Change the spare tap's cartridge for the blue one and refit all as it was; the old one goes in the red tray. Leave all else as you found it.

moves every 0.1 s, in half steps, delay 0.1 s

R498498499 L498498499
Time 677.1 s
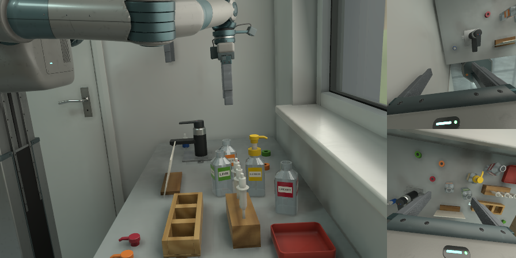C513 R525542503500600500495500400128e479483432 L474510616500600500495500400128e450392552

Le498496509
Le488484522
Le479474535
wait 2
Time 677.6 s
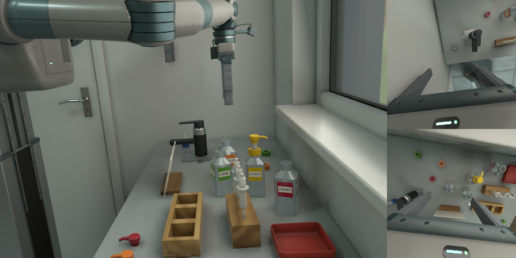C513 R525542503500600500495500400128e479483432 L474510616500600500495500400128e448390554

hold
hold
hold
hold
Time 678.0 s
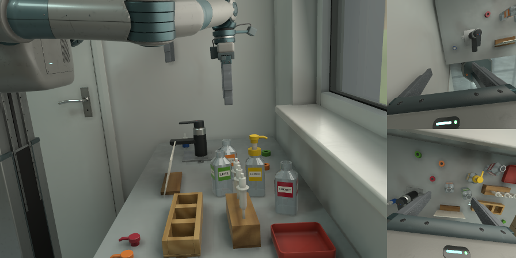C513 R525542503500600500495500400128e479483432 L474510616500600500495500400128e447388556

hold
L496498501
B501497495
R498498501 B501492484
B502485471
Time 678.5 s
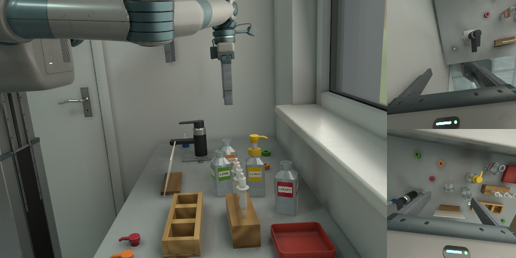C513 R525542502500600499494500400128e478483431 L475511615500600500494500400128e447388556

B503479460
B504473449
B504468440
B505465433
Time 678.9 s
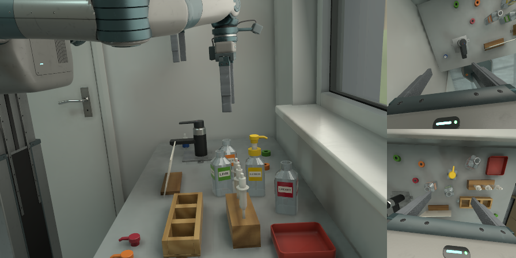C513 R522542470500600500481500402128e468483410 L487510589500600500481500402128e451388537

B505462428
B504461424
B504460422
B504460423
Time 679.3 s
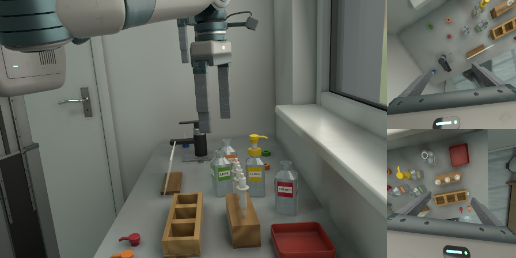C513 R508542419500600500460500408128e444483373 L501511543500600500460500408128e454388501

B505461426
B504464431
B504468437
B504472446
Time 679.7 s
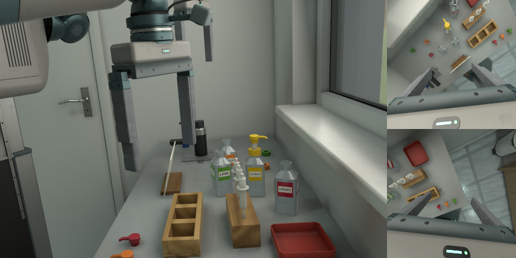C513 R484542372500600500441500419128e410483341 L503510494500600500441500419128e449388464

B503477456
B502483467
B502490479
hold
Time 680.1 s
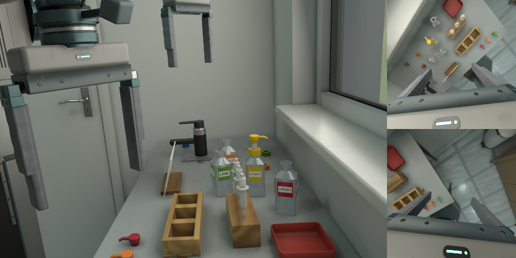C513 R465542349500600500432500427128e386483326 L499510468500600501432501427128e441388442

hold
hold
hold
hold
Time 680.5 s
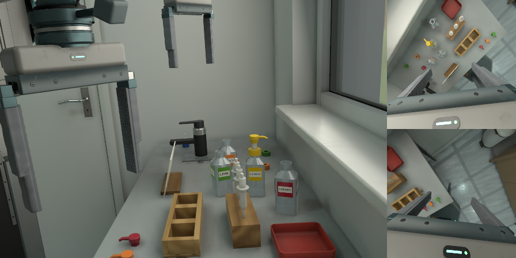C513 R466542349500600500431500427128e384483325 L500511468500600500431500427128e441388439

hold
hold
hold
hold
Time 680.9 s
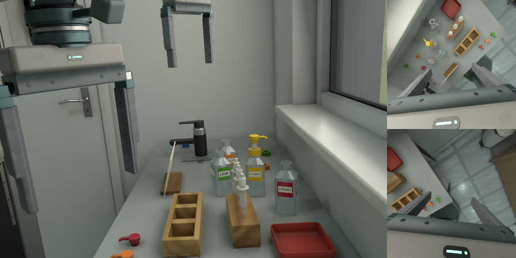C513 R465542348500600500431500427128e384483325 L500510467500600500431500427128e440388439

L498512530500494500462
L498524557500488500500
L498540588500482500500
L498550609500480500500e584504569
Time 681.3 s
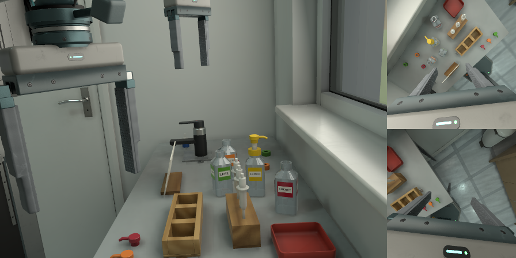C513 R465542348500600500431500427128e384483325 L500512472500600500434500425090e443388441

L499556621500476500500e595506585
L497558626500476500500
L497560626500474500500
L495560626502474499500
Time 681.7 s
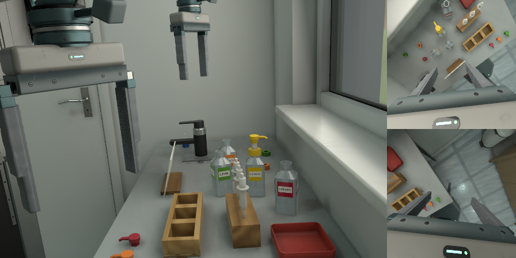C513 R465542349500600500431500427128e384483325 L500521490500600499444499417090e457388454

L495558626502474499500
L495558626502476499500e580530619
L497558626502476499500e575532624
L497558626502476499500
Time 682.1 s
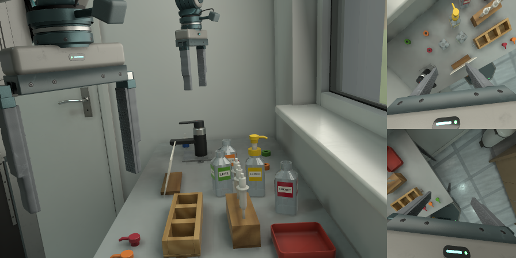C513 R465542349500600500431500427128e384483325 L500530508500600499454499411090e471391472

L497558626502474499500
L497558626502474499500
L496558624502474499500
L497558626502474499500
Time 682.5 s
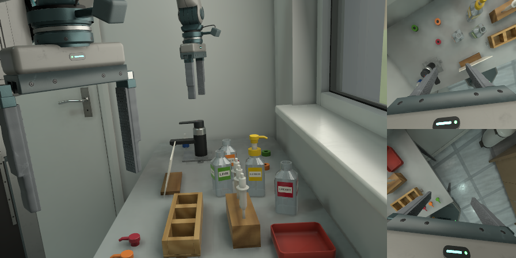C513 R465542349500600500431500427128e384483325 L501541530500600500469500405090e481397493

L495558626500474500500
L495558626500474500500e533564607
L497558626502476499500e529568602
L496556622502476499500e525570593
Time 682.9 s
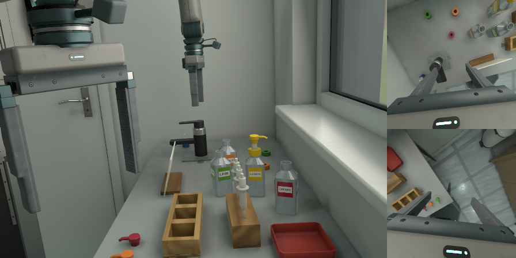C513 R465542349500600500431500427128e384483325 L501550550499600499482499402090e488406511

L496550607502478499500e522564575
L496540587502482499500e517556560
L495524556e512538536
L496512530e507522519
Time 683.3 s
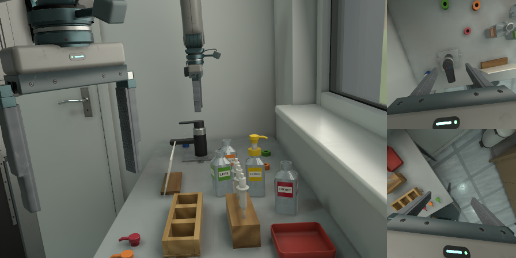C513 R465542349500600500431500427128e384483324 L501558565499600499493499400090e492416524

L497502511e505510503
Le504506499
hold
hold
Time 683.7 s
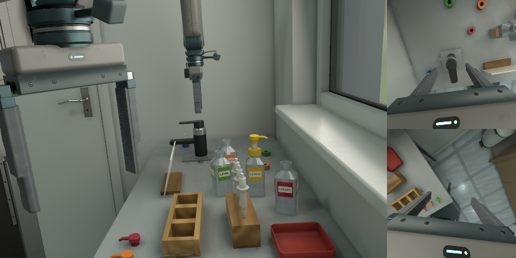C513 R465542349500600500431500427128e384483324 L501559569500600500495500400090e492418527

hold
hold
L496496499
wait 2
L496496499
hold
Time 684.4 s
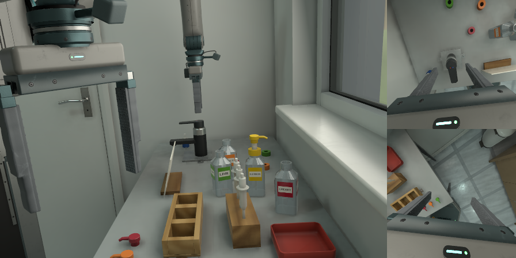C513 R465542349500600500431500427128e384483325 L501559569500600500495500400090e492418527

hold
L494520502499500498472
L490544503
L490568503
L490576503
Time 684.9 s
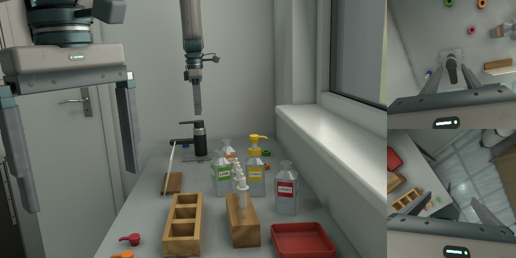C513 R465542349500600500431500427128e384483325 L500563569500600500495500400062e492419530

L494568502
L494552500
L496530499
hold
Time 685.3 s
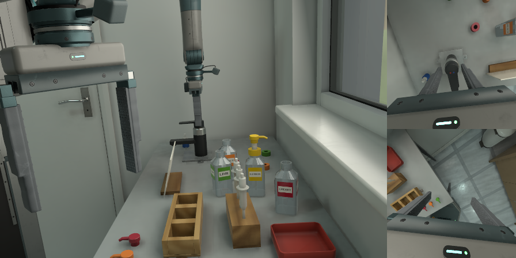C513 R465542349500600500431500427128e384483325 L500573569500600500495500400062e493427537

hold
hold
hold
L496498501500500500460
L496498501500500500460
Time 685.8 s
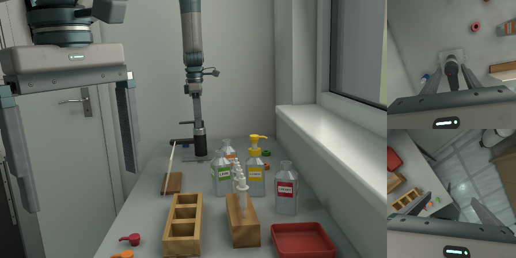C513 R465542349500600500431500427128e384483324 L500575569500600500495500400062e493428539

L496498501500500500460
L496498501500500500490
L496498499500500500490
L496498499500500500490
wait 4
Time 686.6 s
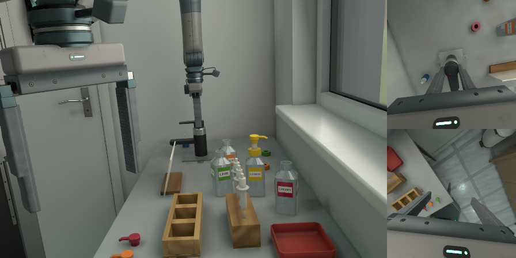C513 R465542349500600500431500427128e384483324 L500575569500600500495500400041e493428539

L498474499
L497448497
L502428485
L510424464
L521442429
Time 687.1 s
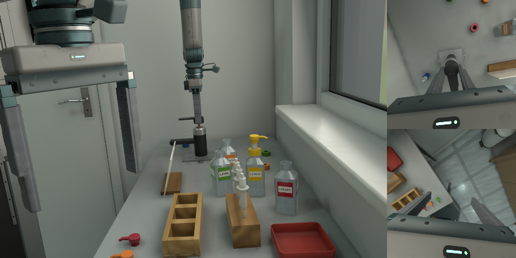C513 R465542349500600500431500427128e384483324 L500569569500600500495500400041e493424535

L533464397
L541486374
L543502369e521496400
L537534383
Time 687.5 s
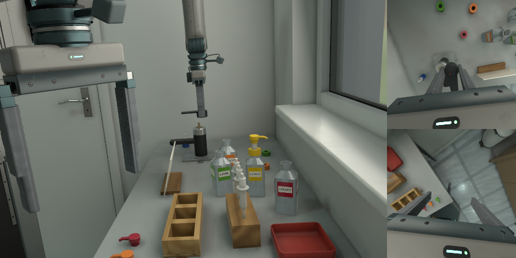C513 R465542349500600500431500427128e384483325 L505562555500600500495500400041e494418520

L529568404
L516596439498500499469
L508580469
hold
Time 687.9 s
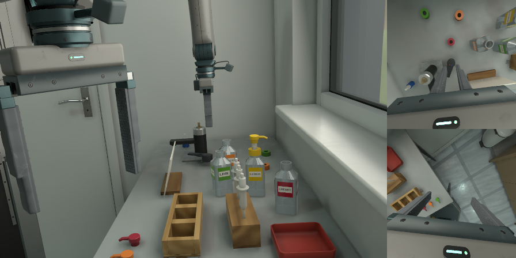C513 R465542348500600500431500427128e384483325 L510571539500600500495500400014e498423513

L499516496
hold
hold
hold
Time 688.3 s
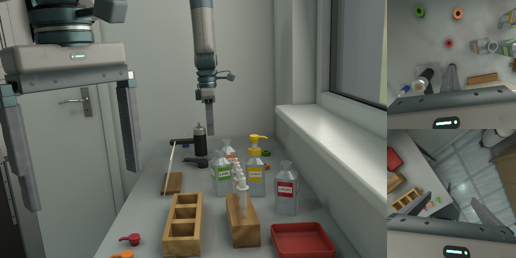C513 R465542349500600500431500427128e384483324 L511577538500600500495500400000e499427518

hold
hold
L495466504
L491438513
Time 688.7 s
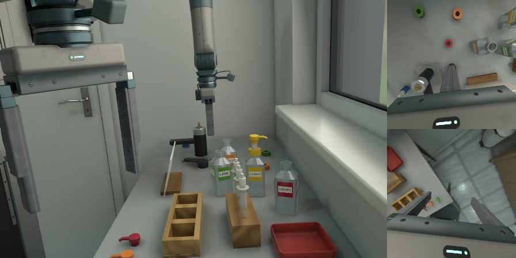C513 R465542349500600500431500427128e384483325 L511577537500600499495499400000e499428518

L480428545
L467440580500500500540
L457462612500500500540
L452484630500500500540
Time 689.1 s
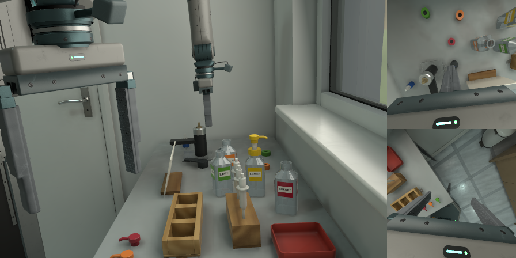C513 R465542348500600500431500427128e384483324 L509569541500600500495500400000e497421516

L453508632500500500530e484522590
L454530622e489540593
L465556587e496558587
L479576550e501566575
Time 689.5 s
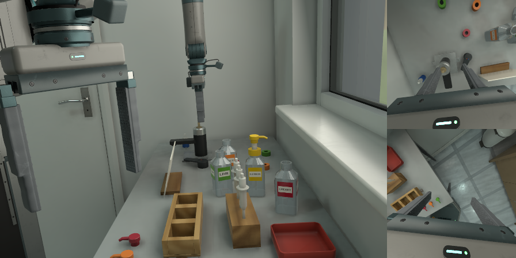C513 R465542349500600500431500427128e384483325 L502568563500600499495499400070e494423530

L490574522e502562558
L493560506e503550541
L496536501502500499500e502530522
hold
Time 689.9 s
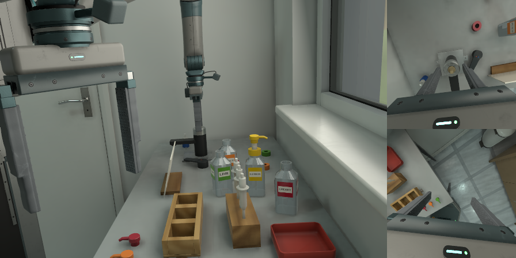C513 R465542349500600500431500427128e384483324 L500578569500600499495499400070e494432540

hold
R496498499
hold
L498498499500500500460
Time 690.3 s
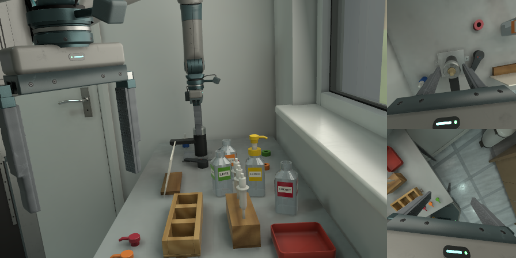C513 R465542349500600500431500427128e384483324 L500582569500600500495500400070e494434542

L496498499500500500460
L496498499500500500460
L496498501500500500490
L496498501500500500490
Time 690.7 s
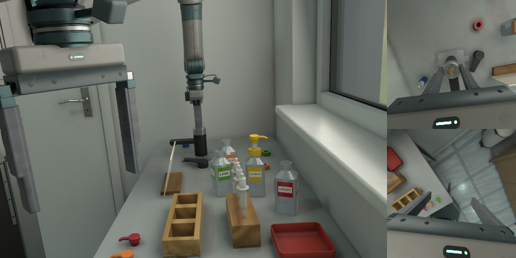C513 R465542349500600500431500427128e384483324 L500582569500600500495500400051e494434542

L496498501500500500490
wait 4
L496488501
L496478501
L496464501
L496450499
L498438499
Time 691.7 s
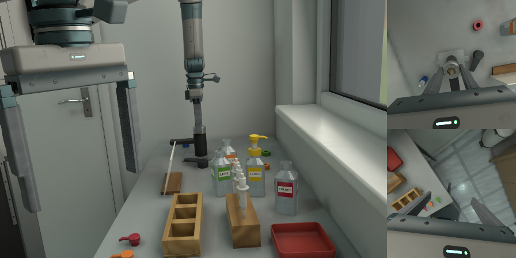C513 R465542349500600500431500427128e384483324 L500580569500600500495500400052e494432541

L501424498500504500500
L515420494500520500500
L534424488500542500500
L558446479500570500500
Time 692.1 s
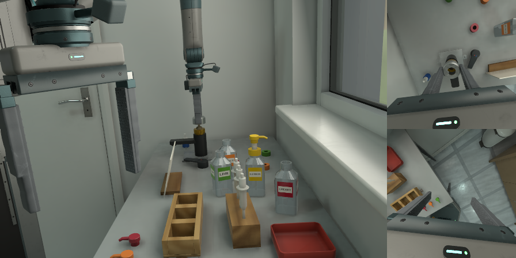C513 R465542349500600500431500427128e384483324 L501569569500600500492500400051e493425534

L582468472500594500500e511492457
L597488468500610500500
L603502468502616499500
L594534471501606498500
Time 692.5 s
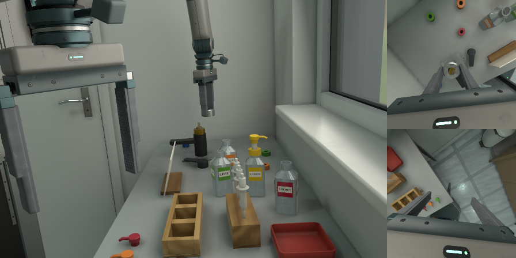C513 R465542349500600500431500427128e384483324 L512563565500600500450499413051e495422526

L578568473499588498500
L549602482499558498500
L527624492
L510636497
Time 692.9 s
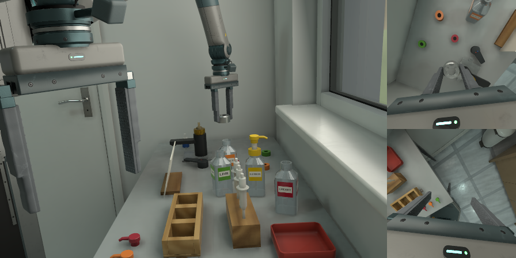C513 R465542349500600500431500427128e384483324 L525572561499600500414499450051e499431526

L500634500
L496608501
L496576501499500498500
L496550501
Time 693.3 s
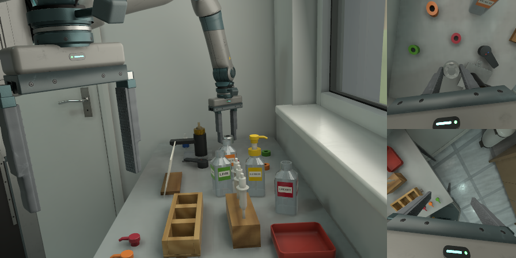C513 R465542349500600500431500427128e383483324 L527591560499600500411499454051e502449531

L494538500e508546500
L494534500e521552458
L498536501e529562433
L501538498e530572425
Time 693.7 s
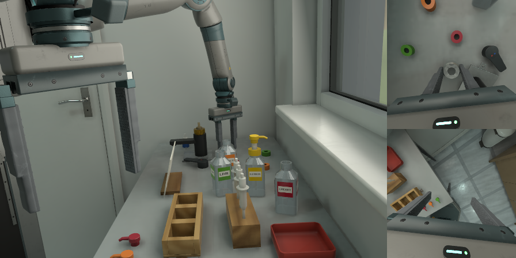C513 R465542349500600500431500427128e383483324 L526601561500600500411500454051e504456532

L501532498e523562435
L498520499e514544461
L498508501e507524479
Le502510487
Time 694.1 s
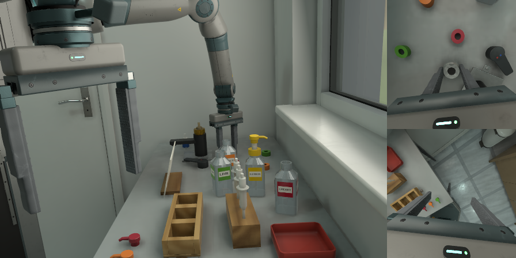C513 R465542348500600500431500427128e383483324 L527606560499600500411500454051e507465522

L496500501500500500514
hold
hold
hold
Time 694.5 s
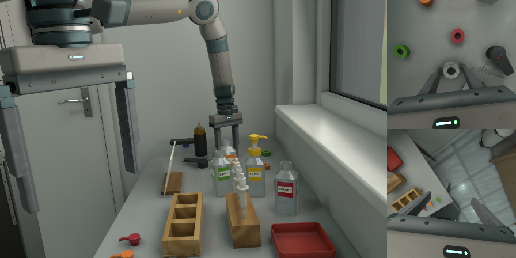C513 R465542349500600500431500427128e384483324 L527607560500600500411500454066e508466521

hold
hold
hold
L498466501
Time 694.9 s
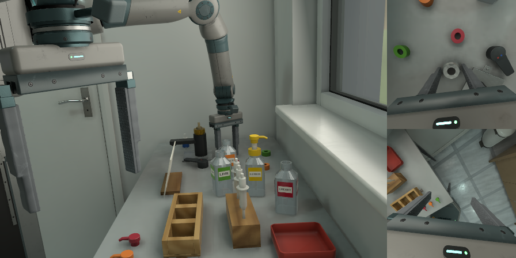C513 R465542349500600500431500427128e383483324 L527607560500600500411500454066e508466521

L498436501
L498400499
L496378499
L496364499
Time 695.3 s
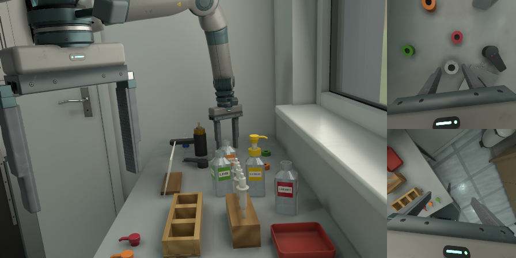C513 R465542349500600500431500427128e383483324 L527597560500600500411500455066e507459520

L496360501500502500500
L488364503500516500500
L477374507500536500497
L462406513500564500500e468408513
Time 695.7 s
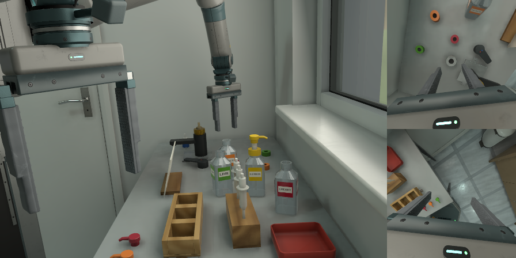C513 R465542348500600500431500427128e383483324 L526576560500600500409500458066e505443514

L447440517500588500500
L439470520500606500500
L435488521500614500500
L435496521500616500500
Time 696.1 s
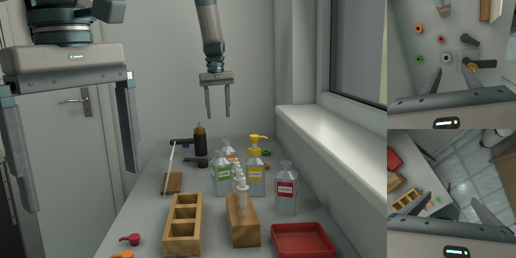C513 R465542349500600500431500427128e384483324 L519566563500600500400500504063e500429520

L435498519500616500500
L435498519502616499500
L434500517502618499500
L437514518500616500500
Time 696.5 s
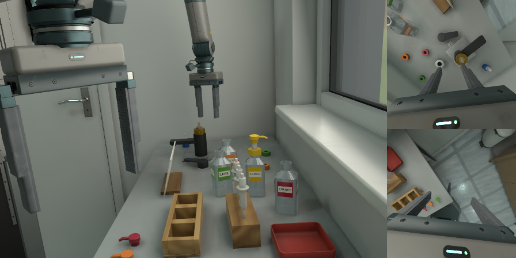C513 R465542349500600500431500427128e384483324 L509566566500600500422500562063e492422534

L439532518500608500500
L456556513500580500500
L473572506
L488570501500520500500
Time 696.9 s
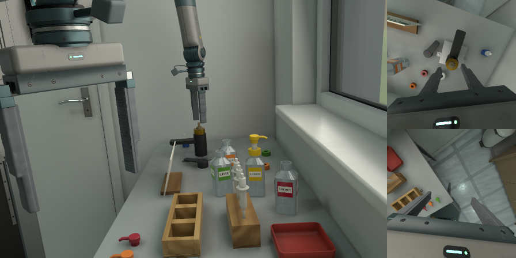C513 R465542349500600500431500427128e384483324 L501572569500600500465500594063e484422548

L494554502
L496532499
L496514499500500500460
L496504501500500500460
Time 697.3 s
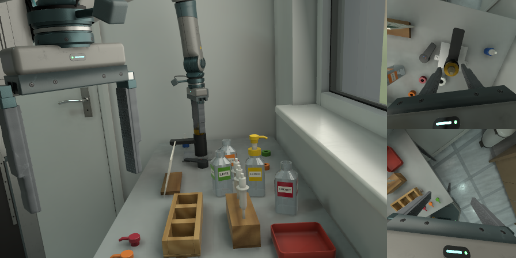C513 R465542349500600500431500427128e384483324 L500581569500600500470500596063e486430553

L498498501500500500460
L498498501500500500490
L498498501500500500490
L498498501500500500490
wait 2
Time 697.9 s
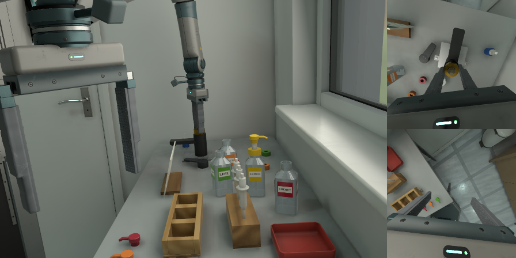C513 R465542349500600500431500427128e384483324 L500581569500600500470500596044e486431553

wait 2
L498498501500454500500
L498496501500408500500
L498496501500370500500
L498494501500356500500
L498494501500352500500
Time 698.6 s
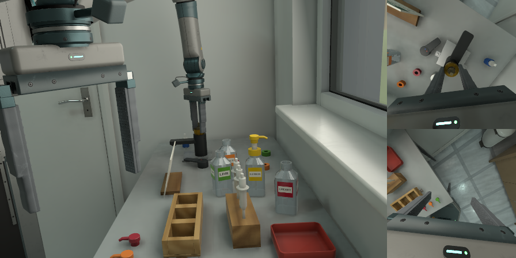C513 R465542349500600500431500427128e384483324 L500581569500600500438500578044e487431551

L498494501500350500500
L498494501500352500500
L498494501500352500500
L498494501500352500500
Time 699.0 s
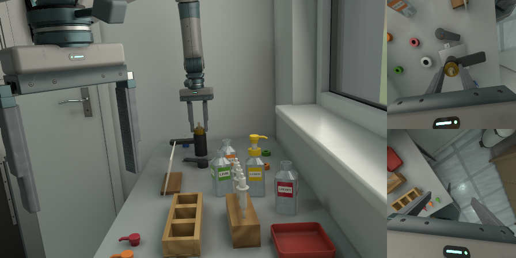C513 R465542349500600500431500427128e384483324 L500581569500600500400500508044e491432546

L496494501500352500500
L496494501500352500500
L496494501500354500500
L496494501501354502500
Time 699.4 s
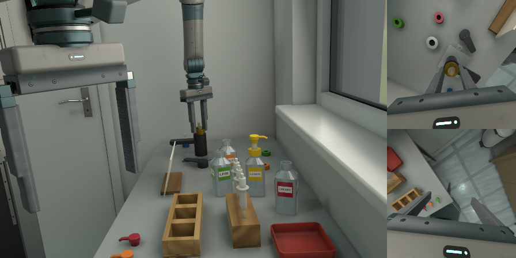C513 R465542349500600500431500427128e384483324 L500581569501600500425500434044e496435537

L496494501501352502500e530528444
L496494501501352502500
L496494501498352501500
L496494501498352501500
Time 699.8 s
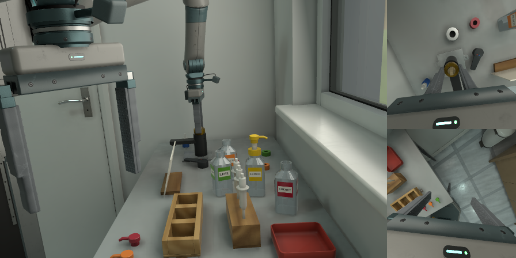C513 R465542349500600500431500427128e383483324 L500581569501600500496500400044e501438529

L496494501498360501500
L496494501498398501500
L498494501500440500500
hold
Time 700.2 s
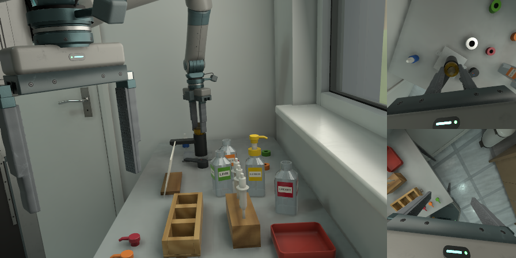C513 R465542349500600500431500427128e383483324 L500581569500600500565500424044e503442523

hold
hold
hold
L496496501499508498510
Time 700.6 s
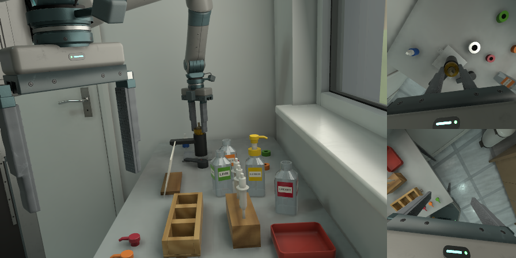C513 R465542349500600500431500427128e383483324 L500581569500600500574500432044e504443522

L496498501499520498509e496496509
L496498501500558500500
L496500499500598500500e490486522
L498498499500628500500
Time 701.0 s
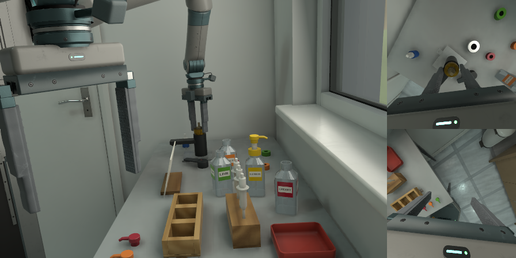C513 R465542349500600500431500427128e384483324 L500581569500600500570500428053e503442523

L498498499500644500500
L496498499500648500500
L496498501500650500500e481478537
L496498499500652500500
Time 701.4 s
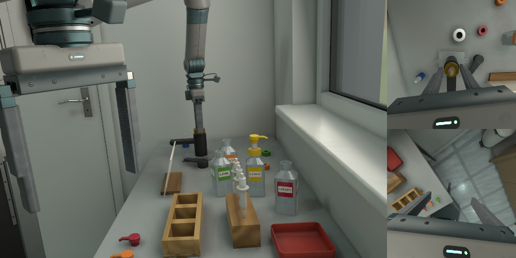C513 R465542349500600500431500427128e384483324 L500581569500600500510500401053e501439528

L496498501500652500500
L498498501501652498500
L498498501501650498500
L498498499500650500500
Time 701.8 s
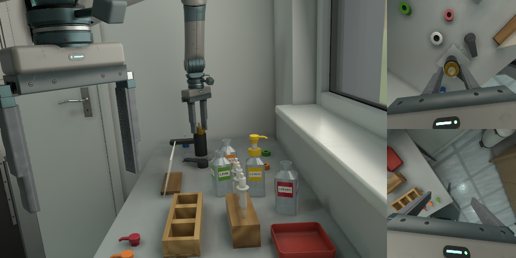C513 R465542349500600500431500427128e384483324 L500581569500600500426500432053e497436535

L496496499500650500500
L498496499500652500500
L498496499501652498500
L498498501501650498500
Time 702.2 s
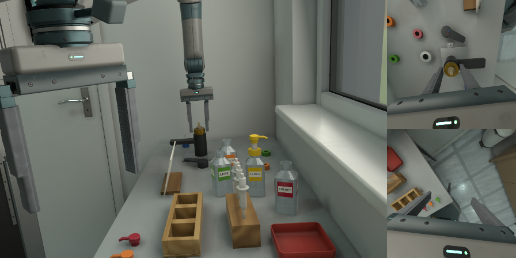C513 R465542349500600500431500427128e384483324 L500581569500600500400500508053e492433544

L496498501499650498500
L498498501500650500500
L498498501502650499500
L498498499502650499500
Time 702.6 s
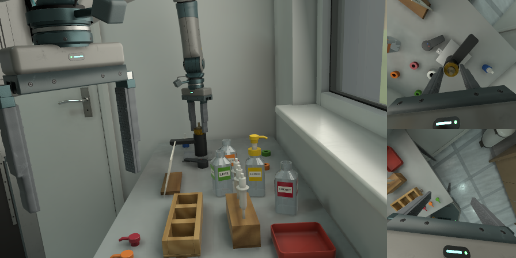C513 R465542349500600500431500427128e384483324 L500581569500600500438500579053e487431551

L498498499500650500500
L496498501500650500500
L496498501500650500500
L496498501500650500500
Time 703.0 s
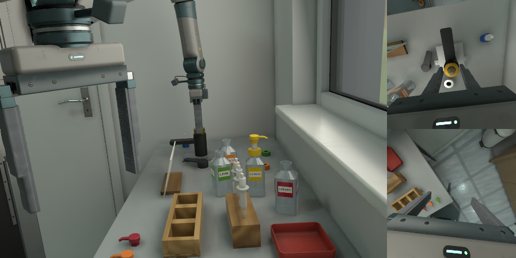C513 R465542349500600500431500427128e384483324 L500581569500600500516500599053e485431555

L498496501500642500500
L498496501500604500500
L498496501500560500460
L498498501500524500460
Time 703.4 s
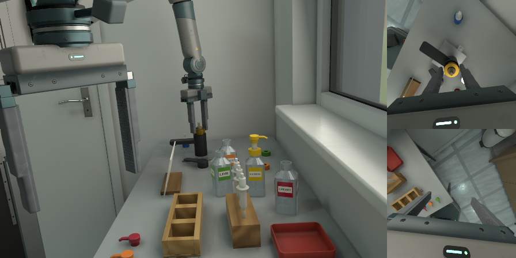C513 R465542349500600500431500427128e384483324 L500581569500600500580500560053e482431558

L498498499500504500460
L498498501499492498490
L498498501499478498490
L498496501499440498490
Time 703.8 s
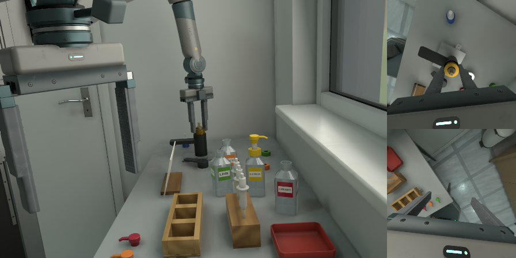C513 R465542349500600500431500427128e384483324 L500581569500600500585500553045e482431559

L498496501500400500500
L498494501500368500500
L498494501500354500500
L498494501500352500500
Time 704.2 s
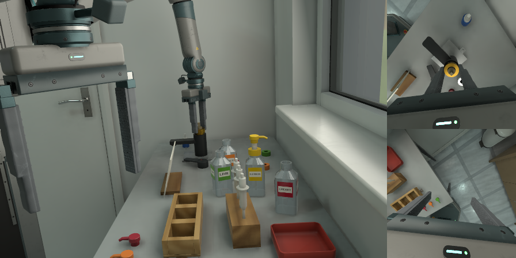C513 R465542349500600500431500427128e384483324 L500581569500600500555500584045e483431557

L498494501500352500500
L498494501500352500500
L498494501500352500500
L498494501500352500500
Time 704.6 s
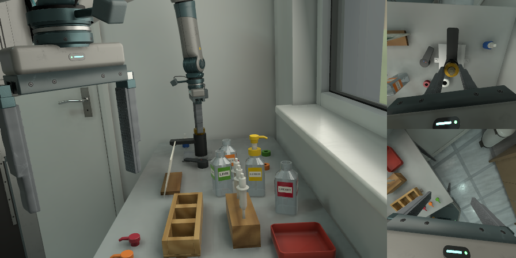C513 R465542349500600500431500427128e384483324 L500581569500600500487500599045e485431554

L498494501500354500500e531506456
L498494501500354500500
L498494501500354500500
L498494501500352500500
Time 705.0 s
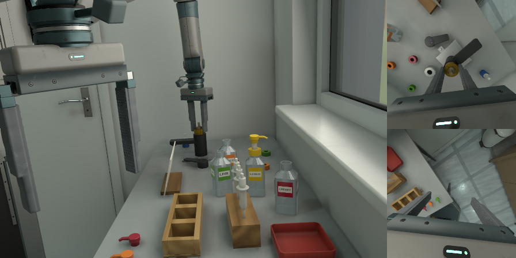C513 R465542349500600500431500427128e384483324 L500581569500600500414500550045e489431549

L498494501500352500500
L496494501500352500500
L496494501500352500500
L496494501500352500500
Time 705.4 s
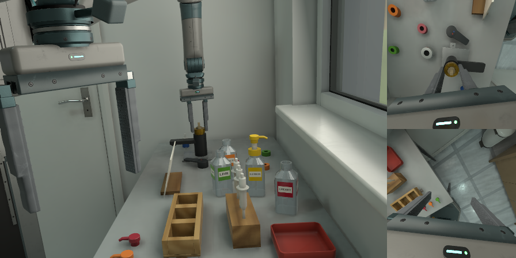C513 R465542349500600500431500427128e384483324 L500581569500600500404500472045e494433541

L496494501500352500500
L496494501500354500500
L496494501501354502500
L496494501499352502500
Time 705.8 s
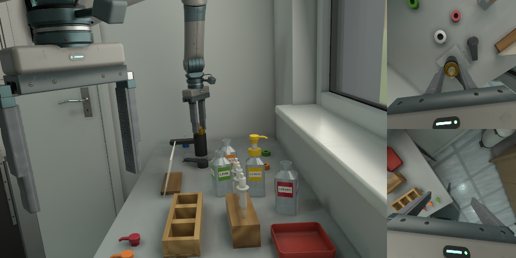C513 R465542349500600500431500427128e384483324 L500581569501600500454500411045e499437532

L496494501498352501500e522524454
L496494501498352501500
L496494501500352500500
L496494501500352500500e513516471
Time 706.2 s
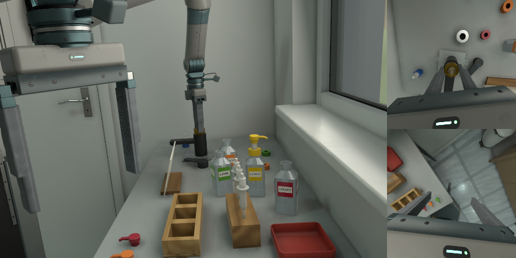C513 R465542349500600500431500427128e384483324 L500580569500600500532500405045e503441525

L496494501500352500500
L496494501500352500500
L496494501500360500500
L498494501500396500500
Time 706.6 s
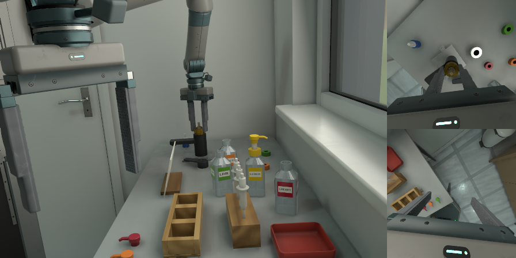C513 R465542349500600500431500427128e383483324 L500580569500600500586500448045e504443521

hold
L498494501499474498500
hold
hold
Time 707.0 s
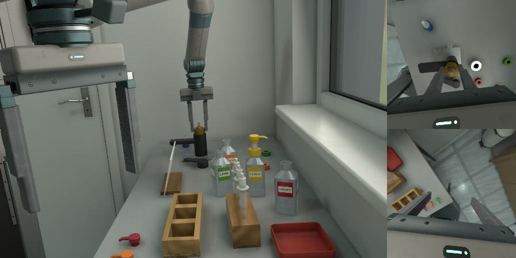C513 R465542349500600500431500427128e383483324 L500580569500600500600500501045e505445519

hold
L498496501500506500510
L498498501500520500509
L496498499500558500500e495494512
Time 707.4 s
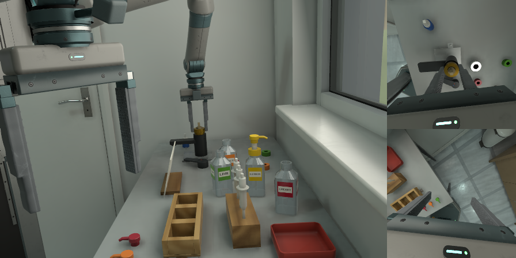C513 R465542349500600500431500427128e383483324 L500580569500600500600500502054e505445519

L496500499499596498500
L496498499499626498500
L496498499500640500500
L496498499502646499500
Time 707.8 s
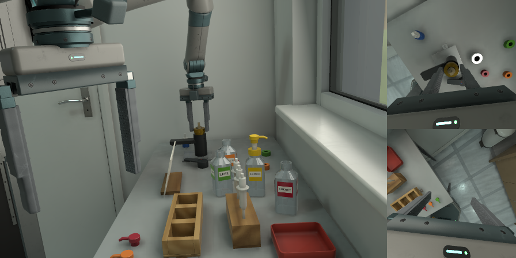C513 R465542349500600500431500427128e384483324 L500580569500600500592500461054e504444521

L498498499502650499500e491486519
L498498499500650500500
L496498501500650500500
L496498501500650500500e485484534
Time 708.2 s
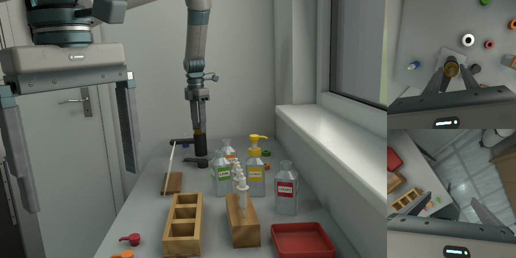C513 R465542349500600500431500427128e384483324 L500580569500600500536500407054e503441524

L496496501500650500500
L498496501502650499500
L498496499502648499500
L498498499499648498500
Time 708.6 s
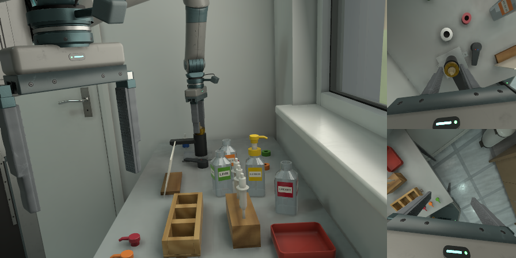C513 R465542349500600500431500427128e384483324 L500580569500600500457500410054e500438530

L498498499500648500500e471478552
L498498501500650500500
L498498501502650499500
L498498501499650498500
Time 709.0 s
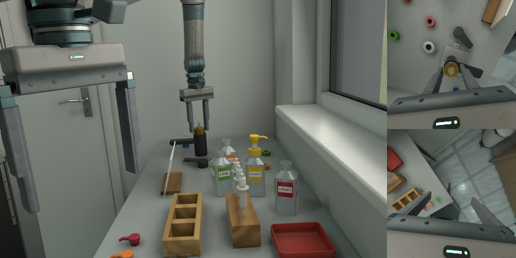C513 R465542349500600500431500427128e384483324 L500580569500600500405500469054e496434538

L496498499499648498500
L498498499499648498500
L496498499502648499500
L498498499502648499500
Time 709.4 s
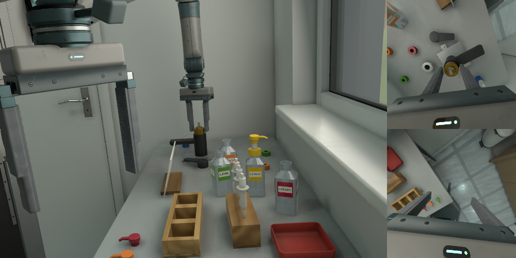C513 R465542349500600500431500427128e384483324 L500580569500600500412500548054e490431547

L498496501502648499500
L498496501500648500500
L498498501500648500500
L496498501500648500500
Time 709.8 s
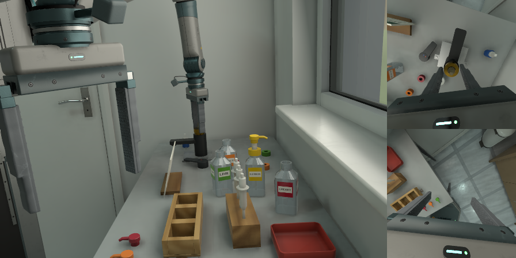C513 R465542349500600500431500427128e384483324 L500580569500600500475500597054e486430552

L496498501500648500500
L498496501500648500500
L498498499500642500500
L498498501500604500500
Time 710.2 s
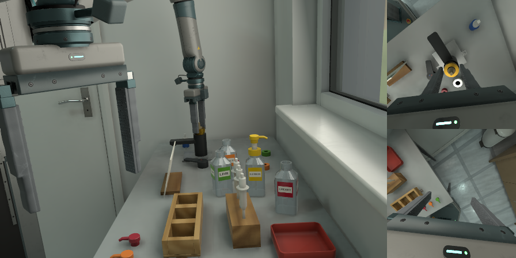C513 R465542349500600500431500427128e384483324 L500580569500600500553500585054e483430556

L496498501500560500460
L498498501500524500460
L498496501500504500460
L498496501500492500490
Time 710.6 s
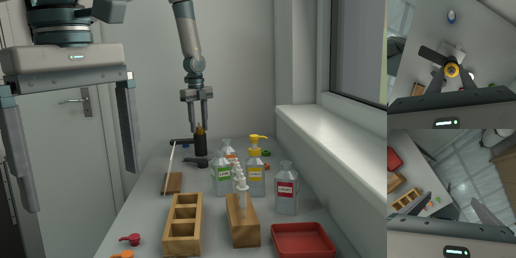C513 R465542349500600500431500427128e384483324 L500581569500600500585500553045e482430558

L498496501500478500490
L498496501500440500490
L498494501500400500500
L498494501500368500500
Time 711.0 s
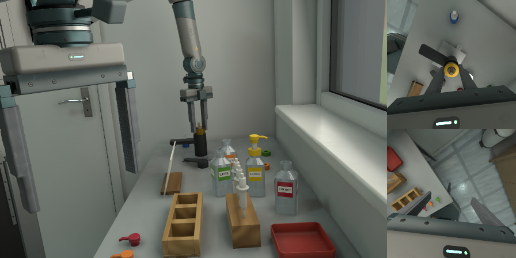C513 R465542349500600500431500427128e384483324 L500581569500600500578500562045e482430558

L498492501500354500500e522500469
L498492501500352500500e524500466
L498492501500352500500e524500466
L498492501500352500500e525502464
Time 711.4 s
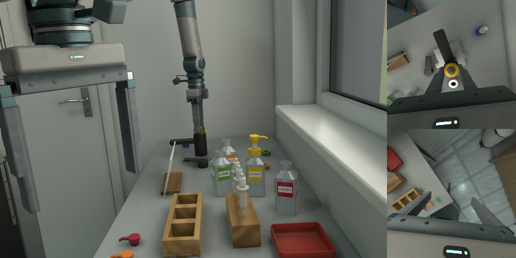C513 R465542349500600500431500427128e384483324 L500580569500600500516500599045e485430554

L498492501499352498500e526504461
L498492501499352498500e528504459
L498492501500352500500e530504454
L498492501500354500500e532508451
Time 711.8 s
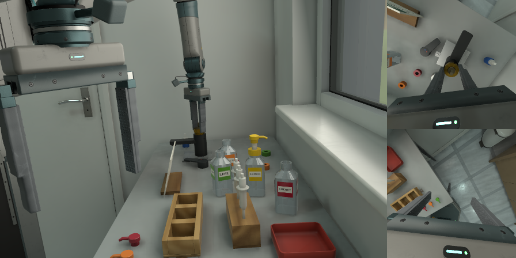C513 R465542349500600500431500427128e383483324 L500580569500600500439500579045e488431549

L498492501500354500500e535512446
L498492501500354500500e539516439
L498492501500352500500e541520434
L496492501500352500500e541522432
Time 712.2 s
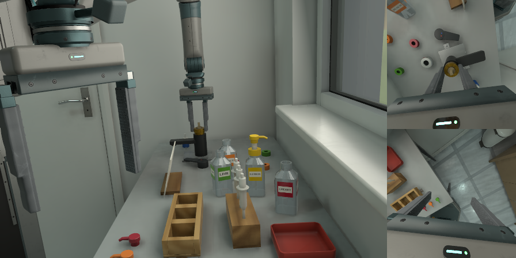C513 R465542349500600500431500427128e383483324 L500580569500600500401500511045e492432543

L496492501500352500500
L496492501500352500500
L496492501500352500500
L496492501500352500500
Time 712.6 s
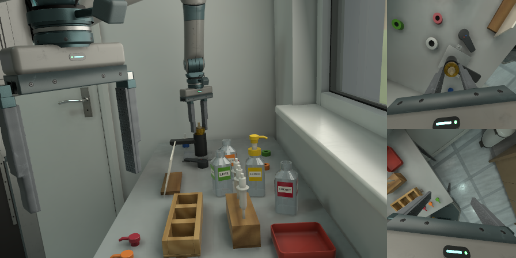C513 R465542349500600500431500427128e383483324 L500580569501600499423500436045e498436534

L496492501501354502500
L496492501501354502500e522522452
L496492501500352500500
L496492501500352500500
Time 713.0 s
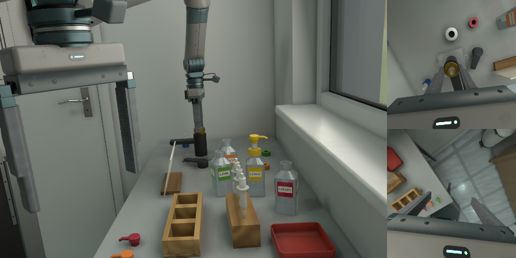C513 R465542349500600500431500427128e383483324 L500580569500600500493500400045e502440526

L496492501500352500500
L496492501500352500500
L496492501500352500500e510516476
L496492501498352501500
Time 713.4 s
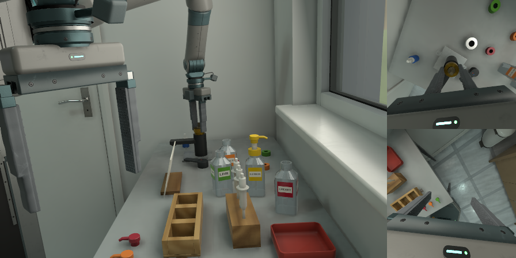C513 R465542349500600500431500427128e383483324 L500580569500600500567500426045e504443521

L496492501500360500500
L496492501499398498500
L498492501499440498500
hold
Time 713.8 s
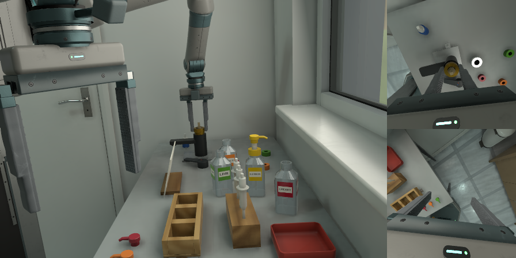C513 R465542349500600500431500427128e383483324 L500580569500600500600500492045e505445518

hold
hold
hold
L498494501500506500510
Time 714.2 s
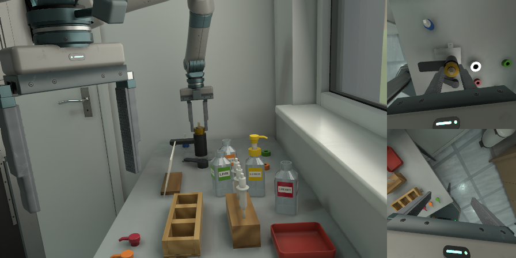C513 R465542349500600500431500427128e383483324 L500580569500600500600500503045e505445518

L498496501500518500509
L496498499500556500500
L496500499499594498500
L496500499499622498500e493488519
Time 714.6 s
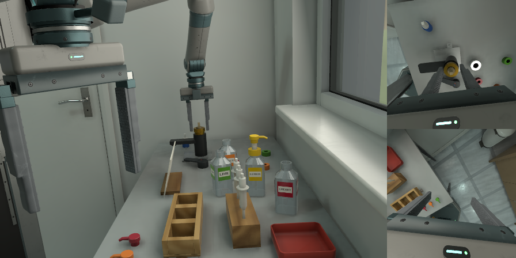C513 R465542349500600500431500427128e383483324 L500580569500600500600500494054e505445518

L496498501500634500500
L496498499500638500500
L496498499502640499500
L498498499502642499500e490484522
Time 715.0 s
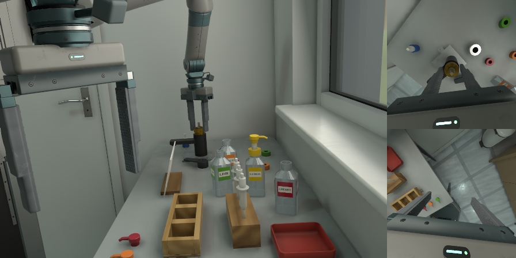C513 R465542349500600500431500427128e384483324 L500580569500600500573500432054e504443521

L498496499500642500500
L498496501500644500500
L496496501500642500500
L496498501502642499500
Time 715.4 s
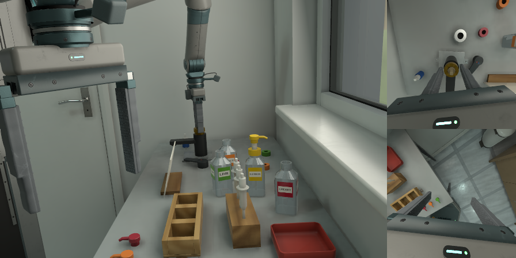C513 R465542349500600500431500427128e384483324 L500580569500600500505500400054e502440525

L496498499500642500500e481480537
L498498499500642500500
L496498501500642500500
L498498501499642498500
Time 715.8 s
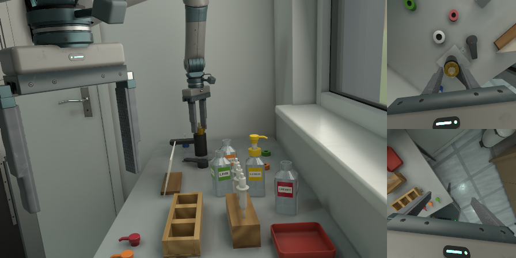C513 R465542349500600500431500427128e384483324 L500580569500600500434500425054e500437531

L498498501499642498500
L498498499499642498500
L498496499502642499500
L498496499502642499500
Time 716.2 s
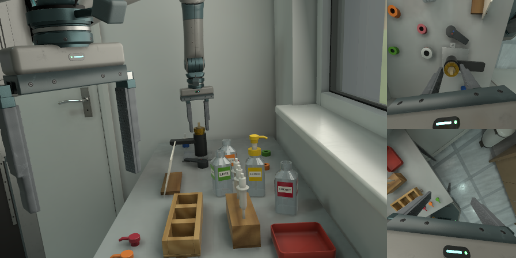C513 R465542349500600500431500427128e384483324 L500580569500600499400500493054e495434539

L498498499502642499500
L496498501499642498500
L496498501499642498500
L496498501500642500500
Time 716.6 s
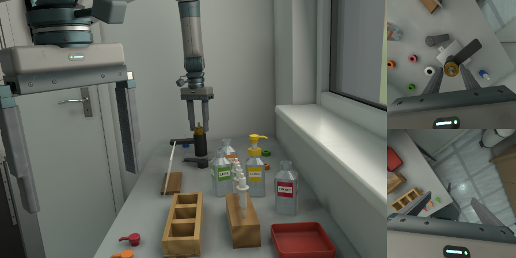C513 R465542349500600500431500427128e384483324 L500580569500600500424500565054e490431546

L498496501500634500500
L498498499500598500500
L498498499500556500460
L496498501500522500460
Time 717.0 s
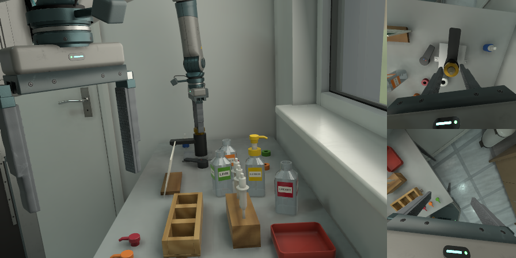C513 R465542349500600500431500427128e384483324 L500580569500600500486500599054e486430552

L498498501500504500460
L498498501499492498490
L498498501500478500490
L498496501500440500490
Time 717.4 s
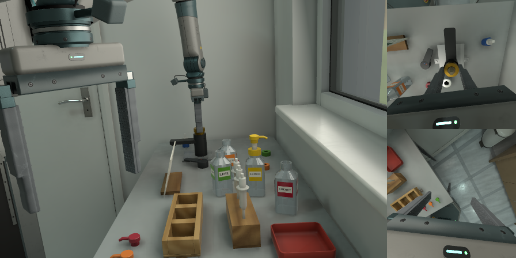C513 R465542349500600500431500427128e384483324 L500580569500600500495500600045e486430552

L496496501500400500500
L496494501500368500500
L496494501500354500500
L498492501500354500500e535506446
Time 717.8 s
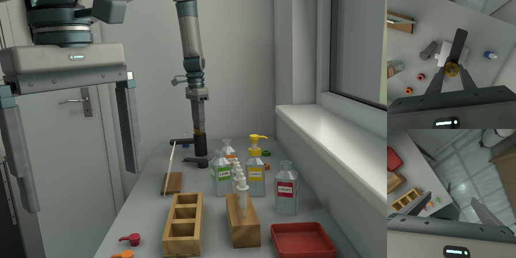C513 R465542349500600500431500427128e384483324 L500580569500600500453500588045e488431550

L498492501500358500500e539514441
L498492501500360500500e540516436
L498492501500362500500e539518435
L498492501500362500500e539522435
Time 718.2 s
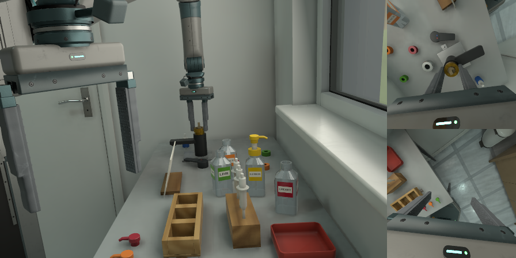C513 R465542349500600500431500427128e384483324 L500580569500600499404500528045e492432543

L498492501500362500500
L498492501500362500500
L498492501500362500500
L496492501500362500500
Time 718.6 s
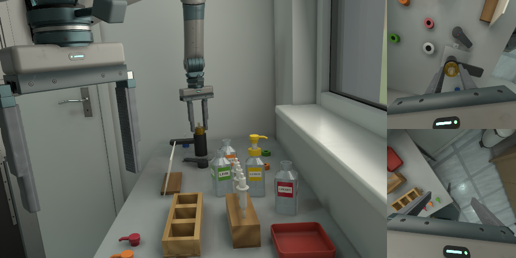C513 R465542349500600500431500427128e383483324 L500580569500600499411500455045e497435534

L496492501501362502500
L498492501501362502500
L498492501501362502500e519522459
L498492501500362500500
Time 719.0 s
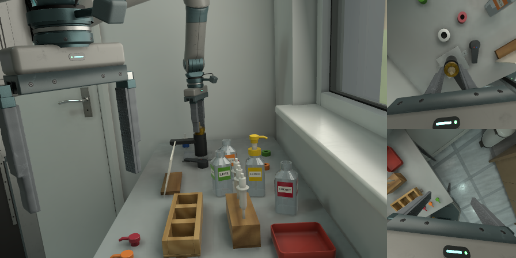C513 R465542349500600500431500427128e383483324 L500580569500600500466500406045e501439527

L498492501500362500500
L498492501500362500500
L498492501500360500500
L498492501500360500500e508516479
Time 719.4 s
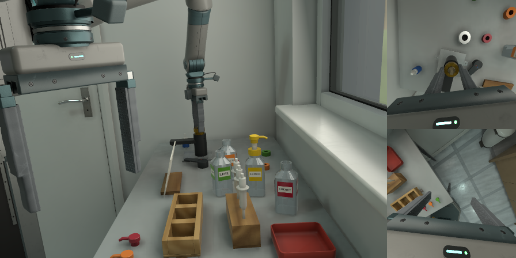C513 R465542349500600500431500427128e383483324 L500580569500600500540500408045e504442522

L498492501500362500500
L496494501500362500500
L496498501499368498500
L496498501499404498500
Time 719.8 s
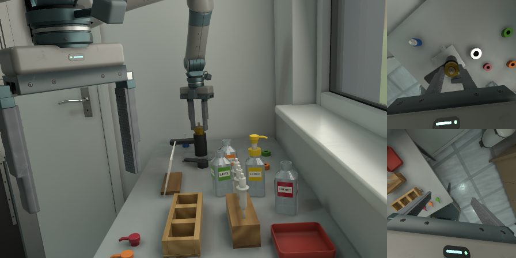C513 R465542349500600500431500427128e383483324 L500579569500600500592500461045e505444518

L498498499499444498500
L498496499500476500500
hold
hold
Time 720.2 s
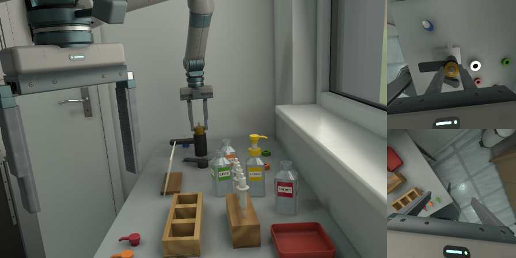C513 R465542349500600500431500427128e384483324 L500579569501600500600499501045e506445517

hold
hold
L496474501
L496452501
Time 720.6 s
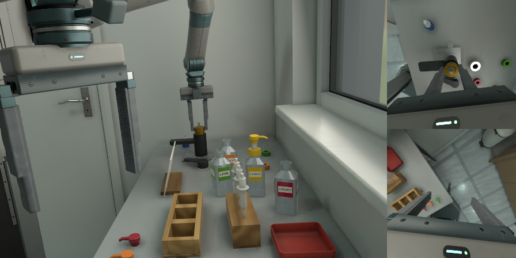C513 R465542349500600500431500427128e384483324 L500579569500600500600500503044e506445517

L498430501500502500500
L502420501500506500500e493454467
L522424512500518500500
L546434524500534500500
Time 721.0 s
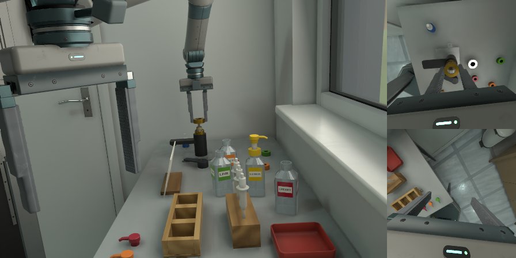C513 R465542349500600500431500427128e383483324 L500571569500600500600500502044e505440513

L576456540500554500500
L598478551500570500500
L610498558500578500500
L610516556499578498500
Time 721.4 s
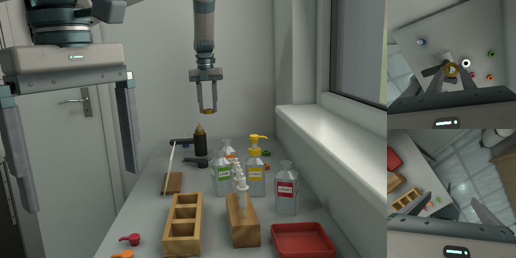C513 R465542349500600500431500427128e384483324 L513563575500600500596500472044e505439512

L590548545501562498500
L561582530501544498500e505574553
L534610517501524498500
L515626508
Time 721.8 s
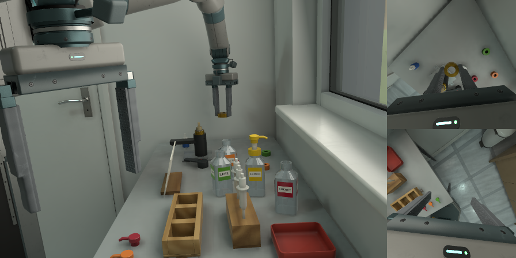C513 R465542349500600500431500427128e383483324 L527571582499600500582501442044e506448519

L505632503
L500632500
Re506502505 L498620501e498604521
L498602501e499602504
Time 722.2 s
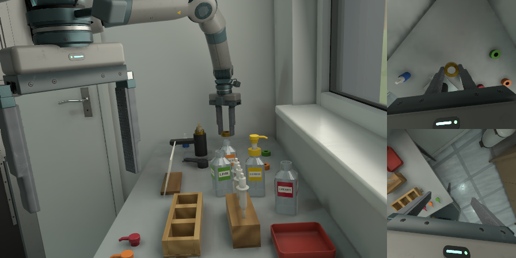C513 R465542349500600500431500427128e383483324 L528593583499600500580500440044e506463526

L496578501e500590492
L496556499e499570490
L496532499e499546490
hold
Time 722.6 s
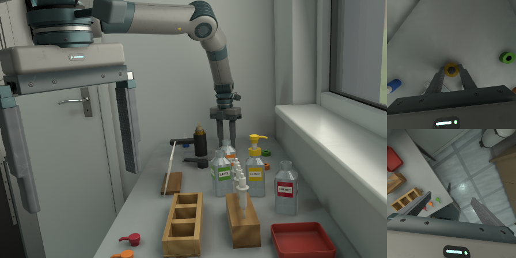C513 R465542349500600500431500427128e383484324 L528606583500600500580500440044e506477527

hold
L498498501500500500514
L498498501
hold
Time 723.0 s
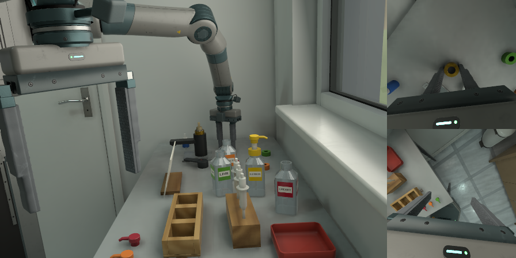C513 R465542349500600500431500427128e383483324 L528607583500600500580500440059e506480526

hold
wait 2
L496464499e507490475
L498430499e512466461
L498392499e514438456
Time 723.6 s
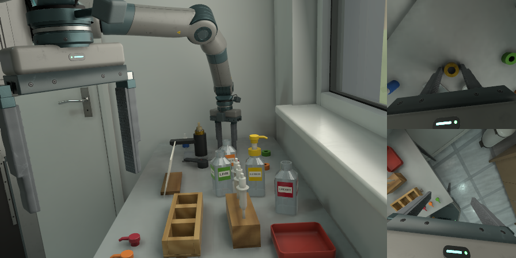C513 R465542349500600500431500427128e383484324 L528606583500600500580500440058e506480526

L498368499
L498356499
L494352500500504500500
L477360492500520500500
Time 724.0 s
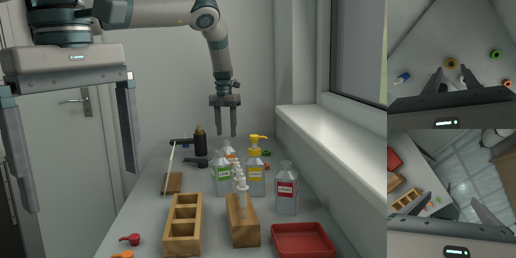C513 R465542348500600500431500427128e383484324 L528588582500600500580500440058e508468519

L455376482500540500470
L426414467500568500500
L406450456500590500500
L392478450500602500500
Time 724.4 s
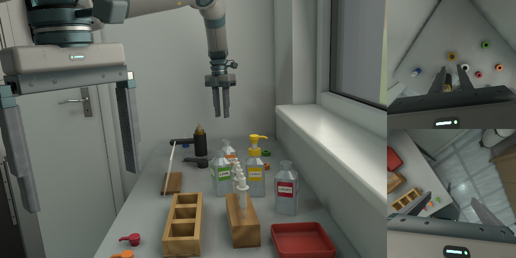C513 R465542349500600500431500427128e384484324 L523569580501600500568500427028e508452512

L389490447501608502500e481426499
L398508450501600502500e482442511
L417530459501582502500
L440548472501556502500
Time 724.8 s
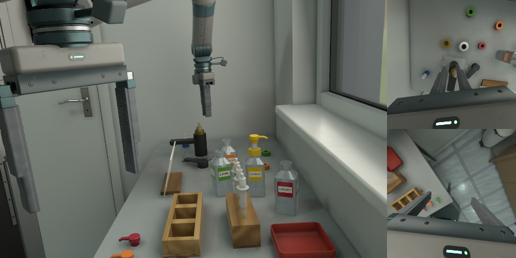C513 R465542349500600500431500427128e384484324 L507566573501600500519500402028e505440512

L465550485501532502500
L483540492
hold
L496508499500502500472
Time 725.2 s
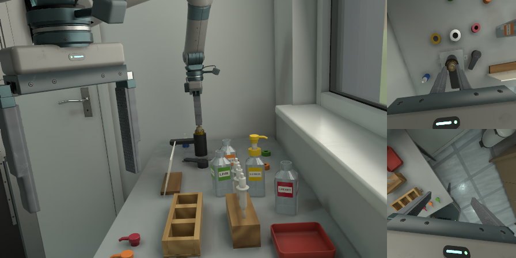C513 R465542349500600500431500427128e384484325 L500573569501600500496500400028e504440517

L496502499
hold
hold
hold
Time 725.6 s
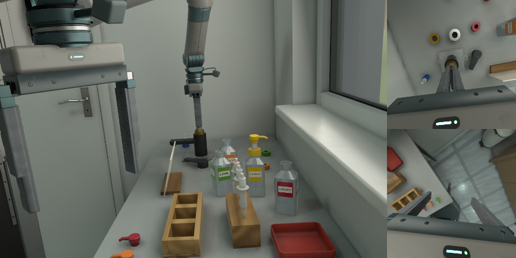C513 R465542349500600500431500427128e384484324 L500575569500600500494501400008e504441517

hold
L496482499
L496466499
L496448499
L496434499
L496424499
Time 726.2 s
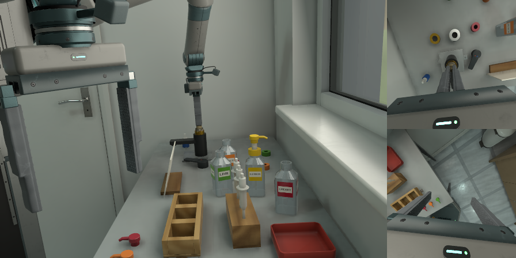C513 R465542349500600500431500427128e384484324 L500574569500600500494500400008e504439516

L496416499
L496390499
L499378496
L503376480498502501500e480436429
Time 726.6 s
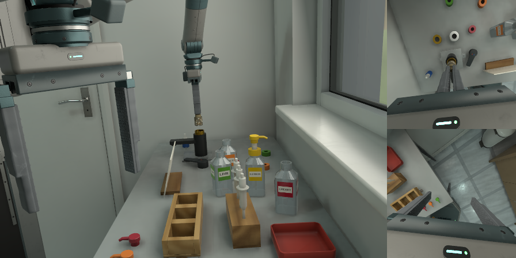C513 R465542348500600500431500427128e383483324 L500560569501600501494501400008e503432510

L510386455e476438415
L519418420500506500500e477450398
L527452390500508500500e481466383
L533478370500512500500e482482374
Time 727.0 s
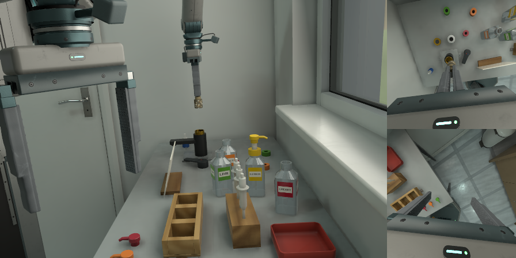C513 R465542349500600500431500427128e384484325 L502542564501600500493500400008e499422497

L535492363500512500500e480492373
L536496358498512501500e474496374
L536498358498512501500e470500375
L536498358498512501500e465502377
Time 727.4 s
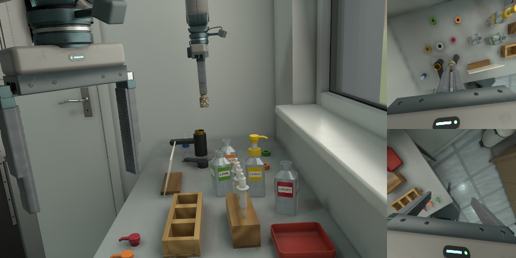C513 R465542348500600500431500427128e384483325 L507540543501600501487501401008e495419478

L536498358500512500500e461506378
L536498358500512500500
L538498358500512500500
L538498358498512499500
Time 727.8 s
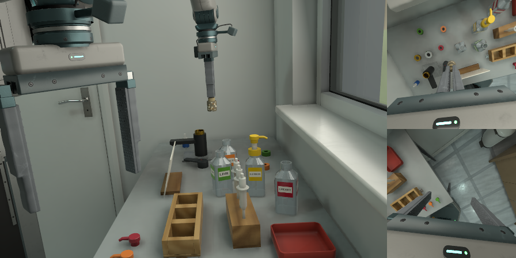C513 R465542349500600500431500427128e384483325 L514540520500600501480501402008e489419459

L536498358498512499500
L536496358498512499500e448520405
L536496358500512500500e447522409
L536496358500512500500
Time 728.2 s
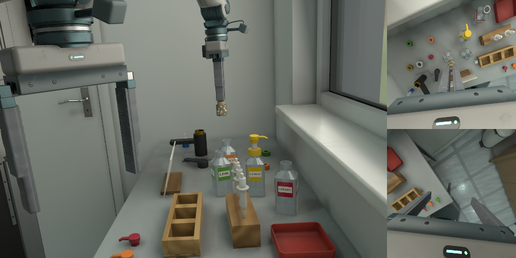C513 R465542349500600500431500427128e384483325 L520540498501600500474500403008e481422441

L536498357500512500500
L538498358498512499500
L536498358498512499500
L536496358498512499500e459532443
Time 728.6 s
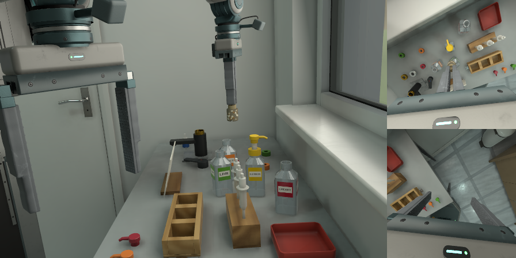C513 R465542349500600500431500427128e384483325 L525540478500600501469501405008e472426428

L536496358500512500500e462534448
L538498358500512500500
L538498358500512500500
L538498358498512499500
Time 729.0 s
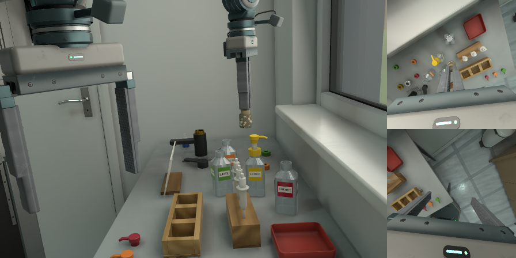C513 R465542349500600500431500427128e384483325 L532540453500600501462501408008e465431419

L537498360498512499500
L537496360498512499500e496544478
L537500360498512499500e504548484
L537510362498512499500e512552490
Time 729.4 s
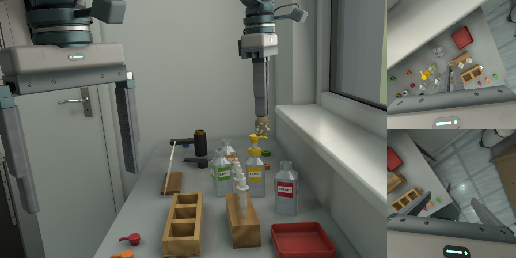C513 R465542348500600500431500427128e384483325 L538540431500600501456501410008e462437414

L534528372499512498500
L526564403
L516600439498506501500
L508628471
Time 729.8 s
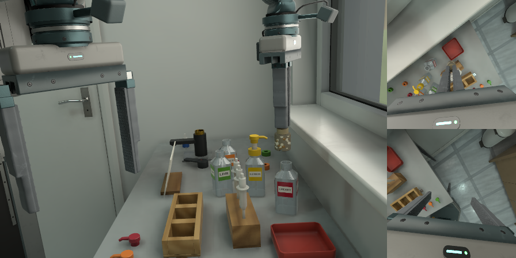C513 R465542348500600500431500427128e384483325 L543542412500600501451501413008e463446412

L504640491
L499644498e531600512
L499642502499500498500e529602514
L499624502e526590518
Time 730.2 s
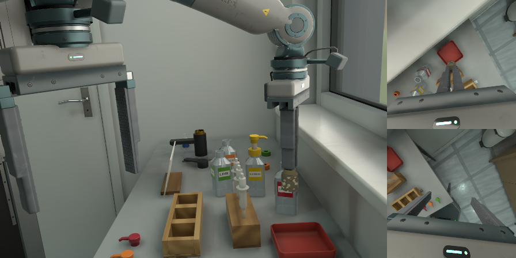C513 R465542348500600500431500427128e384483324 L545565406499600500449500414008e468461412

L497602503
L499566502
hold
hold
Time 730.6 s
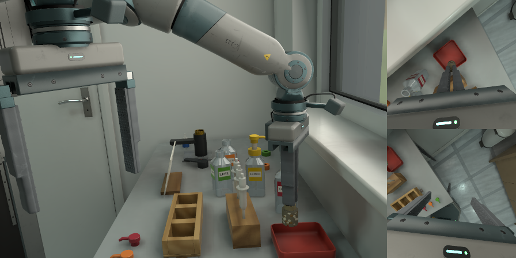C513 R465542348500600500431500427128e384483324 L545581406500600500449500414008e471472414

hold
L496498501
hold
hold
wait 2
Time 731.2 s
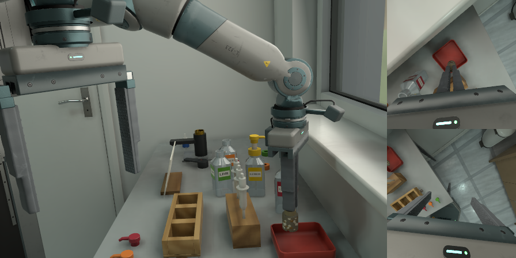C513 R465542348500600500431500427128e384483325 L545584406500600500449500414008e471474414

L497496503
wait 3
L496516501
L496532501
L497544503e507554510
L499544502e503558510
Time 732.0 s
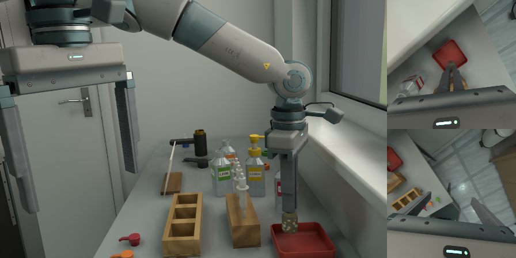C513 R465542348500600500431500427128e384483325 L545586406500600500449500414008e471475415

L499538502e503552510
L498532501e505544511
L498520501e503530510
hold
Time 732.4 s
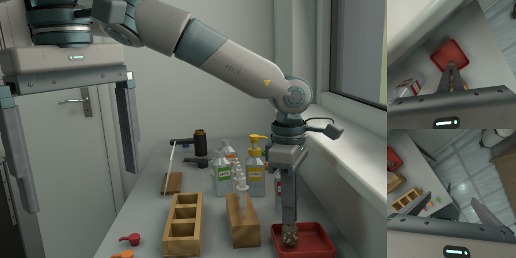C513 R465542348500600500431500427128e384483325 L545593406500600500449500414008e471482415

hold
L497498503500500500520
L497498503
hold
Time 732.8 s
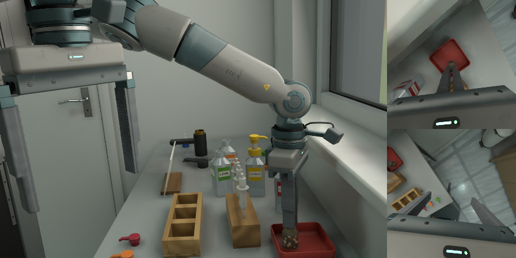C513 R465542348500600500431500427128e384483324 L545595406500600500449500414008e471484416

hold
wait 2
L496466501
L498432501
L498392501
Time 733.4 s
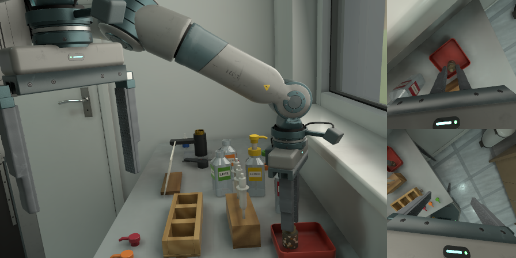C513 R465542348500600500431500427128e384483325 L545594406500600500449500414028e471483415

L498370501
L496356501
L497352503
L494352508e481408493
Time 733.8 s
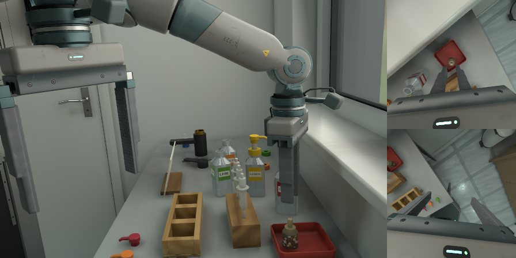C513 R465542348500600500431500427128e384483325 L545576406501600500449500414028e468470412

L491360519500498500500
L480390554500496500500
L467426589501492502540
L460462620501490502540
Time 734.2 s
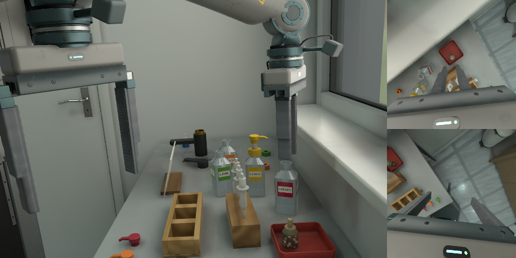C513 R465542348500600500431500427128e384483325 L544555409501600500450500414028e464455410

L455482634501488502534e499456511
L454494638500488500500e506462515
L453496640500488500500e514464521
L451498641502488501500e519470524
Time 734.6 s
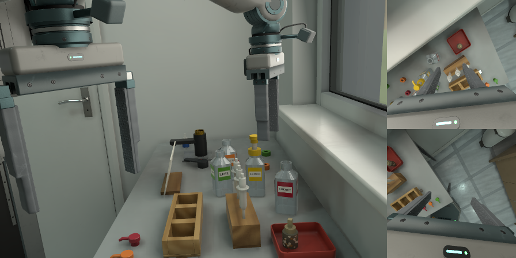C513 R465542348500600500431500427128e384483325 L538550428501600499455500411070e462446411

L451498641502488501500
L451498639502488501500
L451498641501488502500
L451498641500488500500
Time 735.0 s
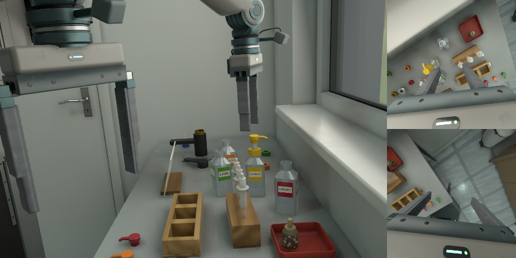C513 R465542348500600500431500427128e384483325 L533550447501600499460500408070e466440415

L451498641500486500500e548480551
L451498641502486499500e551482556
L451498641502488501500e555484561
L451498641502488501500
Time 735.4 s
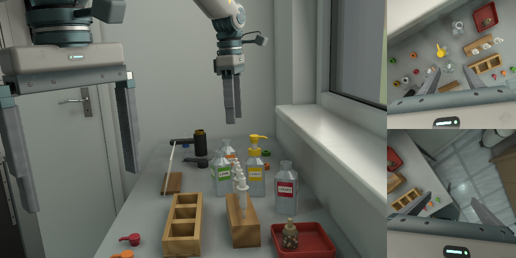C513 R465542349500600500431500427128e384483325 L525550472501600499467499405070e473436423

L451498639501488502500
L451498639500488500500
L451498641502488499500e561494589
L451498641502488499500
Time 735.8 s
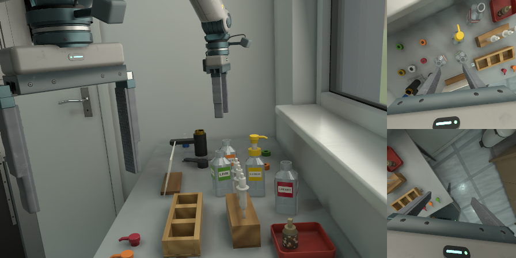C513 R465542349500600500431500427128e384483325 L518550494500600499474499404070e483434435

L451498641502488499500
L451498639500488500500
L451498639500486500500
L451498639500486500500e550506615
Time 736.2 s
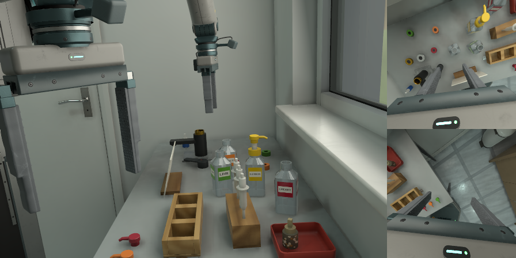C513 R465542349500600500431500427128e384483325 L511550517501600500480500402070e492433451

L451498639502488501500e543508621
L451498639502488501500e539510620
L451498641502488501500
L451498639502488499500
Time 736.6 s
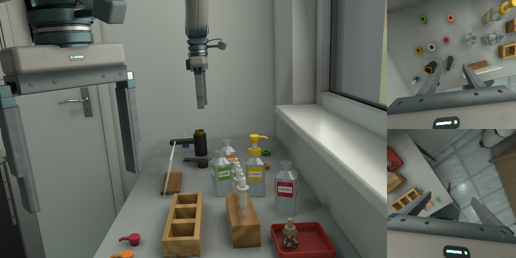C513 R465542349500600500431500427128e384483325 L504550539500600500487500401070e500433471

L451498639500488500500
L451498639500488500500
L451498639500488500500
L451498641502488499500
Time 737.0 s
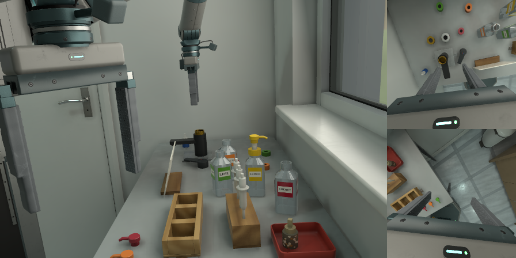C513 R465542349500600500431500427128e384483325 L497550561500600499494499400070e505436492

L451498639502486499500
L451498639502486499500
L450500637502488499500
L452510637502488499500
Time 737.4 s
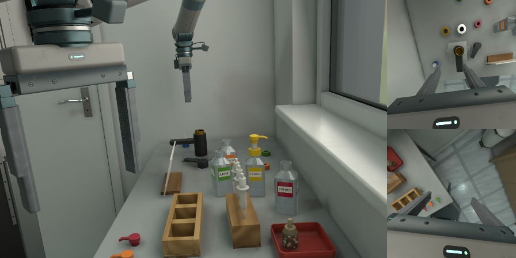C513 R465542349500600500431500427128e384483324 L490550583500600499501499400070e505441512

L455528627502488499500
L466564597
L476600561
L486626529
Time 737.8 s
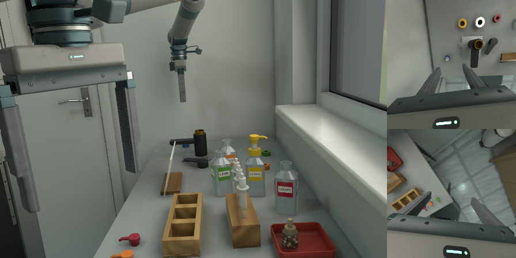C513 R465542349500600500431500427128e384483324 L484554603500600499507499400070e502448531

L493634510
L497622503
L498600501
L498564501
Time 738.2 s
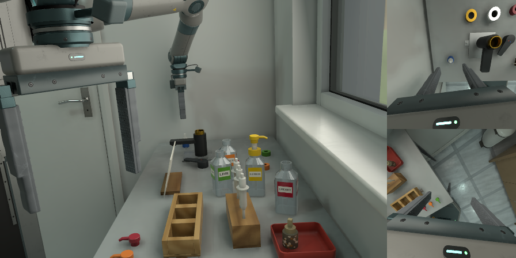C513 R465542349500600500431500427128e383483324 L483575607500600500507500400070e500456542

hold
hold
L498502499
hold
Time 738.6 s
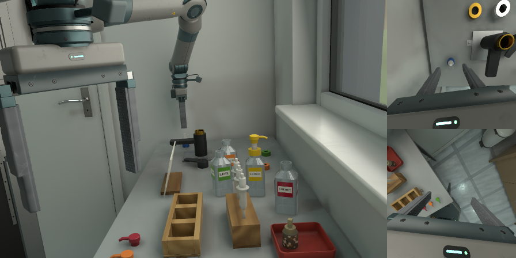C513 R465542349500600500431500427128e383483324 L483583607500600500508500400070e498459546

hold
hold
hold
L499514502500496500460
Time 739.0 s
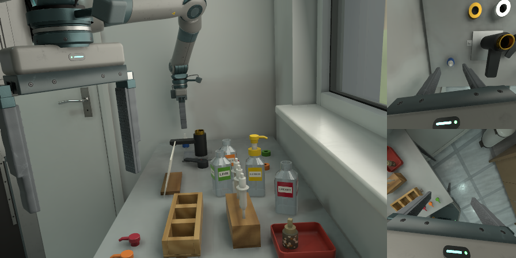C513 R465542349500600500431500427128e384483324 L483583607500600500508500400070e498459546

L498532507500492500460
L498552507500492500479
L498560507500494500500
L499554504
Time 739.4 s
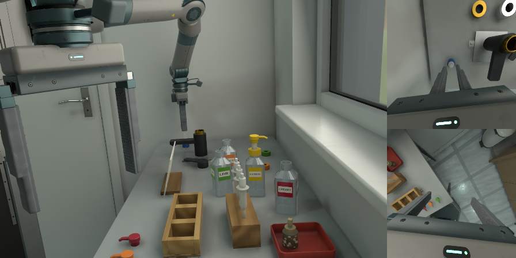C513 R465542349500600500431500427128e384483324 L483589608500600500511500401029e497461548

L498542501
L498524499
hold
hold
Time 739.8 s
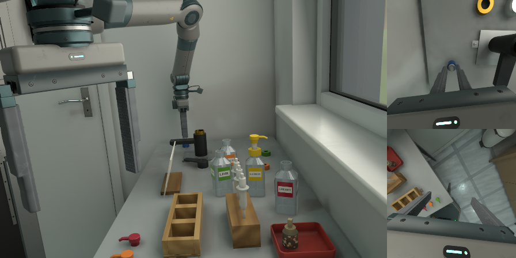C513 R465542349500600500431500427128e384483324 L483595608500600500512500401029e495465553

L498500501
hold
L498498501499500498471
hold
hold
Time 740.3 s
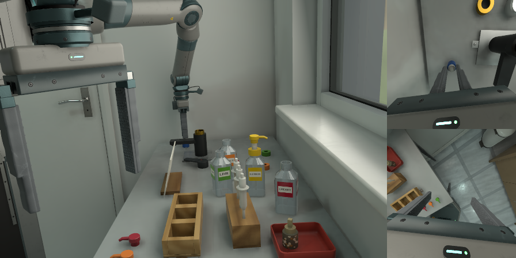C513 R465542349500600500431500427128e384483324 L483596608500600500512500401029e494465553

hold
hold
hold
hold
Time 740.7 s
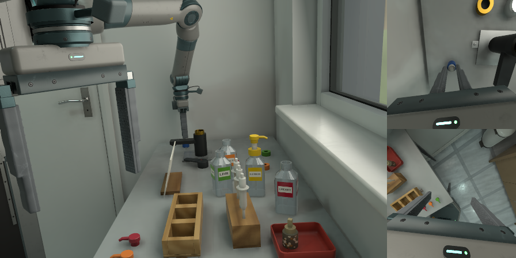C513 R465542349500600500431500427128e384483324 L483596608500600500512500401021e494465553

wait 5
L498498499
hold
hold
L498468499
L498436499
L498400499
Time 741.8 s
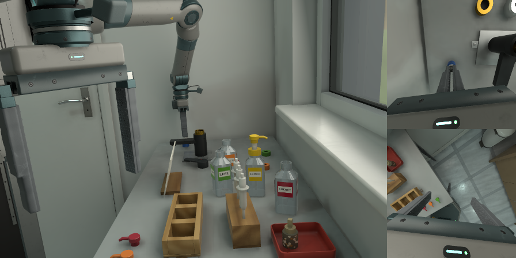C513 R465542349500600500431500427128e384483324 L483594608501600500512500401008e495464553

L496378499
L496364499
L498362494
L511378472500502500500e524444424
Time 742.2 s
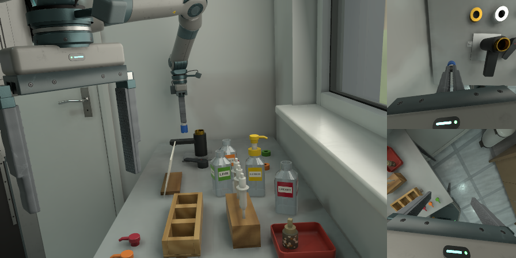C513 R465542348500600500431500427128e383483324 L483576608501600500512500401008e499458544

L523400443500506500500
L539434412498512501500
L548462391499514502500
L552484379499516502500
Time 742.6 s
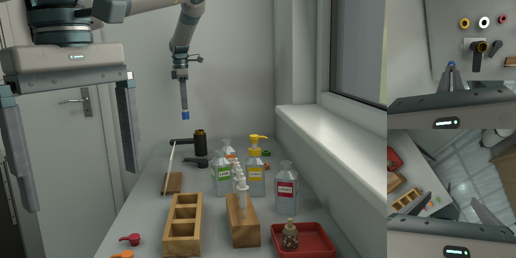C513 R465542349500600500431500427128e384484325 L487561599501600500508500400008e503449531

L553494374500516500500
L553498372500516500500
L550502377500516500500
L537520406498512501500
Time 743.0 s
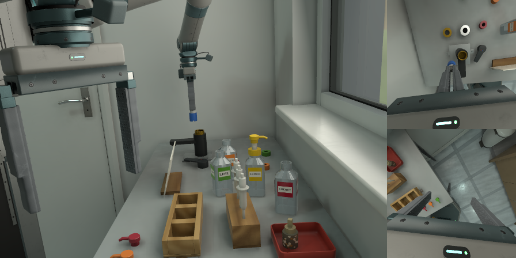C513 R465542349500600500431500427128e384484325 L496560579500600501499501400008e506443514

L522538440498508501500
L509536473
L504522491
hold
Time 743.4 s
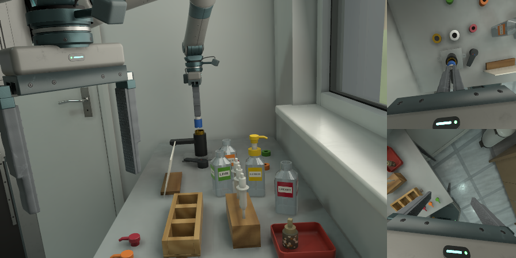C513 R465542349500600500431500427128e384484324 L500565569499600500495500400008e507444504

hold
hold
hold
hold
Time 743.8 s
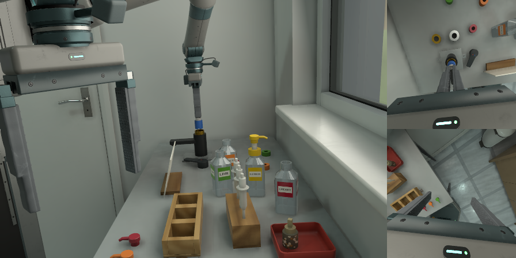C513 R465542349500600500431500427128e384484324 L500566569500600500495500400008e507444504

L498500501
L498506501
L498510501
L498512499
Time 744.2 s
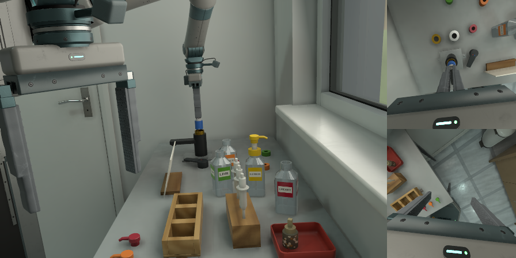C513 R465542349500600500431500427128e384484324 L500566569500600500495500400008e507445505

L498512499
L498512499
L496514501
L496514501
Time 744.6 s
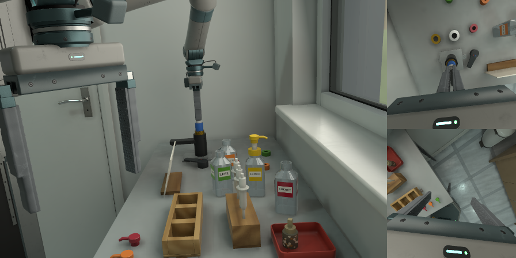C513 R465542349500600500431500427128e384484324 L500568569500600500495500400008e507446505

L498516499
L498516499
L498516499
L498516499
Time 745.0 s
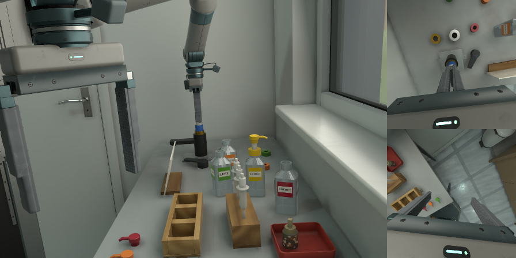C513 R465542349500600500431500427128e384484325 L500571569500600500495500400008e508447506

L498516499
L498516499
L498516499
L498516499
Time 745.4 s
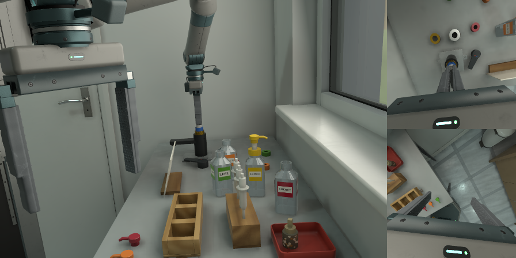C513 R465542349500600500431500427128e384484325 L500573569500600500495500400008e508449507

L498516499
L498516499
L498516499e500504508
L498514499e500506508
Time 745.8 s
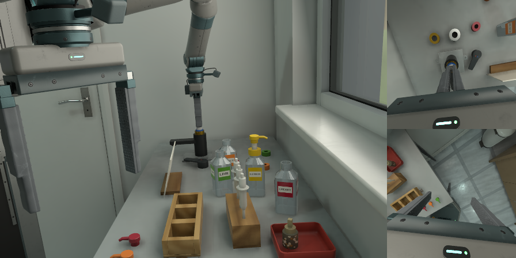C513 R465542349500600500431500427128e384484325 L500575569500600500495500400008e508450508

hold
hold
hold
L498506501
L498500501
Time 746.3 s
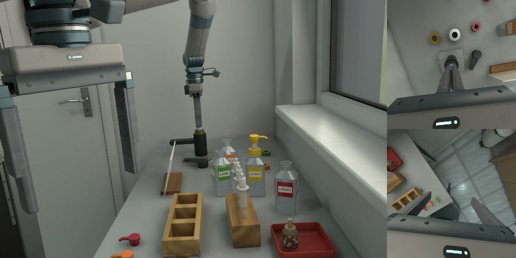C513 R465542348500600500431500427128e384484325 L500575569500600500495500400008e508450509

L498498501
L498498499500500500500
hold
L498498499500500500516
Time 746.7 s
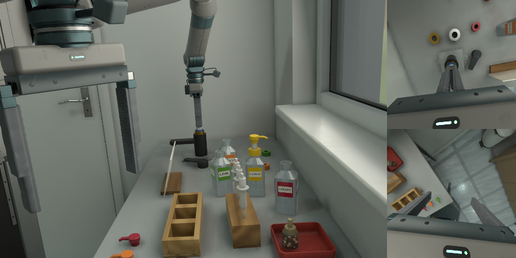C513 R465542349500600500431500427128e384484325 L500575569500600500495500400008e508450508

hold
hold
hold
L498494501
L503472503499494498500
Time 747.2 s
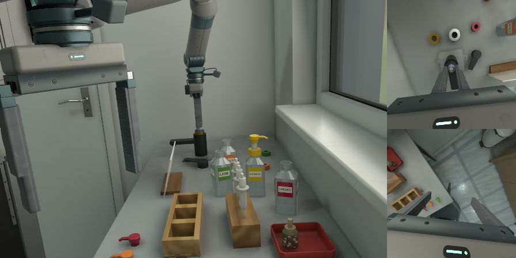C513 R465542349500600500431500427128e384483324 L500575569500600500495500400024e508450508

L510448507499484498500
L537442521500458500500
L564452534500430500540
L587470543500408500540
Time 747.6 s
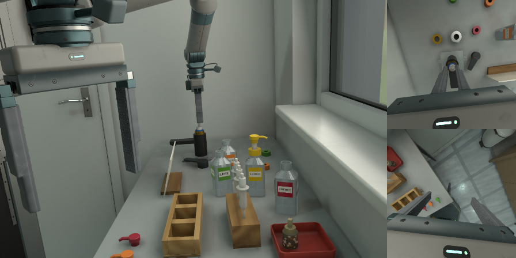C513 R465542349500600500431500427128e384483324 L502570570500600500503500400024e507447507

L598486551500396500535
L600504552500392500500
L597522549502394499500
L576554539502416499500
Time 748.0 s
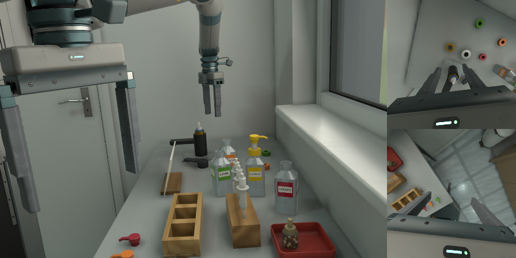C513 R465542349500600500431500427128e384484325 L517567577500600500552500415070e509453507

L551586525501440498500
L527610515
L510618507
L503606503499494498500
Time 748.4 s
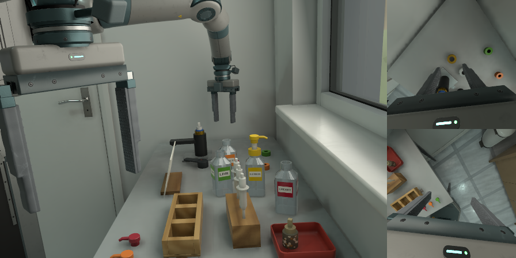C513 R465542349500600500431500427128e383484324 L528578582499600500580501440070e509466512

L498586501
L498554501
hold
L498508499
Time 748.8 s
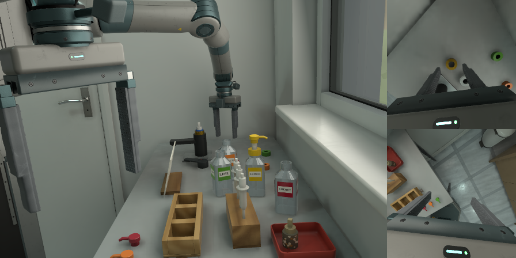C513 R465542349500600500431500427128e383484324 L528593583499600500582500443070e508476517

hold
hold
hold
L498526501500500500492
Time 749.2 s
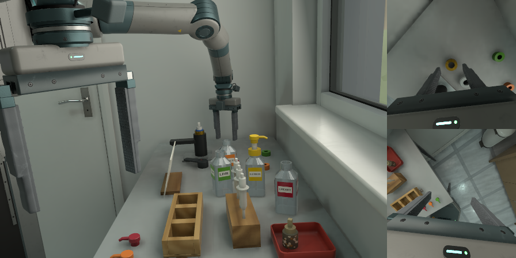C513 R465542349500600500431500427128e383484324 L528595583500600500582500443070e508477517

L496554501
L496568501
L496562501e490566503
L498540499e494554493
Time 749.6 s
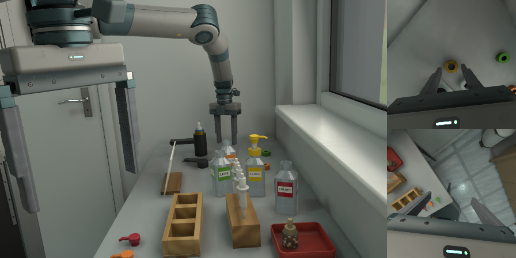C513 R465542349500600500431500427128e383484324 L528600583500600500582500443062e508482519

L496520499e496534493
hold
L498500499
hold
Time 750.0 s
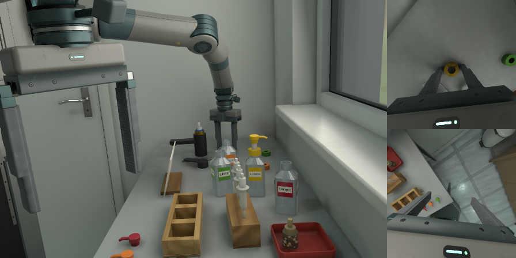C513 R465542349500600500431500427128e383484324 L528607583500600500582500443062e507488518

L498498501499500498460
L498498501499500498460
L498498501500500500460
L498498499500500500490
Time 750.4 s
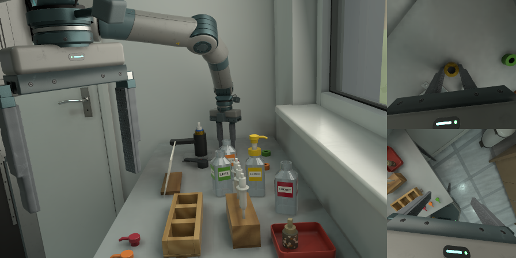C513 R465542349500600500431500427128e383483324 L528607583500600500582500443044e507488518

L498498499500500500490
L498496499500500500490
hold
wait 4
L498466501
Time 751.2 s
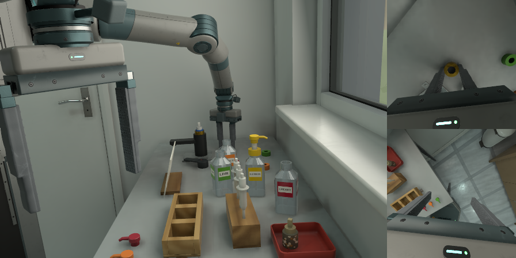C513 R465542349500600500431500427128e383484324 L528607583500600500582500443044e507488518

L498432501
L498396499
L496372499
L496358499
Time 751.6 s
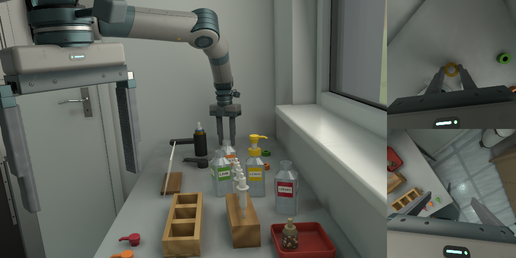C513 R465542349500600500431500427128e383483324 L528601583500600500582500443044e508483516

L494354500
L491354498500496500500
L482360495500490500500
L462390484500478500500
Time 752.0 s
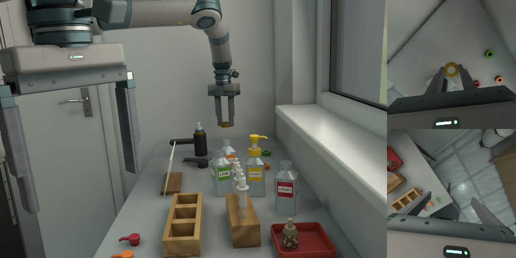C513 R465542349500600500431500427128e383483324 L528577582500600500582500443044e509468511

L440426472500466500500
L425460463500456500500
L418482461500452500500
L416492460498450501500
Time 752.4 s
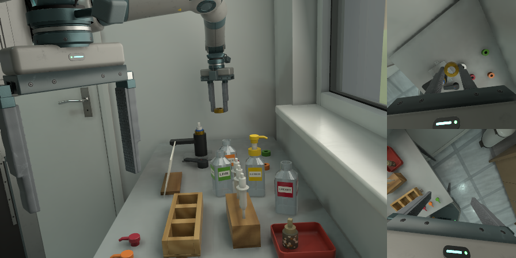C513 R465542349500600500431500427128e384483324 L522564580501600500588500453044e509458504

L416498460498450501500
L416500460499450502500
L418504461501452502500
L437524470501464502500
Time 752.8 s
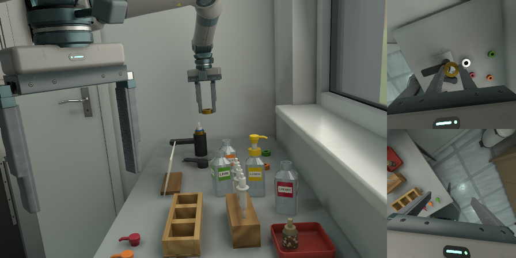C513 R465542349500600500431500427128e384483324 L510563574501600500598499479044e509455499

L459542481500476500500
L479540492
L489526497
hold
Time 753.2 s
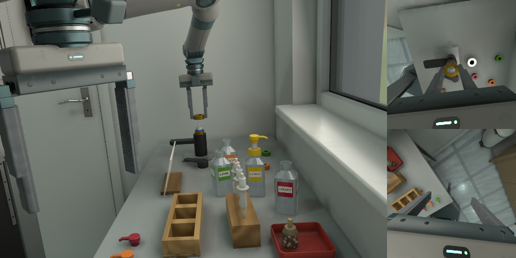C513 R465542348500600500431500427128e384483324 L500568569500600500600500498044e510457497

hold
hold
hold
L498514501
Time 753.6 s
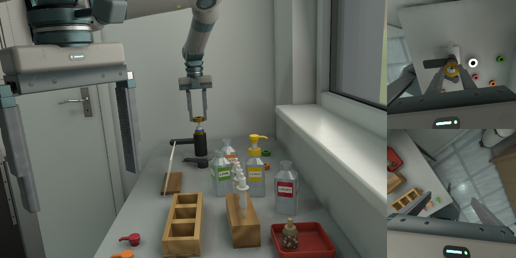C513 R465542349500600500431500427128e384483324 L500569569500600500600500499044e510458498

L498530501
L498540501
L498540501
L498534501
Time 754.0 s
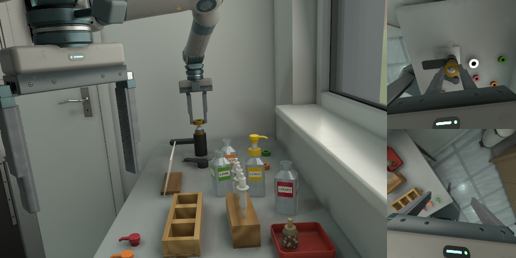C513 R465542349500600500431500427128e384483324 L500573569500600500600500499044e510460499

L498528499
L496524499
L496520499
L498514501
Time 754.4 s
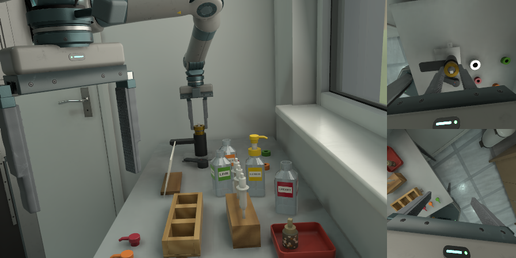C513 R465542349500600500431500427128e384483324 L500579569500600500600500499044e510463500

L498506501500508500500
L498502499500546500500
L498502499500590500500
L498502499500626500500
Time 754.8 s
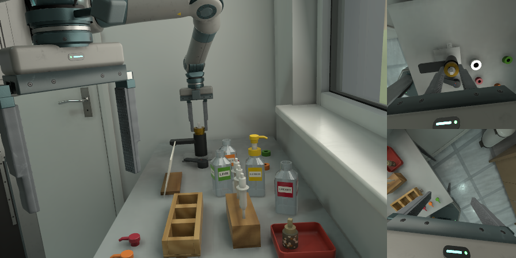C513 R465542348500600500431500427128e384483324 L500580569500600500600500493044e510464501

L498502499500642500500
L498502501500648500500
L498502501500652500500
L498502501500652500500
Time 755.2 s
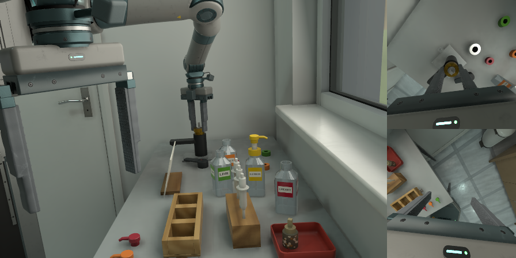C513 R465542349500600500431500427128e384484325 L500580569500600500578500438044e510467499

L498502499500652500500
L498502499500652500500
L498502499500652500500
L498502499500652500500
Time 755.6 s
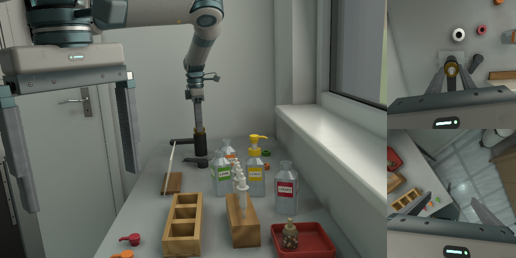C513 R465542349500600500431500427128e384483325 L500580569500600500498500400044e510470497

L498502499500654500500
L498502499500654500500
L498502499500654500500
L498502499500652500500
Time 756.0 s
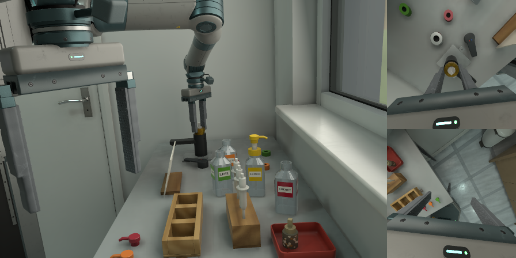C513 R465542349500600500431500427128e384483325 L500580569500600500433500426044e510475495

L498502499500652500500
L498502499500652500500
L498502499499652498500
L498502499499652498500
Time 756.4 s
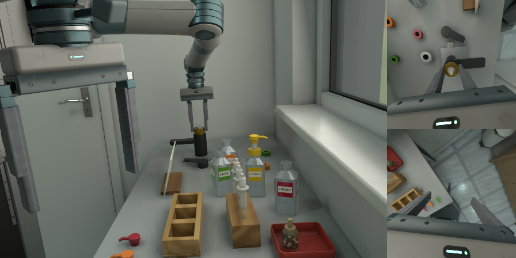C513 R465542349500600500431500427128e384483325 L500580569500600500400500509044e510480492

L498502499500652500500
L498502499500652500500
L498502499500652500500
L498502499500654500500
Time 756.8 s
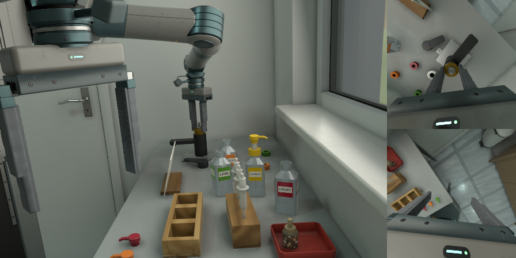C513 R465542349500600500431500427128e384483325 L500580569500600500438500579044e509486490

L498502499500654500500
L498502499500654500500
L498502499500652500500
L496502499500652500500
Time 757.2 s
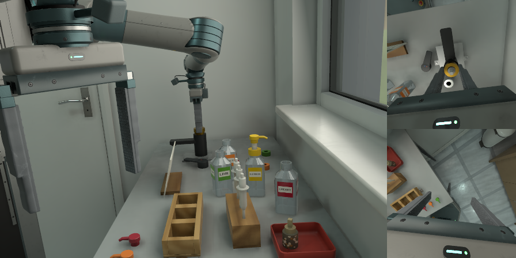C513 R465542349500600500431500427128e384483325 L500580569500600500516500599044e507493487

L496502499500644500500
L496502499500608500500
hold
hold
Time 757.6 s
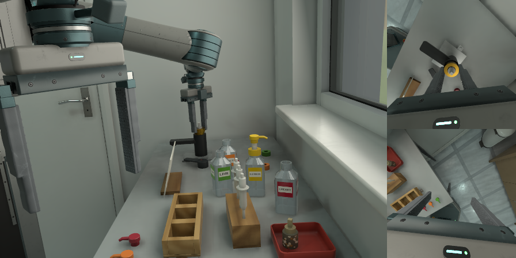C513 R465542349500600500431500427128e384483325 L500580569500600500579500561044e505501486

hold
hold
hold
L498500499500496500510
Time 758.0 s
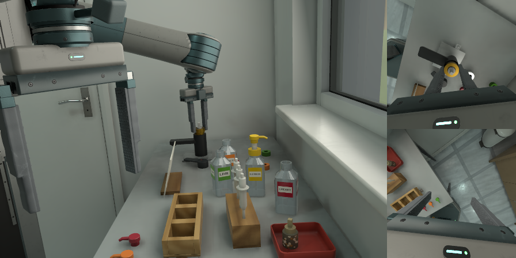C513 R465542349500600500431500427128e384483325 L500580569500600500586500551044e505503486

L498498499500484500509
L498496501500446500500
L498494501500406500500
L498496499500376500500
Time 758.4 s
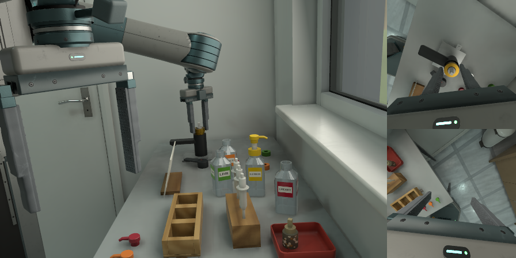C513 R465542349500600500431500427128e384483325 L500581569500600500581500559053e505502486

L498496499500362500500
L498498499500356500500e514444513
L496498501500354500500
L498498501500354500500
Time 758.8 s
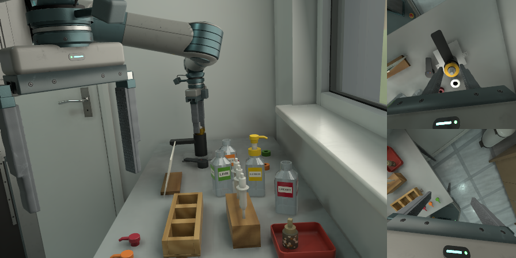C513 R465542349500600500431500427128e384483325 L500580569500600500524500597053e507494487

L498498501500354500500
L498498499500354500500
L498496499500354500500
L496496499500352500500
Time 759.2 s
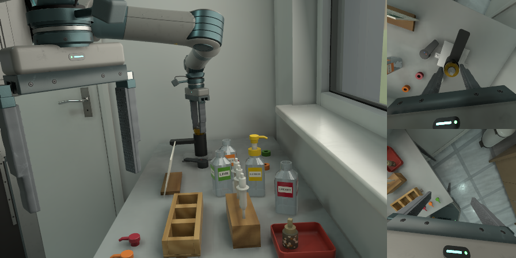C513 R465542349500600500431500427128e384483324 L500580569500600500447500585053e509486490

L496496501500352500500
L498498501500352500500
L498498501500354500500
L498498501500354500500
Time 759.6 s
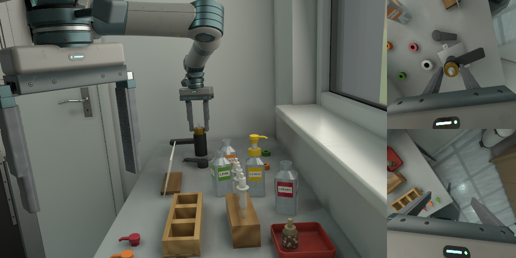C513 R465542349500600500431500427128e384483324 L500580569500600500402500521053e510480492

L498498501500354500500
L498498499500354500500
L498498499500354500500
L496498499500352500500
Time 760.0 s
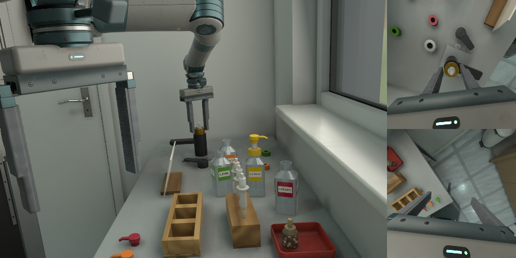C513 R465542349500600500431500427128e384483324 L500580569500600500417500445053e510475495

L496498501500352500500
L496498501500352500500
L498496501500354500500
L498496499498354501500
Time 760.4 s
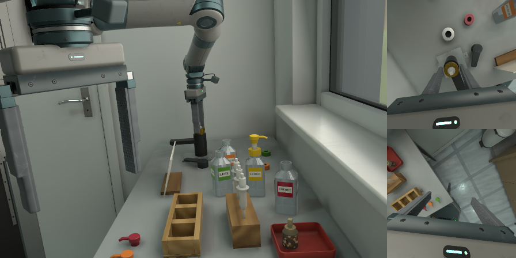C513 R465542349500600500431500427128e384483324 L500580569500600500482500402053e510471497

L498496499498354501500
L498498499500354500500
L498498501500352500500
L498498501500352500500
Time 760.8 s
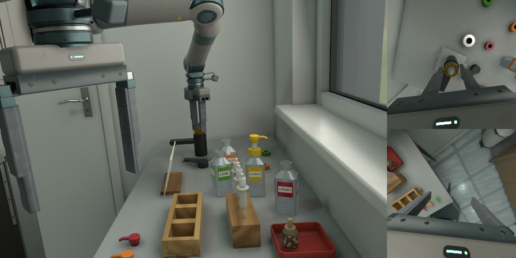C513 R465542349500600500431500427128e384483324 L500580569500600500557500418053e510467499

L496498501500360500500
L498498501500398500500
L498498499500442500460
L498498499499476498460
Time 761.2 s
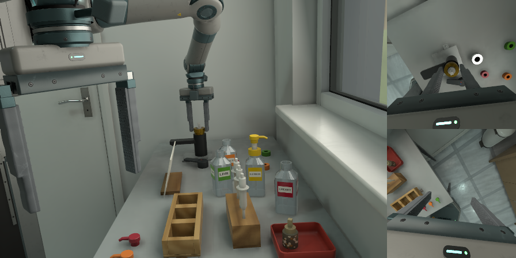C513 R465542349500600500431500427128e384483324 L500580569500600500598500479053e510464501

L498498499499494498460
L498498499499506498490
L498498499500522500490
L498498499500560500490
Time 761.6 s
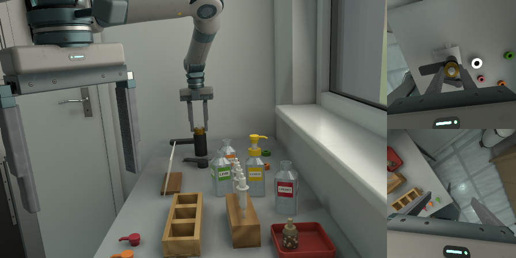C513 R465542349500600500431500427128e384483324 L500580569500600500599500489045e510464501

L498498499500598500500
L498498499500628500500
L498498499500640500500
L498498499500646500500
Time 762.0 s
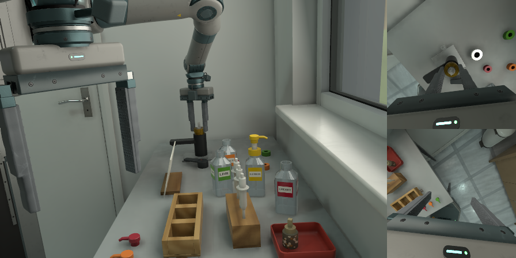C513 R465542349500600500431500427128e384483324 L500580569500600500586500448045e510465500

L498498499500648500500
L498498499500650500500
L498498499500650500500
L498498499500650500500
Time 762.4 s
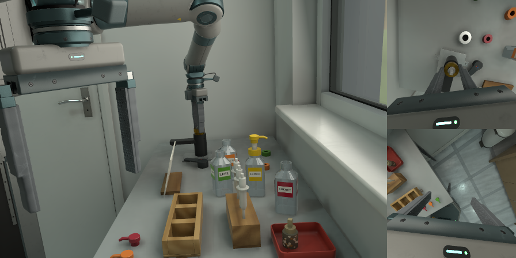C513 R465542349500600500431500427128e384483324 L500580569500600500523500403045e510469498

L498498499500650500500
L498498499500650500500
L498498499500648500500
L498498499500648500500
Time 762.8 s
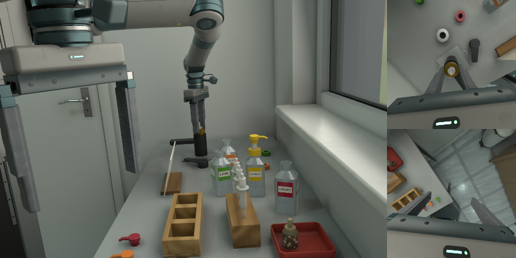C513 R465542349500600500431500427128e384483324 L500581569500600500445500417045e510472496

L498498499500648500500
L498498499500650500500
L498498499500650500500
L498498499500650500500
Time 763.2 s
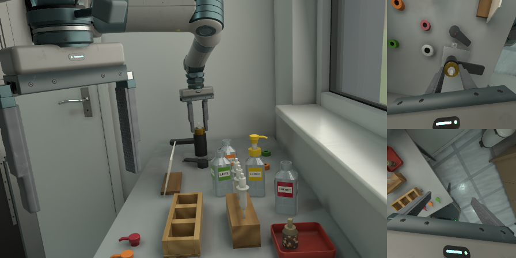C513 R465542349500600500431500427128e384483324 L500581569500600500402500482045e510477493

L498498499500650500500
L498498499500650500500
L498498499500650500500
L498498499500648500500
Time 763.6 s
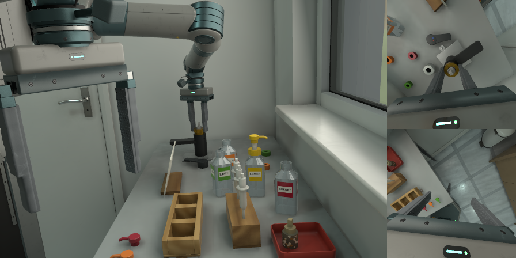C513 R465542349500600500431500427128e384483324 L500581569500600500420500560045e509483491

L498498499500648500500
L498498499500650500500
L498498499500650500500
L498498499500650500500
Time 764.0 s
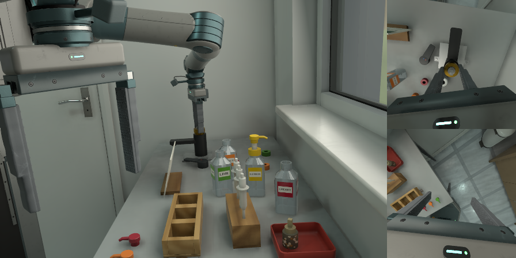C513 R465542349500600500431500427128e384483324 L500581569500600500478500597045e508489489

L498498499500650500500
L498498499500648500500
L498498499500642500500
L498498499500604500500
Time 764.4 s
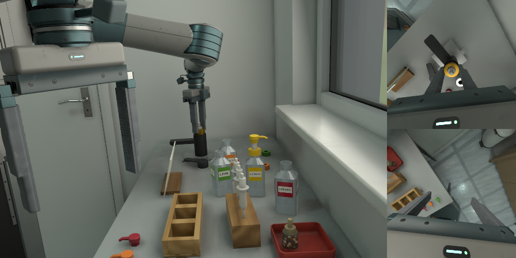C513 R465542349500600500431500427128e384483324 L500581569500600500564500577045e506497487

hold
L498498499500526500500
hold
hold
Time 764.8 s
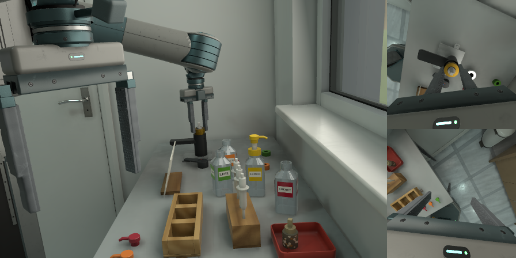C513 R465542349500600500431500427128e384483324 L500581569500600500591500542045e505502486

hold
L498498499500494500510
L498498499500482500509
L498496499500444500500
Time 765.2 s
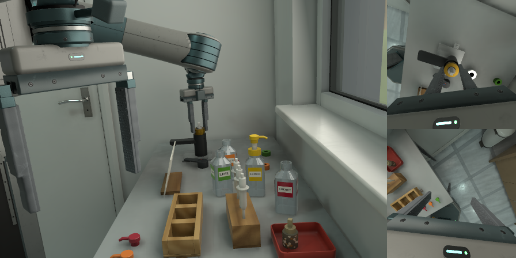C513 R465542349500600500431500427128e384483325 L500581569500600500591500541045e505503486

L496496501500402500500
L496496501500372500500
L497498503500358500500
L496498501500354500500
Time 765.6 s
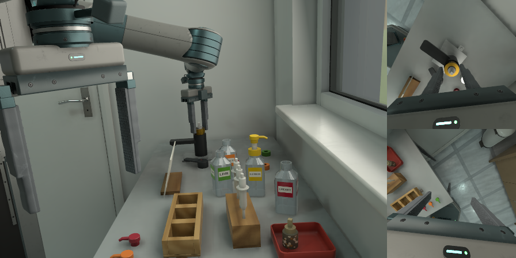C513 R465542349500600500431500427128e384483324 L500581569500600500567500574054e506498486

L498498501502352499500
L498496499502350499500
L498496499500350500500
L496498501500350500500
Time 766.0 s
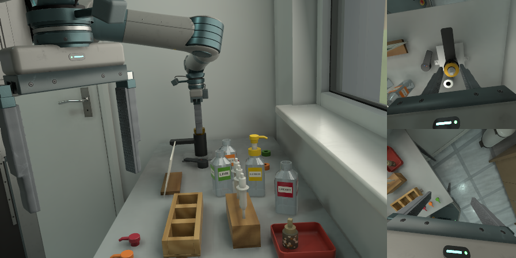C513 R465542349500600500431500427128e384483324 L500581569500600500493500600054e508491488

L498498501500350500500
L498498501500350500500
L498498501500350500500
L498498499500350500500
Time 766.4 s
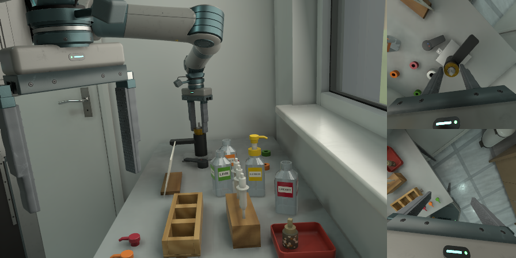C513 R465542349500600500431500427128e384483324 L500581569500600500423500563054e509484491

L498496499500350500500
L496496501500350500500
L496496501500350500500
L496498501500350500500
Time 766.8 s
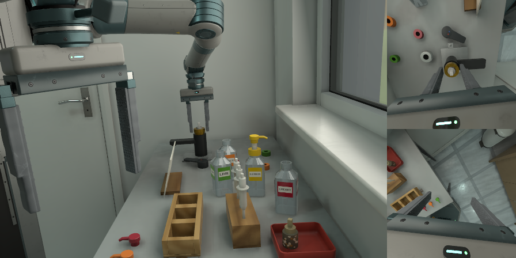C513 R465542349500600500431500427128e384483324 L500581569500600500400500497054e510478493

L498498499500352500500
L498498499500352500500
L498498499500350500500
L498498501500350500500
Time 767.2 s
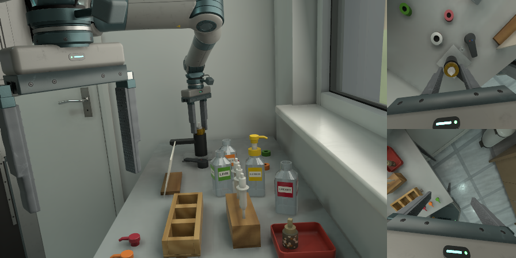C513 R465542349500600500431500427128e384483324 L500581569500600500441500419054e510473496

L498498501500350500500
L498496501500350500500
L498496499500350500500
L498496499500350500500
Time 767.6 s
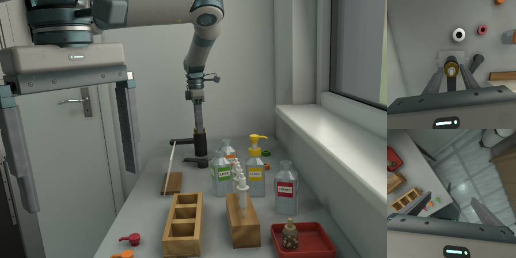C513 R465542349500600500431500427128e384483324 L500581569500600500519500402054e510469498

L496498499500350500500
L496498501499350498500
L496498501499358498500
L498498501499396498500
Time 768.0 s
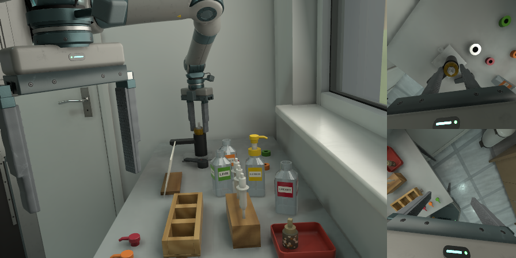C513 R465542349500600500431500427128e384483324 L500581569500600501585500447054e510465500

L498498499498440501460
L498498499500476500460
L498498499500494500460
L498498499500508500490
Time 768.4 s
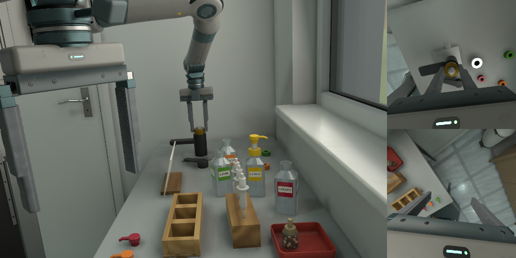C513 R465542349500600500431500427128e384483324 L500581569500600500599500489045e510464501

L498498499500522500490
L498498499500560500490
L498498501500598500500
L498498501500626500500
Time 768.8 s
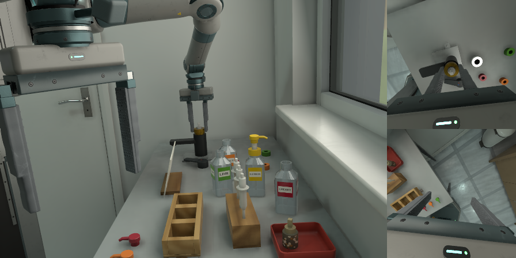C513 R465542349500600500431500427128e384483324 L500581569500600500598500482045e510464501

L498498501500640500500
L498498499500646500500
L498498499500648500500
L498498499500650500500
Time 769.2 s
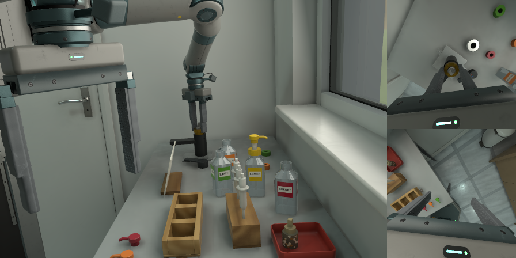C513 R465542349500600500431500427128e384483324 L500581569500600500567500426045e510467499

L498498499500650500500
L498498499500650500500
L498498499500650500500
L498498499500650500500
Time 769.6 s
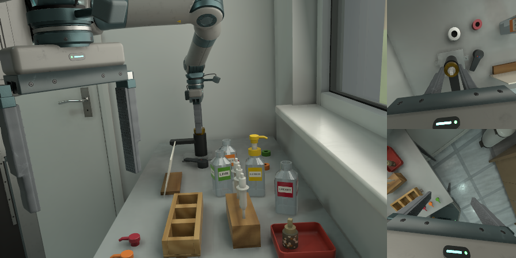C513 R465542349500600500431500427128e384483325 L500581569500600500492500400045e510470497

L498498499500650500500
L498498499500648500500
L498498499500648500500
L498498499500648500500
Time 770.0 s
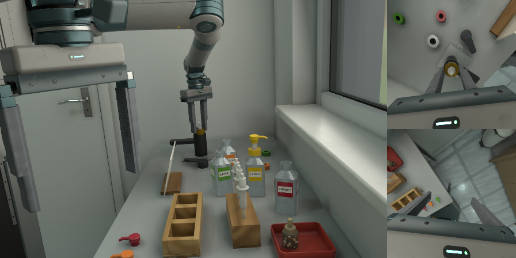C513 R465542349500600500431500427128e384483324 L500581569500600500416500445045e510474495

L498498499500650500500
L498498499500650500500
L498498499500650500500
L498498499500650500500
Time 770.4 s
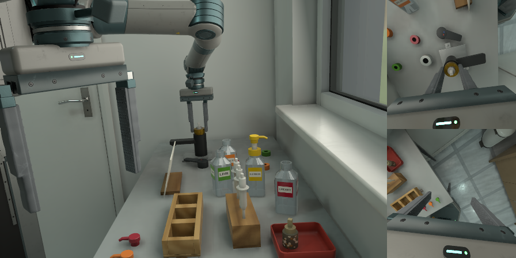C513 R465542349500600500431500427128e384483324 L500581569500600500403500523045e510480493

L498498499500650500500
L498498499500648500500
L498498499500648500500
L498498499500648500500
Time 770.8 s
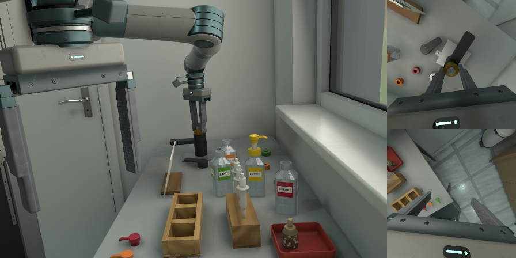C513 R465542349500600500431500427128e384483324 L500581569500600500450500586045e509486490

L498498499500650500500
L498498499500650500500
L498498499500650500500
L498498499500650500500
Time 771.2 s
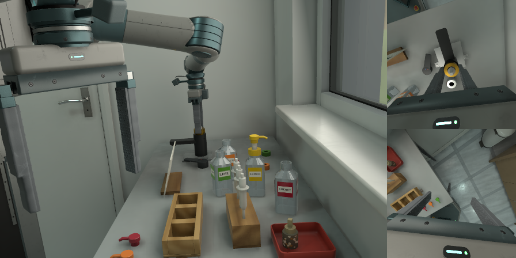C513 R465542349500600500431500427128e384483324 L500581569500600500518500598045e507493488

L498498499500642500500
L498498499500604500500
L498498499500560500500
hold
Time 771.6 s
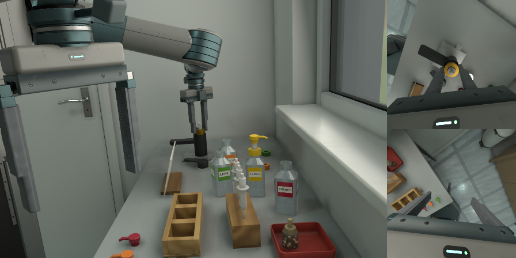C513 R465542349500600500431500427128e384483324 L500581569500600500586500551045e505501486

hold
hold
hold
L498498499500494500510
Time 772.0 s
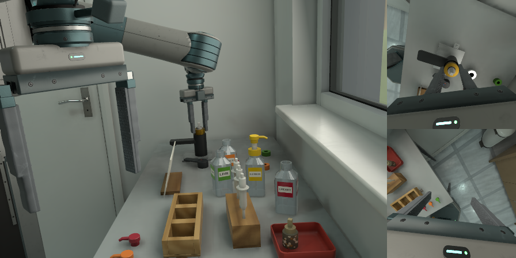C513 R465542349500600500431500427128e384483325 L500581569500600500591500541045e505502486

L498498499500482500509
L498498499500446500500
L496496501500408500500
L496496501500378500500
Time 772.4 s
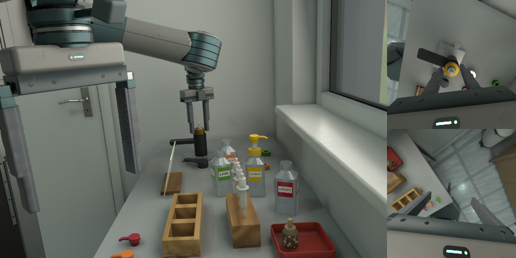C513 R465542348500600500431500427128e384483325 L500581569500600500587500549055e505501486

L496498501500364500500
L496498501500360500500
L496498501500358500500
L498496501500358500500
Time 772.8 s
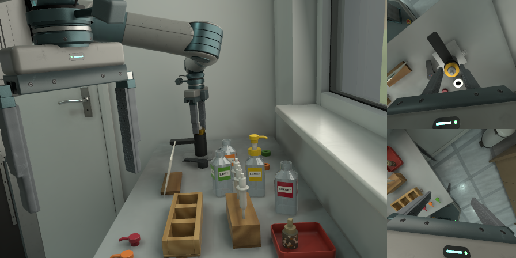C513 R465542349500600500431500427128e384483324 L500581569500600500536500593054e507494487

L498496501500356500500
L498496501500356500500
L498498501500356500500
L498498499500358500500
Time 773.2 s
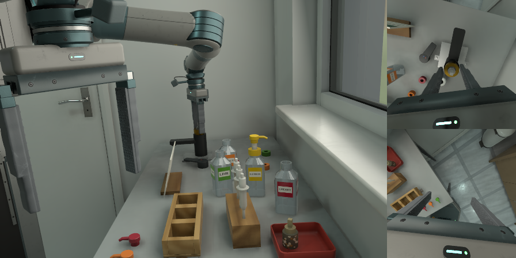C513 R465542349500600500431500427128e384483324 L500581569500600500460500592054e509487490

L496498499500358500500
L498498499500358500500
L498498501500364500500
L498496501500400500500
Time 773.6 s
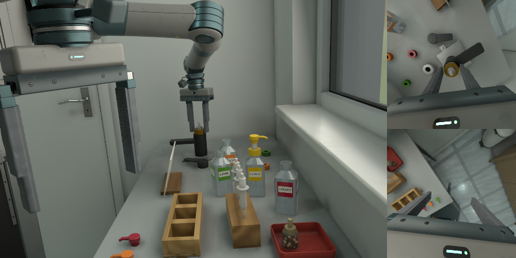C513 R465542349500600500431500427128e384483324 L500581569500600500407500538054e510481492

L498496501500442500460
L496498501500476500460
L496498499500494500460
L498498501500508500490
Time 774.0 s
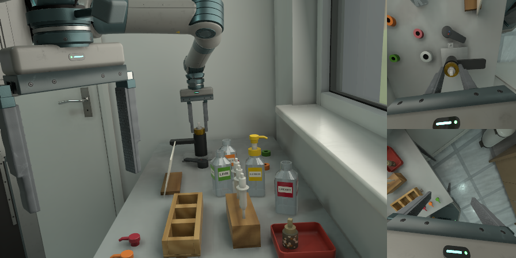C513 R465542349500600500431500427128e384483324 L500581569500600500400500495045e510478494

L498498501500522500490
L498498501502560499490
L498498501502598499500
L498498501502628499500
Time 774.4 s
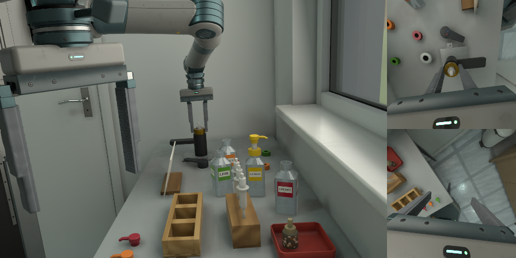C513 R465542349500600500431500427128e384483324 L500581569500600500400500506045e510479493

L498498501500642500500
L498498501500646500500
L498498501500646500500
L498498501500630500500
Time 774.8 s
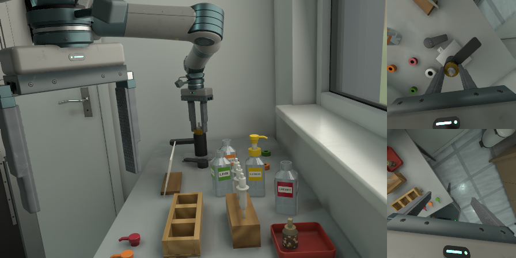C513 R465542349500600500431500427128e384483325 L500581569500600500429500570045e509484491

L498498499500612500500
L498498499500596500500
L498498499500590500500
L498498499500588500500
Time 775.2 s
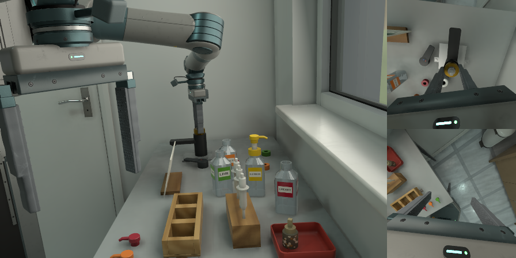C513 R465542349500600500431500427128e384483325 L500581569500600500487500599045e508490489

L498498499500582500500
L498498499499562498500
L498498499499538498490
L498498499499518498490
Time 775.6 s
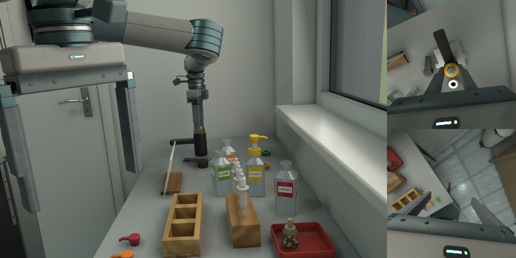C513 R465542349500600500431500427128e384483325 L500581569500600500529500596046e507494487

L498498499500508500490
hold
hold
hold
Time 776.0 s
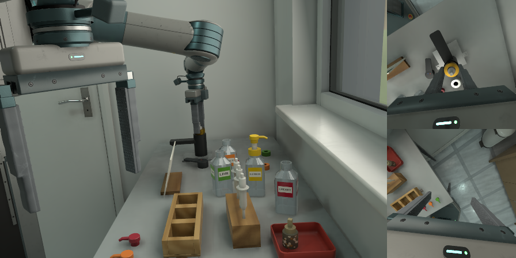C513 R465542349500600500431500427128e384483325 L500581569500600500536500593045e507494487

hold
L498498499500516500500
L498498499500530500500
L498498499500544500500
L499498498499548498500
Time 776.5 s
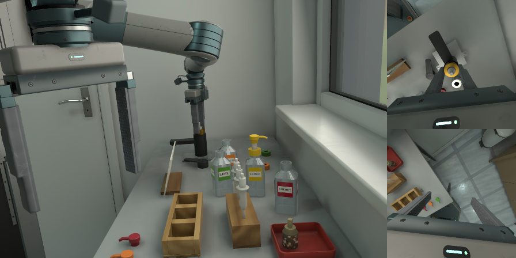C513 R465542349500600500431500427128e384483324 L500581569500600500541500591045e507495487

L499498498499540498500
hold
L496498499500512500500
hold
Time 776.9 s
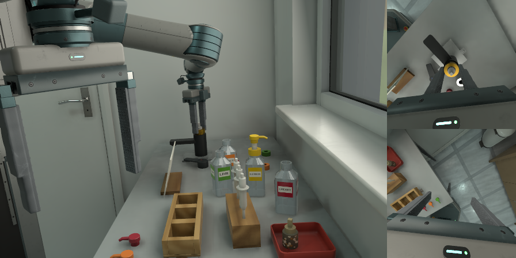C513 R465542349500600500431500427128e384483325 L500581569500600500558500581045e506497487

hold
L498498499500528500500
L498498499500548500500
L498498499500548500500
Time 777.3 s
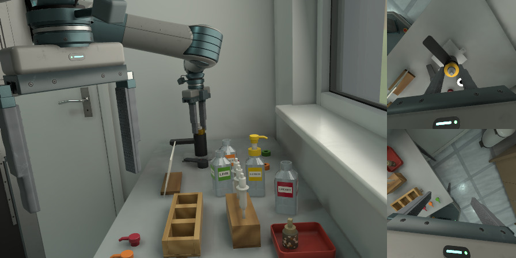C513 R465542349500600500431500427128e384483324 L500581569500600500562500579045e506498487

hold
hold
L496498501500508500500
hold
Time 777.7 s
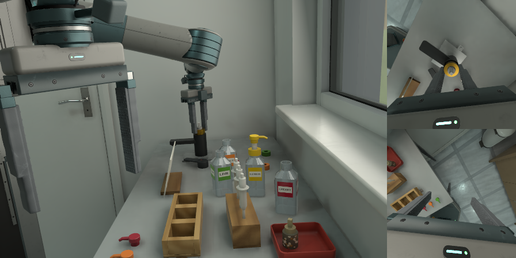C513 R465542349500600500431500427128e384483324 L500581569500600500575500566045e506500486

hold
L496498501500504500514
hold
hold
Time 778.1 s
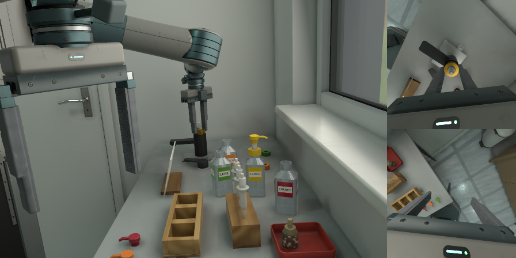C513 R465542349500600500431500427128e384483324 L500581569500600500576500565044e506500486

hold
L498492499
L498464499
L501434498500498500500e510460491
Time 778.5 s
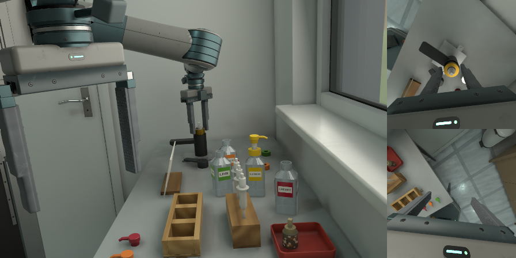C513 R465542349500600500431500427128e384483324 L500581569500600500577500564058e506500486

L526416490500490500500
L559416481500478500511
L593440469500466500500
L614470463500456500500
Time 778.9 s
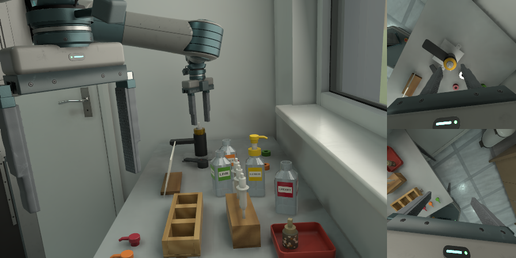C513 R465542349500600500431500427128e384484325 L502572568500600500575500566059e507493484

L618512462500456500500
L607550465500460500500
L574590476499472498500
L540616486
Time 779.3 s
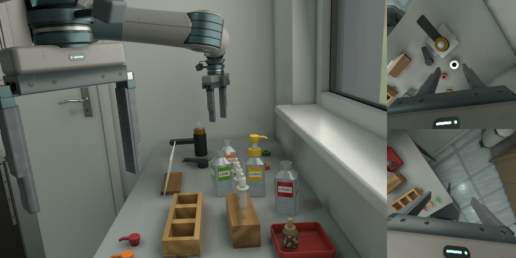C513 R465542349500600500431500427128e384484325 L522570562499600500556500583069e507489480

L515618494
L501602498
L498568499
hold
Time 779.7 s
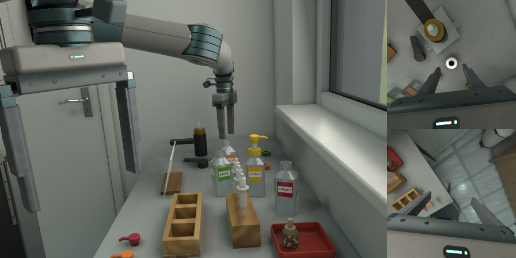C513 R465542349500600500431500427128e384483324 L527586560499600500551501586069e506498482

hold
hold
hold
hold
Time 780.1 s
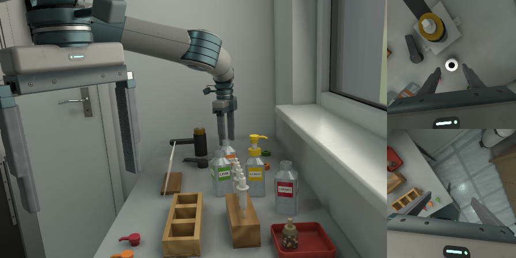C513 R465542349500600500431500427128e383484324 L527592560500600500551500586069e505501482

L498518501
L498538501
L500558500
L500566500
L498560501
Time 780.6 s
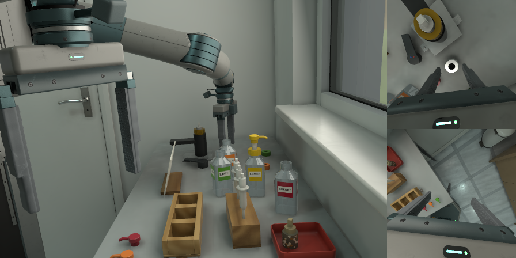C513 R465542349500600500431500427128e384484324 L527597560500600500551500586069e504504483

L498546499
L496528499
hold
hold
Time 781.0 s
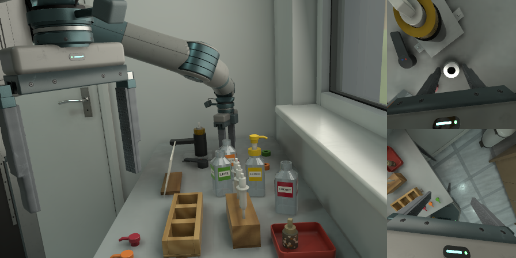C513 R465542349500600500431500427128e384484324 L527606560500600500551500586069e502509485

hold
L498498501500500500460
L498498501500500500460
L498498501500498500460
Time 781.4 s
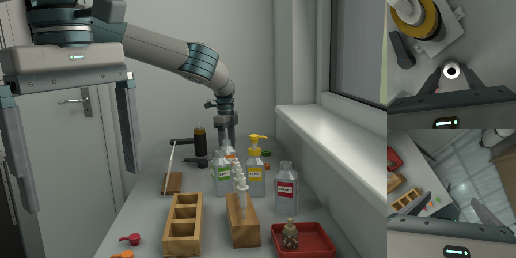C513 R465542349500600500431500427128e384484324 L527607560500600500551500586055e502509485

L498496501500498500490
L498496501500500500490
L498496501500500500490
hold
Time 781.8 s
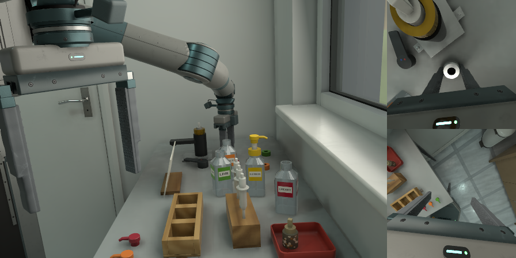C513 R465542349500600500431500427128e384484324 L527607560500600500550500586052e502509485

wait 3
L498466499
L498430499
L498392499
L498368499
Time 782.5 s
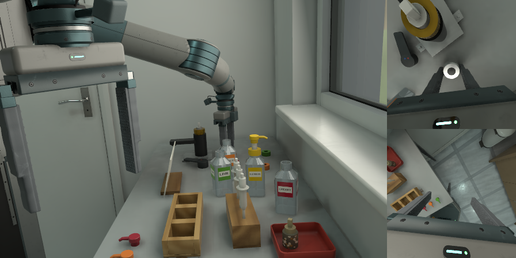C513 R465542349500600500431500427128e384484324 L527601560500600500550500586052e503507484

L496354499
L494350502
L485352504
L467362509
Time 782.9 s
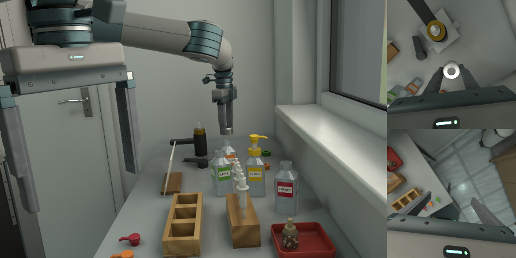C513 R465542349500600500431500427128e384484324 L527579560500600500550500586052e506495480

L433398521
L397438532
L372470539
L367492543
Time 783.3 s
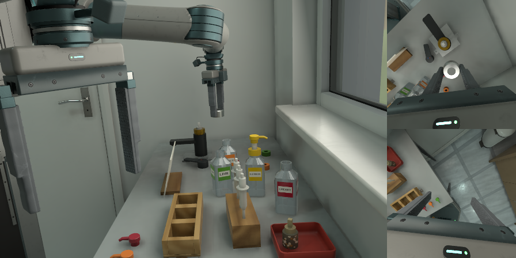C513 R465542349500600500431500427128e384484324 L517563564501600500550500586052e508485480

L393518533
L429540520
L463538511
L483524505
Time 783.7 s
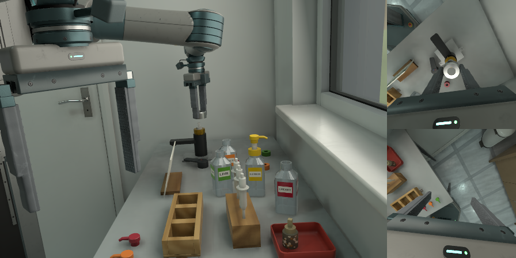C513 R465542349500600500431500427128e384484325 L501566569500600500550500586052e508487486

hold
hold
hold
hold
L498520499
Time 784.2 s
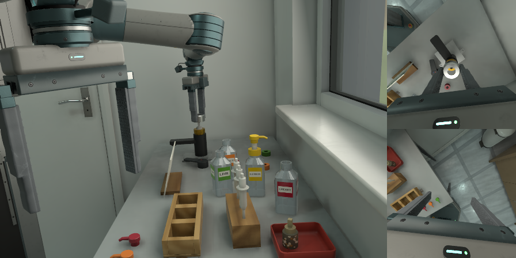C513 R465542349500600500431500427128e384484324 L500569569500600500550500586052e508489487

L499540498
L499548498
L499544498
L498542499
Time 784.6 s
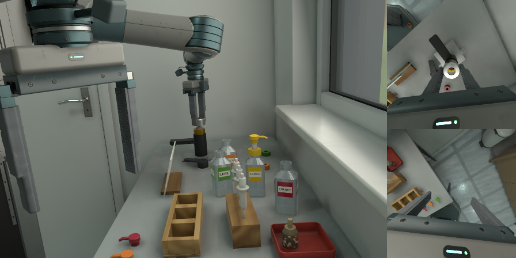C513 R465542349500600500431500427128e384484324 L500572569500600500550500586052e508492487

L498540501
L496536501
L498532501
L498528501
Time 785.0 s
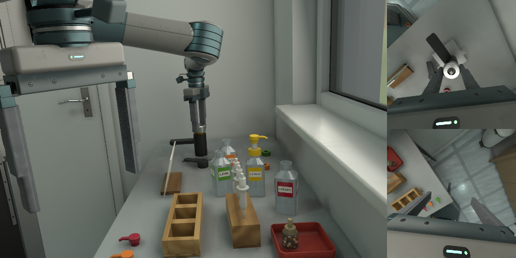C513 R465542349500600500431500427128e384484324 L500580569500600500550500586052e507495487

L498524499
L498526499
L498522499
L499508498
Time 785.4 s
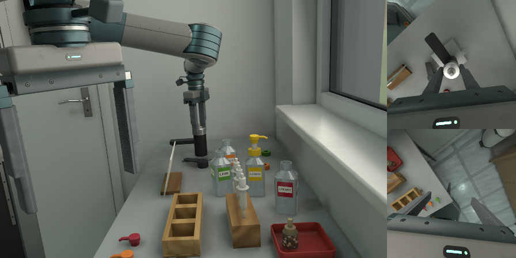C513 R465542348500600500431500427128e384483325 L500582569500600500550500586053e507497488

L499492498500500500500
L499490498
hold
hold
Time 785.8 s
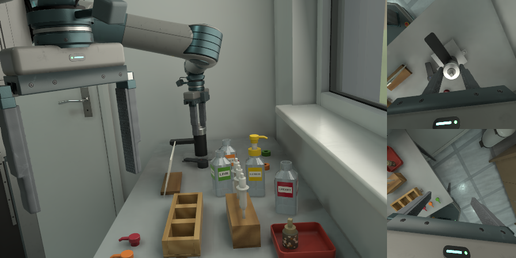C513 R465542349500600500431500427128e384484325 L500583569500600500550500586052e506497487

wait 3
L498494501
L498498499
hold
hold
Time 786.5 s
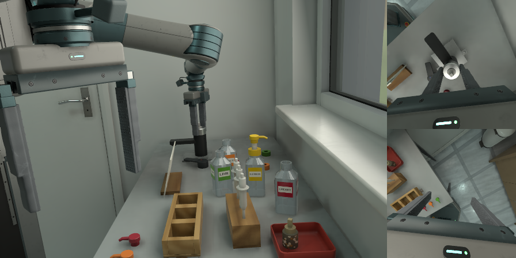C513 R465542349500600500431500427128e384483324 L500583569500600500550500586052e506497487

hold
L499498498500500500514
hold
hold
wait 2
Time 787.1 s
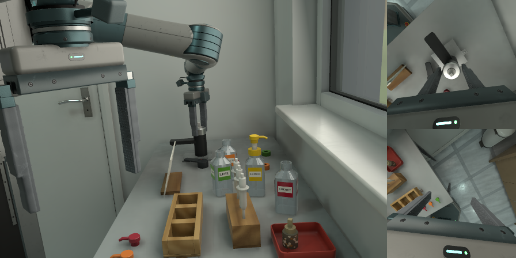C513 R465542349500600500431500427128e384484325 L500583569500600500550500586066e506497487

L496498501
L496494501
L496470501
L498440499
L497412484
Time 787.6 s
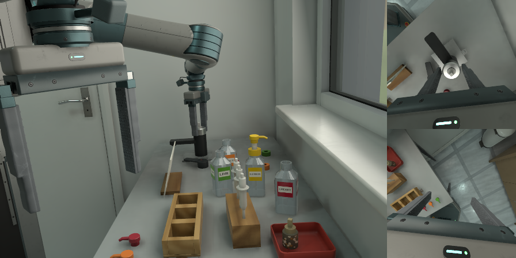C513 R465542349500600500431500427128e384484324 L500582569500600500550500586066e507497487

L499402461500500500504
L500422427
L502452398
L502482377
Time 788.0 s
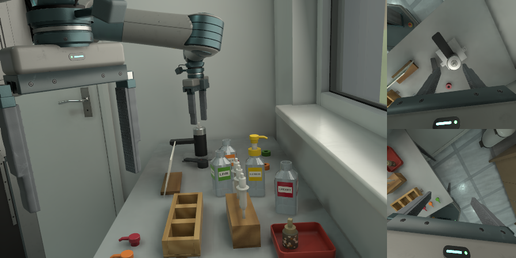C513 R465542349500600500431500427128e384484324 L501569564500600500550500586070e507489481

L501502373
L501536389
L500570413
L499602446
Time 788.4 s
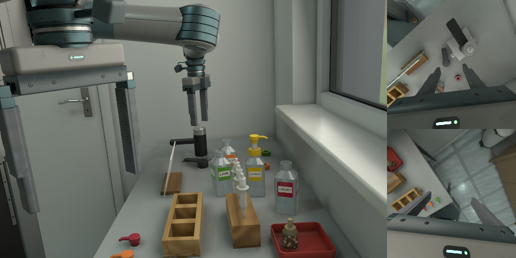C513 R465542348500600500431500427128e384484325 L501568545500600501550499586070e503487462

L498616471e476568480
L497610490e482564497
L497590497e487552504
L496558499
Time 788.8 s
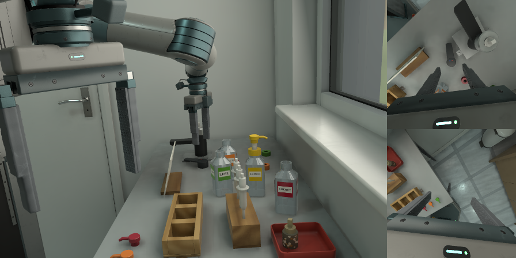C513 R465542349500600500431500427128e384483325 L501583539499600500550500586070e499497457

hold
hold
hold
hold
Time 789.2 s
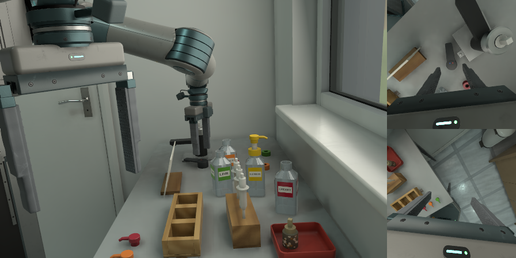C513 R465542349500600500431500427128e384483325 L501592538500600500550500586070e498501458

hold
L498518501499500498492
L498538501
L496558501
L498566501500502500500
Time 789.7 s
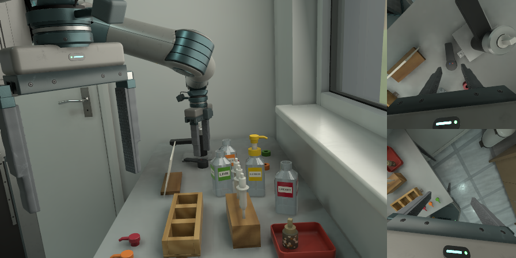C513 R465542349500600500431500427128e384483325 L501594538500600500550500586062e497503458

L498562501
L498548501
L496528501
hold
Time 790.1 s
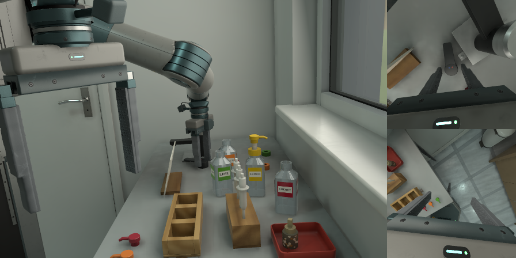C513 R465542349500600500431500427128e384483325 L501604538500600500551500586062e495509459

hold
hold
L498498499500500500460
L498498499500500500460
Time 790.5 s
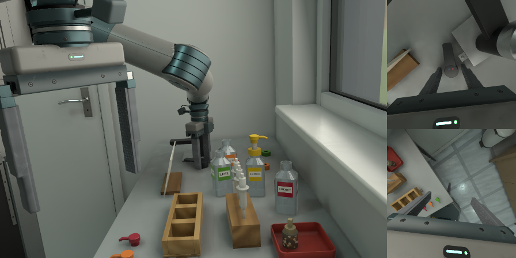C513 R465542349500600500431500427128e384483325 L501607539500600500551500586062e495511460

L498498501500500500460
L498498501500500500490
L498498501500500500490
L498498501500500500490
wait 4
L498466501e508474491
L498430501e513456488
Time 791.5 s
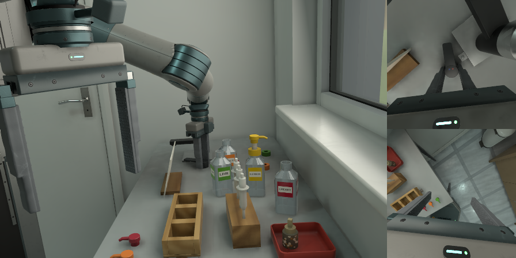C513 R465542349500600500431500427128e384483325 L501607538500600500551500586041e495511460

L498392501e520430484
L496368499e522418481
L496356499e522408481
L496350501500498500500e518408484
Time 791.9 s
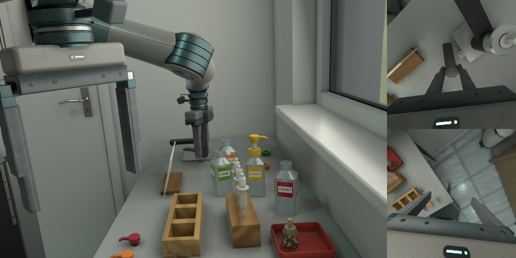C513 R465542349500600500431500427128e384483325 L501594539500600500551500586041e498502458

L496352507500494500500e519404493
L494360523500488500500
L494394552500476500500
L492434579500464500500
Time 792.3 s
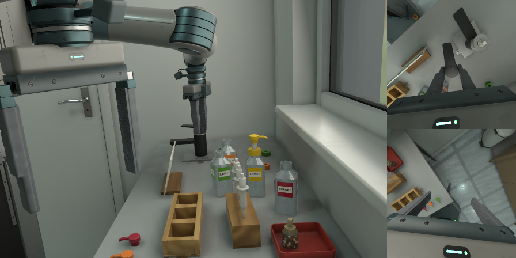C513 R465542349500600500431500427128e384483325 L501571540500600500549499587041e501487457

L492468602500456500500
L492486610500452500500
L493494614500450500500
L492502609500452500500
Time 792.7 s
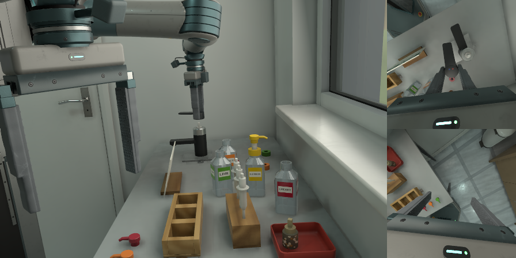C513 R465542349500600500431500427128e384483325 L501563551500600500533500595041e506482471

L493522583502462499500
L495542554501476498500
L495538526
L496524509
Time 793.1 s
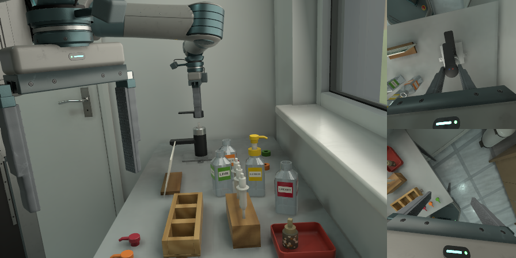C513 R465542349500600500431500427128e383483324 L500566568500600500508500600041e509484485

hold
hold
L496498501
hold
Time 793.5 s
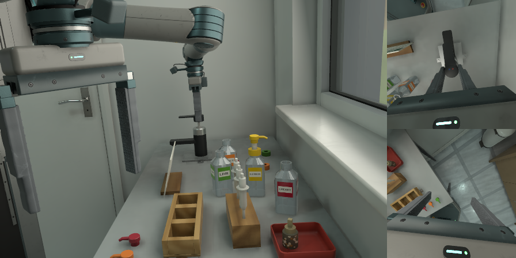C513 R465542349500600500431500427128e384484324 L500569569501600500506500600041e509485487

hold
hold
L496500499
L498504499
L498508501500502500500
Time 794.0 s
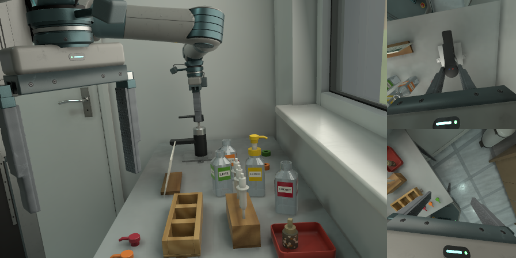C513 R465542349500600500431500427128e384484324 L500569569500600500506500600041e509485487

L498510501
L498512501
L498512499
L498514499
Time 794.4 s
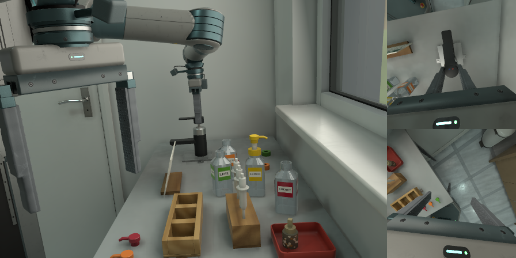C513 R465542349500600500431500427128e384483324 L500571569500600500506500600041e509486487

L498514501
L498512501
L498512501
L498512499
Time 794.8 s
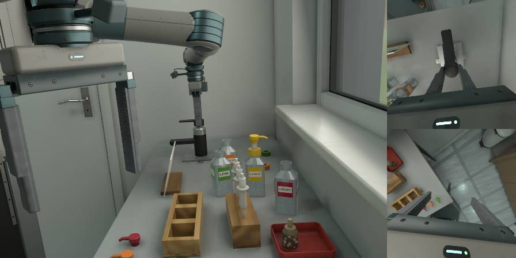C513 R465542349500600500431500427128e384483324 L500574569500600500506500600041e508488487

L498512499
hold
hold
hold
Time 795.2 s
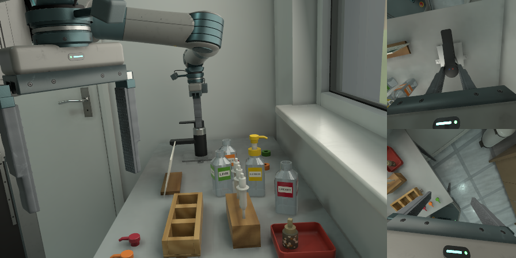C513 R465542348500600500431500427128e384483325 L500575569500600500506500600041e508489488

L498502501
L498498501
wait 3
L498498501500500500517
hold
hold
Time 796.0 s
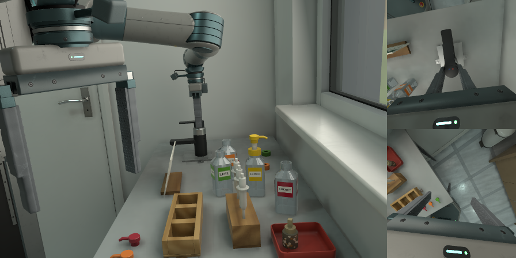C513 R465542349500600500431500427128e384484325 L500575569500600500506500600041e508489488

hold
L496492499
L496468499
L496436499
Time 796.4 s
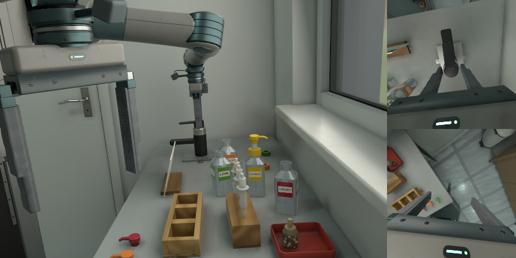C513 R465542349500600500431500427128e384483324 L500575569500600500506500600058e508489488

L489404499
L479386500
L446394501
L418414503
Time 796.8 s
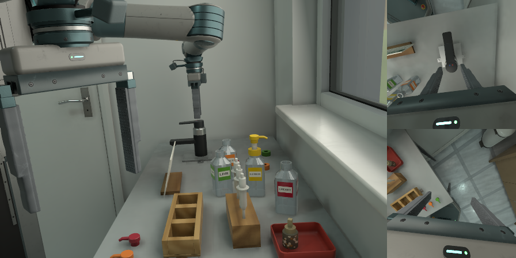C513 R465542349500600500431500427128e384483324 L499563569500600500507500600058e509482487

L404442505
L412466505
L438484501
L465492500
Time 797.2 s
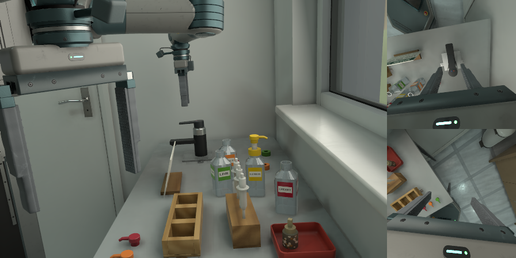C513 R465542349500600500431500427128e384483325 L487552570501600500506500600058e510477490

hold
hold
hold
hold
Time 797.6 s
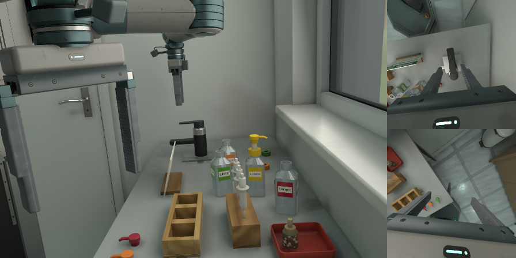C513 R465542349500600500431500427128e384483325 L483551570500600500507500600058e510477491

hold
hold
hold
hold
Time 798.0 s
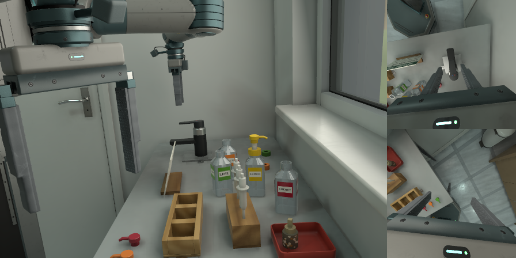C513 R465542349500600500431500427128e384483325 L483551570500600500506500600058e510477491

hold
hold
hold
hold
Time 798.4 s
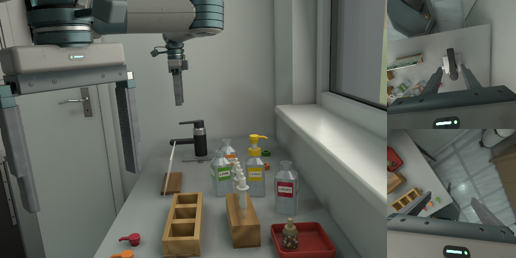C513 R465542349500600500431500427128e384483325 L483551570500600500506500600058e510477491

done
